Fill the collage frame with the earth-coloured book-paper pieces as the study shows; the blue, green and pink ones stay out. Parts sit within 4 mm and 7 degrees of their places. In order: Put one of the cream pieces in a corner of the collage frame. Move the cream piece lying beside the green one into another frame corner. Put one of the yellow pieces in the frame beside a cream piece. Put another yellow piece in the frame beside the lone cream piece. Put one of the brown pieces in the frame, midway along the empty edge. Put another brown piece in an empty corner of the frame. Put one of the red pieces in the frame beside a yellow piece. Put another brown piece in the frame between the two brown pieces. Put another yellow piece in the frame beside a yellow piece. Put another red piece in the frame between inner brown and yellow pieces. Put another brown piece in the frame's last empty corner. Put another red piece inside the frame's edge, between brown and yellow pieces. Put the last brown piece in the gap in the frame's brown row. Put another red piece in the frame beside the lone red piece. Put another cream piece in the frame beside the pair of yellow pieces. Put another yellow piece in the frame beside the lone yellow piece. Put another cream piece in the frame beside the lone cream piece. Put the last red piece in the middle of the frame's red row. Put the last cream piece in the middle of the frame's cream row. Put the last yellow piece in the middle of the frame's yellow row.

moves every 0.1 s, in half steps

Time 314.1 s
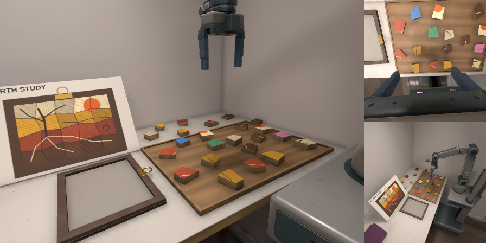C518 R527510392500600500584500554110e586422334

R500500500500500500460
R509500516500498500460
R522500542500496500460
R538500571500494500483
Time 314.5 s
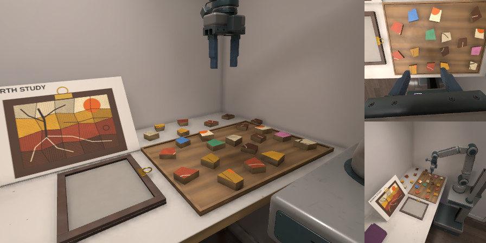C518 R530510398500600500583500556057e585422336

R547502589500492500500
R547520591500492500500
R543550582500494500500
R534578565502494499500
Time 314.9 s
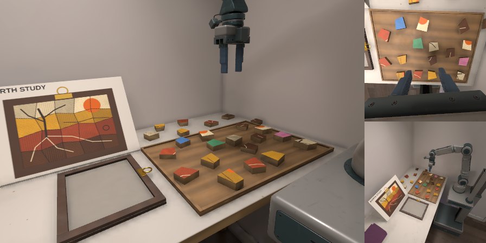C518 R540517416500600499580500560057e581424345

R526596549502496499500
R518606535
R513610525500498500500
R511610520
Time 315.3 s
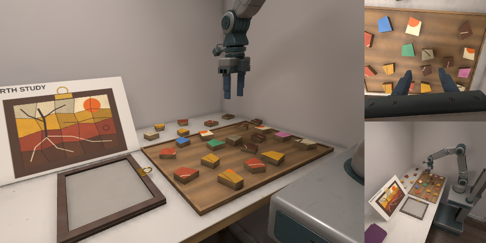C518 R543539423500600499579500562057e574428358

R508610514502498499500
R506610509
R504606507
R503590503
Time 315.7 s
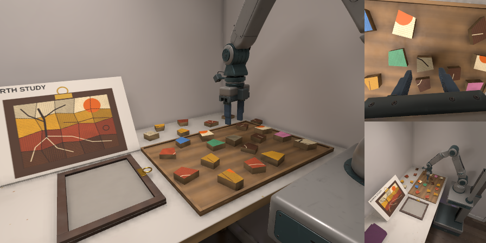C518 R544562426501600499579500562057e567436371

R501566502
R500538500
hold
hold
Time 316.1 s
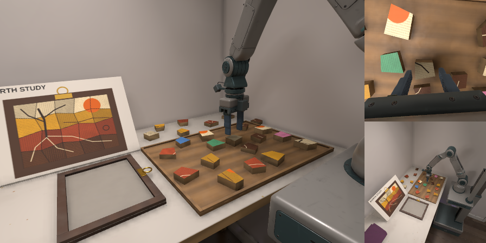C518 R544569426500600500579500562057e565441377

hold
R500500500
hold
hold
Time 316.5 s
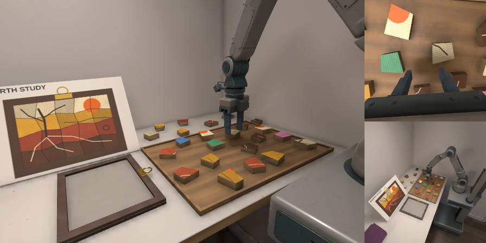C518 R544569426500600500579500562057e565441377

hold
R501500504500500500496
R506500521500504500500
R509500541500510500500
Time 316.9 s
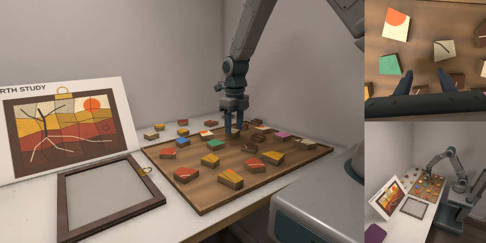C518 R545569429500600500580500560053e565441378

R512500559500516500500
R515502564500518500500
R512506551501516502500
R506510531501510502500
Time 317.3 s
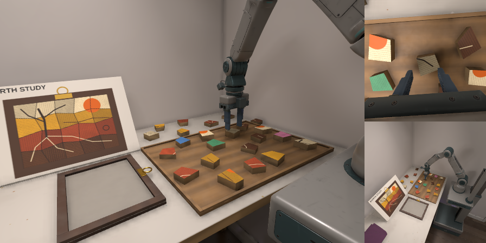C518 R547570440500600500586500550053e565446384

R504506514
R501502504
hold
hold
hold
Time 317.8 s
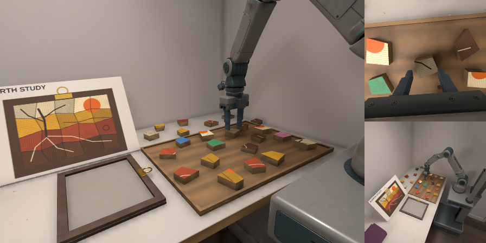C518 R548571441500600500587500550053e565447385

R499500502500492500504
R498500507499482498500
R496500509499476498500
R497502511500474500500
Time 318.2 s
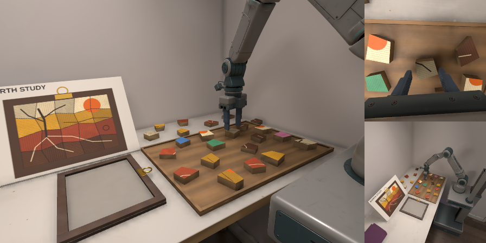C518 R547571442500600500579500561057e565447386

R498506509502478499500
R500512506502486499500
R498522501500494500500
R500526500
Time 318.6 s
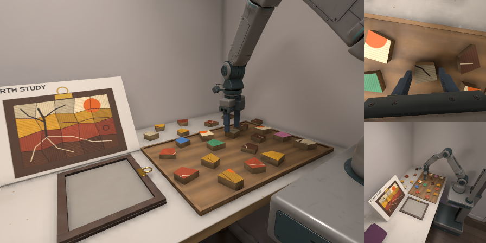C518 R547574443500600500573500568057e566449388

R500520500
R500508500
R500502500
R500500500500500500489
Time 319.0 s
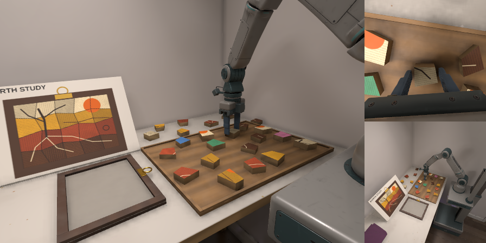C518 R547576444500600500574500568057e565451390

hold
hold
hold
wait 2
R490476494500496500500
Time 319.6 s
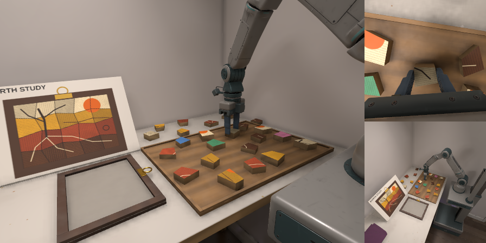C518 R547576443500600500573500568047e565451390

R474454486500490500500
R445450471500480500500
R418462458500470500500
R402476452500466500500
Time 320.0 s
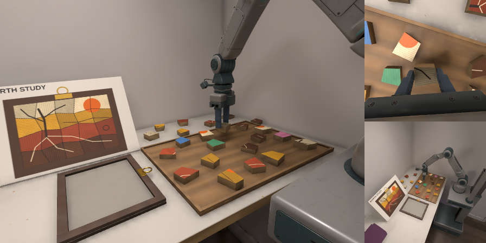C518 R536567438500600500563500577047e563446383

R400486450500466500500
R400494450500464500500
R399500448500464500500
R399500448500464500500
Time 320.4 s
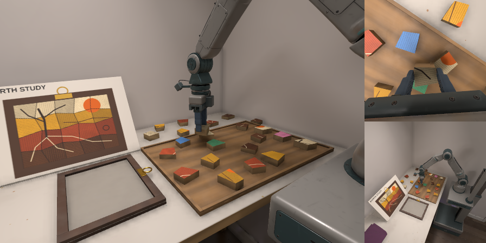C518 R512565426500600501538499592047e555446378

R399500448500464500500
R399500448498464501500
R400500450498464501500
R400500450500464500500
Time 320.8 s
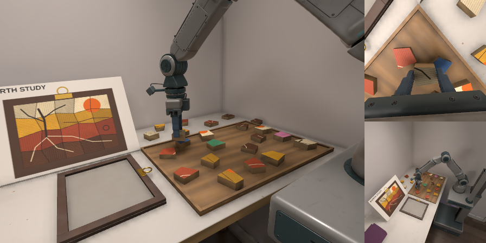C518 R490565415500600500512500599047e546450375

R399500448501464502500
R401500448501464502500
R402502450500464500500
R400504450500466500500e443540480
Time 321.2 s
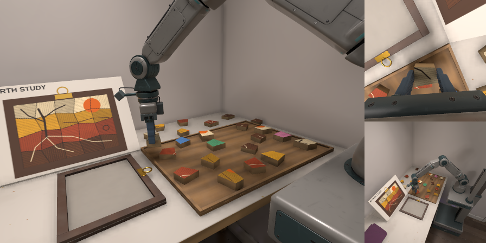C518 R469565404501600500486500599047e535456373

R399508448500466500500
R404512451500466500500
R413518455501468502500
R438522469501478502500
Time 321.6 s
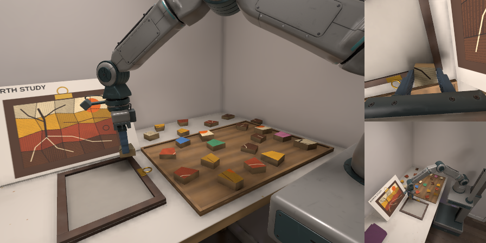C518 R450569394500600500463500593047e524467369

R464524481501486502500
R486516493
hold
R502500499500500500500
hold
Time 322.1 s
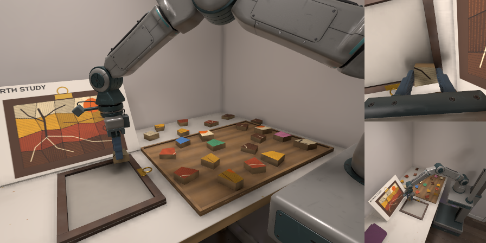C518 R447571393500600500459500591047e520471368

hold
R500504500
R501508498
R503510497
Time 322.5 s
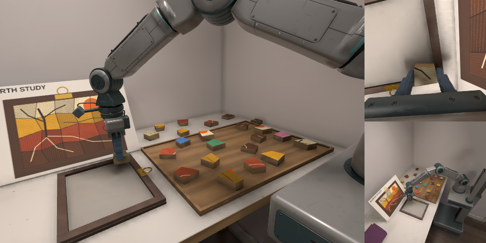C518 R447573393500600500459500591047e520472368

R502510499
R501510502
R501510502
R501508504
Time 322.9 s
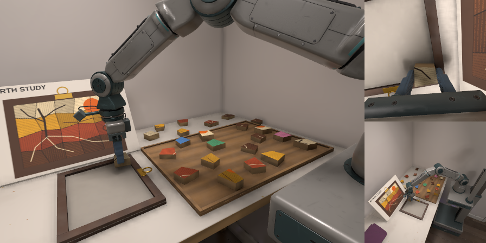C518 R447575393500600500459500591047e520473368

R501506504
R501506502
hold
hold
hold
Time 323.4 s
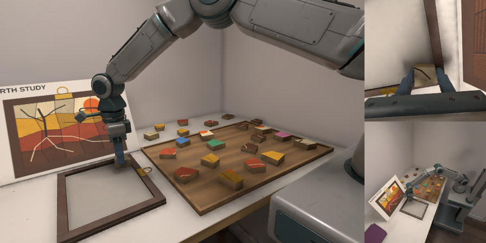C518 R447576393500600500459500591047e520474369

R501500502500500500508
hold
R502500499
hold
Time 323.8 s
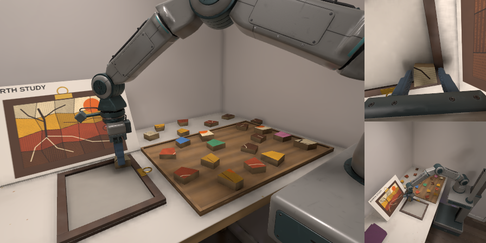C518 R447576393500600500459500591055e520474369

R505492503
R515476510500502500500
R535466524500502500508
R565472541500504500500
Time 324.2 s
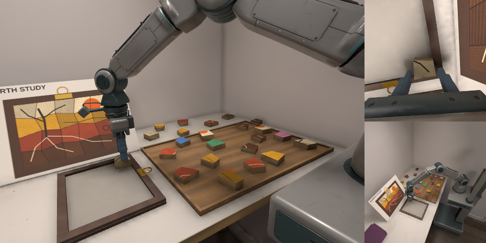C518 R451572395500600500460499592063e523469370

R583484554500506500500
R591492561500506500500
R592496558500506500500
R594498558499506498500
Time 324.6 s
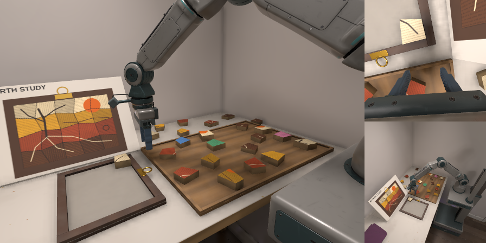C518 R469570407499600501464499593063e534460375

R592498558499508498500
R591500561
R592500558500506500500
R592500558500506500500
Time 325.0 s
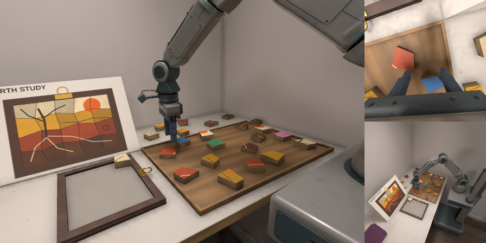C518 R489570420500600500468500595063e545455381

R592498558500506500500
R592498558500506500500
R592500558499508498500
R587500555499506498500
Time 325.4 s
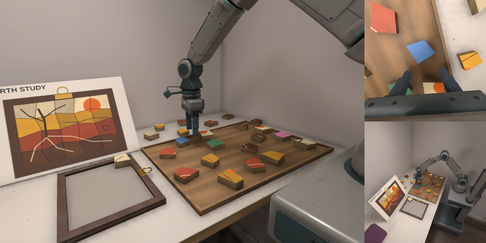C518 R509569432500600500473500596063e556452387

R575502548500506500500
R555502535
R532504520
R512504507
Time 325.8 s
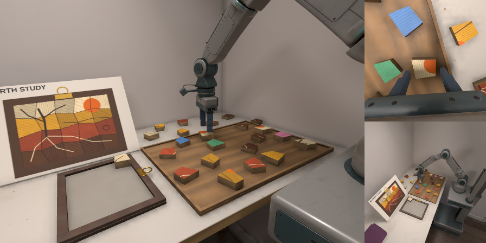C518 R521570440500600500475500597063e563452390

R502502501
hold
hold
R499510498
R497520497
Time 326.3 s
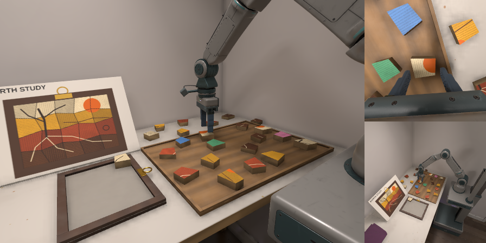C518 R521571440500600500475500597063e562453391

R497526497
R498522499
R500514500
R502506499
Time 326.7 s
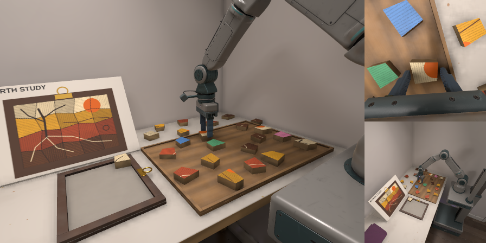C518 R521575440500600500475500597063e561455392

R500502500
hold
R500500500500500500488
hold
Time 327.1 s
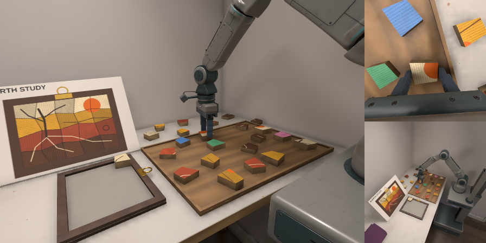C518 R521576440500600500475500597053e561455392

R499496498
R493476489
R485454475500498500500
R471450448500496500500
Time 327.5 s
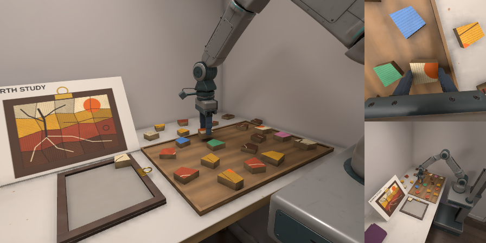C518 R519571437500600500475500597053e561452389

R456460423500494500500
R446474407498494501500
R443484403500494500500
R445494403499492498500
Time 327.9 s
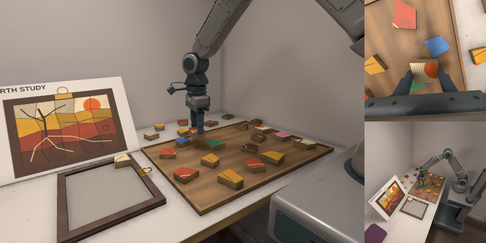C518 R509565419500600500471499596053e557445379

R444498401499492498500
R444500401498494501500
R444500401498494501500
R445500403500494500500
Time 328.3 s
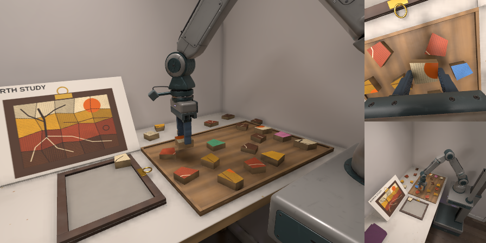C518 R497565398500600500466500594053e551443370

R445500403500492500500
R444500401498492501500
R447502402498494501500
R445504403500494500500
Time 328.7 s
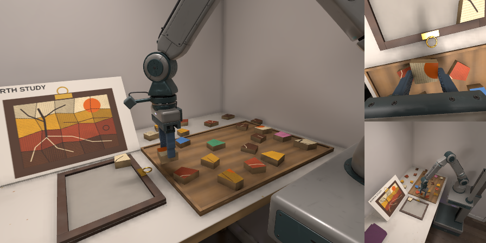C518 R485565377500600500461500592053e543443361

R445508403500494500500
R448514406500494500500
R452522415500494500500
R465526439
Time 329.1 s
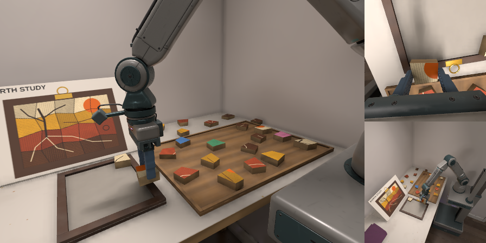C518 R474568358501600500457500590053e535446352

R481528466
R493518488499498502500
hold
hold
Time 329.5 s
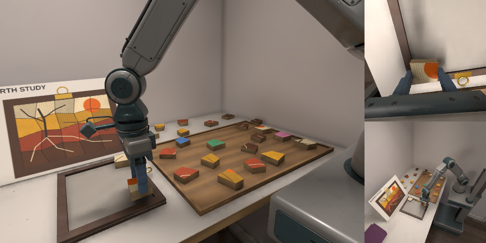C518 R472572353500600500456500590053e531449351

R502498501500500500500
hold
hold
R500502500
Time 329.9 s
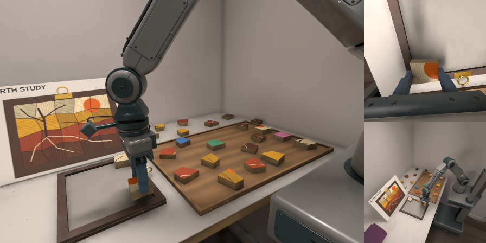C518 R472572353500600500456500590053e531448351

R500506500
R502510499502500499500
R502512499
R502510499
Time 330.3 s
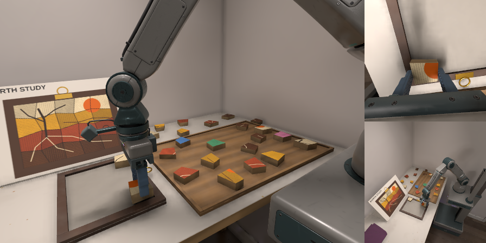C518 R472574353500600501456500590053e530449351

R504510501
R506508498
R504506499
R500506500
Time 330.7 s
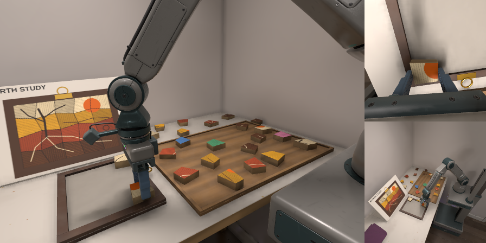C518 R473575353500600501456500590053e529450351

R500504500
hold
R500500500
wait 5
R500500500500500500508
hold
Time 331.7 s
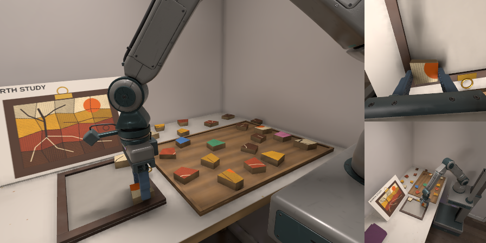C518 R473576353500600501456500590061e529450351

hold
hold
R502492499
R506474500
R519460503500498500503
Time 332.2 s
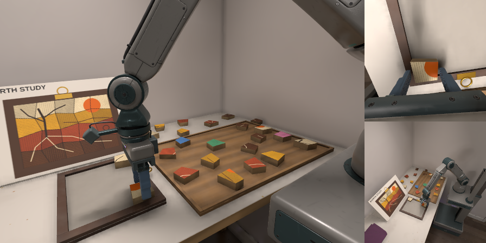C518 R473574353500600501456500590061e531449351

R555466510500494500500
R585480515500492500500
R599490515500490500500
R599496515498490499500
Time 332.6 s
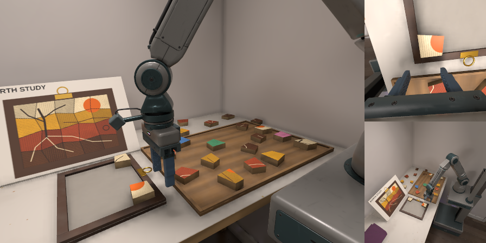C518 R488569355500600501451499587064e542440351

R599498515498490499500
R600498517500490500500
R602498516500490500500
R599500515500490500500
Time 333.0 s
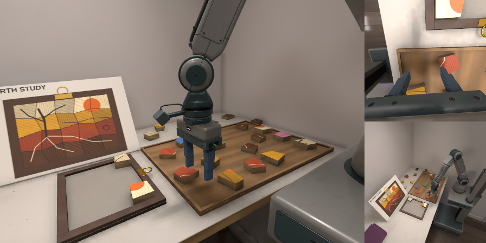C518 R510568359500600500445500583064e553434352

R593500514499490498500
R580502512499492498500
R552508509
R526512505500498500500
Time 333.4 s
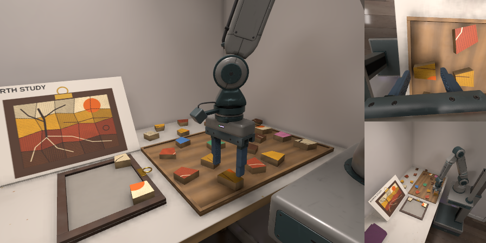C518 R526569361500600500440500580064e561430353

R509508502
hold
R500500500
hold
hold
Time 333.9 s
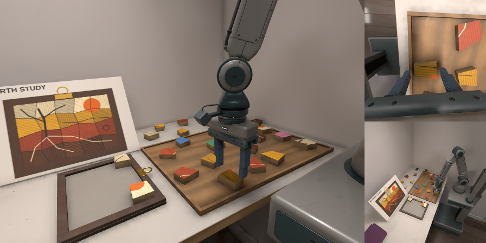C518 R527570361500600500440500580064e561431354

R502514501
R503526503500502500500
R503528503
R501522502
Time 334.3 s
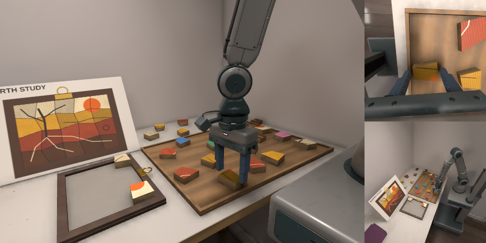C518 R528574362500600500440500580064e557433355

R502514501
R500508500
R500502500
hold
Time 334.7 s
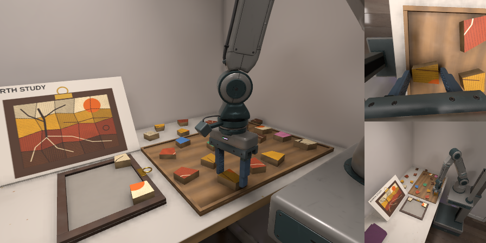C518 R528576362500600500440500580064e554434356

R500500500500500500489
R500500500
hold
R500498500500500500497
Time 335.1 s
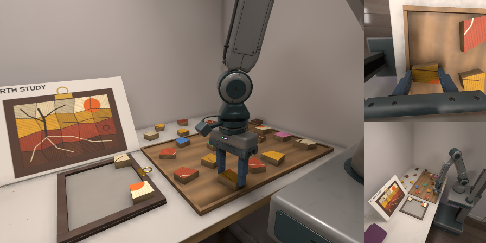C518 R528576362500600500440500580054e554434356

R498496501
R491478498
R480458495
R452454490500502500500
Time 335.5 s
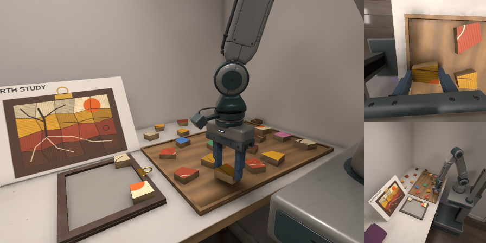C518 R525570361500600500441500580054e558432354

R425462483500504500496
R405474478500504500508
R403484476
R401492479500502500500
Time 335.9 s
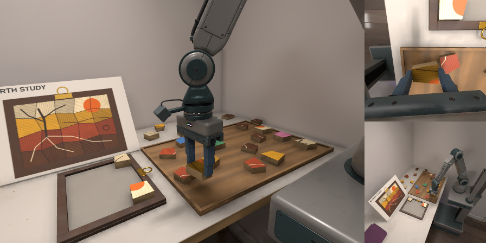C518 R505565357500600500442500582054e554433352

R401498479500504500500
R401500477
R401500477501502502500
R401502479501504502500
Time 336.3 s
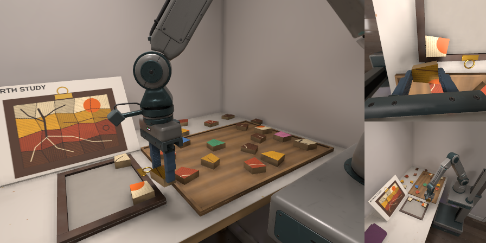C518 R484565352501600500445500583054e542440351

R403504478
R407506479499504502500
R416508481
R441510487
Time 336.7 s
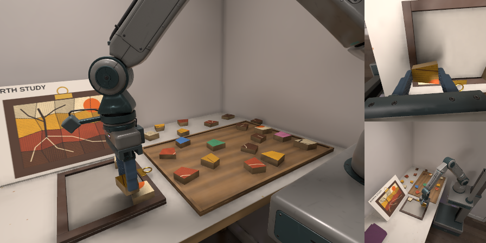C518 R465567348500600499447500585054e531448350

R463512493
R483508498
R496504499
hold
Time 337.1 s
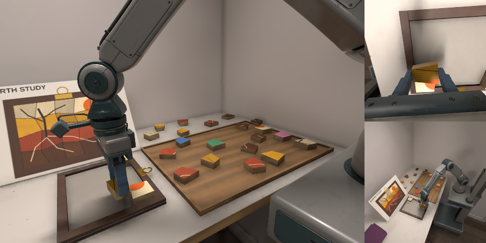C518 R462568347499600499446500584054e528452350

hold
hold
R502502501
R502506501501500498500
R502510501
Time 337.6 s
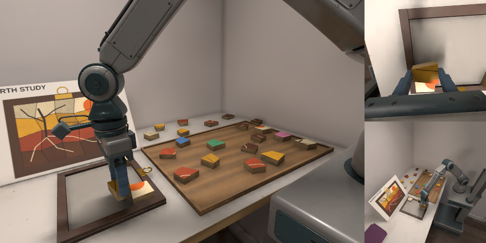C518 R462569347500600500446500584054e527452350

R500512500
R500510500
R500508500
R500510500
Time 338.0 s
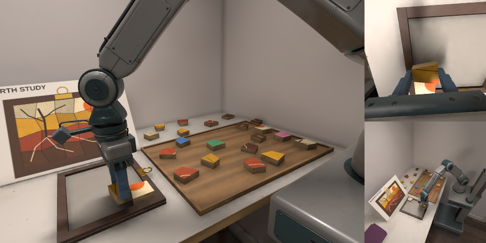C518 R462571347501600500446500584054e526453350

R502510499
R502510499
R500510500
R500510500
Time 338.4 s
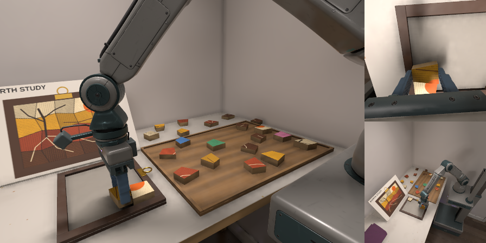C518 R462574347501600500446500584054e525454350

R500510500
R504508499
R504508499
R502506499
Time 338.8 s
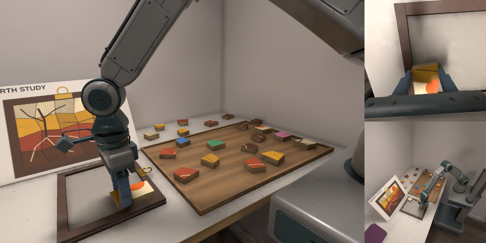C518 R462576347501600500447500584054e524455350

R502506499
hold
hold
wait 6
R500500500500500500514
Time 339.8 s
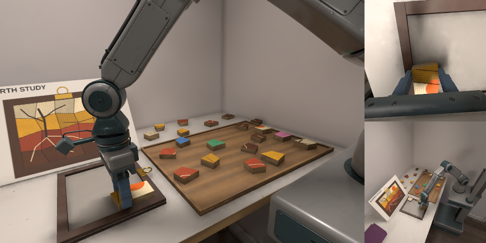C518 R463576347501600500447500584054e524455350

R500500500500500500508
hold
hold
R500488500
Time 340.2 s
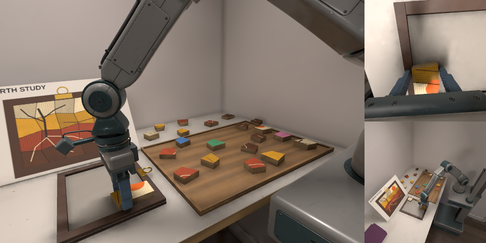C518 R463576347501600500447500584062e524456350

R502462501
R517446508500508500495
R553458521501522498500
R584480534501532496500
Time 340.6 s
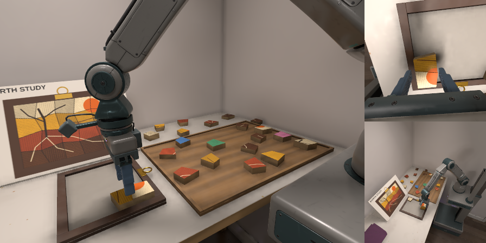C518 R467568349501600501453500588057e530449350

R595492539501538496500
R598496540501540496500
R597498538501538496500
R595498539501538496500
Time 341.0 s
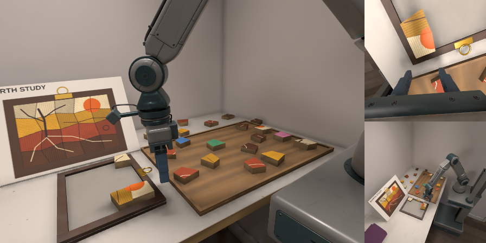C518 R488567357504600501479500598057e541440350

R595500539500538494500
R595500539500538494500
R598500540500538494500
R597498538498538494500
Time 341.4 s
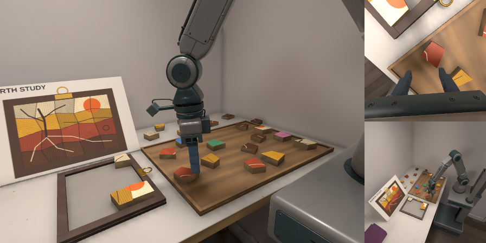C518 R508567365508600499507500600057e550435351

R596500541499540496500
R596500541499540496500
R597500538498538494500
R595500539498538494500
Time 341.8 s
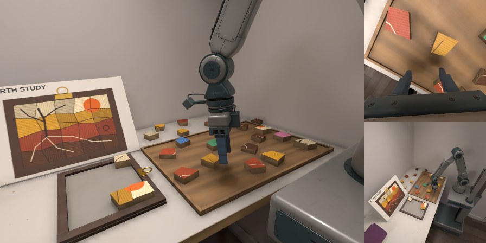C518 R529567374510599496536501593057e559432354

R595500539498538494500
R596500541498538494500
R598500540497538495500
R595500539497538497500
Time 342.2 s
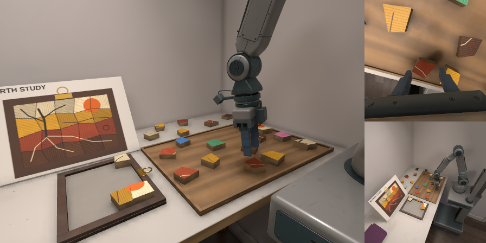C518 R549567382511599491561501579057e567430358

R593500537499536496500
R579504531499530496500
R549514520499518496500
R521520509499510498500
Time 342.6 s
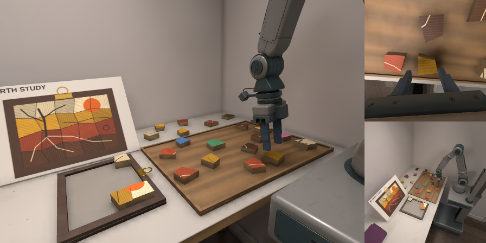C518 R565568388511599487576500565057e572430363

R505514503
hold
hold
R497512503508496506500
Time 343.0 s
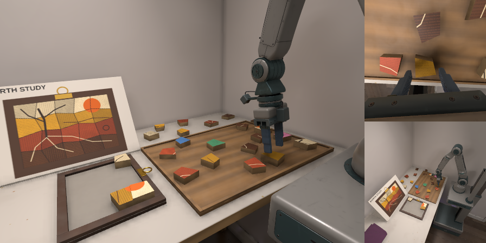C518 R566570389511599487577500563057e572431365

R495524503513494511500
R499528502510496508500
R498524501
R500516500501500502500
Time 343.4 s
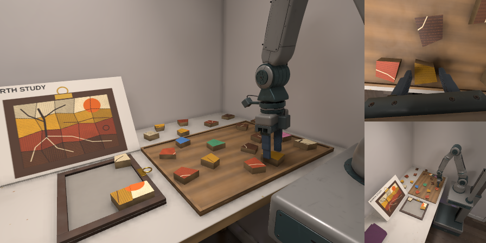C518 R565575389506600493576500565057e571433368

R500508500
hold
hold
R500500500500500500488
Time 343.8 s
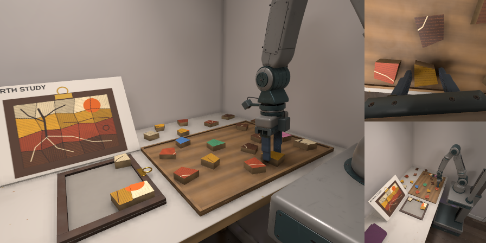C518 R565576389505600493576500565057e571434369

hold
hold
hold
R498494499
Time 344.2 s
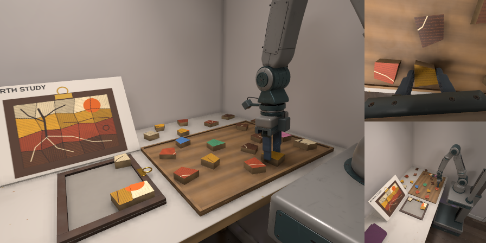C518 R565576389505600493576500565047e571434369

R489474499500504500500
R475456498500510500500
R442452501500522500500
R413462500500532500500
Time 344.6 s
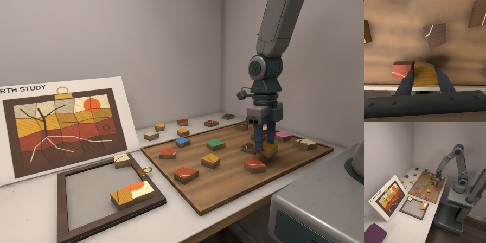C518 R556568389505600493583500556047e571430362

R397476501500536500500
R396486499500536500500
R396492499498538501500
R396498499498538501500
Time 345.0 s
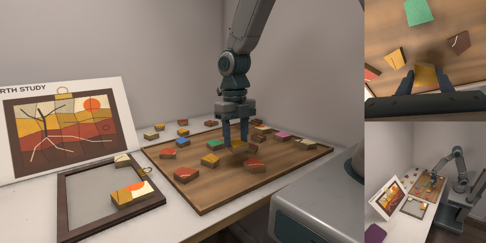C518 R537565389503600492594500535047e562432358

R396500499501538502500
R396500499501538502500
R398500498501538502500
R397500501500536500500
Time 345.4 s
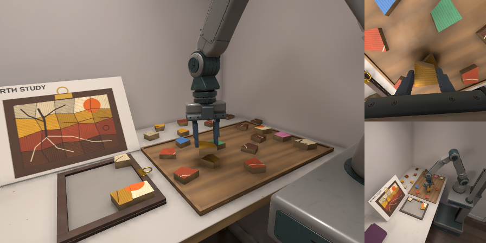C518 R512565389500600491600500504047e551436357

R396500499500536500500
R396500499501538502500
R398500498501538502500
R398498498501538502500
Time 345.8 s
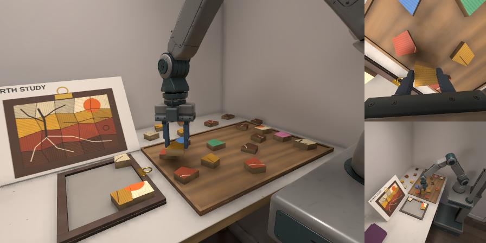C518 R490565388498600491597500476047e539443354

R396500499501538502500
R396500499501536502500
R399500500500536500500
R398500498500538500500
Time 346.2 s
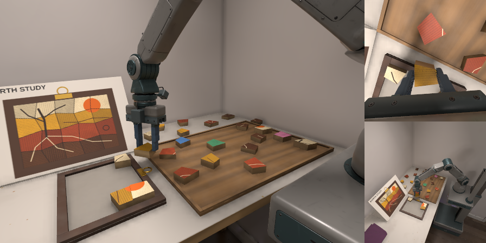C518 R468565388496600492587499450047e528452351

R398502498501538502500
R398502498501536502500
R402504499501536502500
R409508500501534502500
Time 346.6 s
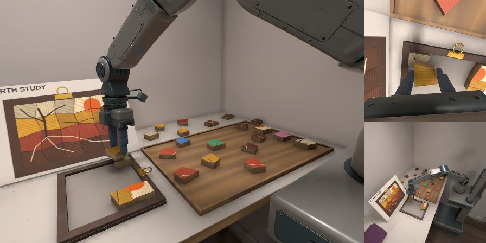C518 R447566388494600494570500429047e517465349

R432512500501524502500
R459512501501514502500
R482508501
R494502500500502500500
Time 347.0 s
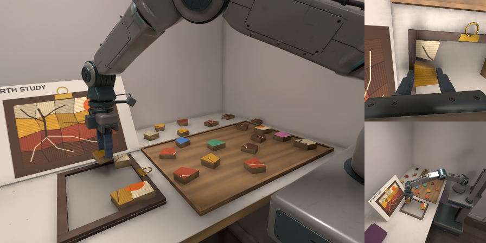C518 R439568388493600494563500422047e511474349

hold
hold
R502498499501500502500
R500498500
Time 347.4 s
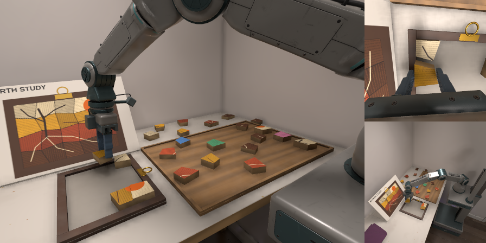C518 R439568388493600495563500422047e511474349

R501502502
R503508503
R503510503499502498500
R502510501
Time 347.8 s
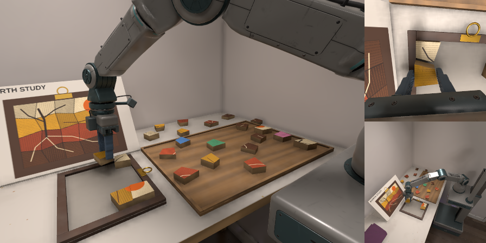C518 R439569388493600494562500422047e511474349

R501510502
R501508502
R500508500
R500510500
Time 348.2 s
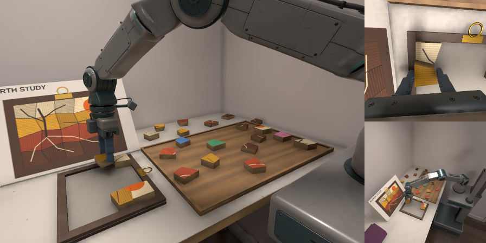C518 R439572389493600494562500422047e510476350

R500510500
R502510499
R502510499
R500510500
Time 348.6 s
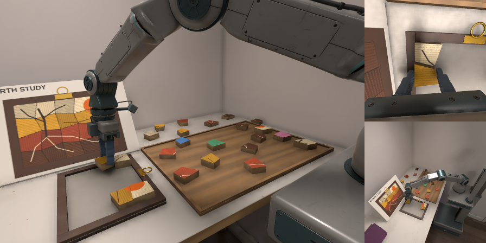C518 R439574388493600494562500422047e510477350

R501510502
R501508504
R503508503
R501506502
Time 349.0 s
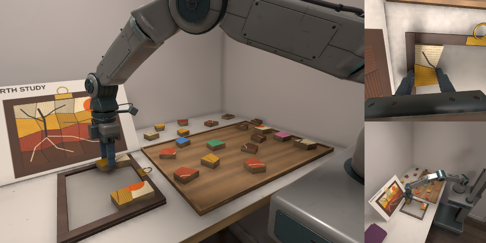C518 R439576389494600494562500422047e510478350

R501504502
R501502502
hold
hold
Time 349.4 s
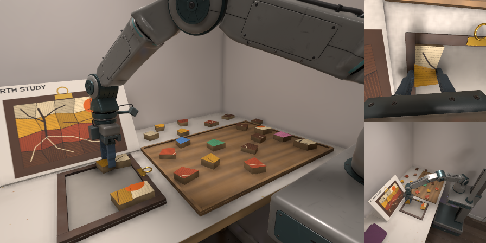C518 R439576389493600494562500422047e510478351

R500500500500500500508
hold
hold
R500478500
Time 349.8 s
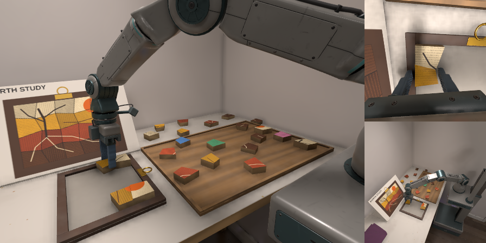C518 R439576389494600494562499422055e510478351

R502452501
R532450518501500498500
R571472541505498495500
R596490557506498492500e528452505
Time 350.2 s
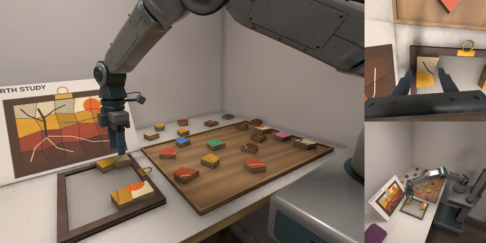C518 R449568395496600497563500422055e514470351

R603494559506498492500
R600498558506498492500
R600498558506500492500
R600500558506500490500
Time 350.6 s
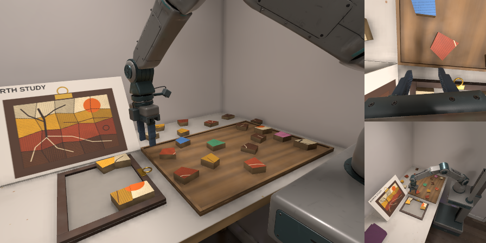C518 R471568407501600501563500423055e520462353

R600500558506498490500
R601500560506498492500
R601498560506500492500
R600500558508500492500
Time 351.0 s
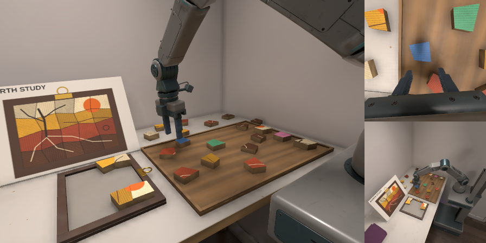C518 R489568418506600505564500423055e526457358

R600500558508498492500
R600500558506498492500
R600498558506498492500
R600500558506498490500
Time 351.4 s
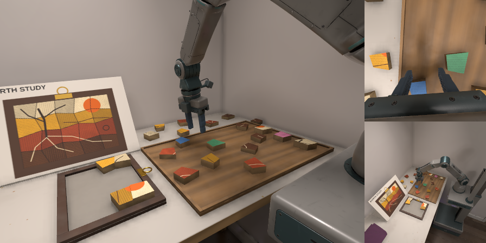C518 R513568432512599511565500424055e532453363

R600500558508500490500
R600500558508500492500
R600500558507498494500
R602500557506498492500
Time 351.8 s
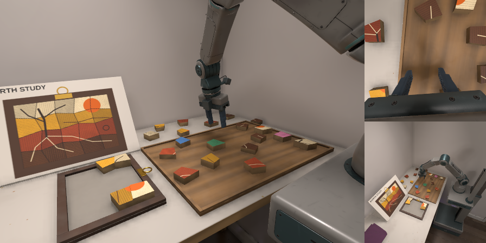C518 R535568444518597515566500425055e537453370

R600498558506500492500
R598498557508500492500
R600500558508498492500
R600500558506498492500
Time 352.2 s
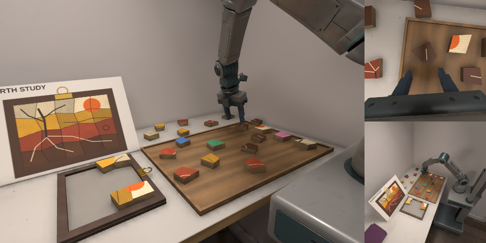C518 R553568455523595520566500425055e543454378

R600500558506498492500
R600500558508498492500
R598500558508498492500
R598500557506498492500
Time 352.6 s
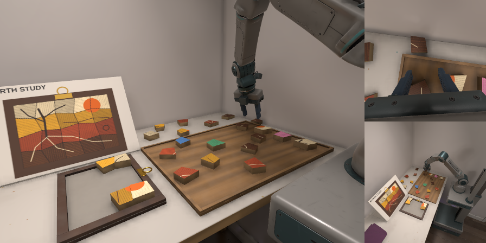C518 R577568469528592525568499426055e550456387

R593500554507498494500
R569508540505500497500
R537518521503500497500
R512518507
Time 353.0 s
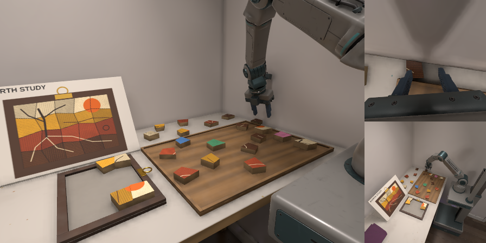C518 R590570476531591528568500427055e556460394

hold
hold
R500500500
hold
B505500500
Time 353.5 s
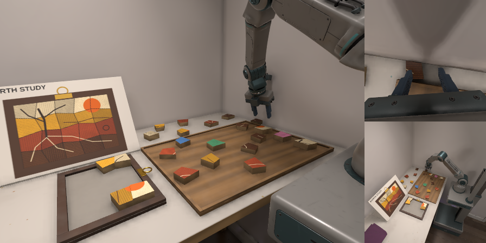C518 R590571476531591528568500427055e556461395

B515500500
B523500500
B519500500
hold
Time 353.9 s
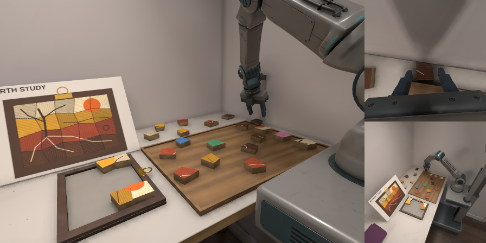C518 R586571482531591528568500427055e552461401

hold
hold
hold
hold
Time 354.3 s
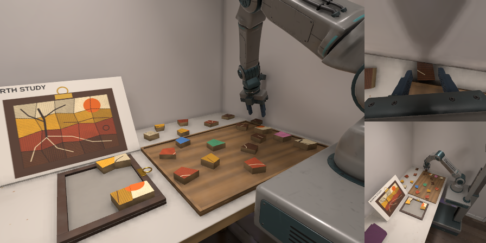C518 R586571482531591528568500427055e552461401

hold
hold
hold
R498518499500498500500
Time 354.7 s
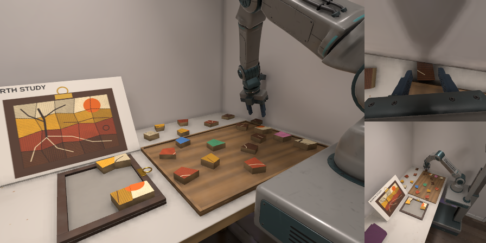C518 R586571482531591528568500427055e552461401

R498538499502496499500
R498542501
R500532500
R500518500500500500500
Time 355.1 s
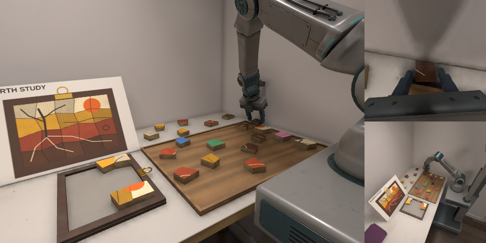C518 R586579482531591529569500428055e551465403

R500510500
hold
hold
R500498500500500500486
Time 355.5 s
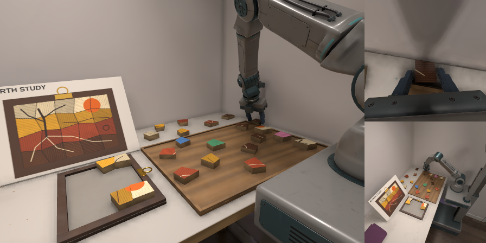C518 R586580482531591529569500428052e551466404

hold
hold
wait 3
R499472498
R495444495
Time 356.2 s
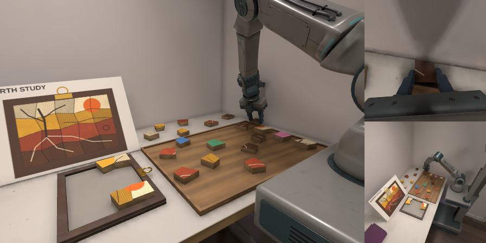C518 R585578482531591529569500428043e551464403

R468434473
R441446452500502500500
R421464438
R416478433
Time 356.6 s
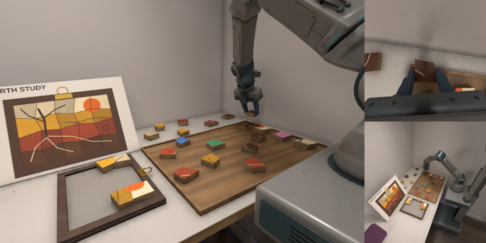C518 R575566474531591529569500427043e545455391

R415490430500504500500
R413496430
R413498430
R413500430498502499500
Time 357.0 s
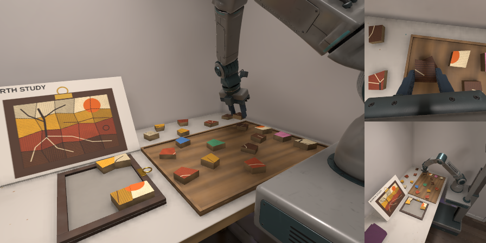C518 R556565459531591529567501426043e534453377

R413500430
R413502430500502500500
R415500430500504500500
R414500428
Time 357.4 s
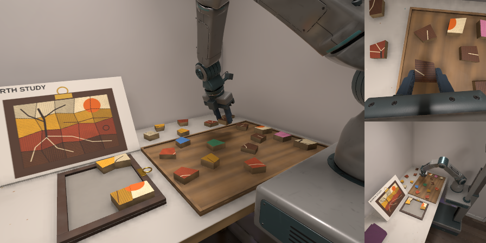C518 R538565444532591528566500425043e524453362

R413500430500502500500
R413502430500502500500
R413502430
R413500430500502500500
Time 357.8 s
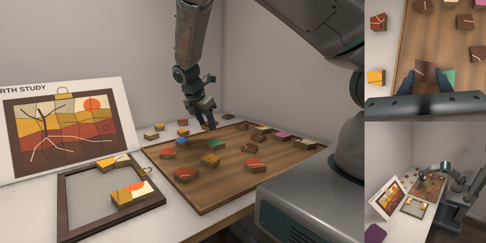C518 R519565429533590528565500424043e518455348

R415500430
R413500430498504501500
R413500430
R413500430500502500500
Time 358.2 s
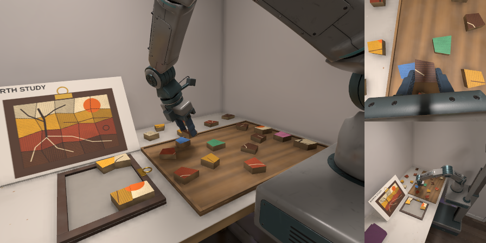C518 R501565414533590526563499422043e514458337

R414502428
R414502428501502502500
R415500430
R415500432498502501500
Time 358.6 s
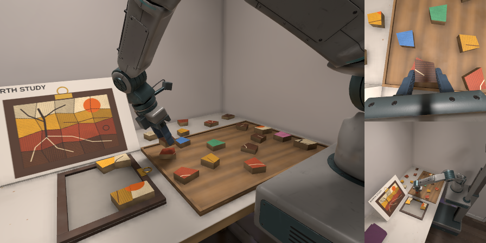C518 R483565399533590527562500422043e511463327

R413500430
R413502430500502500500
R415502430500502500500
R415500430500502500500
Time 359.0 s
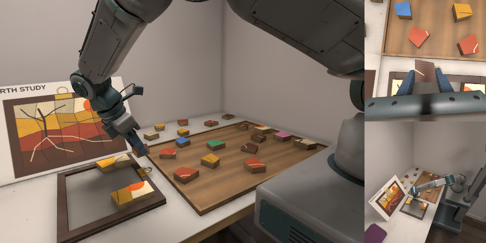C518 R464565384534590526561500421043e506471322

R415500430500502500500
R415504430498502501500
R415506430498502501500
R415508432501504502500
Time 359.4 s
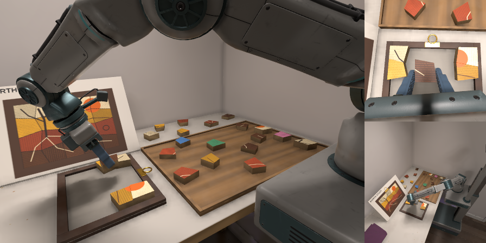C518 R448565370535590525560499420043e501483321

R420514434
R428520441
R452528461
R479534483
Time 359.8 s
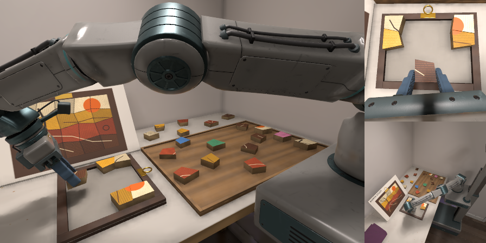C518 R431569356534590525559500419043e496501326

R495524497
R498508501
hold
hold
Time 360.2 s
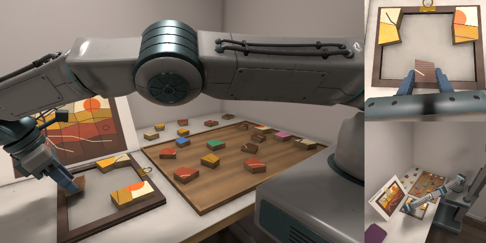C518 R430572356534591525559500419043e495504327

hold
R501504502
R501508502499502498500
R501512502
R501512502
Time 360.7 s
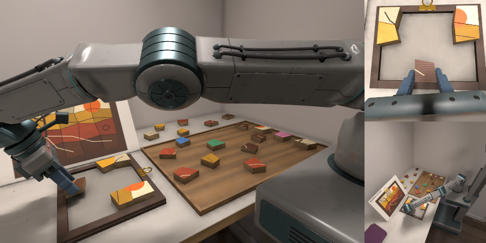C518 R430574356535590524558499418043e495506328

R502510501
R502512499
R498512501
R498508499
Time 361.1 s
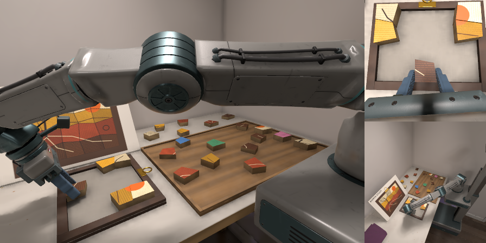C518 R430576356535590524558500418043e495508328

R498506501
R499504498
R500504500
hold
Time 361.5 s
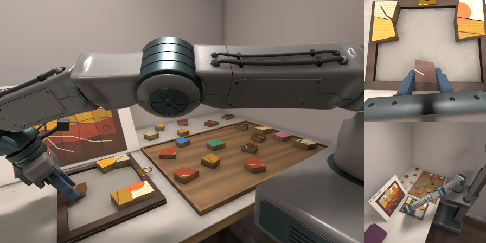C518 R430577356535590524558499418043e495509329

hold
R500500500500500500508
hold
hold
hold
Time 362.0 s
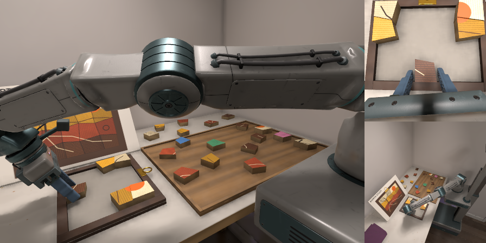C518 R430577356535590524558500418051e495509329

R500492500
R500466500
R508448506500502500500
R530458525499508502500
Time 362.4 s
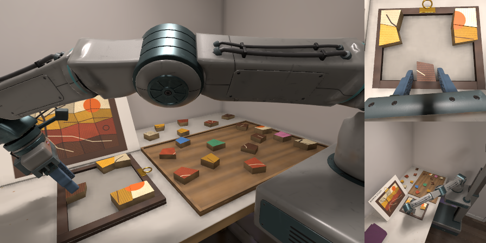C518 R431570357535590524557500418051e495505328

R549476543497512503500
R564486553497516505500
R574490561498520507500
R580494566498522507500
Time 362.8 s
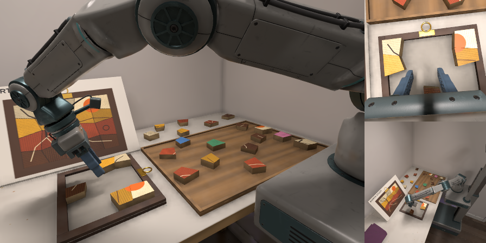C518 R445568369534592517546500411051e500486325

R582496567496522507500e522438506
R583498569496522507500
R583498569498522507500
R583498569498522507500
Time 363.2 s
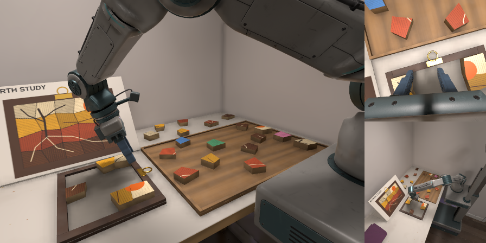C518 R463568383531595509531499405051e505473328

R583498569498522507500
R582498567500522506500
R580500568500522506500
R580500568500522508500
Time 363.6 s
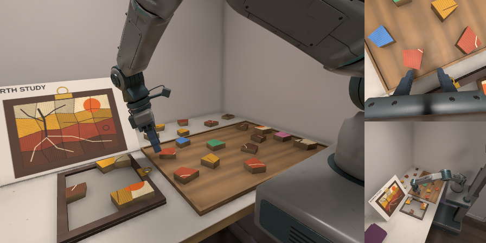C518 R480568397527596504515500401051e509465335

R583500569500522508500
R583498569500522508500
R583498569500522506500
R582500567500522506500
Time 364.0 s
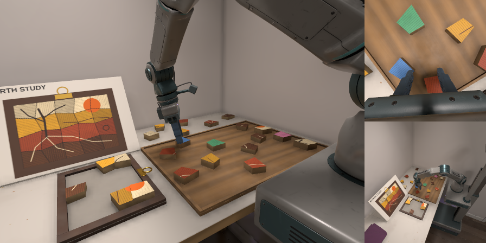C518 R497568412522598500498500400051e514460346

R582500567500522508500
R582498567500522508500
R582498567502522508500
R583500569502522508500e523496556
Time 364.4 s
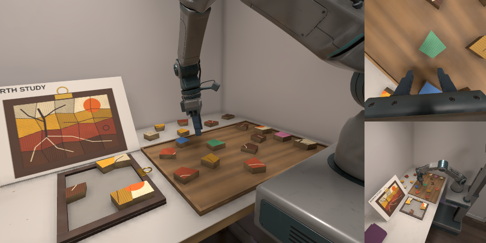C518 R515568426515599497482500402051e519457358

R583500569502522508500
R583500569502522508500
R582500567502522508500
R584500567502522508500
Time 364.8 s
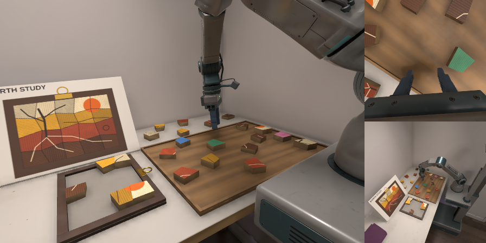C518 R532568441509600496466500406051e526456371

R584500567504522507500
R583500569504522507500
R583500569504522507500
R582502567503522505500
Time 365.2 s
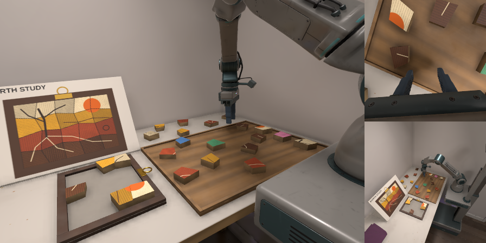C518 R550568455503600498451500413051e534458385

R579502564505520505500
R561508550505516505500
R534520528503510503500
R513520511
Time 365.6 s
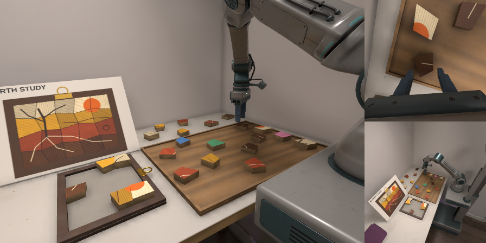C518 R561571464500600500443500418051e541462394

R502512501
R500502500
hold
hold
R501512498500496500500
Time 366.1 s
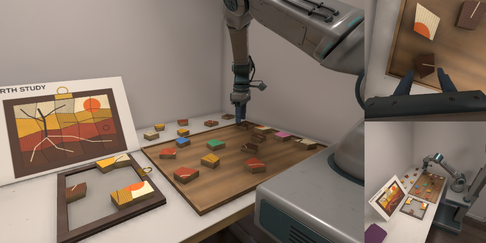C518 R561572464500600500443500418051e541462395

R504524493500492500500
R505528495
R504522499500498500500
R500514500
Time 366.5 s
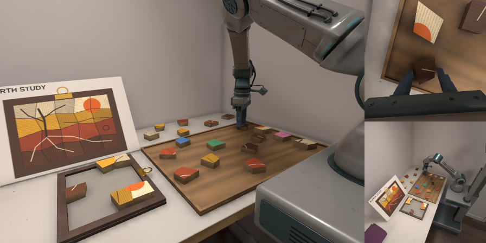C518 R562576463500600500446500416051e541464397

R500508500
hold
hold
R500500500500500500488
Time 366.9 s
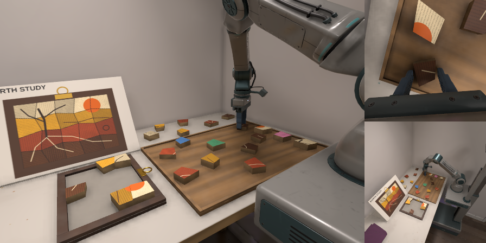C518 R562578463500600500446500416051e541465397

hold
R498496499500498500500e495500495
R490476494500494500500e493488483
R478456487500490500500e494472471
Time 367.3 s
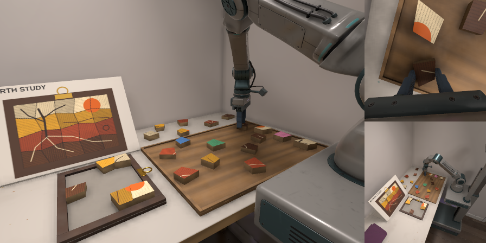C518 R561576463500600500447500415041e541464396

R458452474500478500500e491462459
R438462463500468500500e485464452
R428476455500464500500e481470451
R428484455500462500500
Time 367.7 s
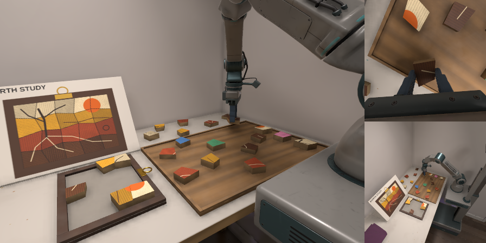C518 R551568457500600500463500407041e538456386

R430492455498462501500
R428496455498462501500
R426498456500462500500
R426498456500462500500
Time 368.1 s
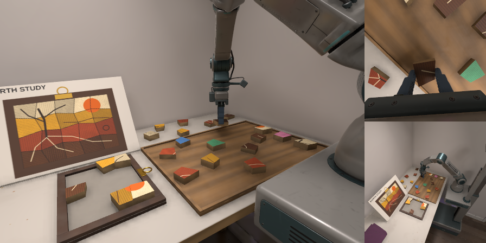C518 R534566446500600500494500400041e535453378

R428500455498464501500
R428502455500464500500
R428500455500462500500
R428500455500462500500
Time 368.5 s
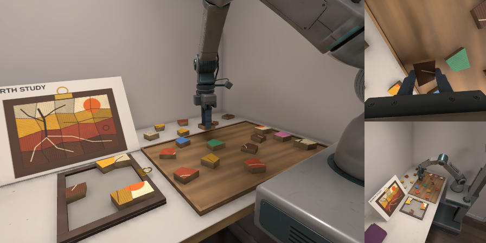C518 R519566437500600500521500402041e531451371

R428500455498462501500
R428500455498462501500
R428498455500464500500
R428500455500464500500
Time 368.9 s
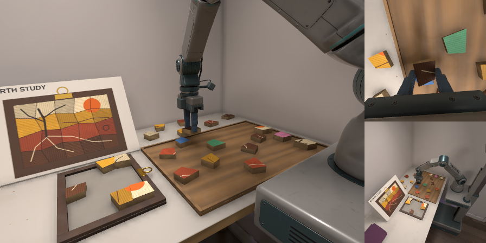C518 R503566427500600500547499412041e528451365

R428500455500462500500
R428500455500462500500
R428500455501462502500
R428500455501462502500
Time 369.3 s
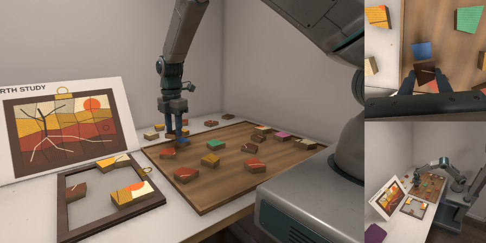C518 R488566418500600500570500429041e524452360

R428500457500464500500
R428500455500464500500e475518478
R428500455498462501500
R428500455500462500500
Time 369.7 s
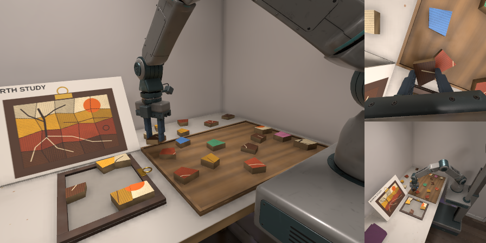C518 R472566408500600500587500451041e520456356

R428500457500462500500
R429500453500464500500
R430500455501464502500
R428500455501462502500
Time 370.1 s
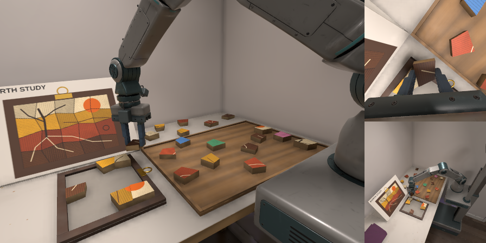C518 R457566398500600500597500476041e515460353

R428500457500462500500
R428500455500462500500
R428502455500462500500
R428504455498462501500
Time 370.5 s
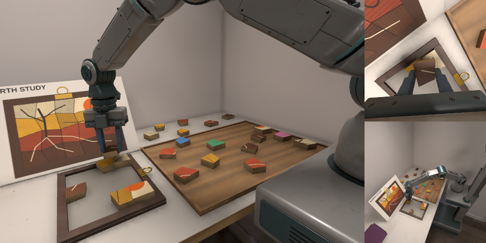C518 R442566389500600500600500504041e510468351

R430508455500464500500
R430510455501464502500
R432514456501464502500
R438520461500466500500
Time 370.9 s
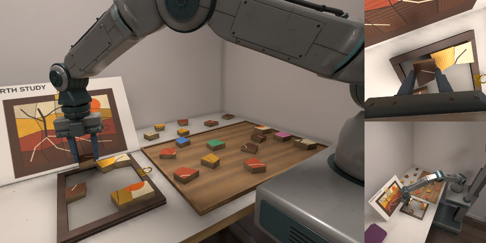C518 R427569380500600500595500531041e503479350

R453524473500476500500
R473526483500486500500
R488516493
hold
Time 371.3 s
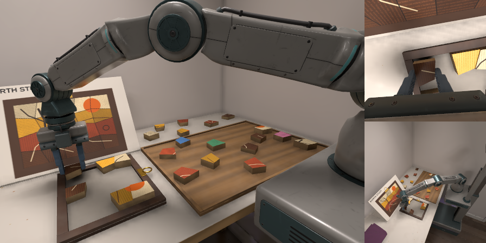C518 R420573375501600500590499543041e500490350

R500498500499500502500
hold
R501498502500500500500
R500500500
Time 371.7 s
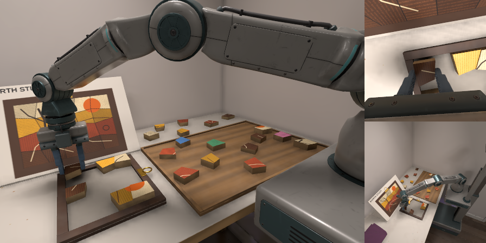C518 R420573375500600500590500543041e500489350

hold
hold
R500504500
R498510499498502499500
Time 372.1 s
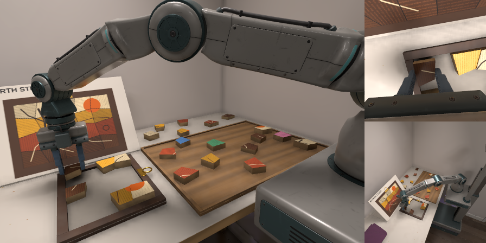C518 R420574375500600500590500543041e500490350

R498512499497502497500
R500512500
R500510500
R496508501
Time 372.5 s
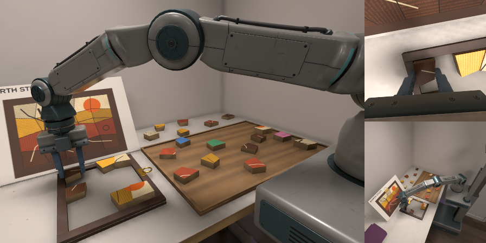C518 R419576375502600499591499542041e499493351

R495508503
R499508502
hold
R500498500
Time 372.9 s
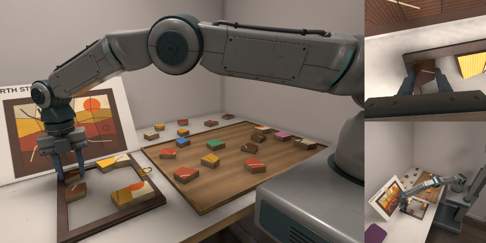C518 R419577375502600499591499542041e499495351

hold
hold
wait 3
R500500500500500500508
hold
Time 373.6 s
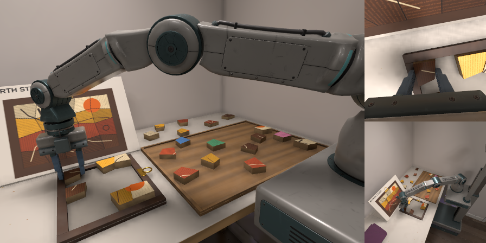C518 R418577375502600499591499542049e499495351

hold
hold
R504492501
R510470506500502500500
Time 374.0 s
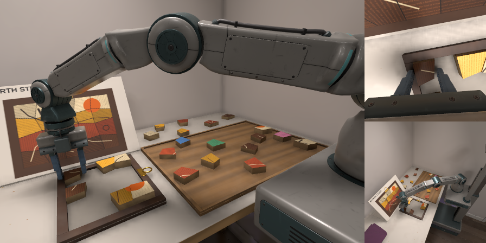C518 R419576376502600499591499542049e499495351

R526456514498510501511
R562466531496522499500
R589482547495532497500
R597490555493536498500
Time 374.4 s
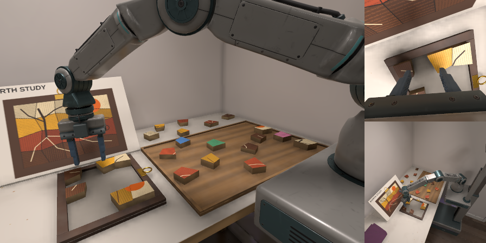C518 R433570383502600495597499525060e504479353

R594494556494536500500
R591496561494536500500
R589498563493536498500
R586500566493538498500
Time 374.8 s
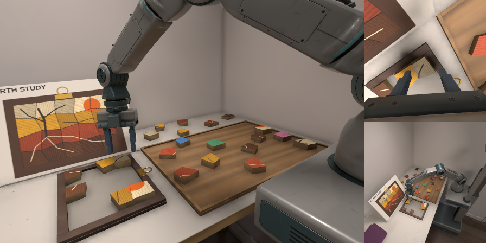C518 R452569395500600490600500499060e513466359

R581500569494538500500
R577498572492536502500
R574500575492536502500
R570500576494538502500
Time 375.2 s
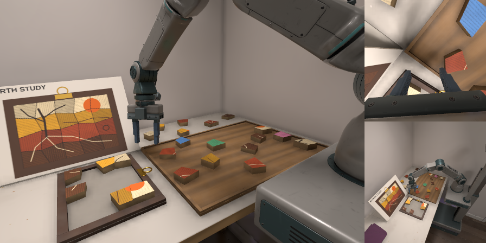C518 R468569411496599485596500471060e521461368

R564500578494538502500
R561500581494536502500
R556500586495536503500
R552500587495538503500e523514548
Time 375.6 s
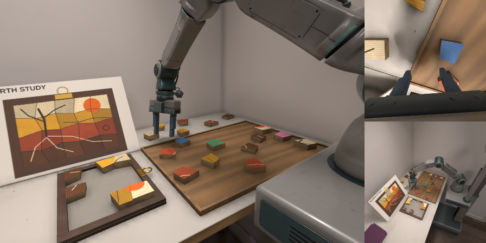C518 R481569428489598483584500446060e527461378

R549500590493538504500e521520548
R543500592495536505500
R540500597495536505500
R537500598495538505500
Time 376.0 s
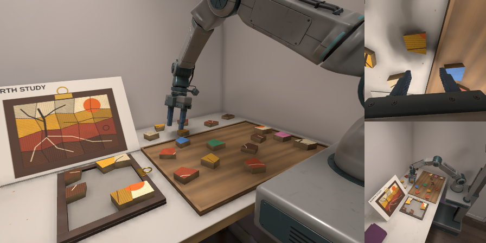C518 R489569446482597483569500428060e532466389

R533500601495538505500
R529500602498538507500
R524500605498538507500
R519502609498536507500
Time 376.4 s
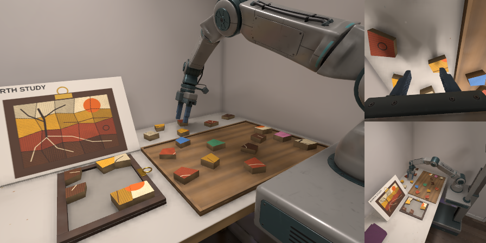C518 R495569468474596486546500411060e537475401

R514504608498536507500
R511504605500534506500
R508506591500530506500
R504514561501520504500
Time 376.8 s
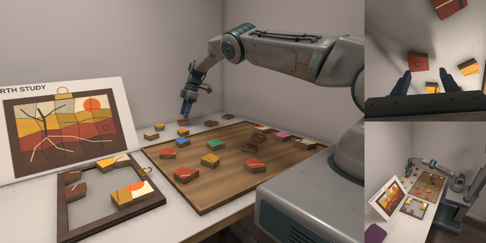C518 R498570491467594492521499402060e544494413

R500516531501510502500
hold
R499502502
hold
hold
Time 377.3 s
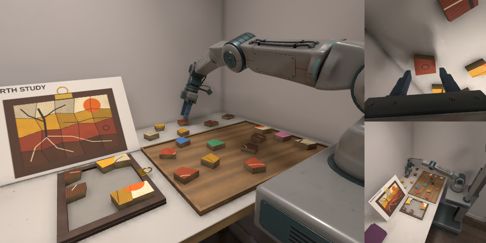C518 R498572494467594494518500402060e546500416

R501512502
R501524502501502502500
R502532501
R502530499
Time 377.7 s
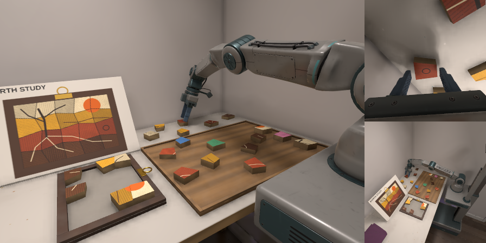C518 R498576494466594494517500402060e546502416

R502522499
R500510500
hold
hold
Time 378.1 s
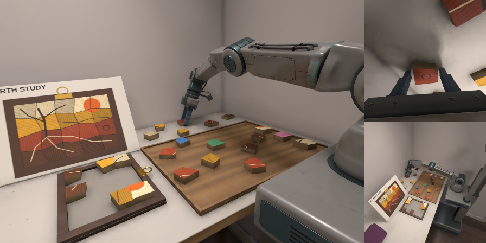C518 R498579494466594494517500402060e546504417

R500500500500500500488
hold
hold
hold
R499486496500498500500
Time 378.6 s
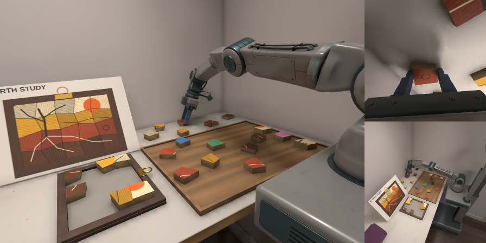C518 R498579494466594494517500402050e546504417

R497462488502492499500
R491448473502482499500
R486454454499470498500
R483468444498462499500
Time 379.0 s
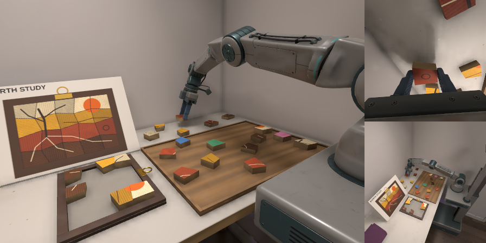C518 R497571489467594490530501405050e544495414

R483478443500460500500
R484484440500462500500
R482488441500462500500
R482492441500460500500
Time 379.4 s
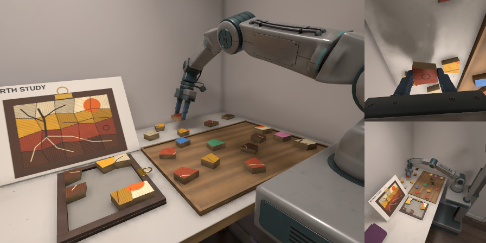C518 R493567476471594482556501417050e541486409

R483494443499460498500
R483496443499462498500e477482475
R483498443498462501500e477484475
R482500441498460501500
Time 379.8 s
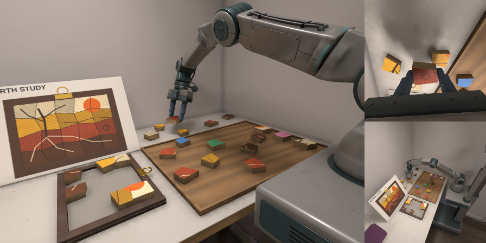C518 R489566464478594474577501437050e536481404

R484500442499460498500
R483500443499462498500
R483500443500462500500
R482500441500462500500
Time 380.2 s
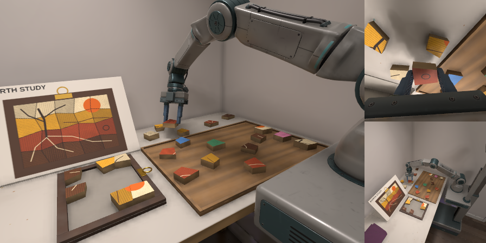C518 R485567451486594469592501461050e532478398

R482498441500462500500
R483500443500460500500
R483500443500460500500
R483498443499462498500
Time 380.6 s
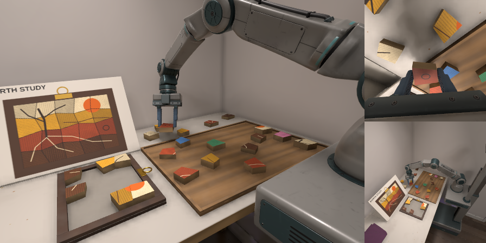C518 R481566439496594467599501490050e528474392

R482498441499462498500
R483500443500460500500
R483500443500460500500
R483500443500462500500
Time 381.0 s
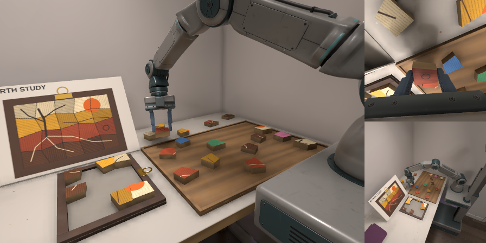C518 R478566426506594467598500519050e525471386

R482500441500462500500
R484498442499462498500
R483498443499462498500
R482500441500460500500
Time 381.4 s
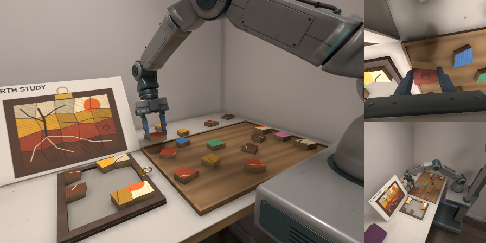C518 R474566416514594469591500542050e521469379

R482500441500460500500
R483498443500462500500
R483500443500462500500
R483500443500462500500
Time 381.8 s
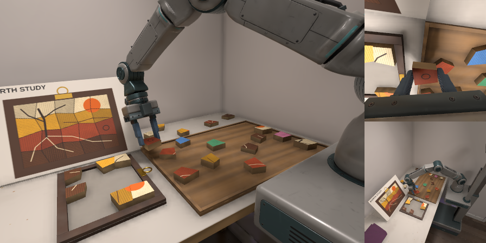C518 R470566402523594476572500569050e518467372

R482500441499462498500
R482500441499460498500
R483500443500460500500
R483498443500462500500
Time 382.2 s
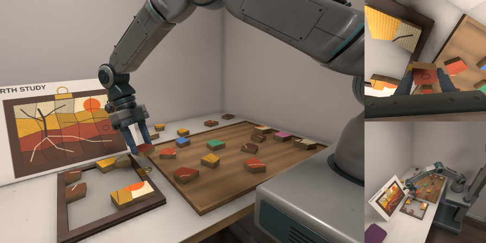C518 R466567389530594483549500587050e515465364

R482498441500462500500
R482500441500462500500
R484500442500462500500
R484500442500462500500
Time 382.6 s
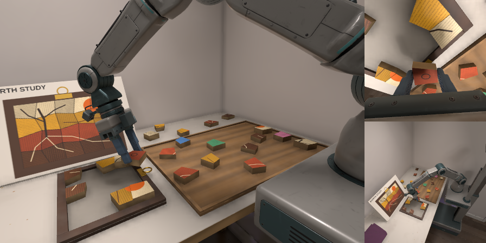C518 R463566377533594492523500597050e513464357

R483500443500460500500
R482500441500460500500
R483500443500462500500
R483500443500462500500
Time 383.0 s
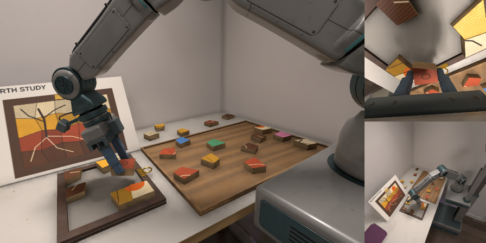C518 R459566364534594502494500600050e512464349

R482502441500462500500
R482502441500462500500
R484504442500460500500
R485504444500462500500
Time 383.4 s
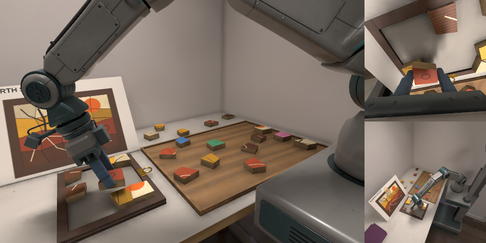C518 R455567352532594512465500594050e510464342

R483506444500464500500
R485508452500470500500
R491512467500478500500
R495510483500488500500
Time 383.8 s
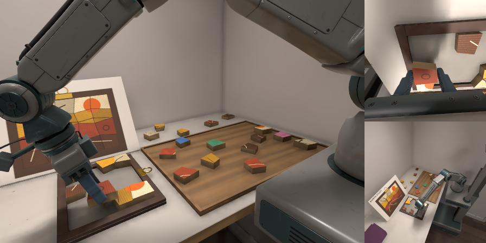C518 R452569342529594519446500584050e509466336

R498504494500494500500
hold
hold
hold
R500500500
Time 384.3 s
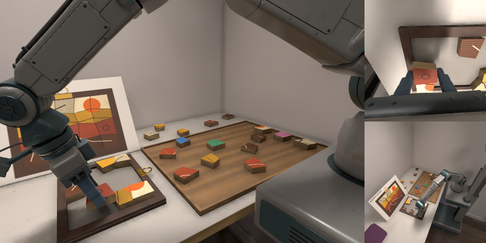C518 R452570341528594519443500582050e509466335

R502504499
R502508499
R502512499
R502512499
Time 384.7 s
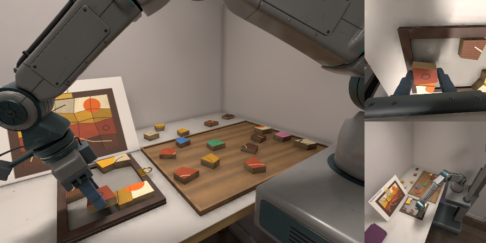C518 R452571341528594519443500582050e508467335

R502512501500498500500
R501510502
R500510500
R500510500
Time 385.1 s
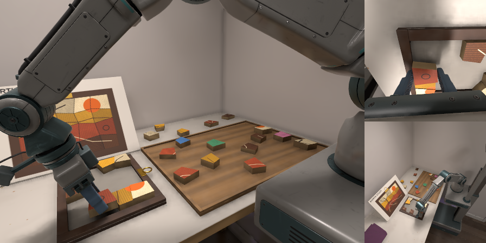C518 R452574341528594520443500582050e507468335

R500512500
R500512500
R502510499
R504506499e499502490
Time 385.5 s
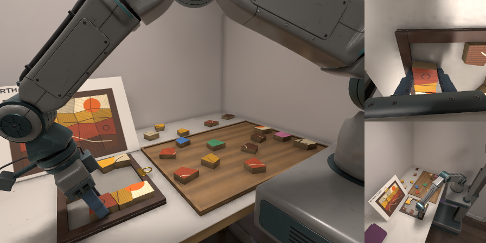C518 R452576341528594520443500582050e507469335

R506504500e499500490
R504504499e499500496
R500504500
hold
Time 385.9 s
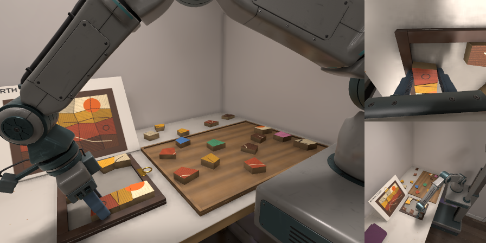C518 R453577341528594520443500582050e507469334

hold
R502500499500500500508
hold
hold
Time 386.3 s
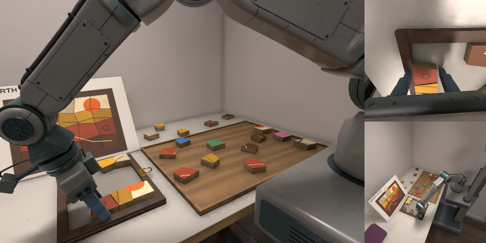C518 R453577341528594520443500582058e507469334

R500482500
R500456500500500500495
R523450515501510502500
R555464537497522505500
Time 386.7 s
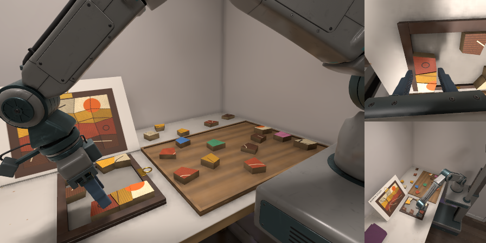C518 R456570343528594518447499585053e510465335

R580480553495530505500
R588490557496534507500
R588496557496536507500
R588498557498536507500
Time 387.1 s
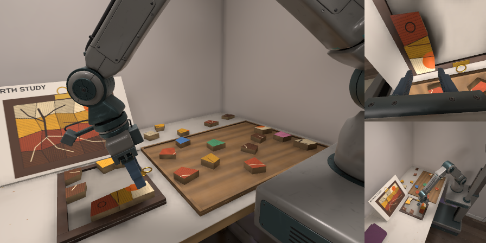C518 R474568355526596508469500595053e520451343

R588498557498534509500
R588498557498534509500
R588498557498534507500
R586500558498534507500
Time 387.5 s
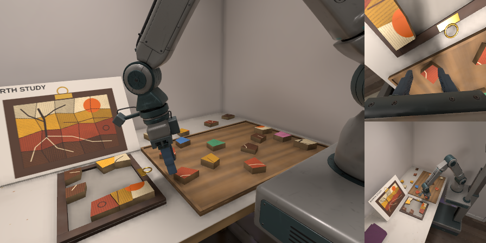C518 R493568367521598501494500600053e531442349

R586500558500534508500
R588498557500534508500
R590498557500534508500
R588500557502536508500
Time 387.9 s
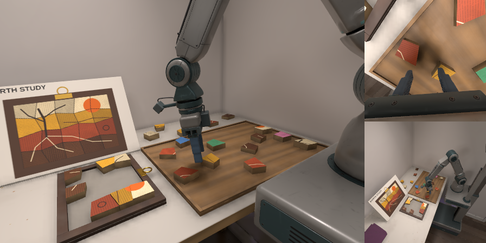C518 R512568379514599497520500598053e543436356

R588500557502536508500
R588498557502534508500
R590500559504534507500
R590500557504534507500
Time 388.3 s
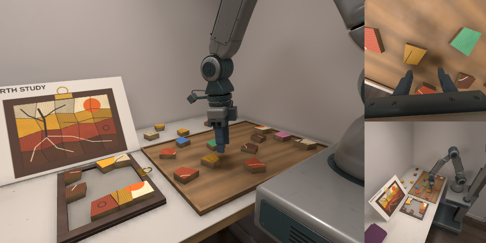C518 R531568391507600496544500590053e553433361

R588500557504534507500
R588500557506534507500
R587504555506534507500
R584504552505534505500
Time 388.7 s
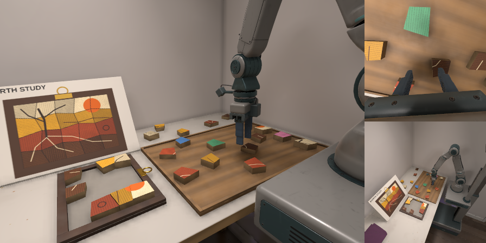C518 R549568403501600499565500576053e563431367

R563512541505524503500
R533522522502512501500
R510522508
R502512501500502500500
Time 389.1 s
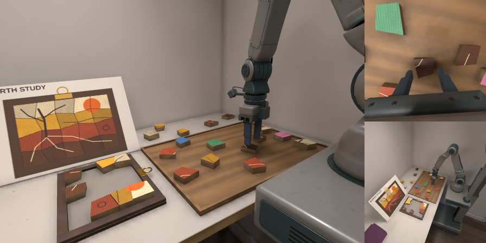C518 R556572407500600500572500570053e567433373

hold
hold
R500502500
R498512501500498500500
R496522501500496500500
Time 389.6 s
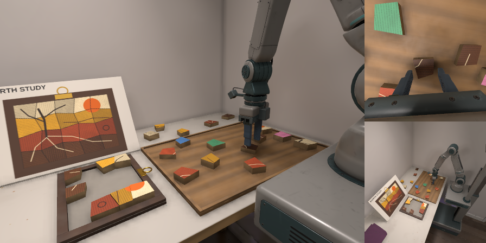C518 R556573407500600500572500570053e566434375

R497526503
R498522501
R500514500
hold
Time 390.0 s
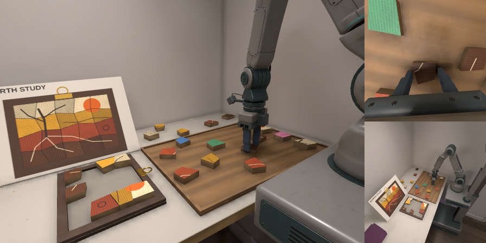C518 R555577407500600500571500570053e565436379

R500502500
R500500500502500499489
hold
R500500500500500500500
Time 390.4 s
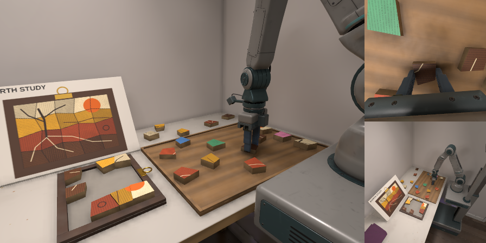C518 R555578407500600501571499570044e564436379

hold
R500496500500498500500
R491476496500494500500
R480458493500486500500e498476453
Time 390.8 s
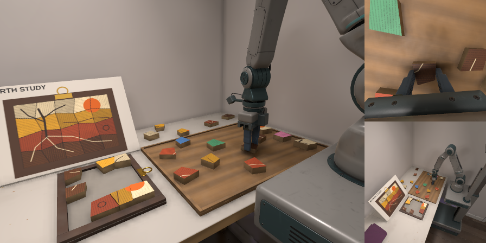C518 R554576407500600500570500572044e565435377

R461456488500476500500
R448468483500466500500
R441478483500462500500
R441484483500462500500
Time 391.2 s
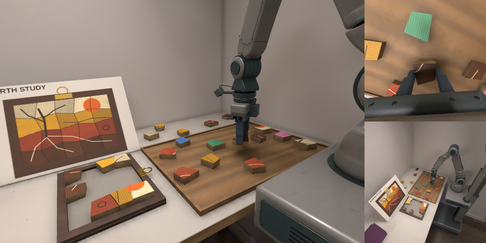C518 R545569404500600501552500585044e563432368

R441490481500462500500
R439494481500460500500
R439496481500460500500
R441498481500462500500
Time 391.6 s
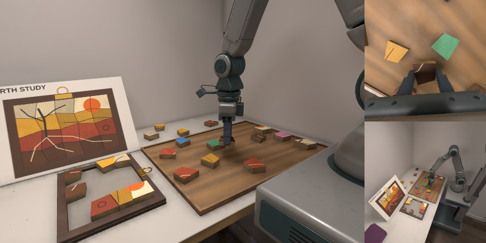C518 R532567400500600501525499597044e559432366

R441498483500462500500
R440500483498460501500
R441500481498460501500
R441500481500462500500
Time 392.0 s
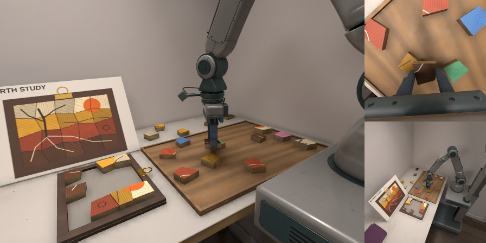C518 R519567396500600500496500600044e555434366

R441500481501462502500
R441500483501462502500
R441500483500462500500
R439500481500460500500
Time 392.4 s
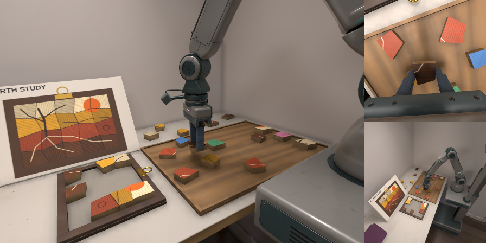C518 R507567392500600500468500595044e550436366

R441500481500462500500
R441500483500462500500
R441500481500462500500
R441500481501462502500
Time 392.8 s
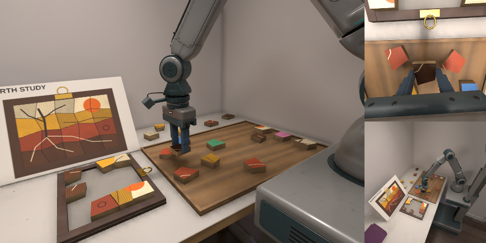C518 R494567388500600500443500582044e544440367

R441500483501460502500
R441500483500460500500
R441500483500462500500
R441500481500462500500
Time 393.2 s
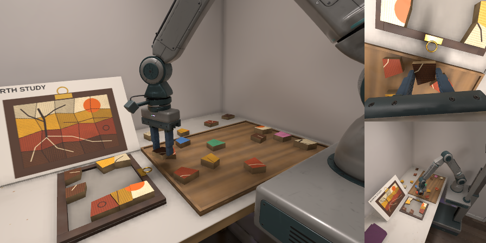C518 R481567385500600500421500562044e539444368

R441500481500462500500
R441500481500462500500
R441500481501462502500
R441498483501460502500
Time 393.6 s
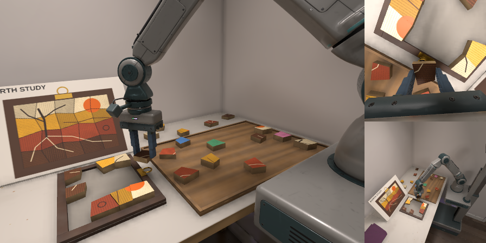C518 R469567381500600500407500537044e533449370

R441498483500460500500
R441500483500462500500
R441502481500462500500
R441500481500462500500e466534497
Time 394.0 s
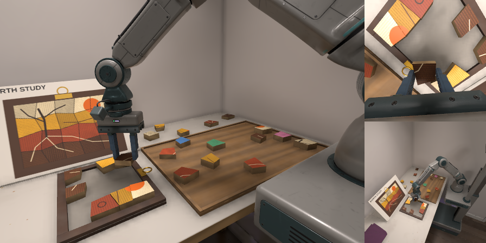C518 R456567377500600500400500509044e526456371

R441502481501462502500e465534495
R441502483501462502500
R441502483500460500500
R441502483500460500500
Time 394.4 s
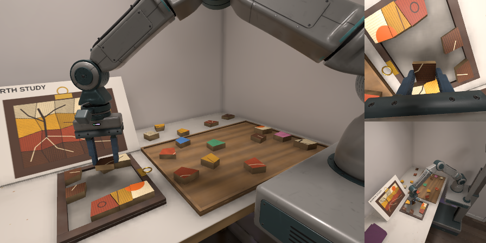C518 R443567373500600500402500480044e519464370

R441506481500462500500
R443506480501462502500
R443508482501462502500
R448510483500466500500
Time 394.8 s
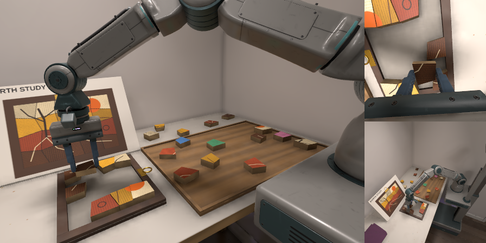C518 R431568369500600500412500453044e512475369

R461514488500474500500
R475516492500484500500
R489510499501492502500
hold
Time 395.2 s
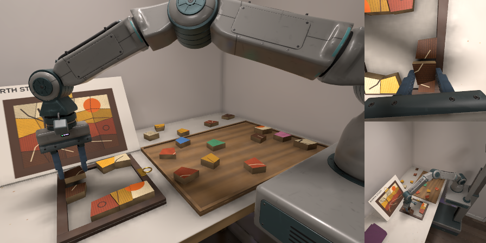C518 R425571367500600500419500442044e507482367

hold
hold
R500500500
R500504500
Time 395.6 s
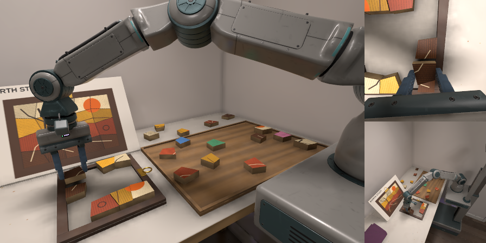C518 R425571367499600500419500441044e508482367

R499508498
R499510498
R500508500
R502508501
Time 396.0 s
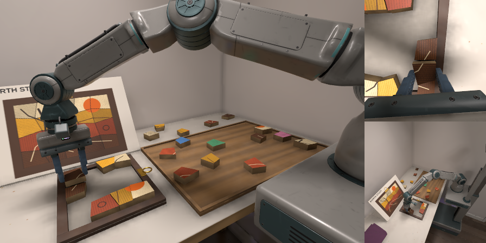C518 R425573367499600500419499441044e507483367

R502508499
R500510500
R500510500
R500508500
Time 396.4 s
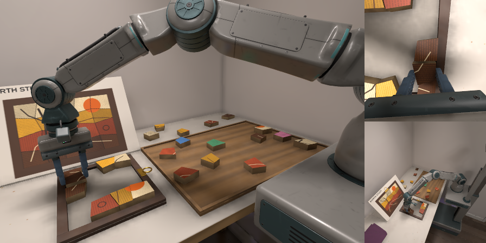C518 R425575367499600500419499441044e507484367

R500508500
R499508498
R497508497
R497506497
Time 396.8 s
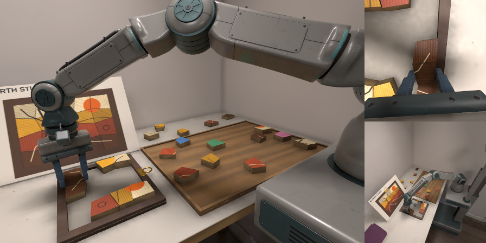C518 R424577366499600500419499441044e506485367

R499506498
hold
hold
hold
R500500500500500500507
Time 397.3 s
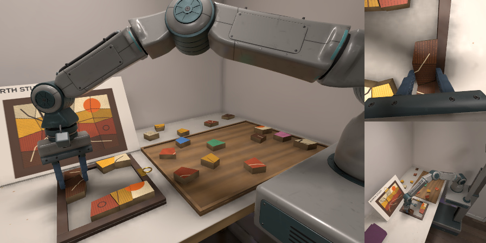C518 R424578366499600500419499441044e506486367

hold
hold
hold
R500484500
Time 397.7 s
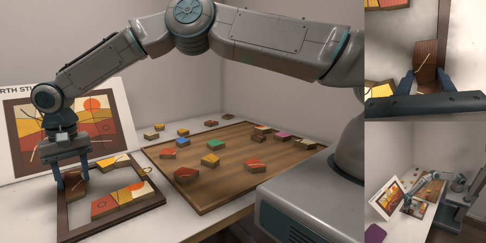C518 R424578366499600500419500441051e506486367

R500456500
R520446513502502501503
R557462536505506503500
R582478559505510503500
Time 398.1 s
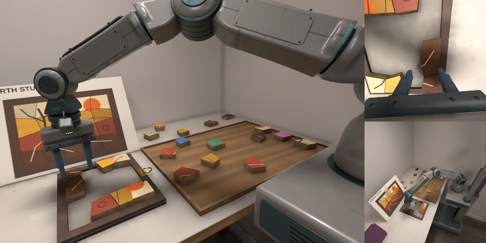C518 R429569369498600502418500443054e511476369

R588488567505510503500
R585494570505510505500
R582496573507512504500
R579498580507512502500
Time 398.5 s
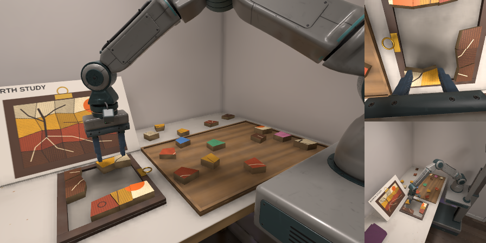C518 R448568384495600507414499450054e524462376

R572500582507512502500
R567500588507512504500
R562498593509512504500
R555498597509512502500
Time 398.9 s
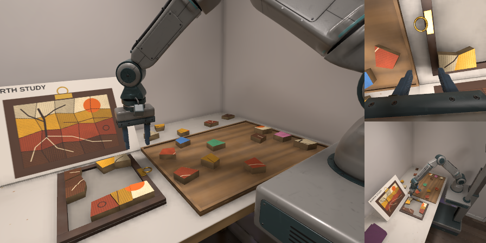C518 R462567403493599513410499457054e534456381

R547500599509514502500
R540500603509514504500
R533500607509512504500
R525500609509512502500
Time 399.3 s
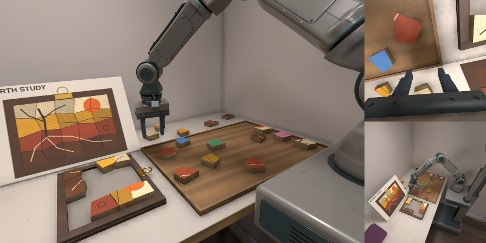C518 R471567425493598520406500466054e539456387

R517500611509512502500
R509500611509512504500
R503500611509512504500
R497500611509512502500
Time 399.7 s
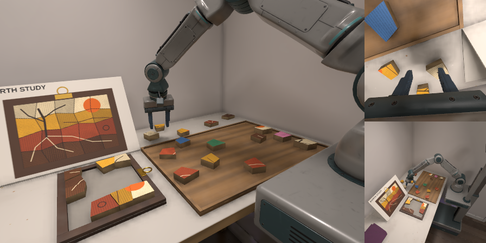C518 R473567448493596526403500475054e540463395

R491502612509512502500
R485504607509510502500
R482504602509510502500
R482510579507508502500
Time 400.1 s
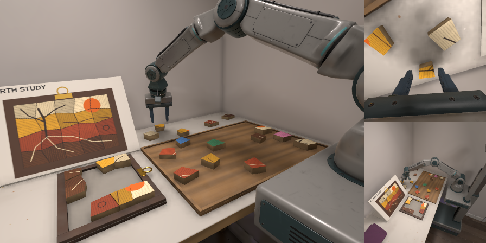C518 R471568472495595532401500483054e537478403

R487522545504504501500
R494522516
hold
R500502500
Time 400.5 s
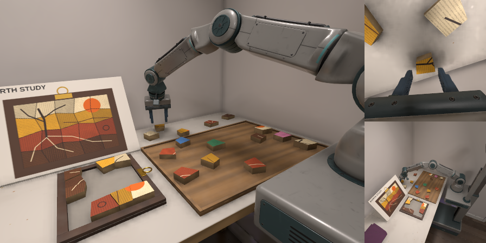C518 R469572478495594534401500485054e535486405

hold
hold
R499514498
R499528496
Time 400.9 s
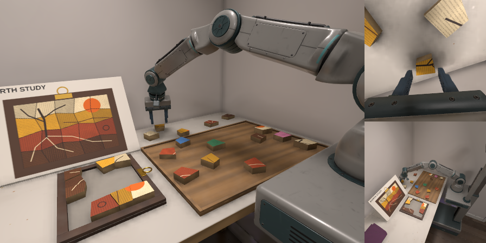C518 R469574477495594534401500485054e535486405

R499536498
R500532500
R500522500
R500510500
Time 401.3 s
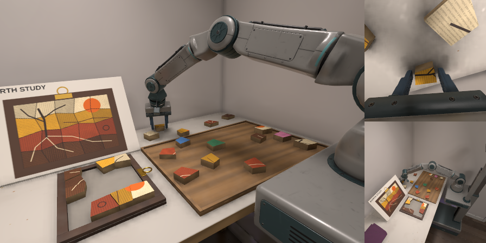C518 R469580477495594534401500485054e534490405

hold
hold
R500500500500500500489
hold
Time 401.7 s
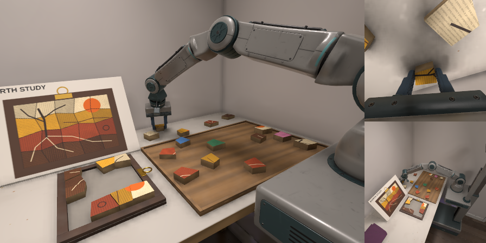C518 R469580477495594534401500485044e534490405

hold
R500500500500500500497
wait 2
R501496498
R506474490
R510452477500502500500
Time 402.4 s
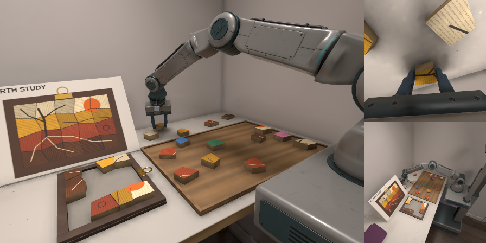C518 R470576476495594534401500485044e534488405

R523446446500510500500
R535456420500518500500
R535468414500528500500
R529480422500536500500
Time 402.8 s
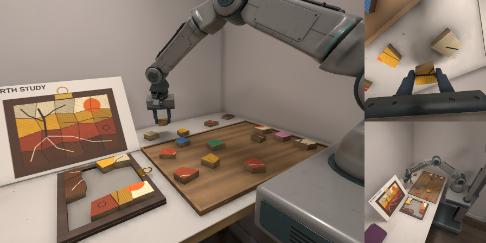C518 R476568460500594535400499500044e536469396

R521490432499540498500
R515494440499540498500
R511496447498540501500
R509498450498538501500
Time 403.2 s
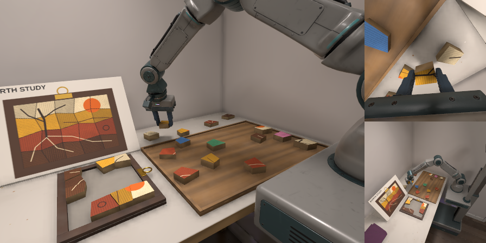C518 R479567448509594533404499529044e533462387

R507498455500538500500
R505500457499538498500
R502502460499538498500
R502502462500540500500
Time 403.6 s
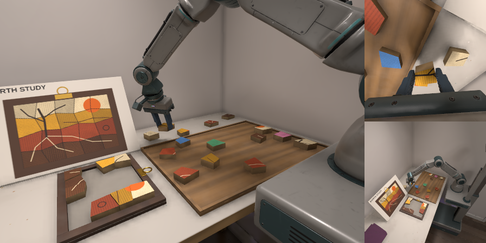C518 R480567439519594529416500555044e529461382

R500500461500540500500
R500498463500538500500e480504479
R499500465500538500500
R497500466500538500500
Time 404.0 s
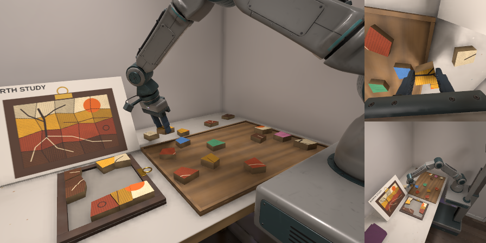C518 R480567431526594523436499577044e525462378

R495500466498538501500
R495500466498538501500
R496500468500538500500
R494500469500538500500
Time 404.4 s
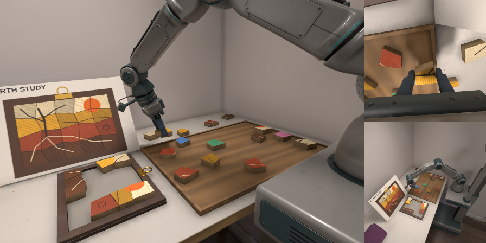C518 R479567424531594514460499591044e522464375

R491500467500538500500
R491500467499538498500
R492500469500538500500
R490500470498538501500
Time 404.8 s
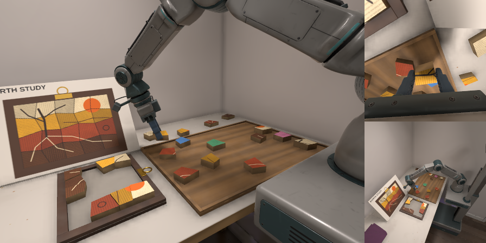C518 R477567417534594505487499599044e520466374

R489500468498538501500
R487500468500538500500
R487500468500538500500
R485500469500538500500
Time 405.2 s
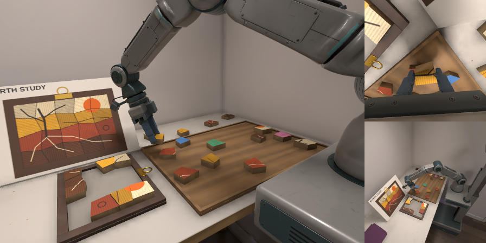C518 R474567410534594495515500599044e518467373

R483500467500540500500
R481500466500540500500
R481500466498538501500
R479500466498538501500
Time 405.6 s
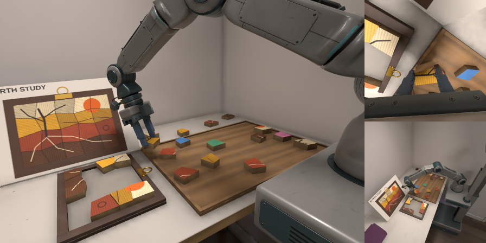C518 R470567403531594485543500590044e517469372

R474500466500538500500
R471500462500538500500
R468500459500538500500
R464500458500538500500
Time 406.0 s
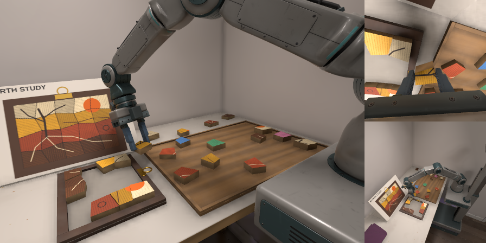C518 R463567395526594477567500574044e515470370

R457502454501538502500
R447502448499538502500
R437504442498532501500
R428506441500526500500
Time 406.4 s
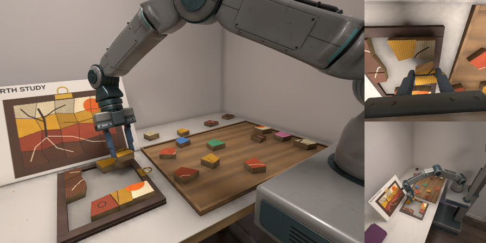C518 R451568384519594471583500555044e511473366

R441510452500516500500
R463512471
R483508490
hold
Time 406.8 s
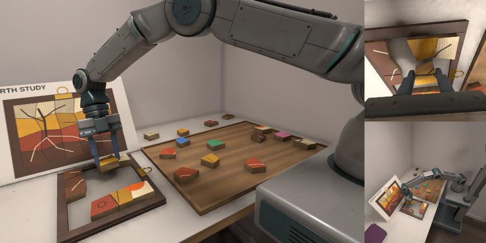C518 R444570378518594471586500551044e507479363

R499498498
hold
R502500499
R502504501500502500500
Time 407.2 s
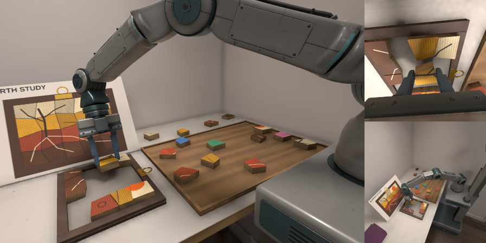C518 R444570378518594470586500551044e507479363

R503508503
R501512504
R501512502
R500510500
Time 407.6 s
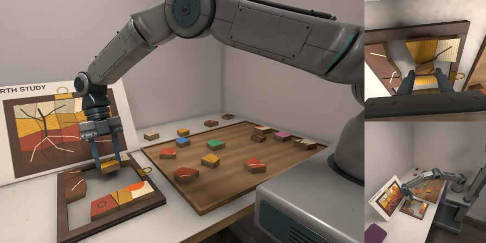C518 R444572378517594470586500550044e507480363

R502508499
R500508500
R500510500
R500510500
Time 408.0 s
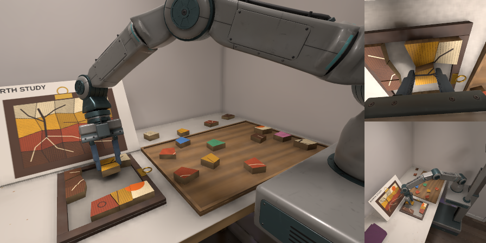C518 R444574378517594470586500550044e507481364

R502508499
R500508500
R498510501
R499512502
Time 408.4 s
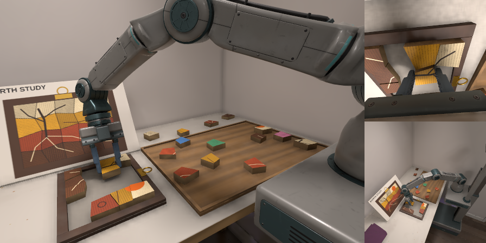C518 R444576378517594470586500550044e506482364

R499510502
R500508500
R500504500
R500502500
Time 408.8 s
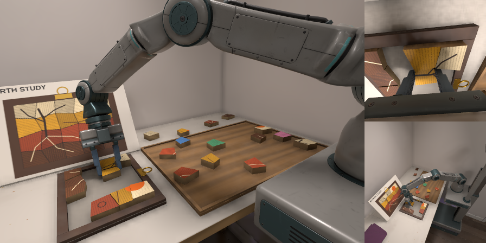C518 R444578379517594470586500550044e506484364

hold
hold
R502500499501500502507
hold
R500500500500500500500
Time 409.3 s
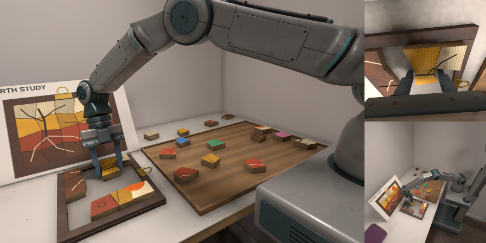C518 R444578379517594470586501550051e506483364

hold
R500496500
R500474500
R503450503500502500505
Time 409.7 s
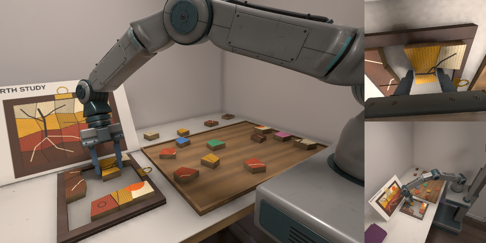C518 R444576379517594470586500550051e506482364

R524452529502510501500
R549466559505522503500e532442512
R565482580507530502500
R566490584507532502500
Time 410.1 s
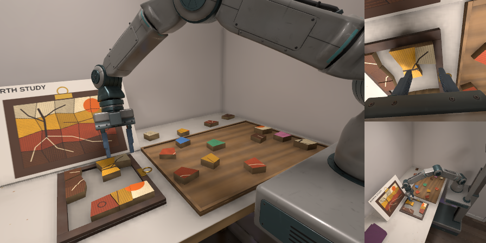C518 R453568389512595471593500538056e512471366

R568496583507530502500
R568498583507530502500
R568498583509532502500
R568500583508532500500
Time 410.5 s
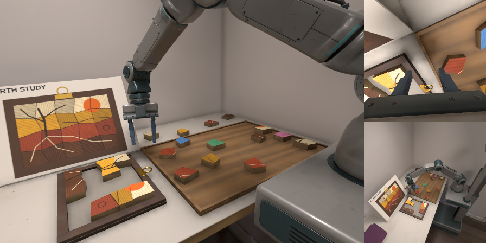C518 R467568407504597475599500516056e521464373

R568498583508532500500
R568500583508530500500
R568498585508530500500
R568500585508532500500
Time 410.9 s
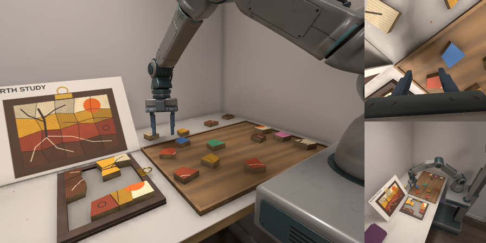C518 R481568424498598480600500493056e527461379

R568500585508532498500
R568500583508532498500
R568500583508532498500
R570500583508532498500
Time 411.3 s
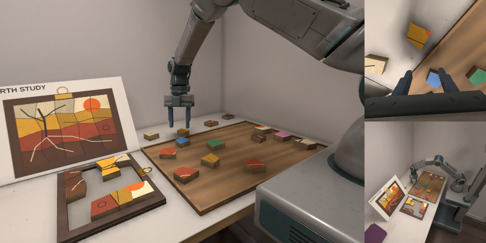C518 R496568442495599486595500469056e532461386

R570500585510532497500
R568500585509532495500e514518529
R568500585507532496500e513524532
R568500585507532496500
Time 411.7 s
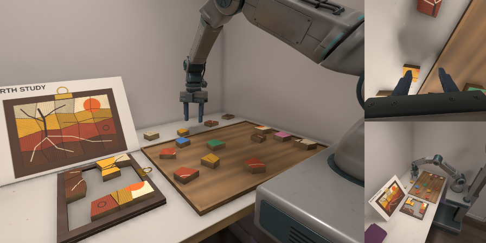C518 R510568460496600493585500447056e536465392

R570502585507532496500
R570504583507530494500
R565508580507530494500
R559512573505528495500
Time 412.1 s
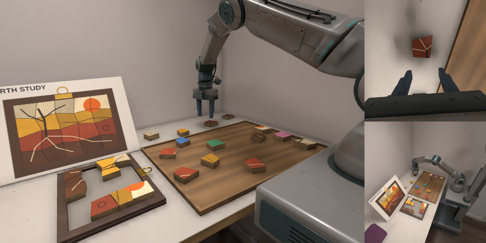C518 R525568478499600498571500429056e540472401

R540522549503518497500
R519528524502508499500
R504520507502502499500
R501508502
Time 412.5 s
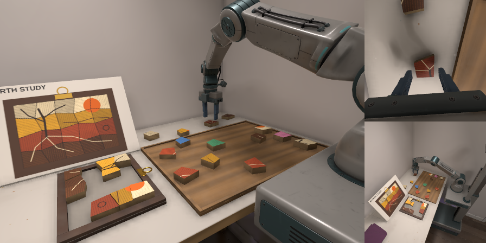C518 R531573485500600500564500423056e542478406

hold
hold
R498512499500502500500
R496524499
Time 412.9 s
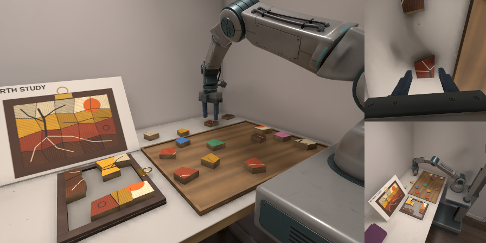C518 R531574485500600500564500423056e542478406

R498528501
R500522500
R500514500
hold
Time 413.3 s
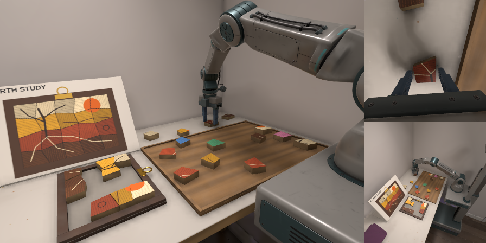C518 R530579485500600500564500423056e542481407

R500502500
R500500500500500500488
hold
hold
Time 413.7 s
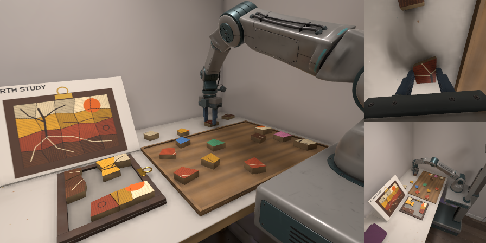C518 R530579485500600500563500423046e542481407

hold
R499496498
R496476493500496500500
R488452485500490500500
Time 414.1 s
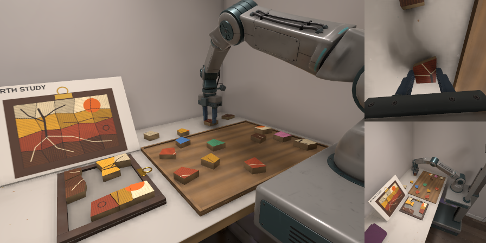C518 R529576484500600500565500424046e542480407

R473448470500478500500
R463458456500468500500
R457472449500464500500
R457478449500462500500
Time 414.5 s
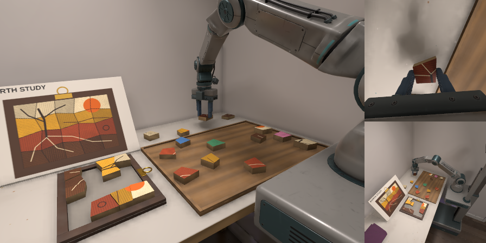C518 R522568475500600500581500441046e540470400

R455486448499462498500
R455490450499462498500
R455496448500462500500
R457498449498462501500
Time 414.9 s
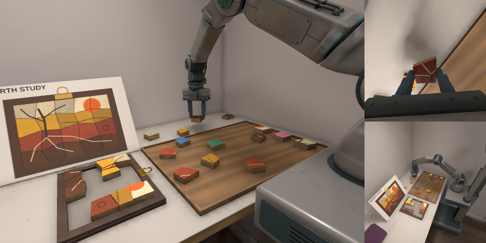C518 R512566464500600501594500466046e537464393

R457498449498464501500
R455500448500464500500
R455500450500462500500e483486469
R457500447500462500500
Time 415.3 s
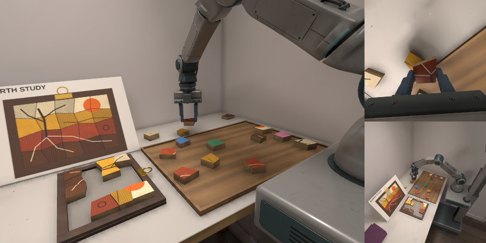C518 R503566453500600500600500493046e534460387

R457500449500462500500
R457498449500462500500
R457500449499464498500
R455500448500464500500
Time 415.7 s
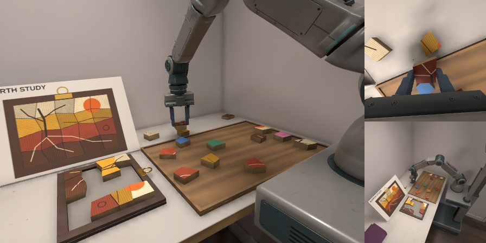C518 R494566442500600500598499521046e532458381

R455500450500462500500
R457498449500462500500
R457500449498462501500
R455500448500462500500
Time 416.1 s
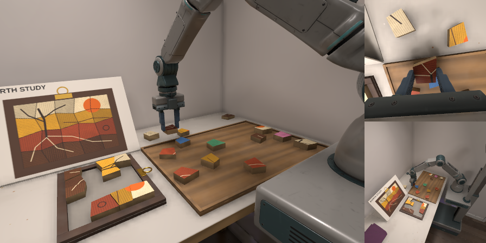C518 R484566431500600500588500548046e530456377

R457500449500464500500
R455500448500464500500
R455500450500462500500
R457500449500462500500
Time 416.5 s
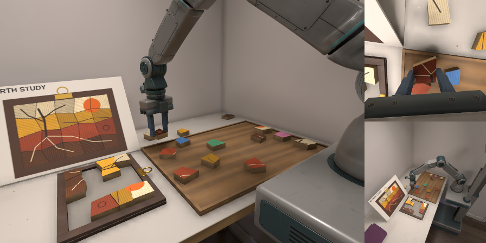C518 R475566420500600501571500570046e528456373

R457500449500462500500
R457498449500462500500
R455500448500464500500
R457500447500464500500
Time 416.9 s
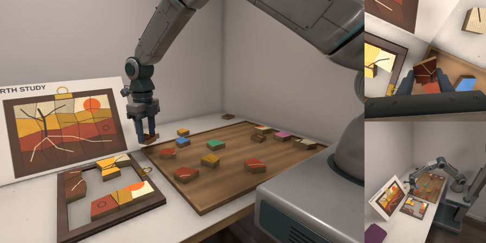C518 R465566409500600501550500587046e525456369

R457500447500462500500
R457500449500462500500
R457500449500462500500
R455500450498462501500
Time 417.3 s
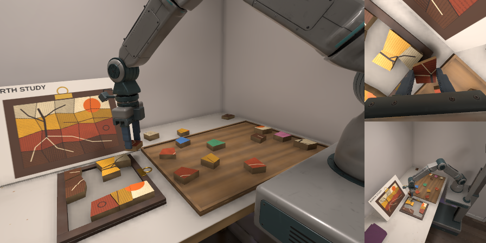C518 R456566398500600500523500597046e522458366

R455500450500464500500
R457502447500464500500
R457502447500462500500
R457500449500462500500
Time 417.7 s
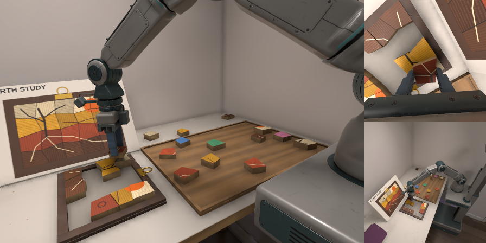C518 R447566388500600500496500600046e518461363

R457502449500462500500
R457504449500464500500
R458506451500464500500
R461508455500466500500
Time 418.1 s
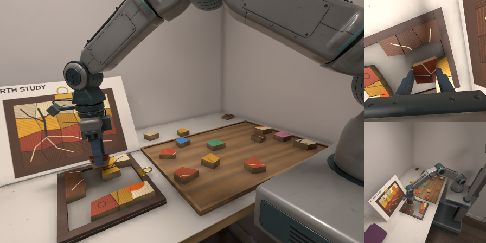C518 R439567378500600500472500596046e513466360

R470510467501476502500
R482512478501486502500
R493508489498492501500
hold
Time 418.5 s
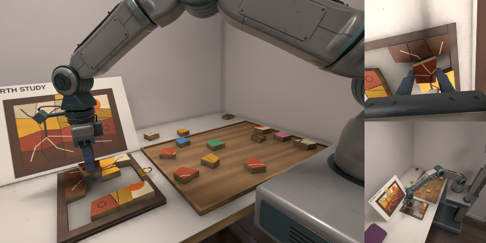C518 R434570373500600500459500591046e511469358

R501500502500500500500
hold
R500500500
R502504499
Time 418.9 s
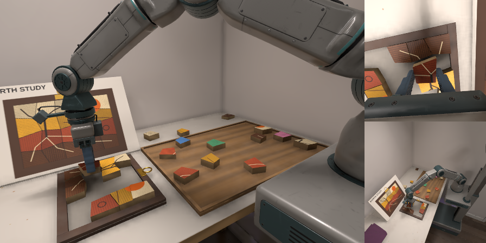C518 R434570373500600500459500591046e511470359

R502510499
R502512499
R500510500
R500510500
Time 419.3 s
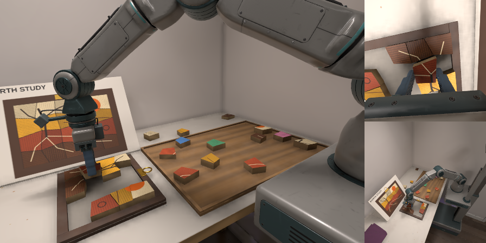C518 R434572373500600500459500591046e510470359

R500510500
R502510499
R502510499
R502512499
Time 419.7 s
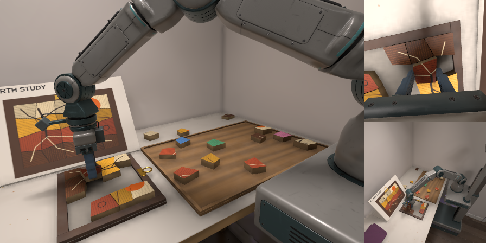C518 R435574373500600500459500591046e510471359

R501512498
R503510495
R503508495
R501508498
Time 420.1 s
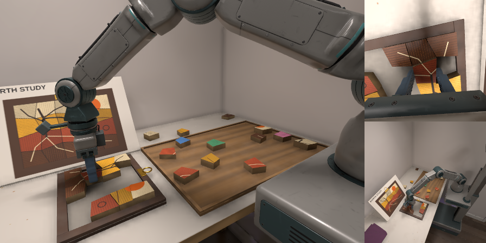C518 R435576372500600500459500591046e509472359

R500506500
hold
hold
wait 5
R500500500500500500507
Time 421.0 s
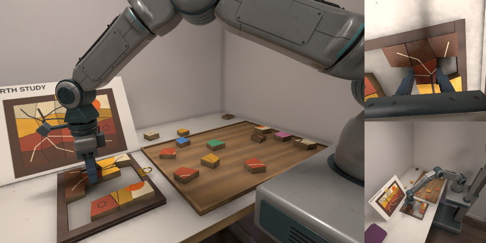C518 R435577372500600500459500591047e509473359

hold
hold
hold
R502496499
R507476504
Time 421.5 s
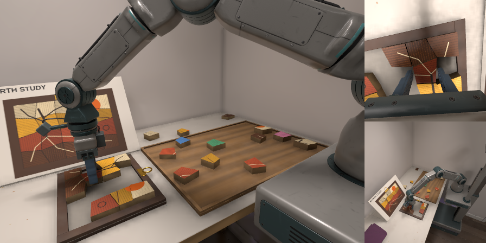C518 R435576372500600500459500591053e509472359

R521456509500498500500
R554460523500496500500
R585476537500494500500
R601488543500494500500
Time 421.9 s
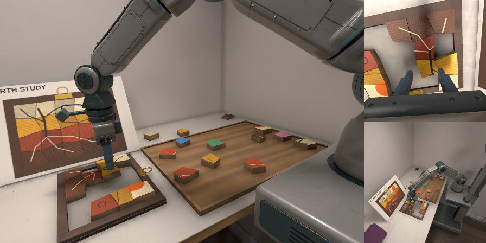C518 R448570378499600500456499590053e517462361

R603494545500494500500
R603498545499494498500
R603500545499494498500
R603500543499494498500
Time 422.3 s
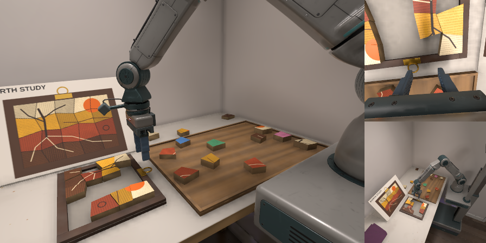C518 R467569386499600500453500588053e529451367

R603498543499494498500
R603498545500494500500
R603500545500494500500
R603500545499494498500
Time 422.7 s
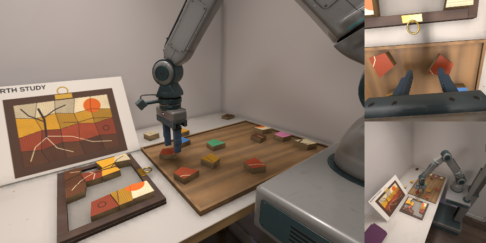C518 R489569395499600500449499586053e542444372

R603500543499494498500
R603500545500494500500
R605500544500494500500
R603500545499494498500
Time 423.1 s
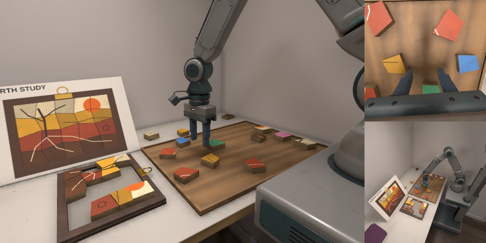C518 R514569406499600500444500583053e554439377

R603500543499494498500
R603500543500494500500
R603500545500494500500
R603498545500494500500
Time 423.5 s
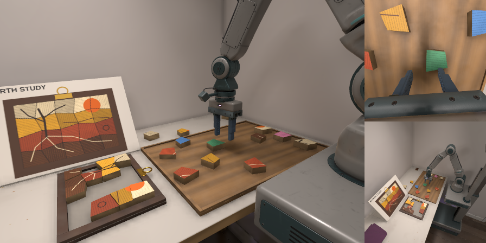C518 R536569415499600500441500581053e567437381

R603500545499492498500e551494511
R603500545501492498500e551496511
R601500543502494499500e556500514
R600500541500496500500
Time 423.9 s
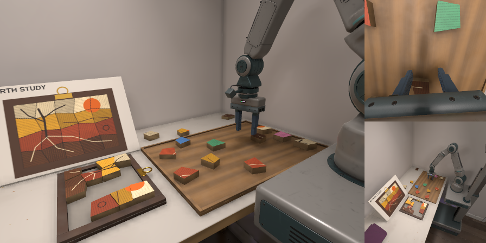C518 R555569423500600500437500578053e579436384

R593502537500494500500
R565510528
R536514517
R514510507
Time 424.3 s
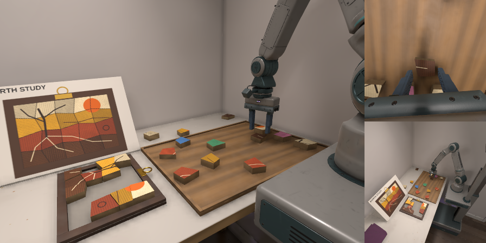C518 R570571430499600500435500576053e588438387

R504504501
hold
hold
R494512502
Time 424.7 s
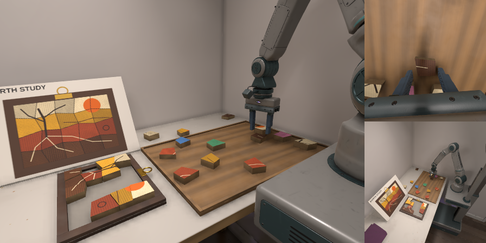C518 R570572430500600500435500576053e588438387

R492524500
R494528502
R498522501
R500514500
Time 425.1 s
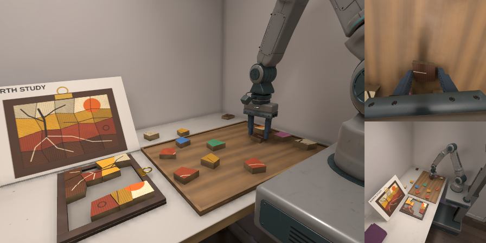C518 R569576430500600500435500576053e586441391

R500506500
R500502500
R500500500500500500490
R500500500
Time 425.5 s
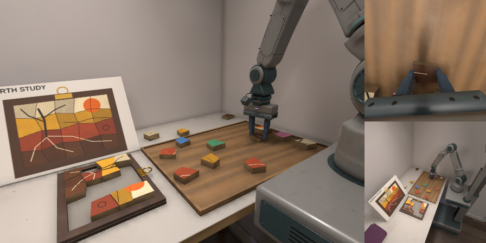C518 R569577430500600500435500576045e586441392

R500500500
hold
R499496498500502500500
R492476494500506500500
R482458486500514500500
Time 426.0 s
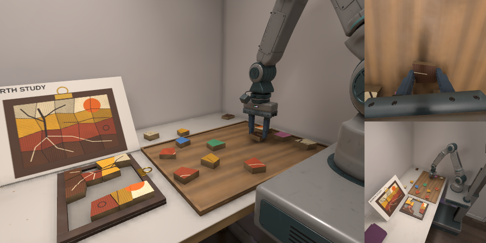C518 R568574429500600500438500578045e586440390

R466456474500524500500
R454466467500534500500
R448478462500538500500
R448484460500538500500
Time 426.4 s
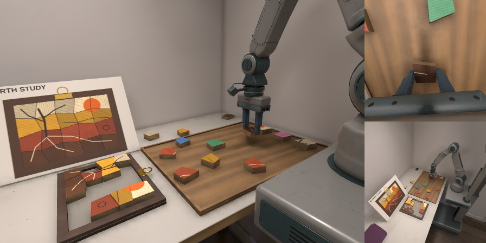C518 R558568422500600500459500591045e580435381

R448490460500538500500
R446492461498538501500
R446496461498540501500
R448498460500540500500
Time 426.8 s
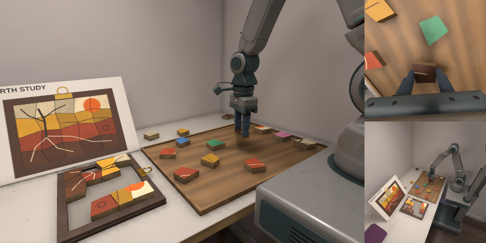C518 R548566414500600500483500598045e572433376

R448500460500538500500
R448500460500538500500
R448500462500538500500
R446500463500538500500
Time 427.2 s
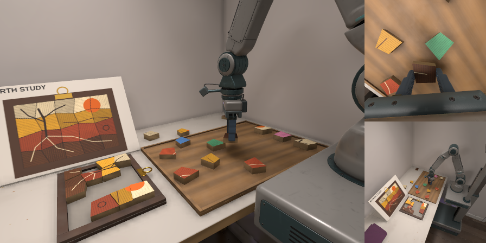C518 R536566405500600500515500599045e564432370

R446500461498538501500
R448500460498538501500
R448498460500538500500
R448498460500540500500
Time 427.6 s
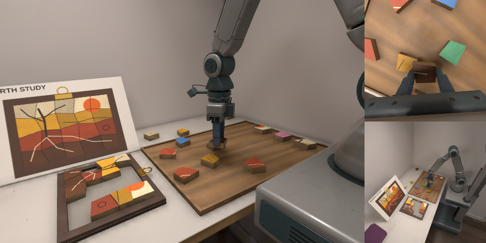C518 R524566396500600500542500591045e557432365

R448500460500540500500
R448500462500538500500
R446500461500538500500
R446500461501538502500
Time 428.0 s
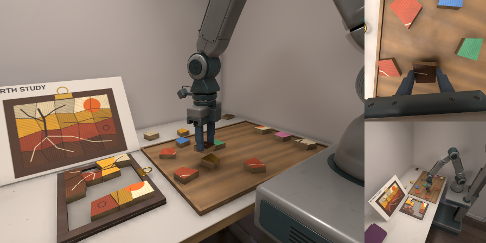C518 R515566389500600500564500577045e550433359

R448500460500538500500
R448500460500538500500
R448500460500538500500
R448500462501538502500
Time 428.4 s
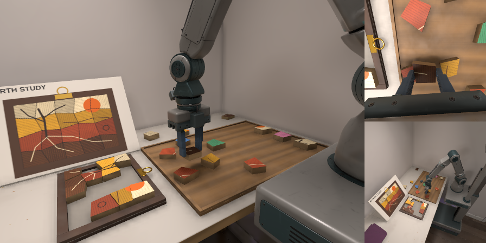C518 R502566380501600500585500553045e543435352

R448500462499540502500
R448500460498540501500
R448500460500538500500
R448500460500538500500
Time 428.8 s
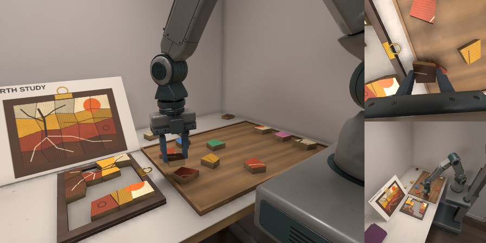C518 R491566371500600500596500526045e537437345

R448498460501538502500
R448500462500538500500e472518456
R448500460500538500500e470520456
R448500460500538500500
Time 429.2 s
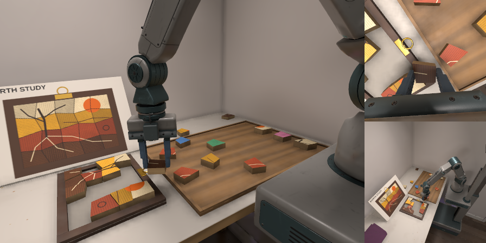C518 R480566363500600500600500498045e531441336

R448498460501538502500
R448500462501538502500
R448500460500540500500
R448500460500540500500
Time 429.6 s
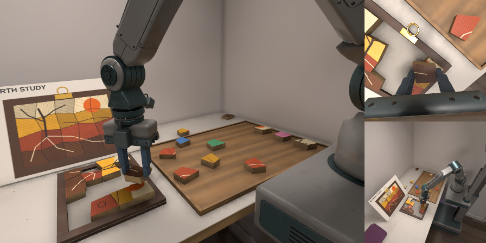C518 R469566354500600500595500469045e526446328

R448500460498538501500
R448500462499538502500
R448502462501538502500
R448504460500538500500
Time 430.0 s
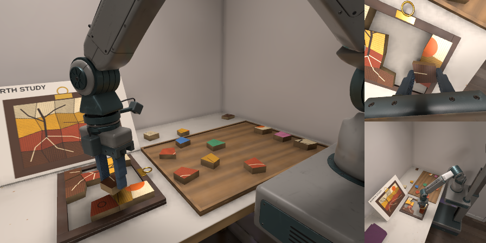C518 R457567346500600500583500444045e521451321

R447504458500538500500
R448504462500538500500
R450506462501536502500
R453508465501534502500
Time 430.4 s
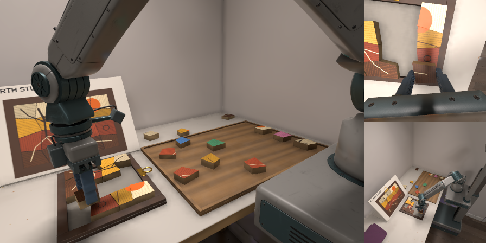C518 R446568338500600500564500423045e516459314

R466512474500526500500
R479514483500516500500
R490510492498508501500
hold
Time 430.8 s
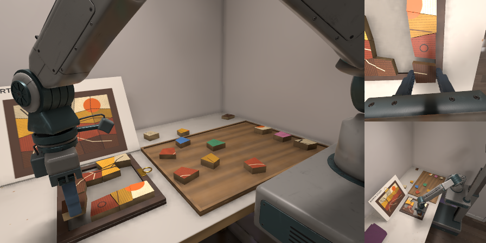C518 R442570335500600499555499417045e513464311

hold
hold
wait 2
R504502501
R507506502
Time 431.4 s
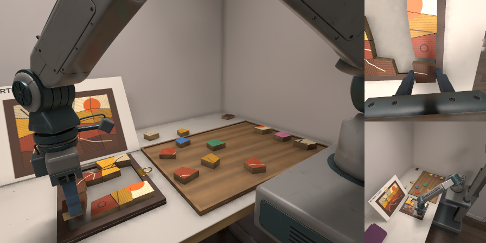C518 R443570335500600499555499417045e513464312

R507510502
R503510503
R501510502
R500510500
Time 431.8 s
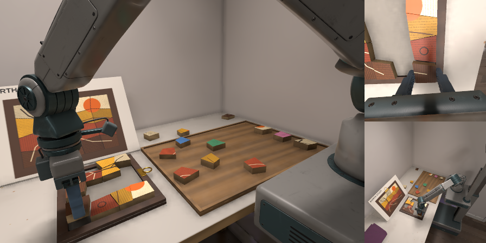C518 R443572335500600499555499417045e512465312

R500510500
R500510500
R500510500
R502510499
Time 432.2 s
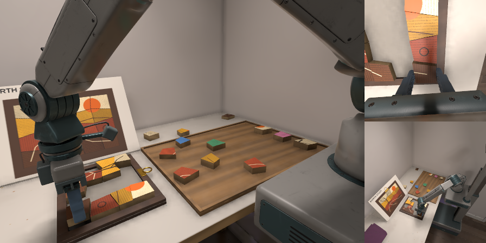C518 R443575335500600499555499417045e511466312

R502510499
R501508498
R501508498
R501506498
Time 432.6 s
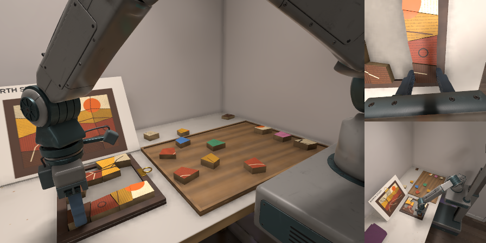C518 R444577335500600499555499417045e511467312

R502506499
hold
R500500500
hold
hold
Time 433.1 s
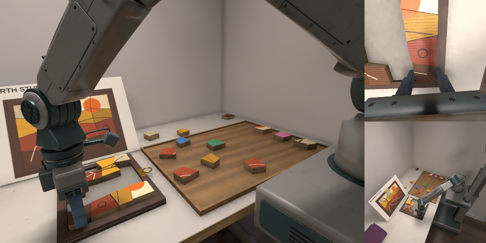C518 R444577335500600499555499417045e511467312

R500500500500500500507
hold
hold
hold
R502494501
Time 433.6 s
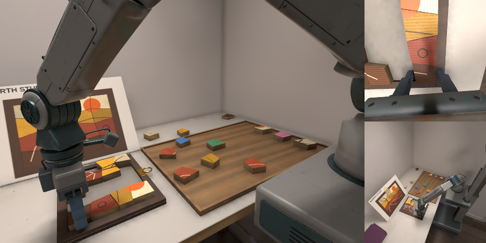C518 R444578335500600499555499417052e511467312

R512476507500498500500
R527460517500496500505
R555462537500492500500
R579474553500490500500
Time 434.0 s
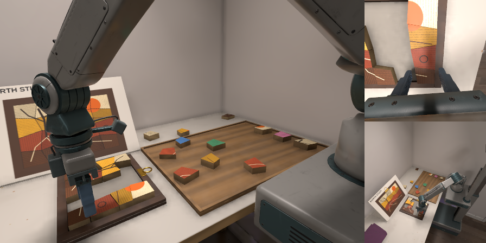C518 R450571338500600499558500419057e515460314

R591484561500488500500
R593492562500488500500
R591496561502488499500
R591500563501490498500
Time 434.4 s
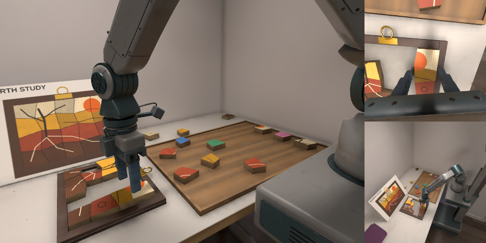C518 R469569351499600500565500424057e524448322

R591500561501488498500e530468535
R591502561499488498500e531470537
R588502557500488500500
R580502553500490500500
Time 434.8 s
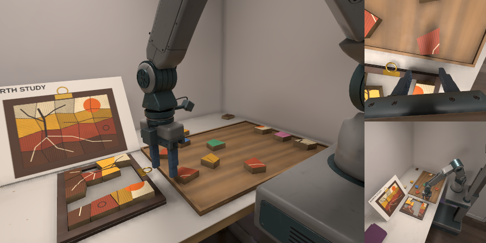C518 R488570364500600500571500430057e530442330

R558506540
R535510524501496498500
R515508510
R505502503
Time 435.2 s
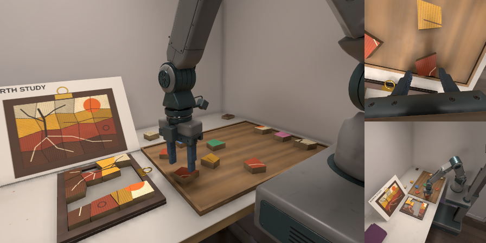C518 R497571370500600500574500433057e533440335

R500498500500500500500
hold
hold
R500502500
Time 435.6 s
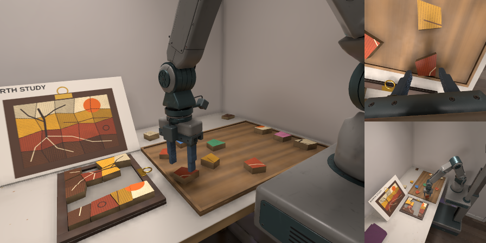C518 R497571370500600500574500433057e533440335

R504514501
R506524500500502500500
R506524500
R502518501
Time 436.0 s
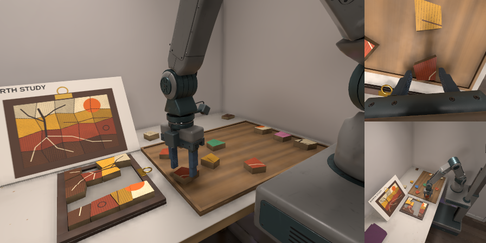C518 R498575370500600500573500432057e531442337

R502512499
R500506500
hold
hold
R500500500500500500488
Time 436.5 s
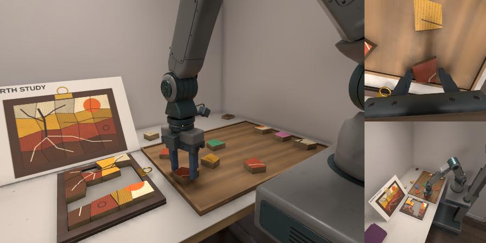C518 R498576370500600500573500432057e529442337

hold
hold
hold
R500494500
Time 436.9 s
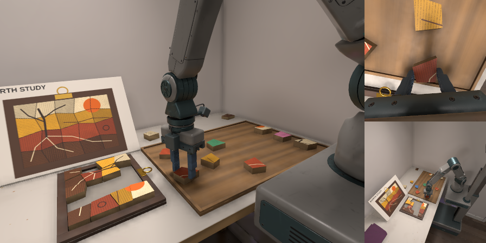C518 R498576370500600500573500432047e529443337

R500470500
R492448502
R458444507500506500500
R419456513500512500500
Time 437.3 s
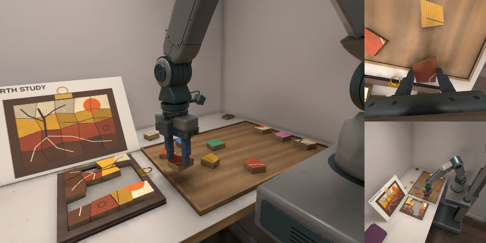C518 R492566371500600500571500430047e533439334

R397474517500516500500
R393486518500518500500
R391494519500518500500
R389498519500516500500
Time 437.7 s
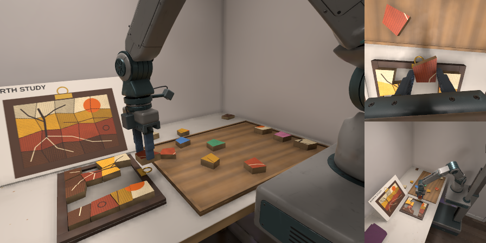C518 R469564375501600500562499421047e523448332

R391500519501516502500
R393500518501518502500
R391502519501518502500
R391506519499518502500
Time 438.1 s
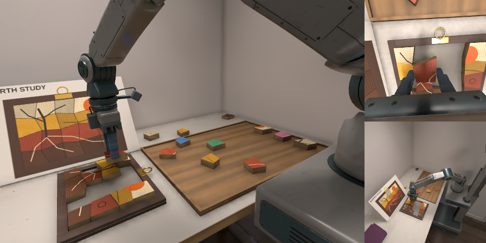C518 R446564379501600500551500414047e511462334

R395508518499516502500
R405510515501514502500
R437520511501510502500
R471528506
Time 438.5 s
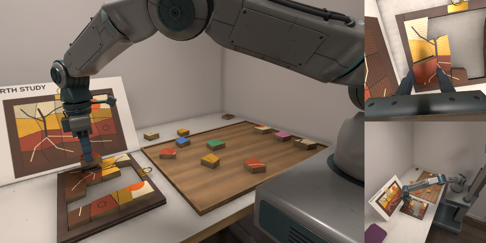C518 R429567382501600500543499410047e502480341

R492518502
R498506501
hold
hold
hold
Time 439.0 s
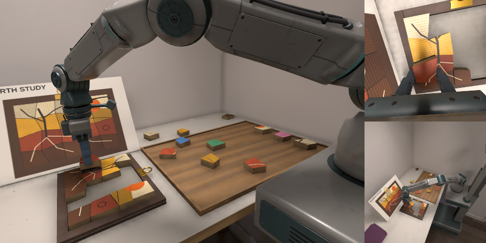C518 R428569382500600500543500410047e501482342

R499504502
R497508503
R498510501
R498510501
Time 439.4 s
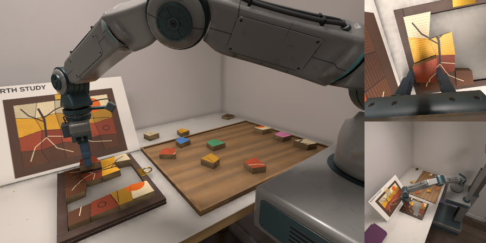C518 R428571382500600500543500410047e501483342

R500510500
R501512502
R500512500
R500512500
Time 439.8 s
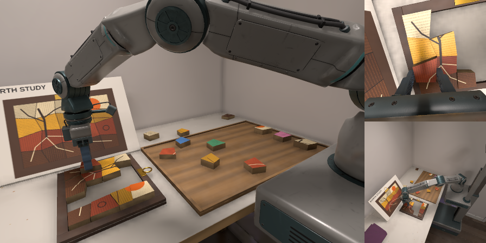C518 R428573382500600500543500410047e500485342

R500512500
R502510499
R502506499
R501498502
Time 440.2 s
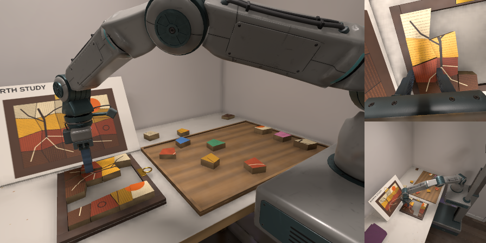C518 R428575382500600500543500410047e500485342

hold
hold
hold
hold
hold
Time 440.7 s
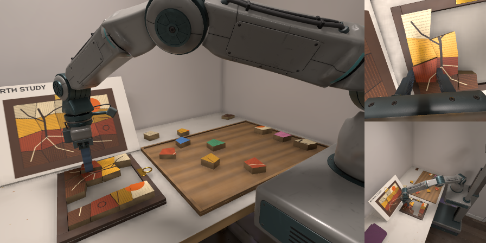C518 R428574382500600500543500410047e500485342

R500478500
R500460500
R502468499
hold
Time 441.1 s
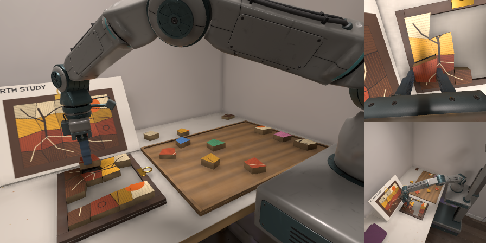C518 R428569382499600500543500410047e501482342

R500500500
hold
hold
R500504500502502499500
R500508500
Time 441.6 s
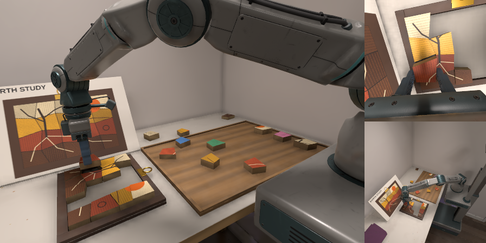C518 R428569382500600500542500409047e501483342

R500510500
R500510500
R500510500
R500512500
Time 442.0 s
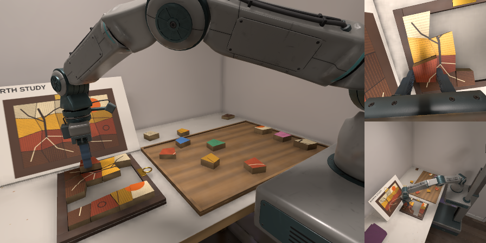C518 R428571382500600500542501409047e501484342

R500512500
R502512499
R502510499
R500510500
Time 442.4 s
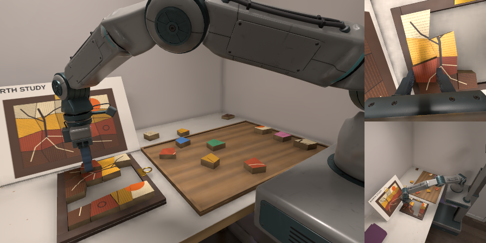C518 R428574382500600500542501409047e500485342

R500508500
hold
R500500500
R500500500
hold
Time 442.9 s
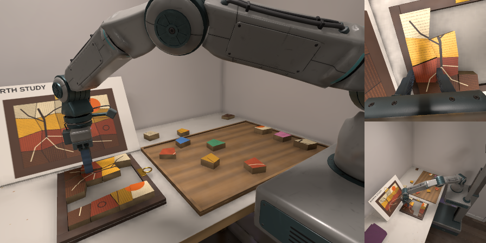C518 R428575382500600500542500409047e500486342

hold
hold
R500500500501500502508
hold
hold
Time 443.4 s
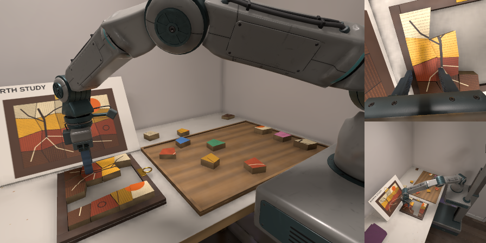C518 R428575382499600501542501409055e500485342

hold
R502484501
R502458501
R523450517500500500497
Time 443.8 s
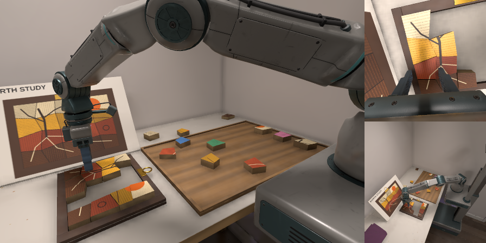C518 R428571382499600501542501409055e501483342

R558470545500498500500
R582490567499496498500
R590498573499494498500
R589500569500494500500
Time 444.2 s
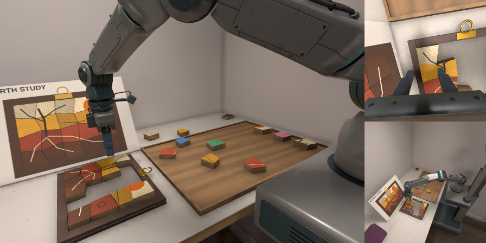C518 R443568394499600500545501411052e506472345

R589498569500496500500
R588498574499496498500
R586500574499494498500
R586500574e525478539
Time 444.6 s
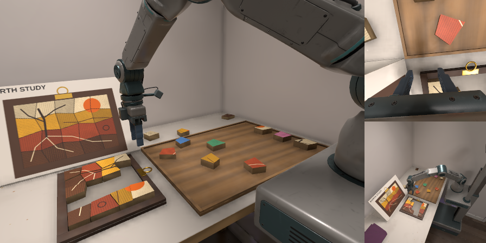C518 R461568409499600500548500412052e513464354

R586498574500496500500e525482539
R585498577500494500500
R585498577499494498500
R583498577499496498500
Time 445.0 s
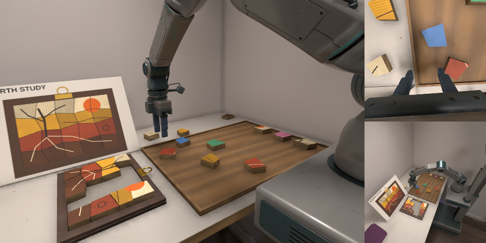C518 R480567425499600500551500414052e519460363

R583500577500496500500
R583500579502494499500
R581500580502494499500
R579498580500496500500
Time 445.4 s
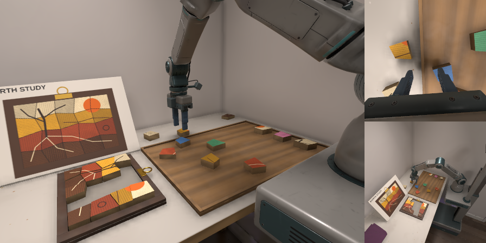C518 R497567442499600500555501416052e526459375

R580500582500496500500
R580500582499494498500
R578500581
R578500581500496500500
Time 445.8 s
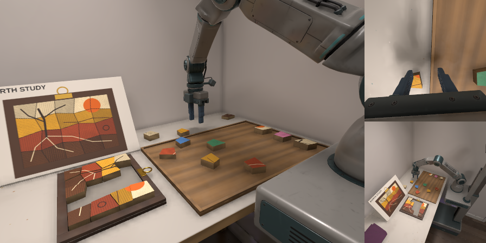C518 R514567459500600500558500418052e533462387

R576500583502494499500
R577500585500494500500
R575500586500496500500
R577500585500496500500
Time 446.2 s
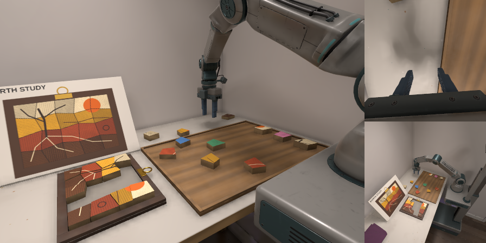C518 R530567477500600500561500420052e542469400

R574500584502494499500
R571502587502494499500
R569504587500496500500
R568508585500496500500
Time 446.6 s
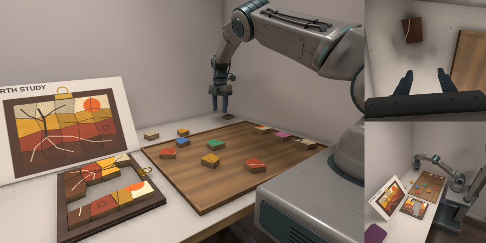C518 R545567496500600500564500423052e553480413

R566512584500494500500
R553520565
R531530537
R508526514
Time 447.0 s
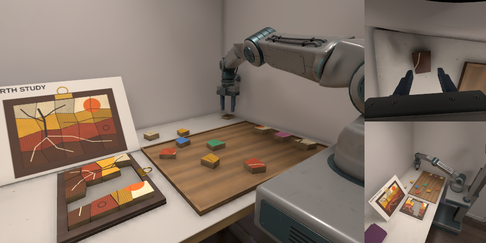C518 R557572509500600499565499424052e565498423

hold
hold
R500498500
R500500500
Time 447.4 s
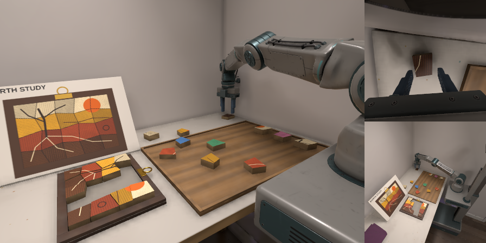C518 R557573510500600500565500424052e565500423

R499508502
R498520507500502500500
R498528509500504500500
R501528504
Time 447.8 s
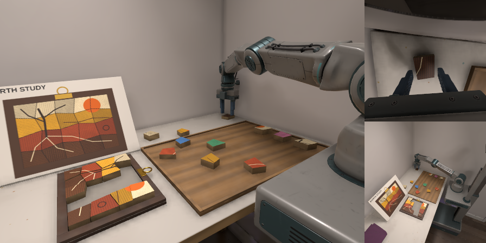C518 R556577511500600500564500424052e566505424

R501520502
R500512500
hold
hold
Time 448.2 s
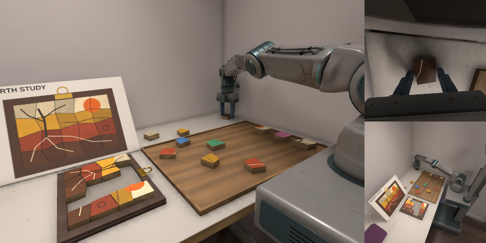C518 R556580511500600500564500423052e566507425

hold
R500500500500500500489
hold
hold
hold
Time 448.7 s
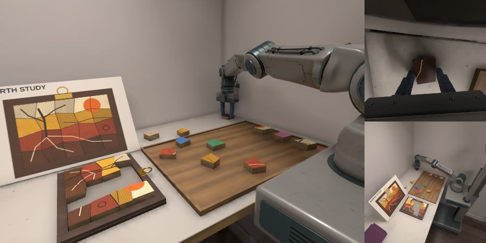C518 R556580511500600500564500423043e566507425

hold
hold
R497486497500496500500
R493462489502492499500
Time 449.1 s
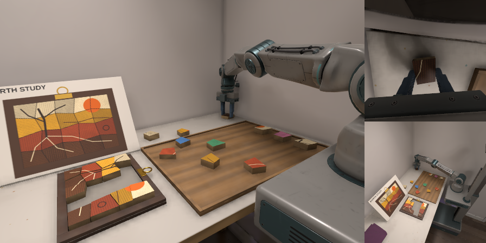C518 R556578511500600500566500424043e566506425

R484448477502482499500
R473452462500470500500
R467468453500464500500e456422466
R464476452500462500500
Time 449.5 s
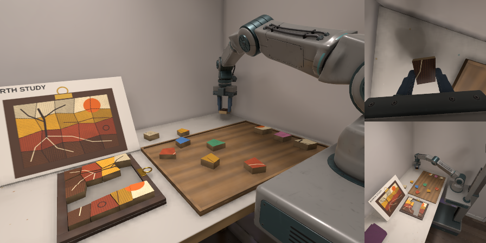C518 R550569502500600501580501440043e559488419

R464482452499460498500
R464488452499460498500
R464492452498462501500
R464494452498462501500
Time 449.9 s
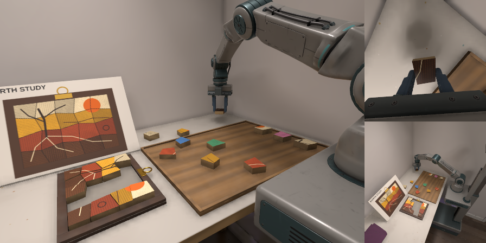C518 R543567492500600501594500466043e553477411

R464498452500460500500
R464500452500460500500
R464498452499462498500
R465498454499462498500
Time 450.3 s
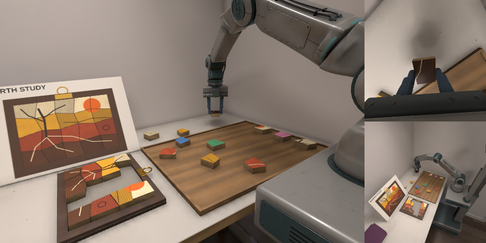C518 R535567482500600501600500495043e550469405

R464500452500462500500
R464500452500462500500
R464500452498462501500
R464500452498460501500
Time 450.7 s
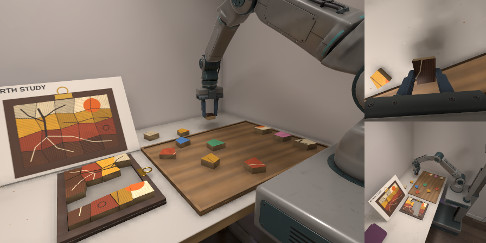C518 R527567471500600500597500524043e548463400

R464500452500460500500
R464500452500462500500
R464500452500462500500
R465500454499462498500
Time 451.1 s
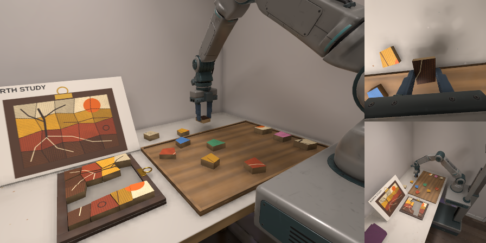C518 R520567461500600501586500551043e546458395

R464500452499462498500
R464500452500460500500
R464500452500460500500
R466498451500462500500
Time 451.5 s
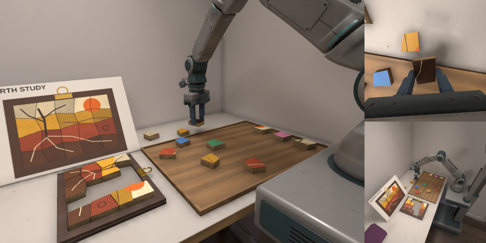C518 R512567451500600501568499573043e545455390

R464500452498462501500
R464500452498462501500
R464500452500462500500
R464500452500460500500
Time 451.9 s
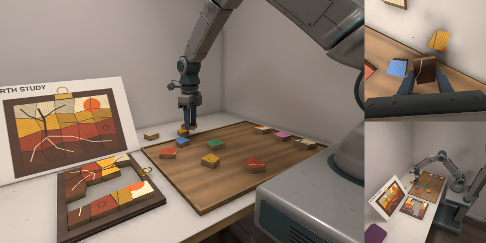C518 R504567440500600501544500590043e544452386

R464500452500460500500
R464500452500462500500
R464500452500462500500
R464500452500462500500
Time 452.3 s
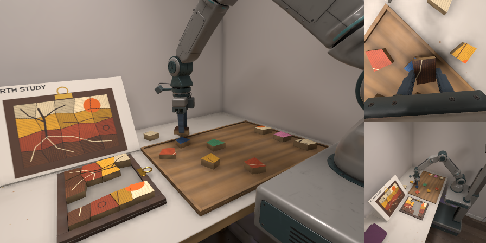C518 R497567430499600501517499599043e543450383

R464500452500460500500
R466500451500460500500
R464500452500462500500e485498481
R464500452500462500500
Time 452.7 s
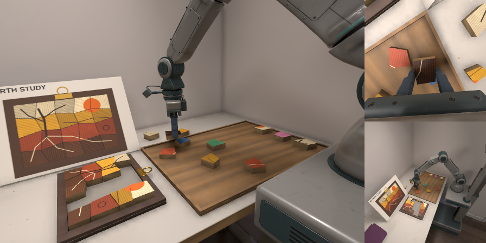C518 R489567420499600501488499599043e540449379

R464500452500462500500
R464500452498460501500
R464500452500460500500
R464500452500462500500
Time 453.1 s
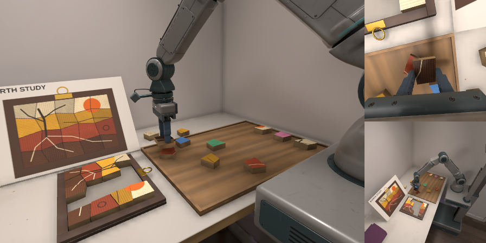C518 R481567409499600500459499591043e538449377

R464498450500462500500
R466500451500462500500
R464500452500460500500
R464500452500460500500
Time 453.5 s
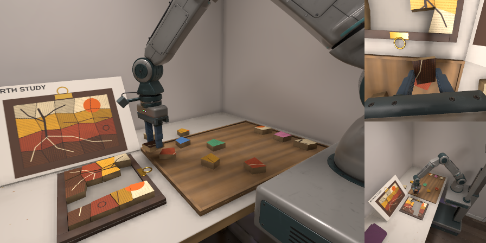C518 R474567399499600500435499576043e535450374

R465500454500462500500
R464500452500462500500
R464500452500462500500
R464500452500460500500
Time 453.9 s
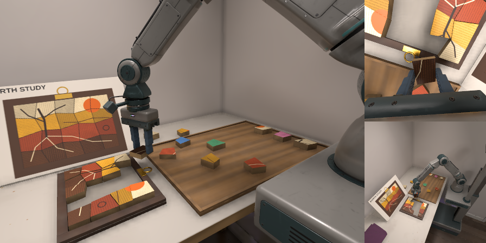C518 R466567389500600500416500554043e532452372

R464500452498460501500
R466502451500462500500
R466500451500462500500
R464498450500460500500
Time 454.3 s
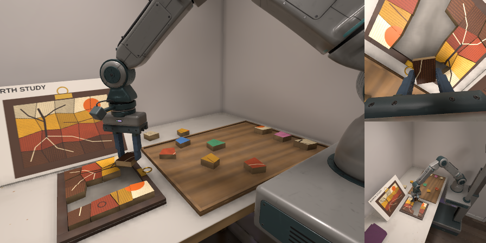C518 R459567378500600500404500528043e528454370

R464500452500460500500
R464502452500462500500
R464502452500462500500
R464500452500462500500
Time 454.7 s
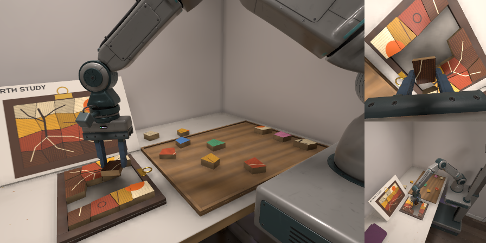C518 R451568368500600500400500499043e523458368

R465500454500462500500
R466502451498462501500
R464504452500460500500
R464506452500460500500
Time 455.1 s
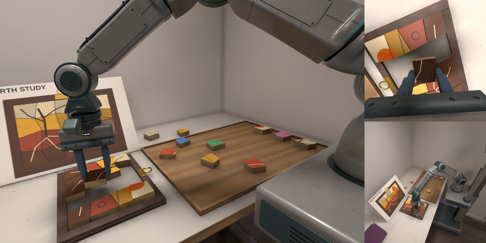C518 R444568359500600500403500474043e518463365

R465506454500462500500
R467508453500464500500
R476506465500472500500
R489504482
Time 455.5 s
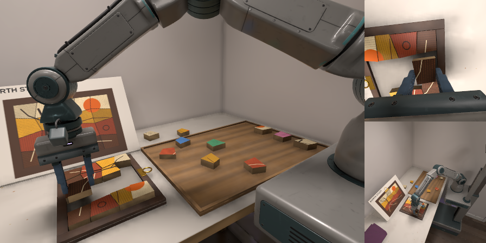C518 R437570349501600500414501449043e513468362

hold
hold
R500498500
hold
hold
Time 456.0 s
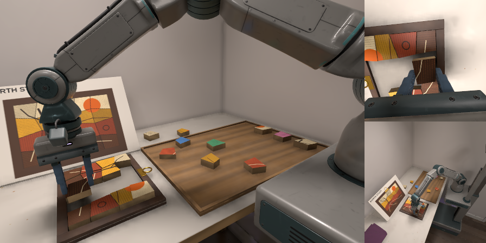C518 R437570349501600500414501449043e513469362

R500498500500498500500
hold
hold
hold
R498504494500496500500
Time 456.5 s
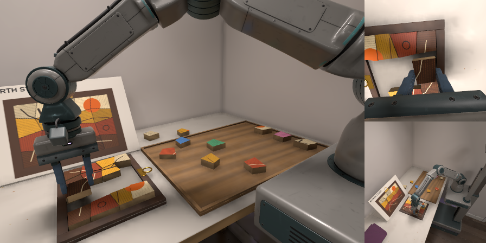C518 R437569349501600500414501449043e513468362

R494510487500492500500
R495508489500492500500
hold
hold
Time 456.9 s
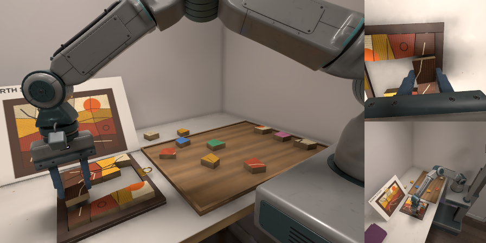C518 R436571347501600500417501445043e511470361

hold
hold
R502504499
R502508499
R502512499
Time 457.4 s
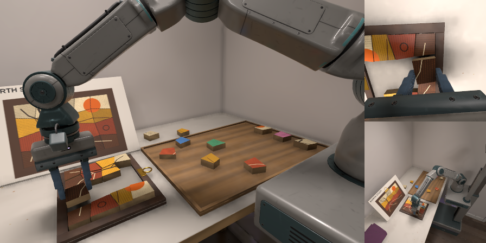C518 R436572347501600500417501445043e511470361

R500510500
R500510500
R500508500
R502508499
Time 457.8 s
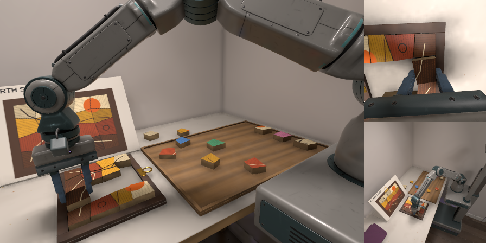C518 R436574347501600500417501445043e511471361

R502508499
R500510500
R500510500
R500508500
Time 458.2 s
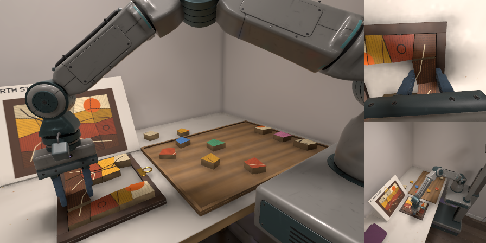C518 R437576347501600500417501445043e510472361

R498506499
R498506499
R500506500
R500506500
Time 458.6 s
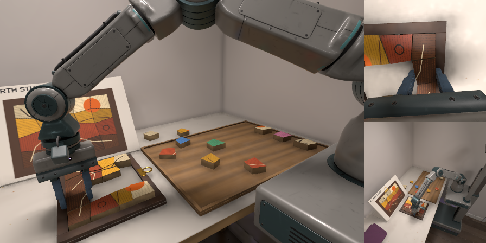C518 R436577347501600500417501445043e510473361

R500502500
hold
hold
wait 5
R500500500501500502507
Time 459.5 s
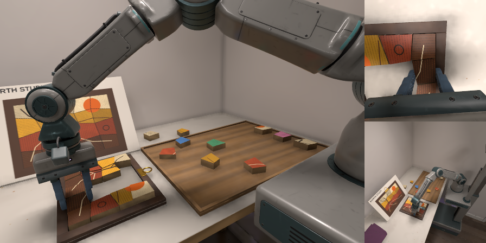C518 R436578347501600500417501445043e509474361

hold
hold
hold
R503488503
R509466510500504500500
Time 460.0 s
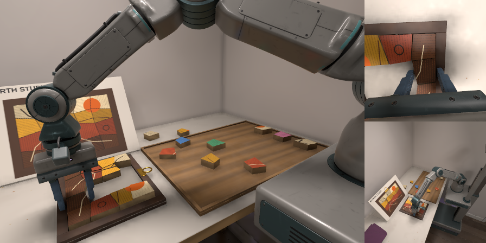C518 R436577347500600500417500445050e510473361

R524454527500508500509
R546464556500516500500
R565480580500524500500
R571490589500526500500
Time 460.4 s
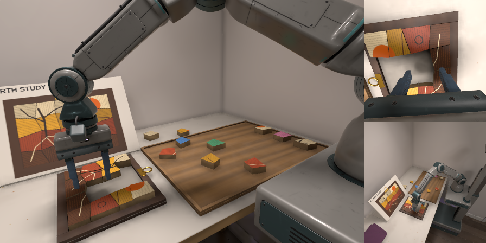C518 R445570358500600500411500454059e518463367

R573494588500526500500
R571496587500526500500
R571498589499526498500
R571500589499526498500
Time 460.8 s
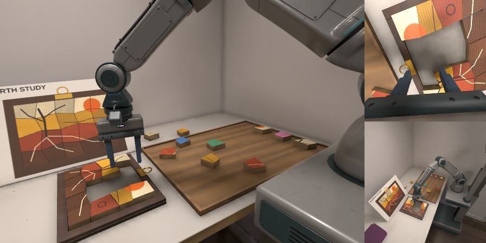C518 R460569376500600500404500473059e529456375

R571500589500526500500
R573498586500526500500
R571500587500526500500
R568500583502526499500
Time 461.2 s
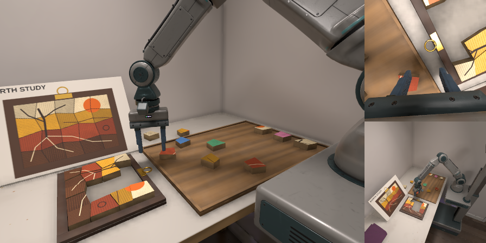C518 R474569393500600500401500489059e539452382

R558504569500522500500
R537512546500514500500
R519514524500506500500
R506508507
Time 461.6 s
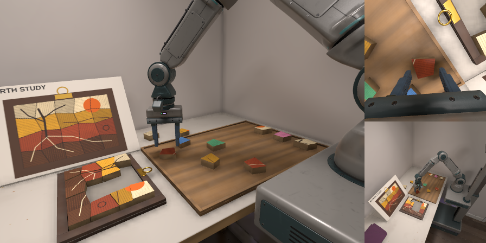C518 R484571406499600500400499503059e544451386

hold
R500500500
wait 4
R500502500
hold
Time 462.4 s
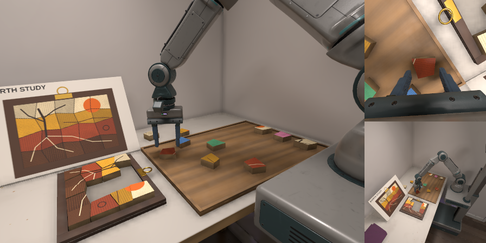C518 R484571406499600500400499503059e544451386

hold
hold
R501512498
R501522498500498500500
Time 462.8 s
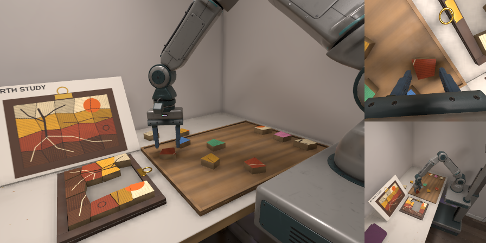C518 R484573405500600500400500503059e544452386

R501524498
R500518500
R500510500
R500506500
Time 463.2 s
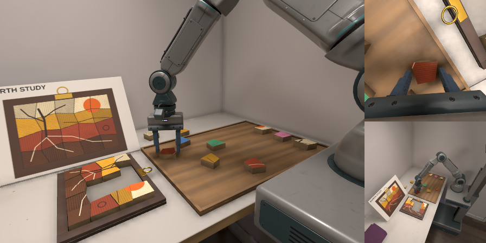C518 R484576405499600500400499502059e542454387

hold
hold
R501498502500500500488
hold
R500500500
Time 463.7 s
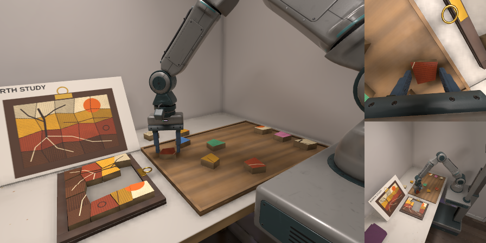C518 R484576406499600500400499502059e542454387

hold
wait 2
R500498500
R497480495500506500500
R493464489500514500500
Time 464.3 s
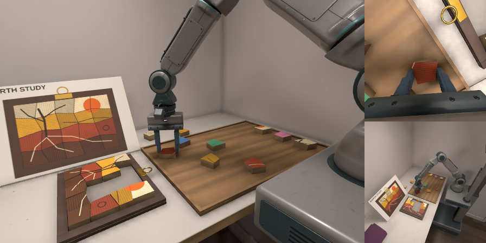C518 R484575405500600500400500504049e542453387

R489464482500524500500
R484474477500532500500
R481482474500536500500
R480484472500538500500
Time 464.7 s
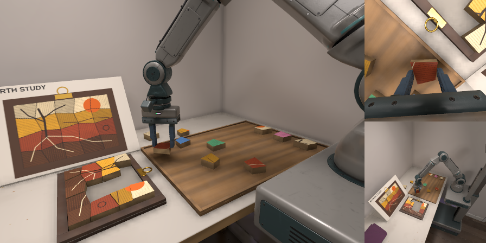C518 R481569401500600501403499525049e542449381

R482488472500538500500
R482490472500538500500
R483492474500538500500
R481494474500538500500
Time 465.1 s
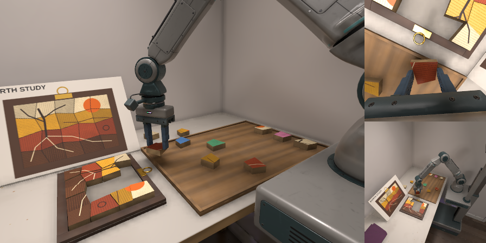C518 R477567395500600501414499551049e538448375

R481496474500538500500
R480496472500538500500
R482496472500538500500
R482496472500538500500
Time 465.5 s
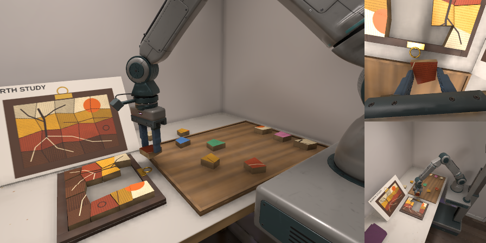C518 R473566389500600501432499573049e535448370

R481496474500538500500
R481498474500536500500
R483500474500536500500
R482500472500538500500
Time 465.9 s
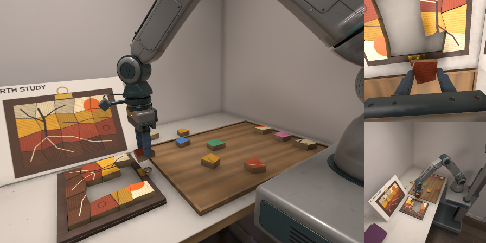C518 R469566384500600501452499587049e531448364

R482500472500538500500e483502467
R480500472500538500500
R480500472501538502500
R483500474501538502500
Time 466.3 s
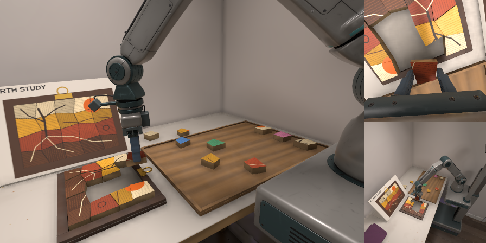C518 R465566378501600501478499598049e527449358

R483500474498538501500
R481500474498536501500
R481500474500536500500
R482500472500538500500
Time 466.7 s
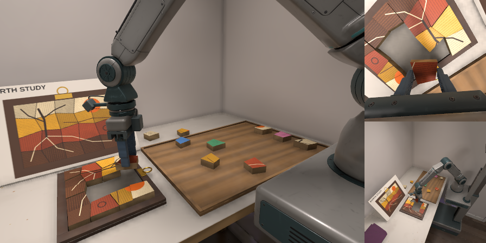C518 R461566372500600500510500600049e525450353

R482500472500538500500
R481500474500538500500
R483500474500538500500
R483502474501538502500
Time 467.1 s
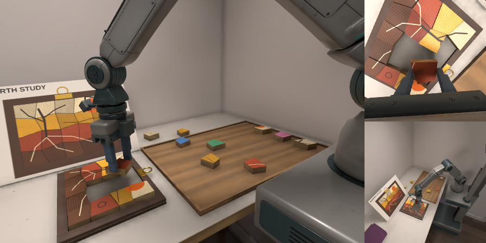C518 R457566366501600500537500593049e522451347

R480502472501538502500
R480500472500538500500
R482502472500536500500
R483502474498536501500
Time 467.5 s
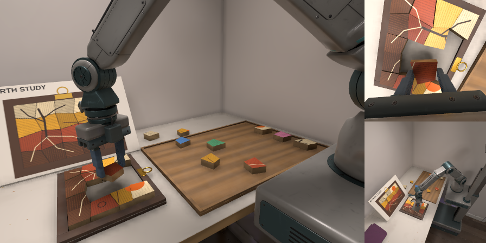C518 R453566360500600500562499579049e519453342

R483502474498538501500
R481502474500538500500
R483504474500536500500
R485506475500534500500
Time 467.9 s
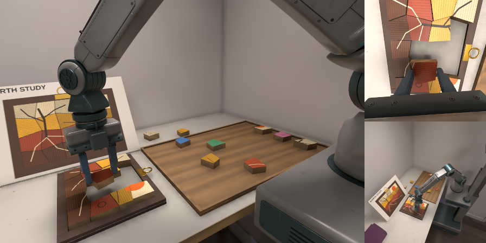C518 R449567354500600500581500559049e516455337

R487508483501524502500
R491510490501516502500
R497508495
hold
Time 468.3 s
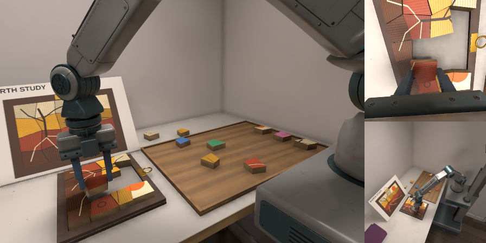C518 R447569352500600500588500547049e515457334

hold
hold
R502504501
R503510503500502500500
R503512503
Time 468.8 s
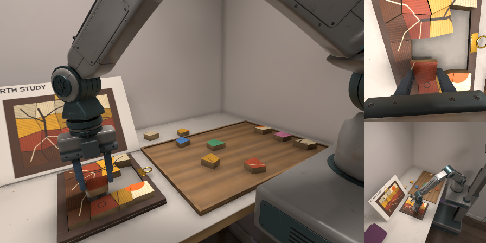C518 R447570352500600500588500547049e515458334

R501510502
R500510500
R500510500
R500512500
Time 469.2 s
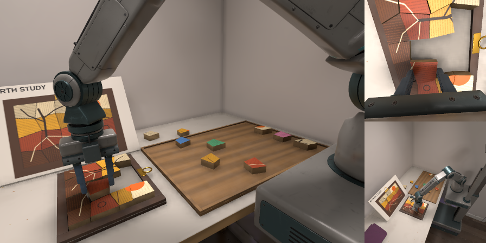C518 R447572352500600500588500547049e514459334

R500512500
R500512500
R501510498
R501508496
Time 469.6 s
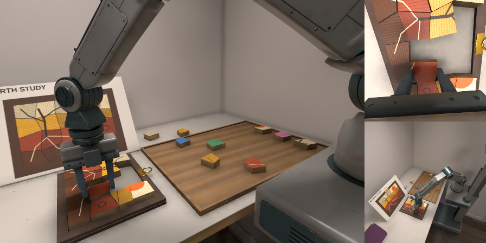C518 R447575352500600500588500547049e513460334

R501506496
R499504498
hold
hold
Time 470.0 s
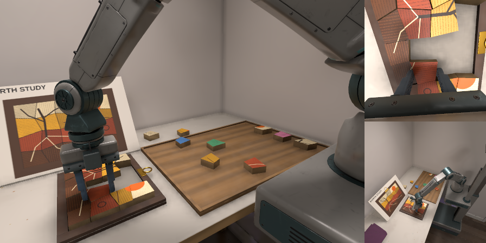C518 R447576351500600500588500547049e512461334

hold
R499498498
hold
R500500500500500500508
R500500500
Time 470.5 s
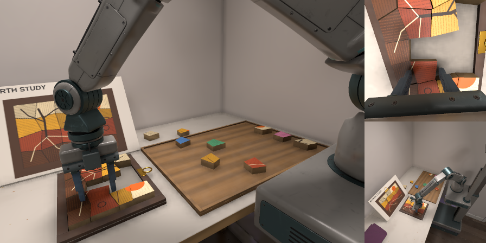C518 R447576351500600500588500547057e512461334

hold
hold
R501494502
R501470502
R502442501500500500495
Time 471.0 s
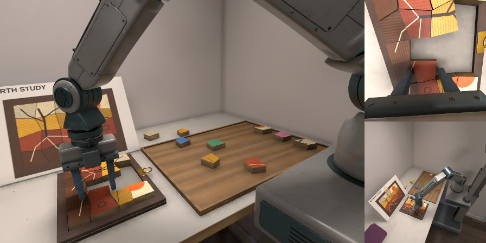C518 R447573351500600500588500547057e513459334

R509414502
R516398504
R523392508
R532396512
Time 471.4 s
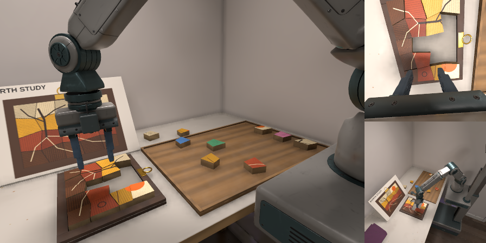C518 R450553352499600500588500547052e523448334

R543402515
R555408520e565446497
R569420525
R581436530
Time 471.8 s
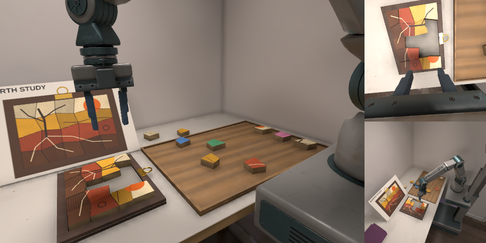C518 R459536356499600500588501547052e537436334

R592460535
R601480537499502498500
R603494539
R603498539
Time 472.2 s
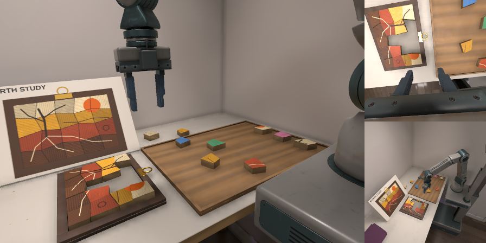C518 R482528364499600500589501546052e554428336

R603500539
R603500539
R603500539
R605498538
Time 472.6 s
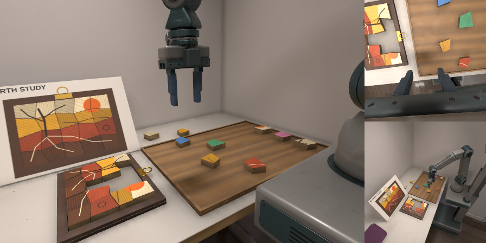C518 R504528372499600500589501546052e570423338

R605498538
R603500539
R603500539
R603500539
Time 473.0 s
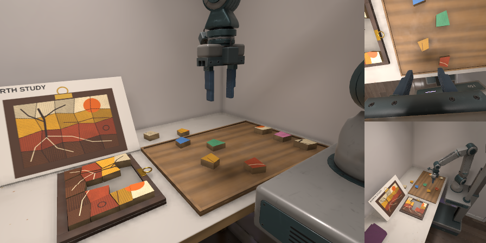C518 R524528379499600500589501546052e586421338

R605500538
R603500539
R604498540501502498500e562504492
R604498540
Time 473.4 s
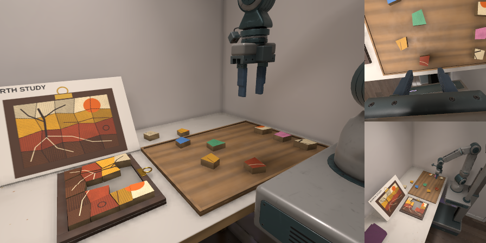C518 R549528388499600500589500546052e600421335

R606500540
R606500540
R603500539
R604498540
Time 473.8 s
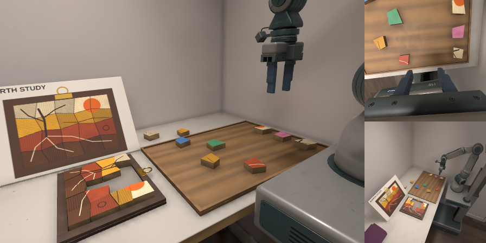C518 R571528396499600500589500545052e609423332

R604498540
R606498540e512502499
R602500539e506502507
R595500537
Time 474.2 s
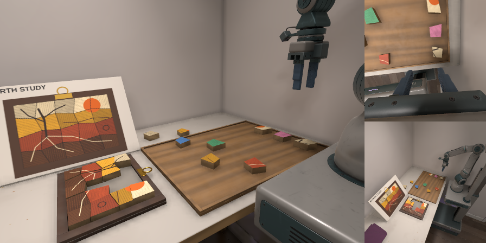C518 R593528404499600500589501545052e612423332

R570502529501502498500
R544502519
R522502511
hold
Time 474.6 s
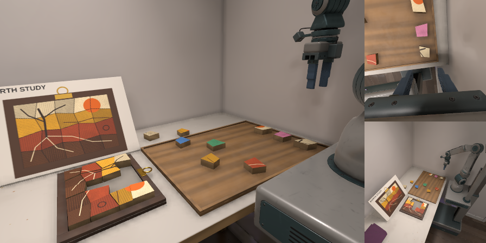C518 R603529408499600500589500545052e609423334

hold
hold
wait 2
R500502500
R500510500e501510502
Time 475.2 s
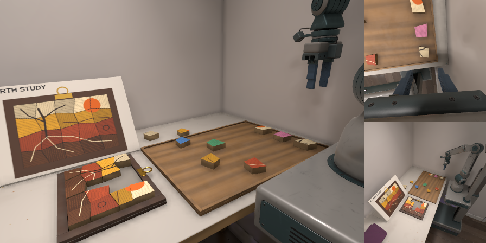C518 R603529408500600501589500545052e609423334

R500524500e502526501
R500538500e500538500
R500546500e495542503
R501552502e490540509
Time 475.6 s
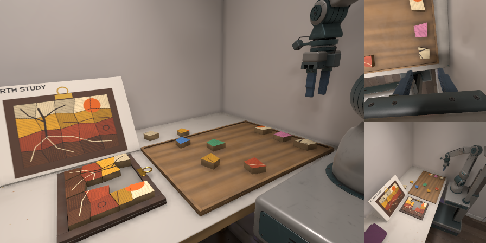C518 R603535408500600501589500545052e608429335

R501548502e493540506
R500542500e498542501
R500540500e502542499
R500542500e501542502
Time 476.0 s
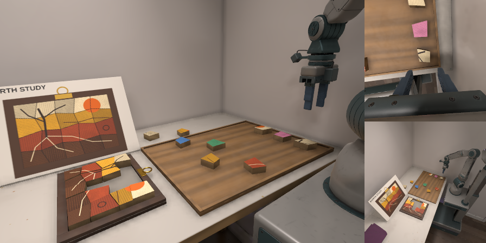C518 R603546408500600501589500545052e607438335

R500540500e502542499
R500538500e501542498
R500540500e502542499
R500540500e500542500
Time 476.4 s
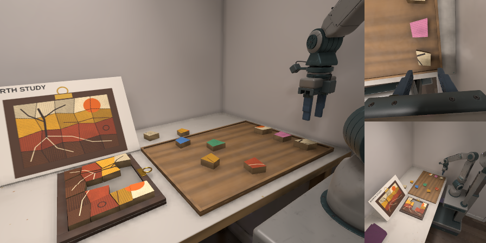C518 R603555408500600501589500545052e608447335

R500540500e500542500
R500540500e500542500
R500542500e501542502
R500540500e500542500
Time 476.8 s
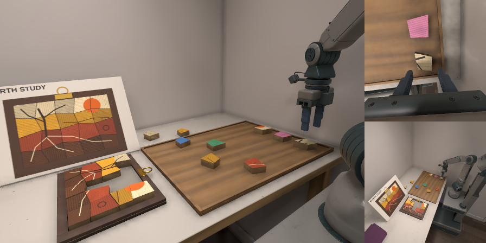C518 R603564408500600501589500545052e608456335

R500534500e509544495
R500522500e512538493
hold
hold
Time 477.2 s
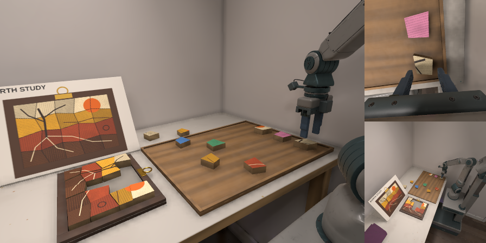C518 R603569408500600501590500545052e609463334

R500500500
hold
hold
R497522503498500501500
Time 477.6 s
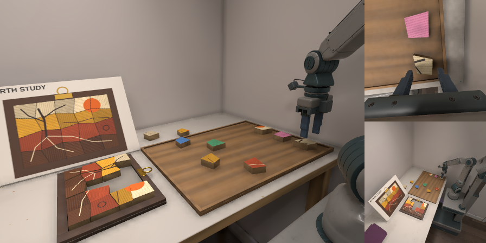C518 R603569408500600501589500545052e609463334

R493540504
R493536504e453496533
R499520502e484500517
R502510499e504500507
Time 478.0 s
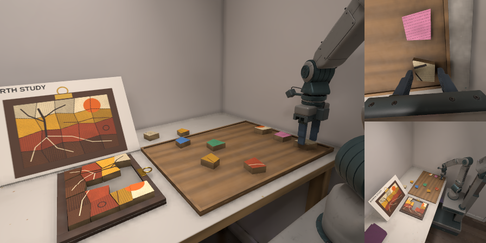C518 R602576409500600500589501545052e601462340

R500506500e511500501
Re510500499
hold
hold
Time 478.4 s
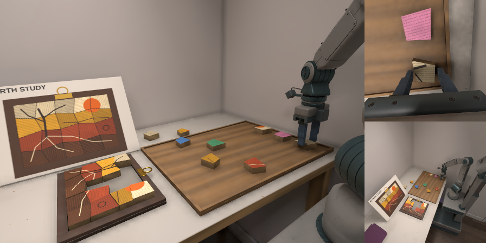C518 R602576409500600500589500545052e602462341

R500500500500500500488
hold
hold
hold
R498498501
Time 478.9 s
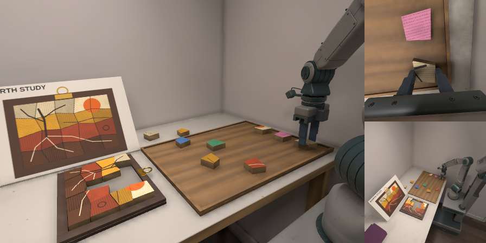C518 R602576409500600500589500545042e602462341

R491482498e512500484
R482464496e531504469
R465456493e540506464
R430460488500498500500e532504473
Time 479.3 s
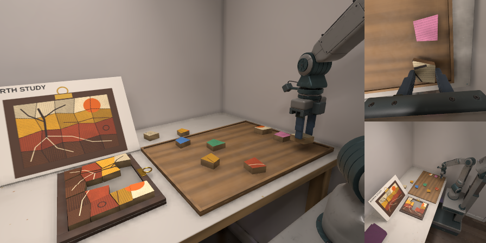C518 R597569408500600500589500545042e608463336

R402468483500496500500e513502486
R389480480500496500500e492498500
R387490481498496501500e476496511
R387496479
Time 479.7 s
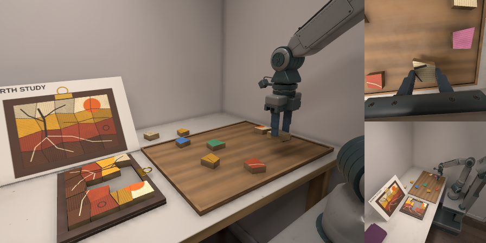C518 R574565404501600500588499547042e607462335

R387498479499496502500
R385500479501496502500
R385502481
R387502481501498502500
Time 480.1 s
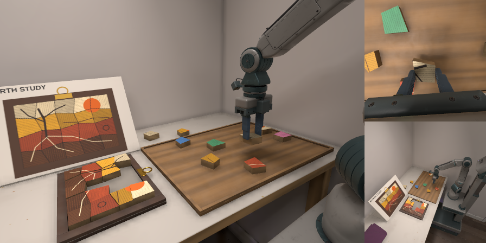C518 R550565399501600500587499549042e596461338

R387502481499496502500
R387500481
R385500481500496500500
R387500479501496502500
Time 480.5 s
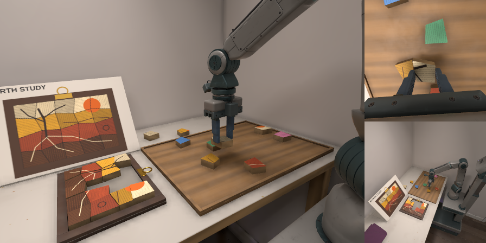C518 R526565395501600500586499551042e580462340

R389502478501496502500
R389500480
R387500481500496500500e415520494
R387500481
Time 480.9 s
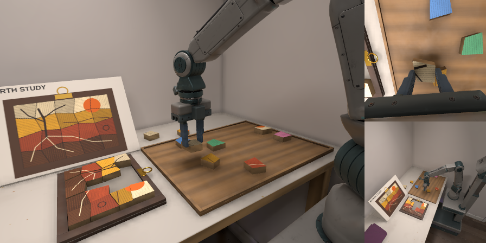C518 R505565391501600500585500553042e563465340

R387500481501496502500
R390500482
R389502480499496502500
R389504480
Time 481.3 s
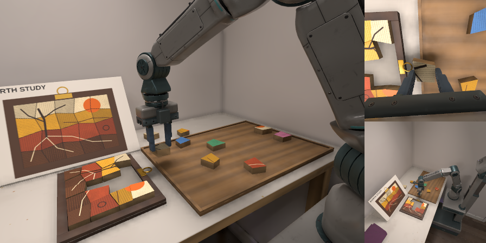C518 R478565386500600499583500555042e546472340

R392504481500498500500
R395504480500496500500
R410508483e437546496
R439512489501498502500
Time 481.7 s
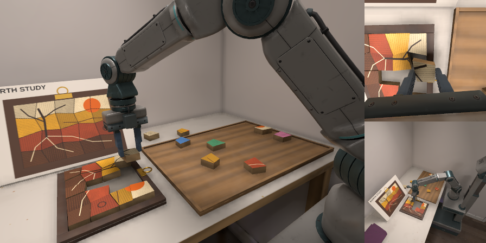C518 R458566383501600499582500557042e531482340

R465512493
R487506497
hold
hold
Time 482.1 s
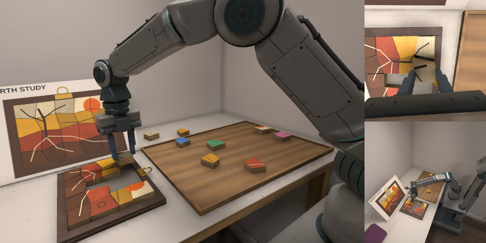C518 R455567382500600500582500557042e527484340

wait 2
R501502502
R499506504
R497510505499498498500
R497510503
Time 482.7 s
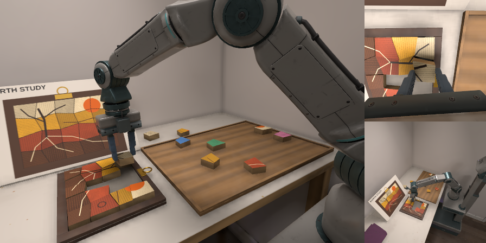C518 R454569383500600500582500558042e527485340

R501510502
R502510499
R502510499
R500510500
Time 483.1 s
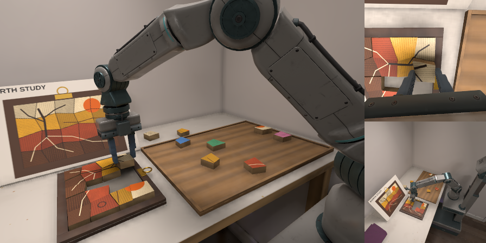C518 R455571383501600499582500558042e526486340

R500510500
R500510500
R500510500
R501508502
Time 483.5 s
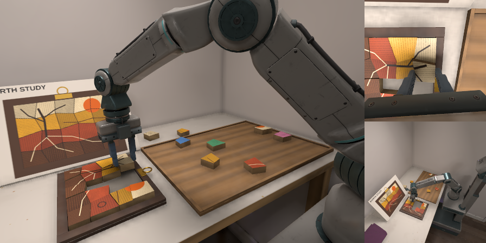C518 R454573383501600499582500558042e525486340

R501510502
R501508502
R499504502
R499502502
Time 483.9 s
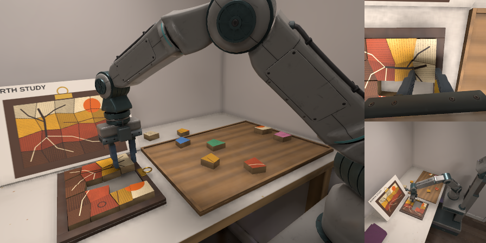C518 R454575383501600499582500558042e525487341

hold
R500502500
hold
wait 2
R500500500500500500507
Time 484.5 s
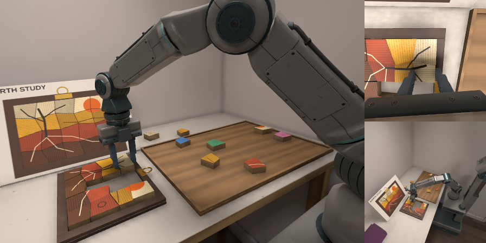C518 R454575383501600499582500558042e525487341

hold
hold
hold
R502490499
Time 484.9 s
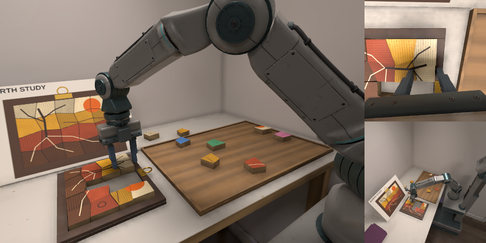C518 R454575383501600499582500558049e524487341

R502466501
R509450516
R529464552500500500503
R548490587
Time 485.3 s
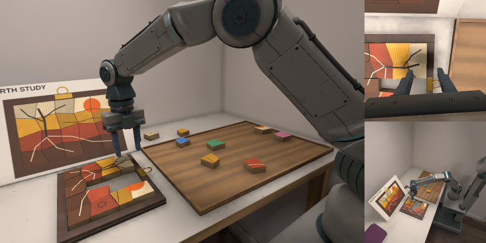C518 R458568391501600500582500558052e527485343

R556502601
R556500601
R556498599
R554500601e508506544
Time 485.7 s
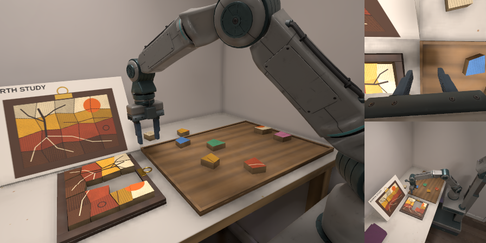C518 R470568412501600499582500558052e530484353

R554500601e506510546
R556500599e507512550
R556500601501500502500e510514553
R554502600
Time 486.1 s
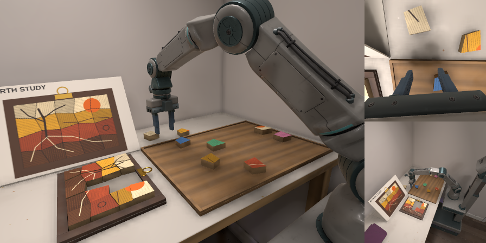C518 R482568433500600499582501558052e532487364

R556504599
R556506599
R553508596
R545512583502498499500
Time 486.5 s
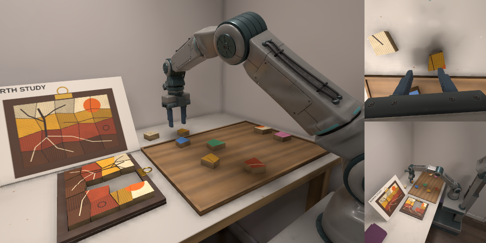C518 R492569452500600499582501558052e534493377

R529522552
R513526524
R502516506
hold
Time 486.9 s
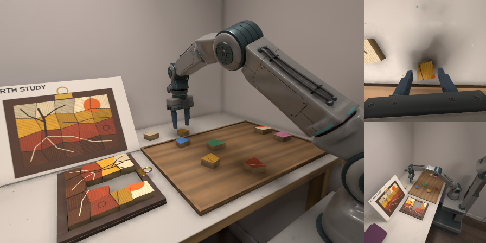C518 R496573459500600500581500559052e535496383

hold
R500500500
R502504499
R502514499500502500500
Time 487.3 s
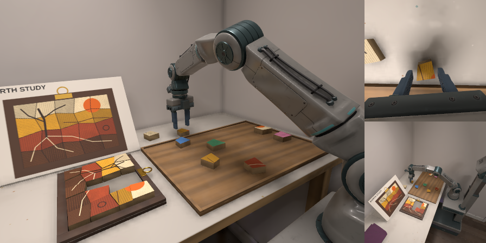C518 R496574459500600500581500559052e535496382

R502522499500504500500
R502522499
R502516499
R500510500
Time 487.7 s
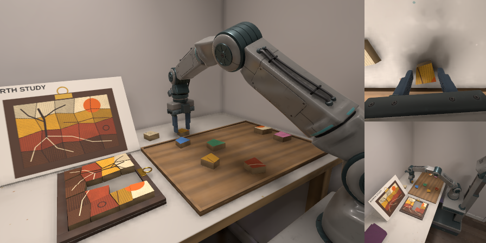C518 R496578459500600500582500557052e534497383

hold
hold
R500500500500500500487
R500500500
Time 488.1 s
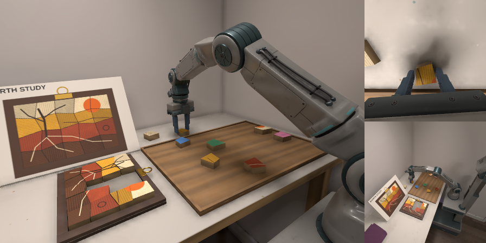C518 R496578459500600500582500557041e534497383

hold
hold
hold
R498482494
R496458485
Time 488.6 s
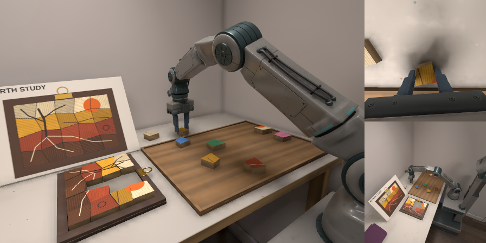C518 R496576458500600500582500557041e534497383

R485444459500502500500
R471448431
R464462410500502500500e496460431
R461476403500504500500
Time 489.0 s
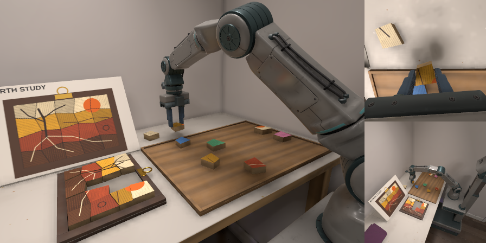C518 R490566443500600500583500556041e535489372

R460488399
R459494399498504501500
R460498399
R460498399500504500500
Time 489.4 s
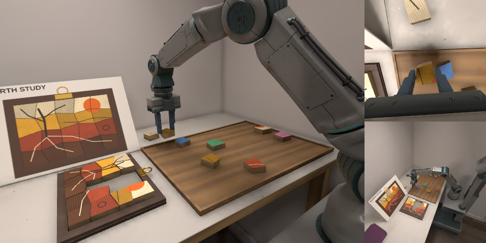C518 R481565421500600500584500554041e535482359

R460498399
R459498399500502500500
R459500399498502501500
R460500399498504501500
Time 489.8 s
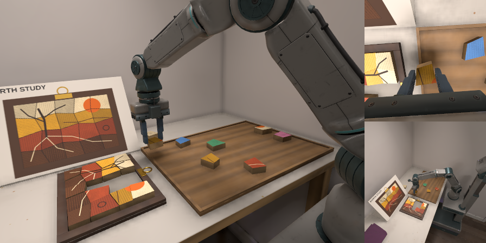C518 R472565400500600500585500552041e536479348

R461500401
R460500399500504500500e495498452
R459500399e491500453
R459502399498502501500e492502456
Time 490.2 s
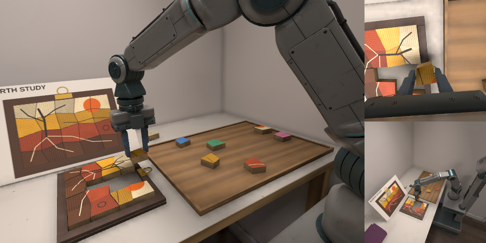C518 R464565378500600500587500550041e536478337

R461504403498502501500
R464506406500504500500
R472508427
R481512453
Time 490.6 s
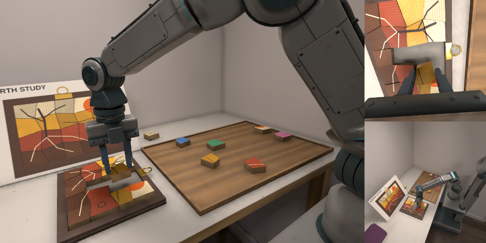C518 R457567361500600500588500548041e534479330

R490512478
hold
hold
hold
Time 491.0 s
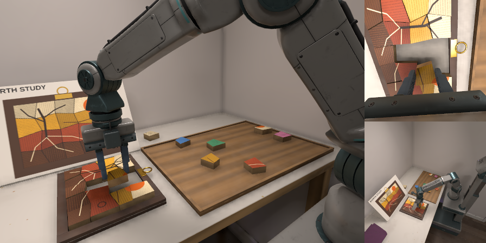C518 R456568359500600500588500548041e533480329

hold
R500502500
R500508500
R502512499
R502510501
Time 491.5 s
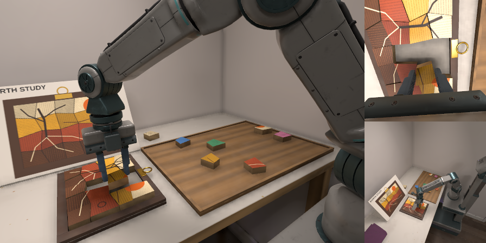C518 R456570359500600500588500548041e533480329

R500508500
R500510500
R500510500
R501508502
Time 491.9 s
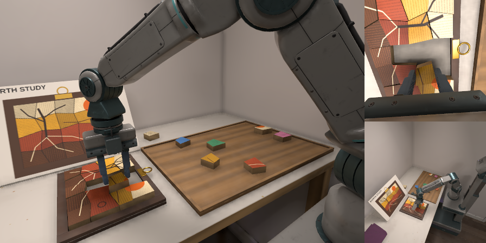C518 R456572359500600500588500548041e532480329

R500508500
R500510500
R500510500
R499510498
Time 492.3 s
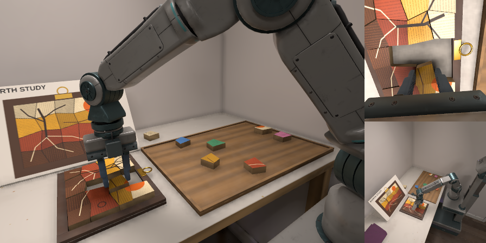C518 R456574359500600500588500548041e531481329

R499508496
R499506496
R500504500
hold
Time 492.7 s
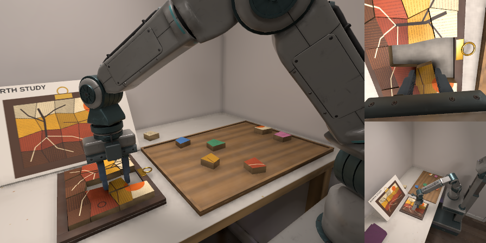C518 R456575359500600500588500548041e531481329

hold
R500500500500500500508
hold
hold
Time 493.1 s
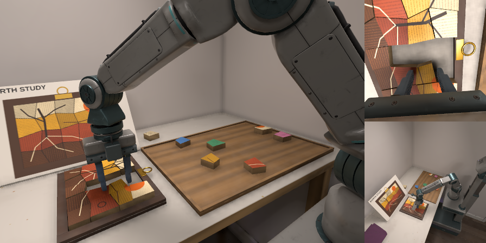C518 R456575359500600500588500548049e531482329

hold
R502498499
R505482505
R513462511500500500505
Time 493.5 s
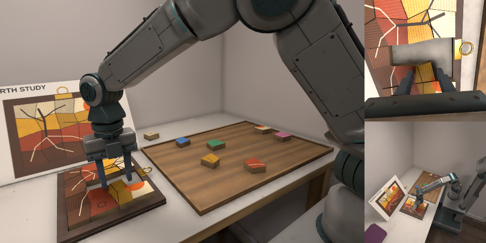C518 R456573359500600500588500548053e531481329

R539462529
R569478548500498500500
R585492562
R588496565
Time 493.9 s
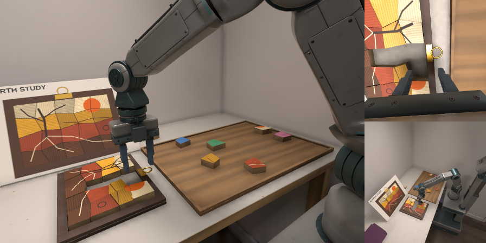C518 R471569370499600500587501549054e541474332

R588498565
R588498565499498498500
R587498564e542480516
R587500564500498500500
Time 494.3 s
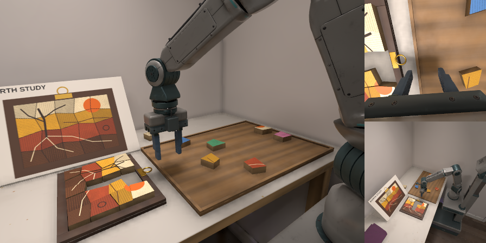C518 R489569383500600499587501550054e551469337

R587500564
R588500565
R587500564501498498500
R587500564
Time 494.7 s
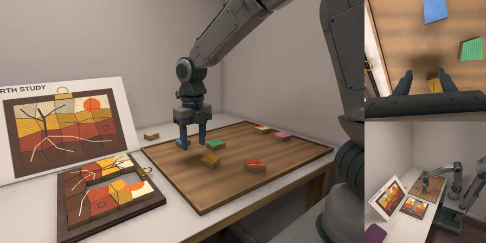C518 R508569397500600500586500551054e560466341

R587500564500498500500
R588500565500498500500
R588500565
R587500564499498498500
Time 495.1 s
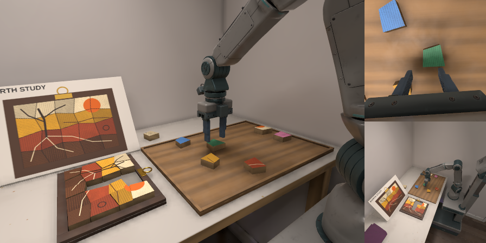C518 R527569410499600499585501552054e565465346

R587500564
R588500565502498499500e501504520
R587500564502498499500
R587500564
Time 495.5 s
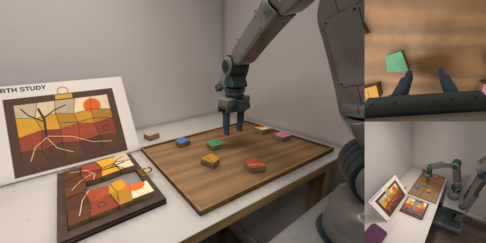C518 R545569424499600500585501553054e566465351

R590500565499498498500
R588500565
R587500564
R587500564502498499500
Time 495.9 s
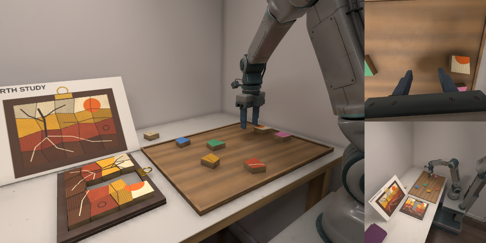C518 R564569438500600499584501554054e566468360

R584500560
R580502557
R559506544e495520545
R534512526
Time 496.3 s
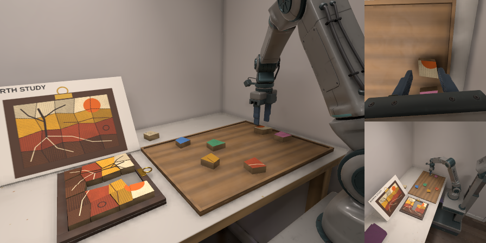C518 R579570448500600500584501555054e566472370

R513510509
R505506503500500500500
hold
R498500501
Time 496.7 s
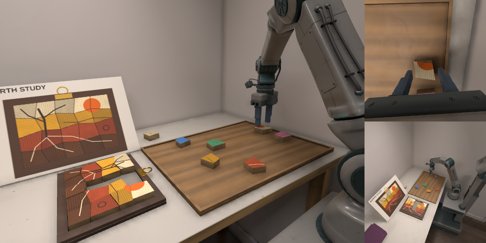C518 R580571449500600499584501555054e566473372

hold
hold
R498510499500496500500
R498520499500494500500
R498522499
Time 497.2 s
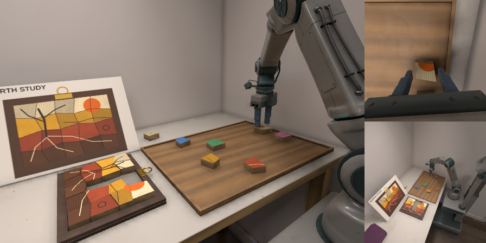C518 R579573449500600500582501557054e565473373

R500518500
R500512500
R500506500
hold
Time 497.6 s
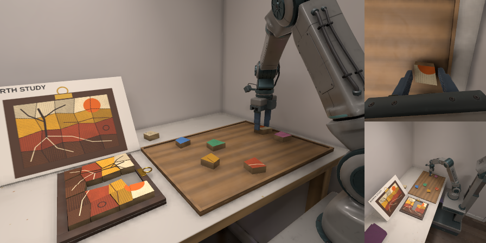C518 R579576449500600500582501557054e565474374

R500500500500500500488
R500500500
hold
hold
R499496498500498500500
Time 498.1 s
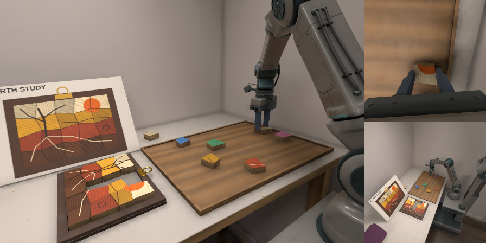C518 R579576449500600500582501557044e565474374

R492476494500494500500
R482458488500486500500
R469456477500476500500
R458468466500466500500
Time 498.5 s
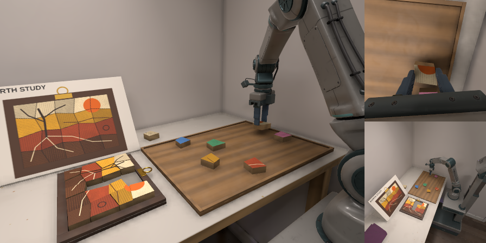C518 R576569446500600500576500565044e567471369

R450478462500462500500
R451484463500460500500
R451490463500460500500
R451492463500462500500
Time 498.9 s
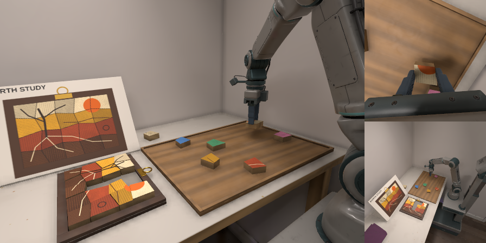C518 R565565438500600500554500584044e570467360

R450494462500462500500
R451496463498462501500
R451498463498462501500
R451500463500462500500
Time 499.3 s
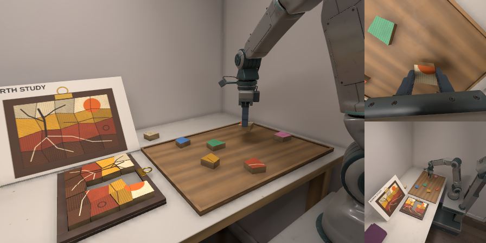C518 R555564430500600500528501596044e572465355

R450500462500460500500
R450500462500460500500
R451500463500462500500
R453500463500462500500
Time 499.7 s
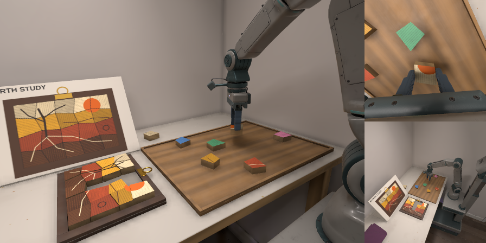C518 R544564422500600500499500600044e573464351

R451500463498462501500
R451500463498462501500
R451500463501462502500
R450498462501460502500
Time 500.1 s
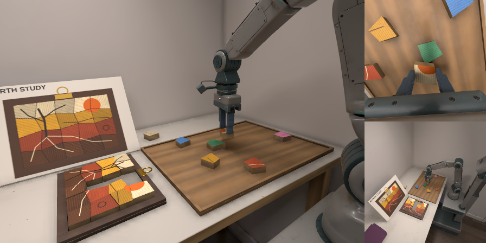C518 R534565415500600500471500596044e573464349

R450498462500460500500
R451500463500462500500
R451500463500462500500
R453500463500462500500
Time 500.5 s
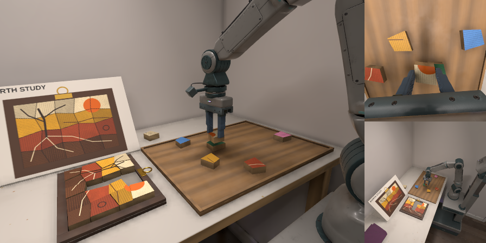C518 R523564407500600500445500583044e572464347

R450500462498462501500
R451500463498462501500
R451500463501460502500
R450500462501460502500
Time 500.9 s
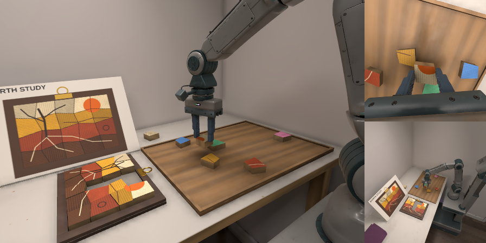C518 R513564399500600500423500564044e569464346

R452498461500462500500e479504491
R451500463500462500500
R450500462500462500500
R451500463500462500500
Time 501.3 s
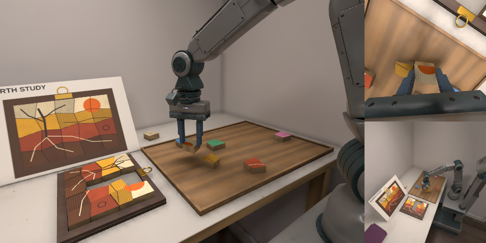C518 R502564391500600500408500540044e565465345

R451500463501462502500
R451500463501462502500
R451498463500460500500
R451500463500460500500
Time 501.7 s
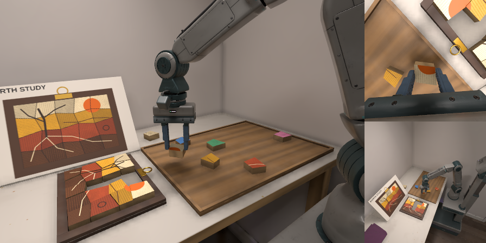C518 R492564383500600500401500512044e561466345

R453502463500462500500
R453500463500462500500
R450500462500462500500
R450502462498462501500
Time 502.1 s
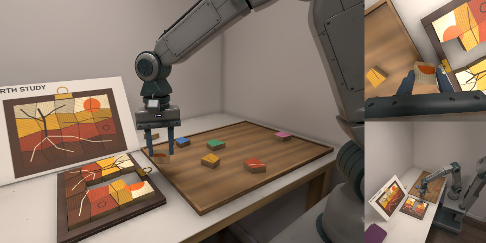C518 R481564375500600500401500483044e555468345

R452504461498460501500
R451504463501462502500
R453504465501462502500
R456504468500466500500
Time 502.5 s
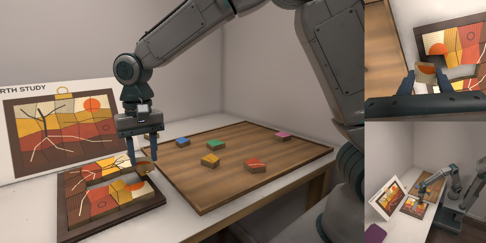C518 R471565367500600500410500456044e549471345

R467510476500474500500
R479512483501484502500
R492508492501492502500
hold
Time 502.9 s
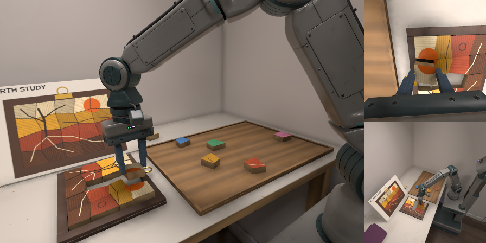C518 R466567363500600500417500444044e545473345

hold
hold
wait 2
R500502500499500498500
R499506498e492502494
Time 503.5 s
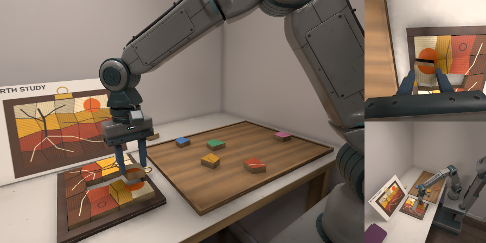C518 R466567363500600500417500444044e544473345

R499510498
R501512498
R502510501
R500510500
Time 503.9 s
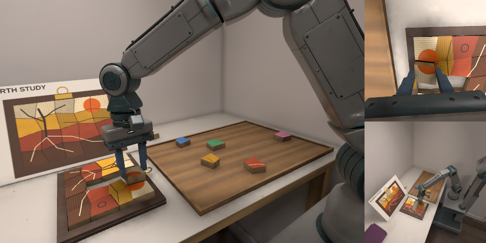C518 R466570363500600500417500444044e543474345

R500510500
R500510500
R500508500
R500510500
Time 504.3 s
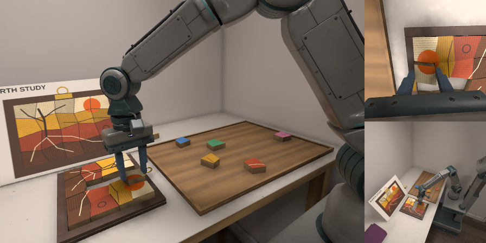C518 R466572363500600500417500444044e542474345

R500510500
R501510502
R502508499
R501508498
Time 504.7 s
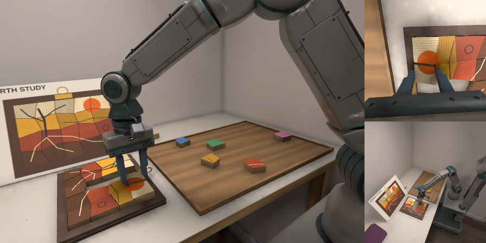C518 R466574363500600500417500444044e542475345

R501506498
hold
hold
R500500500
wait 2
R502500499500500500507
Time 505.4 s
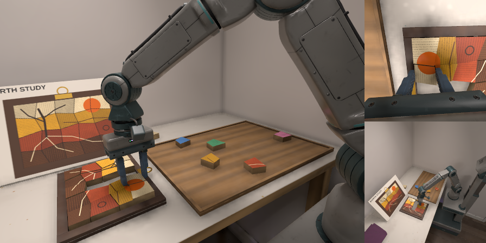C518 R466575362500600500417500444044e541475345

hold
R500498500
R500476500
R504452501
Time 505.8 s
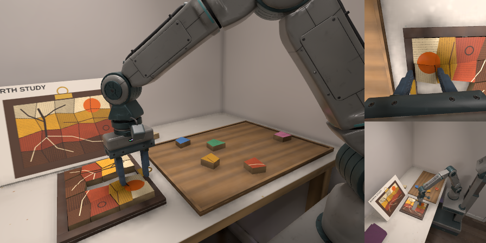C518 R466573362500600500417500444051e542474345

R537456507500504500500
R579480516500510500503
R603496522500512500500
R610500522500512500500
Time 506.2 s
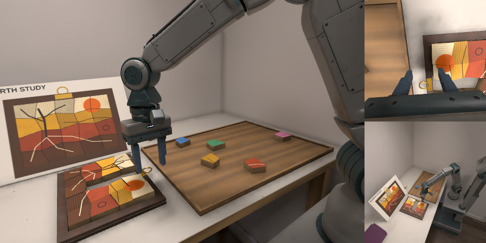C518 R480567365500600500414500448054e555468344

R608500523500512500500
R609498520500514500500
R609498520499514498500
R607500521499512498500
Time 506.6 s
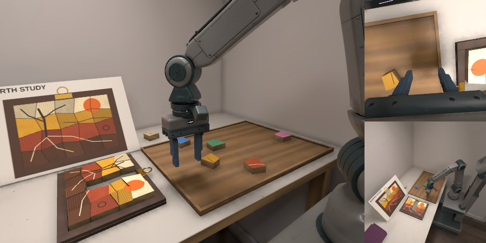C518 R503567370500600500410499457054e572463340

R608500523499512498500
R608500523500512500500
R608500523500512500500
R607500521501512498500
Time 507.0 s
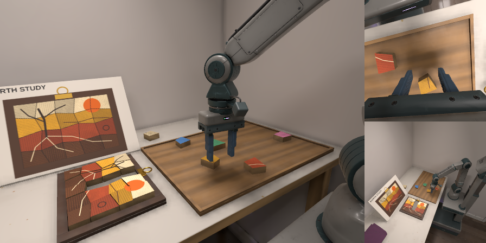C518 R526568374499600500406499465054e588461335

R605500522501512498500
R599500521499512498500e564506475
R572510514499508498500e540504487
R537520507499504498500
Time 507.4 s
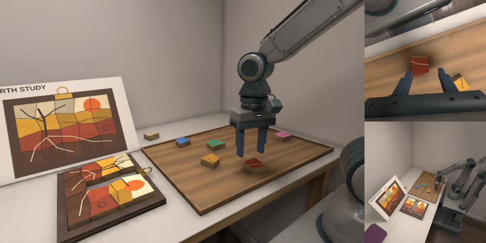C518 R546569378499600500404499473054e600461329

R511518503
hold
hold
R500500500
hold
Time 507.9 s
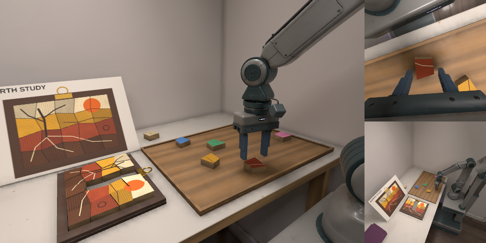C518 R547571378500600500404500473054e599461330

R501512498
R505524495500498500500
R505524495
R502518499502498501500
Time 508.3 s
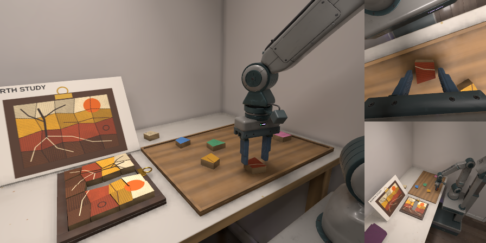C518 R548575378500600499404500473054e598461331

R500512500
R500506500
R500502500
hold
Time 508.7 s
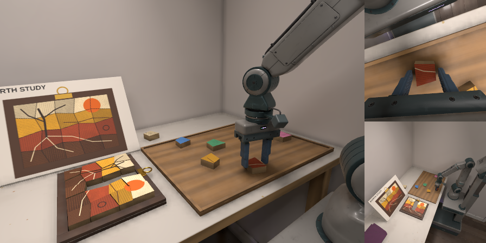C518 R548576378500600501404500472054e597461331

hold
R500500500500500500487
hold
hold
hold
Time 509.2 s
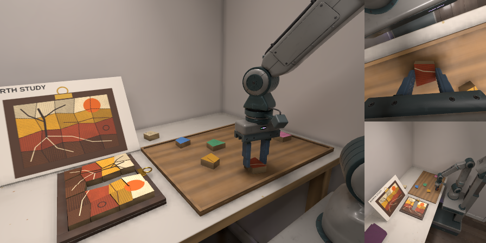C518 R548576378500600501404500472043e597461331

R496492499
R487470499500504500500
R468454496500512500500
R440454491498524501500
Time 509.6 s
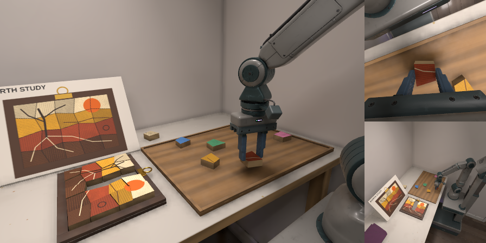C518 R543570377500600501402500478043e599461330

R414466488498532501500
R403478487500536500500
R403488485500536500500
R405494484500536500500
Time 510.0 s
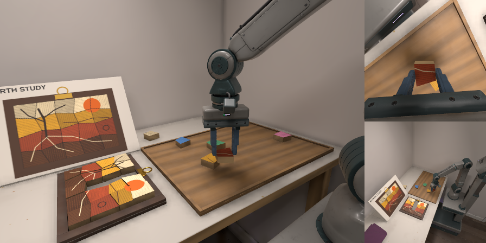C518 R523565374500600500400500504043e589461334

R403498485500536500500
R403500485498536501500
R403500487499536502500
R405500486501536502500
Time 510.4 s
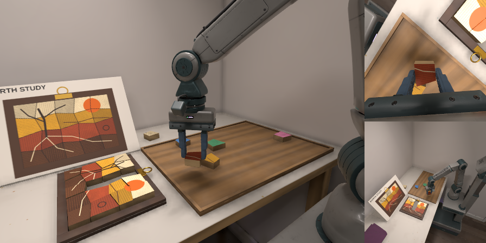C518 R502565371500600500405500530043e574462340

R405500484500536500500
R403500487500538500500
R403500487501538502500
R405500486501536502500
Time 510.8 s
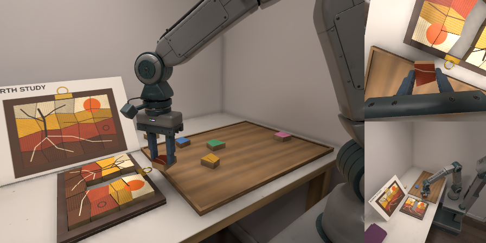C518 R482565368500600500417500555043e558467344

R405502484500536500500
R403502487500536500500
R403502487501536502500
R405502486501536502500
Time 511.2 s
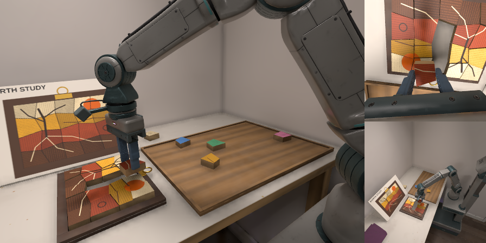C518 R464565365501600500432500573043e542474345

R407506486501536502500e425548491
R410510487501534502500e427552491
R422512488501528502500e436550492
R446516492498520501500
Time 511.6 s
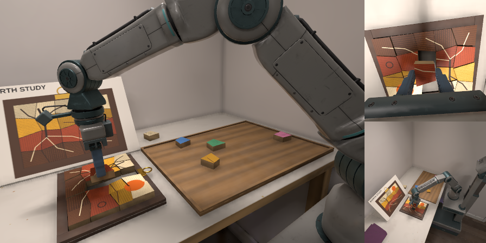C518 R444567362501600500453500589043e527485343

R470516496498512501500
R487508499
hold
hold
hold
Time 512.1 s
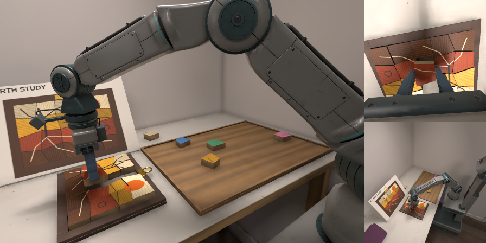C518 R441569362500600499457501590043e523488343

R500502500
R500506500
R502510501502498499500
R502510501
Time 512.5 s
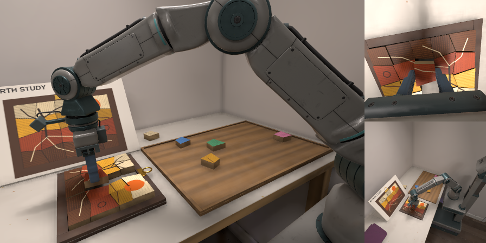C518 R441571362501600500456500590043e523489343

R500510500
R500510500
R500510500
R501508502
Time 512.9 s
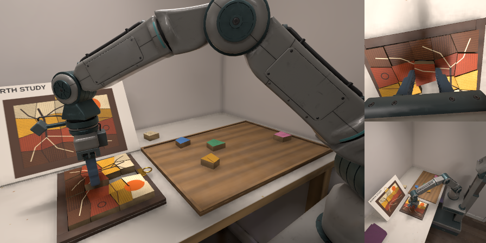C518 R441573362501600500456500590043e523489343

R501508502
R500510500
R499510496
R497508497
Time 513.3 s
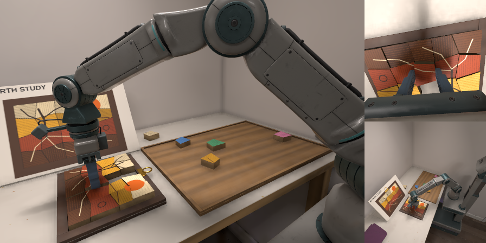C518 R441575362501600500456500590043e522490343

R499504498
R500502500
hold
hold
R500500500500500500507
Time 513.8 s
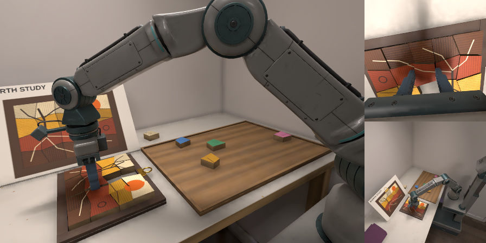C518 R441575362501600500456500590043e522490343

hold
hold
hold
R502494501
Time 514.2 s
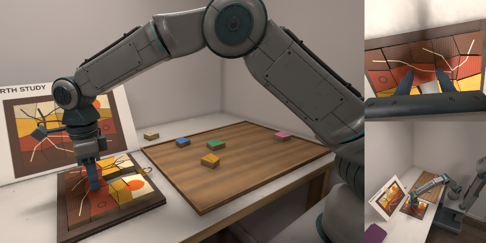C518 R441575362501600500456500590050e522490343

R509476504
R525464510500500500507
R556470524500496500500
R585486537498494501500
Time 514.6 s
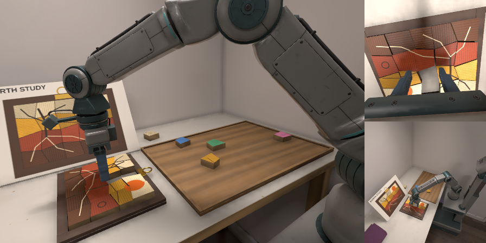C518 R449570365501600500454500589057e527485344

R597494546499492502500
R599496552499492502500
R594498558498492501500
R588498565498492501500
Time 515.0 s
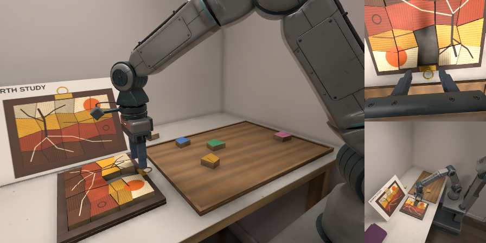C518 R469569377499600499449500586057e543475348

R579500572500490500500
R571500580501490502500
R559500590499488502500e523494525
R545498598499488502500
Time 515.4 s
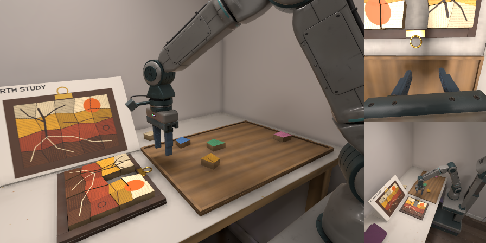C518 R483569394497600498442500581057e551471352

R526500603499488502500
R508500608499490502500
R489502606498490501500
R474502604498490501500
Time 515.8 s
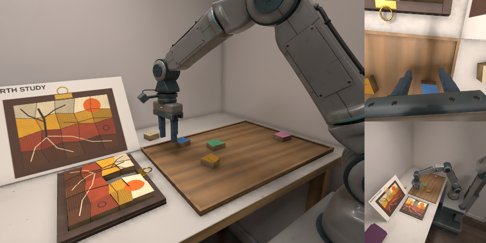C518 R484569414496600496436500577057e548476363

R460502600499490502500
R451500596499490502500
R444502592499492502500
R438504587501492502500
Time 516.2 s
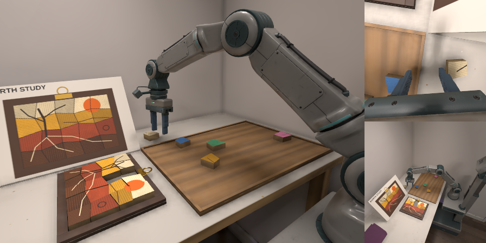C518 R473569437495600494431501572057e538490379

R440502576501492502500
R441502566501494502500
R457508549
R472516528501498502500
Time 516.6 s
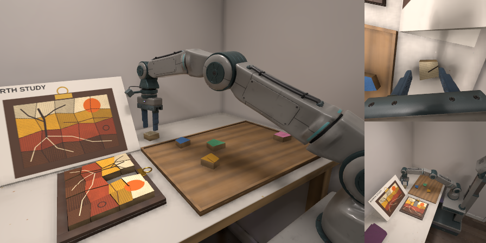C518 R463571450495600494428501569057e529511391

R487512512
hold
hold
hold
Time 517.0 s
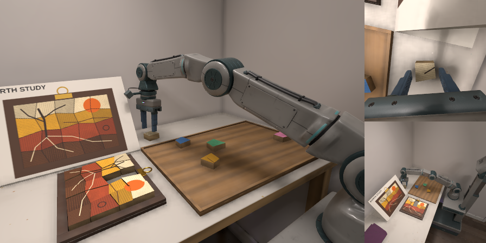C518 R462572451494600494428500569057e528515393

hold
R500510500500502500500
R500522500498504501500
R499524498498504501500
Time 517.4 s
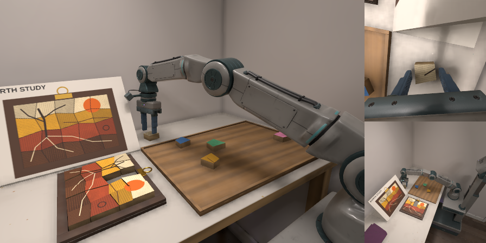C518 R462575451494600493429501570057e528516393

R500518500
R500510500
hold
R500502500
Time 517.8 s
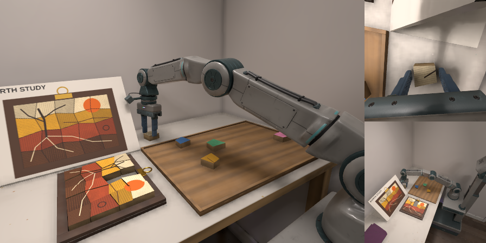C518 R462577451494600493429500571057e528516393

R500500500500500500489
hold
hold
hold
R501496498
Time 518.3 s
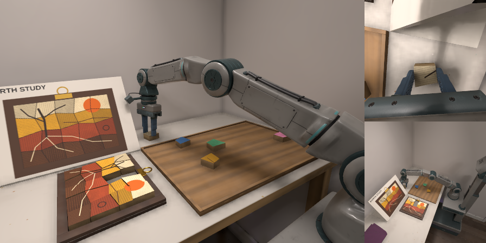C518 R461577451494600493429500571048e528516393

R507476494
R516456483500502500500
R538450463500506500500e529412455
R554456440500510500500
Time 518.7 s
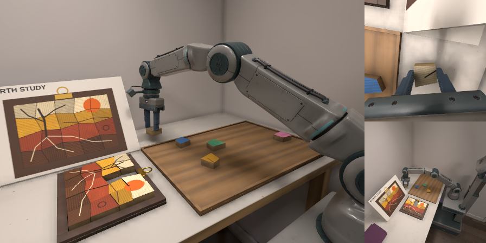C518 R467569445493600493431500573048e531506388

R562464423500512500500
R561476417500512500500
R553484411499512498500
R545490407499512498500
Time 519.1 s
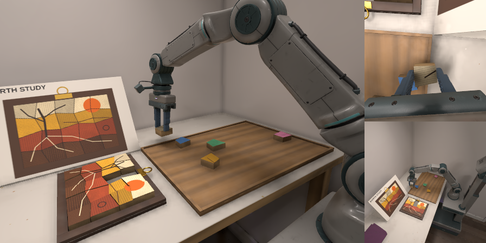C518 R479564427493600495438500579048e542484373

R532496402499514498500
R518498398499516498500
R499498397498516499500
R485500398498514501500
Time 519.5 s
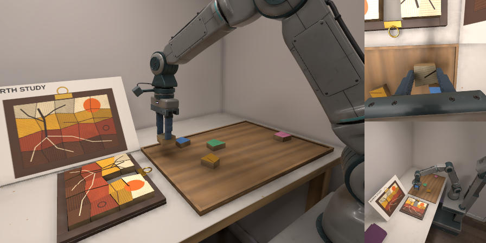C518 R481564405492600495448500585048e550474360

R468502403500514500500
R456502406500514500500
R445502411498512499500
R437504418498512499500
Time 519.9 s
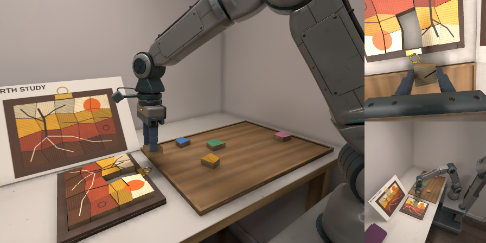C518 R471564386492600495456501590048e549472352

R432506425500512500500
R435508437500510500500
R453512455500506500500e466516482
R469514475
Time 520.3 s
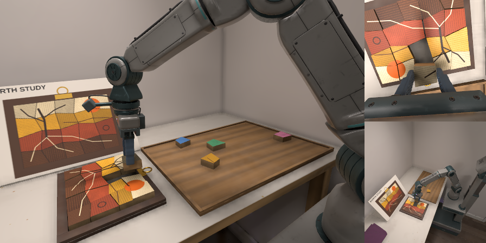C518 R460567374493600496462501592048e541476348

R487508489
R497502497
hold
R500500500
R501500502500502500500
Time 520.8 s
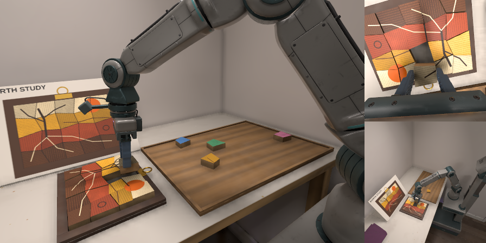C518 R458567373492600496462501592048e539476347

hold
R500502500
R500506500498500501500
R500510500
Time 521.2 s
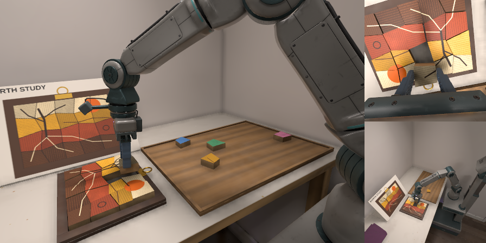C518 R458568373492600496463501593048e539477347

R501512502
R500512500
R500512500
R500510500
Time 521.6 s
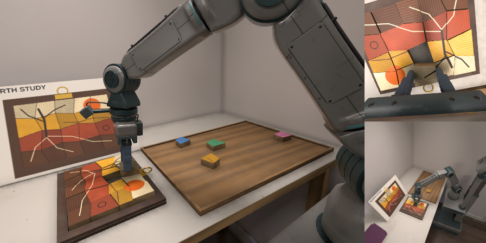C518 R458571373492600495463501593048e538477348

R500510500
R500510500
R500512500
R501510502
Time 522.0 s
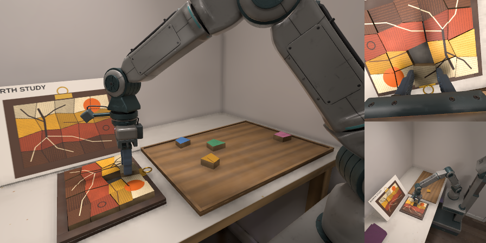C518 R458573373492600495463501593048e538478348

R504506501
hold
R504502499
hold
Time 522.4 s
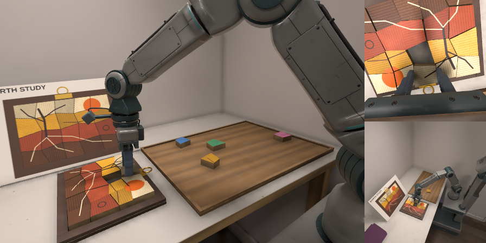C518 R459574373492600495463501593048e538478348

hold
hold
R500500500500500500508
hold
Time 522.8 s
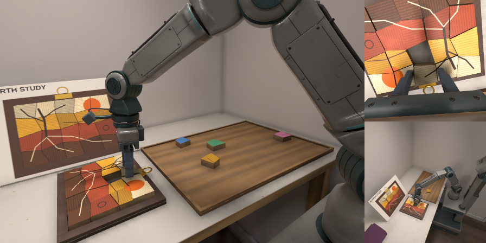C518 R459574373492600495463501593056e538478348

hold
hold
R500488500
R501462502
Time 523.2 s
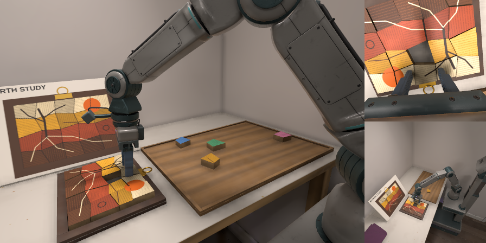C518 R459573373492600495463501593056e538478348

R518450506500496500500
R559468513501488498500
R595492522503480495500
R611500526503478495500
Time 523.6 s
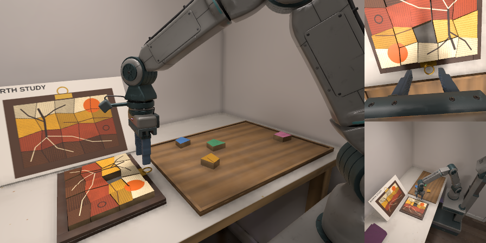C518 R473567376494600496453501588056e547472348

R611500526503478495500
R610498524503478497500
R610500524503478495500
R611500526503478495500
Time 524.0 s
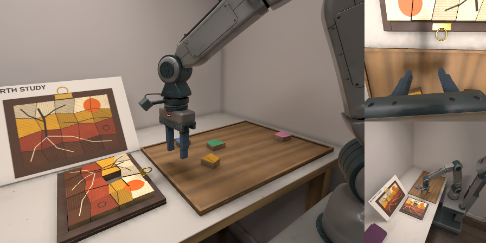C518 R496567382497600498440500580056e563466346

R606500525503478495500
R604500524503480497500
R589506522503482497500
R556516514
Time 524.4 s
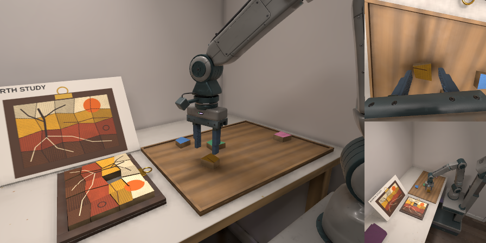C518 R516568386499600499429500570056e575462343

R522520506501496498500
R507514502
hold
R500500500
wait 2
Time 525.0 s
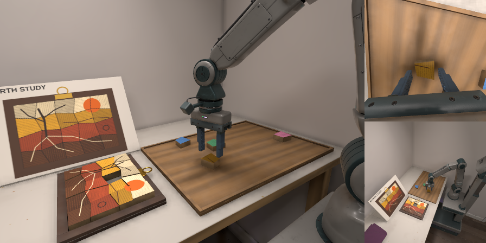C518 R518570387500600500429500570056e575462343

R500512500500498500500
R501524502
R501526502
R502518499
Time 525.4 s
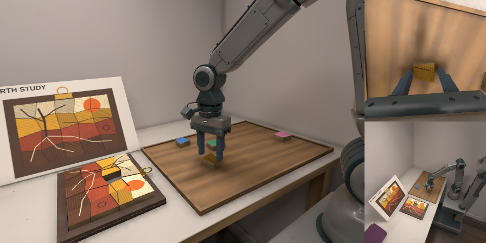C518 R518574387500600500428500569056e573463344

R502510499
R500506500
hold
hold
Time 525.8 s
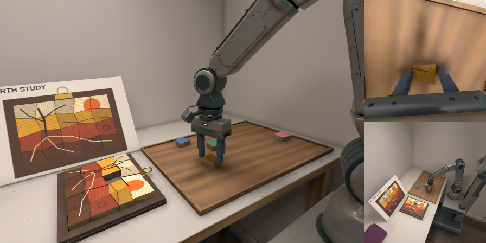C518 R518576387500600500428500569056e573463345

R500498500500500500487
hold
R500500500
hold
R498496501
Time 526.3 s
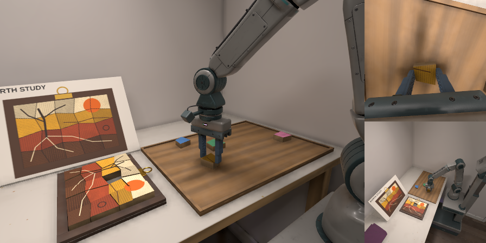C518 R518576387500600500428500569045e573463345

R491476498
R478458494
R450454484500502500500
R422462478500504500500
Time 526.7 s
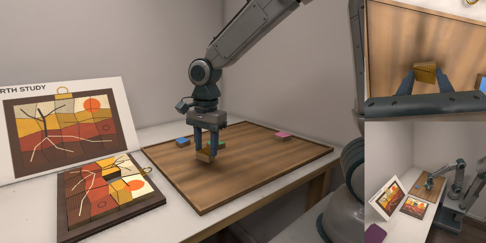C518 R513569385500600500428500570045e573463343

R403474472500506500500
R399484471500506500500e440516508
R399492471498506501500e431520506
R399498471498506501500
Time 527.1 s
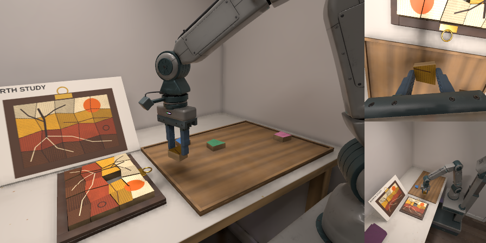C518 R492565379500600500431500573045e561466345

R400500473500506500500
R399502471500504500500
R399502471501504502500
R399504471501506502500
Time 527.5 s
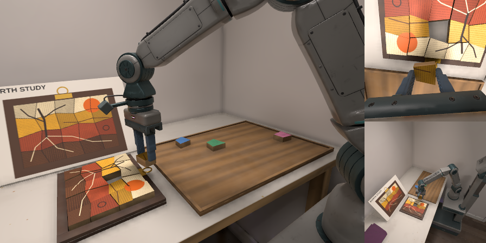C518 R470565374501600500434501575045e546472347

R403506472
R413508476500504500500
R438510484
R462514489501502502500
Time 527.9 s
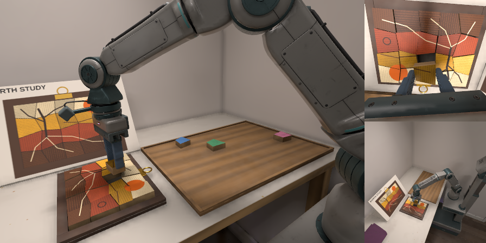C518 R452566368501600500437501577045e532481347

R482508494
hold
R500500500
hold
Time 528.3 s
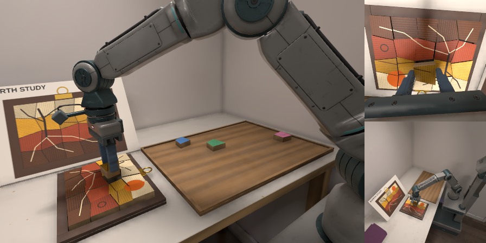C518 R450568368500600500437500578045e531483347

hold
hold
R502500501
R504506501
R502510499
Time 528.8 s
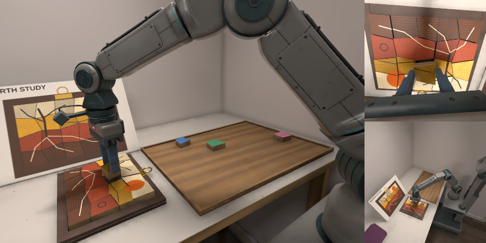C518 R450568368500600500437500578045e531482347

R500510500
R500510500
R502510499
R502510499
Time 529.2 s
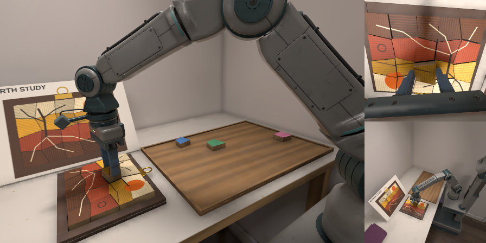C518 R450571368500600500437500578045e530483347

R500510500
R500510500
R500510500
R500510500
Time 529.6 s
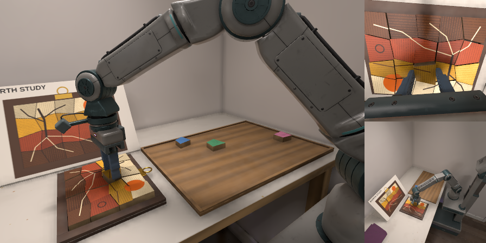C518 R450573368500600500437500578045e530483347

R501512502
R501510502
R500506500
hold
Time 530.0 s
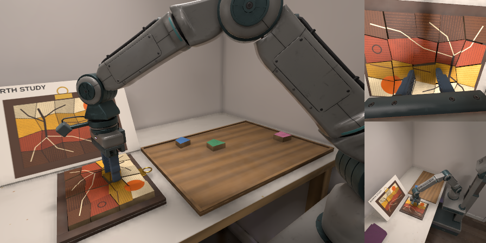C518 R450575368500600500437500578045e529484348

hold
hold
R502500499500500500507
hold
hold
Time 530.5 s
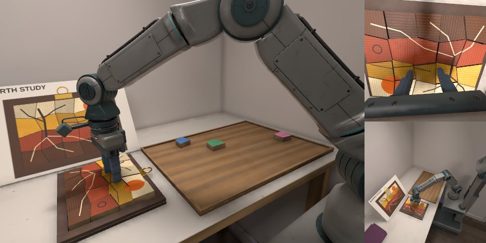C518 R450575368500600500437500578052e529484347

hold
R501486502
R501458502
R501428502
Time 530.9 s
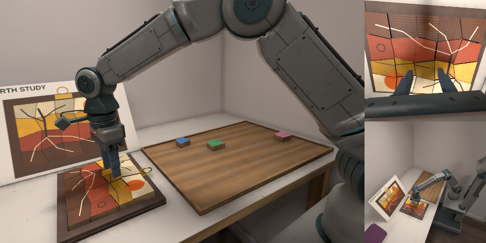C518 R450571368500600500437500578052e530483347

R502404501
R505390503500500500538
R508386506
R516394514
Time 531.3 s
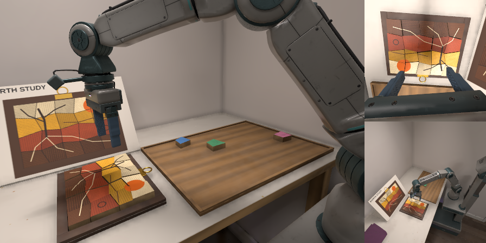C518 R452546369500600500437500578090e536479347

R529410523
R537438529
R534472528
R524498520e515490496
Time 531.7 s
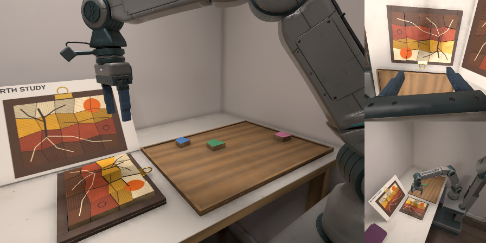C518 R458535375500600500437500578090e542475348

R513504511
hold
hold
hold
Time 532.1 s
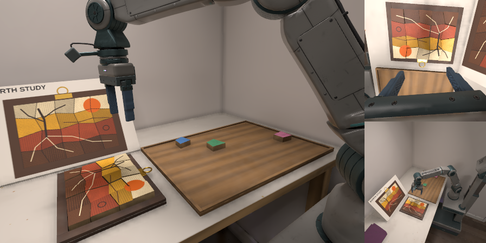C518 R459536375500600500437500578090e542474347

hold
hold
hold
hold
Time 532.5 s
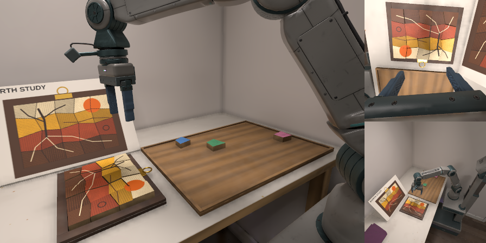C518 R459536375500600500437500578090e542474347

hold
hold
R500500500
done
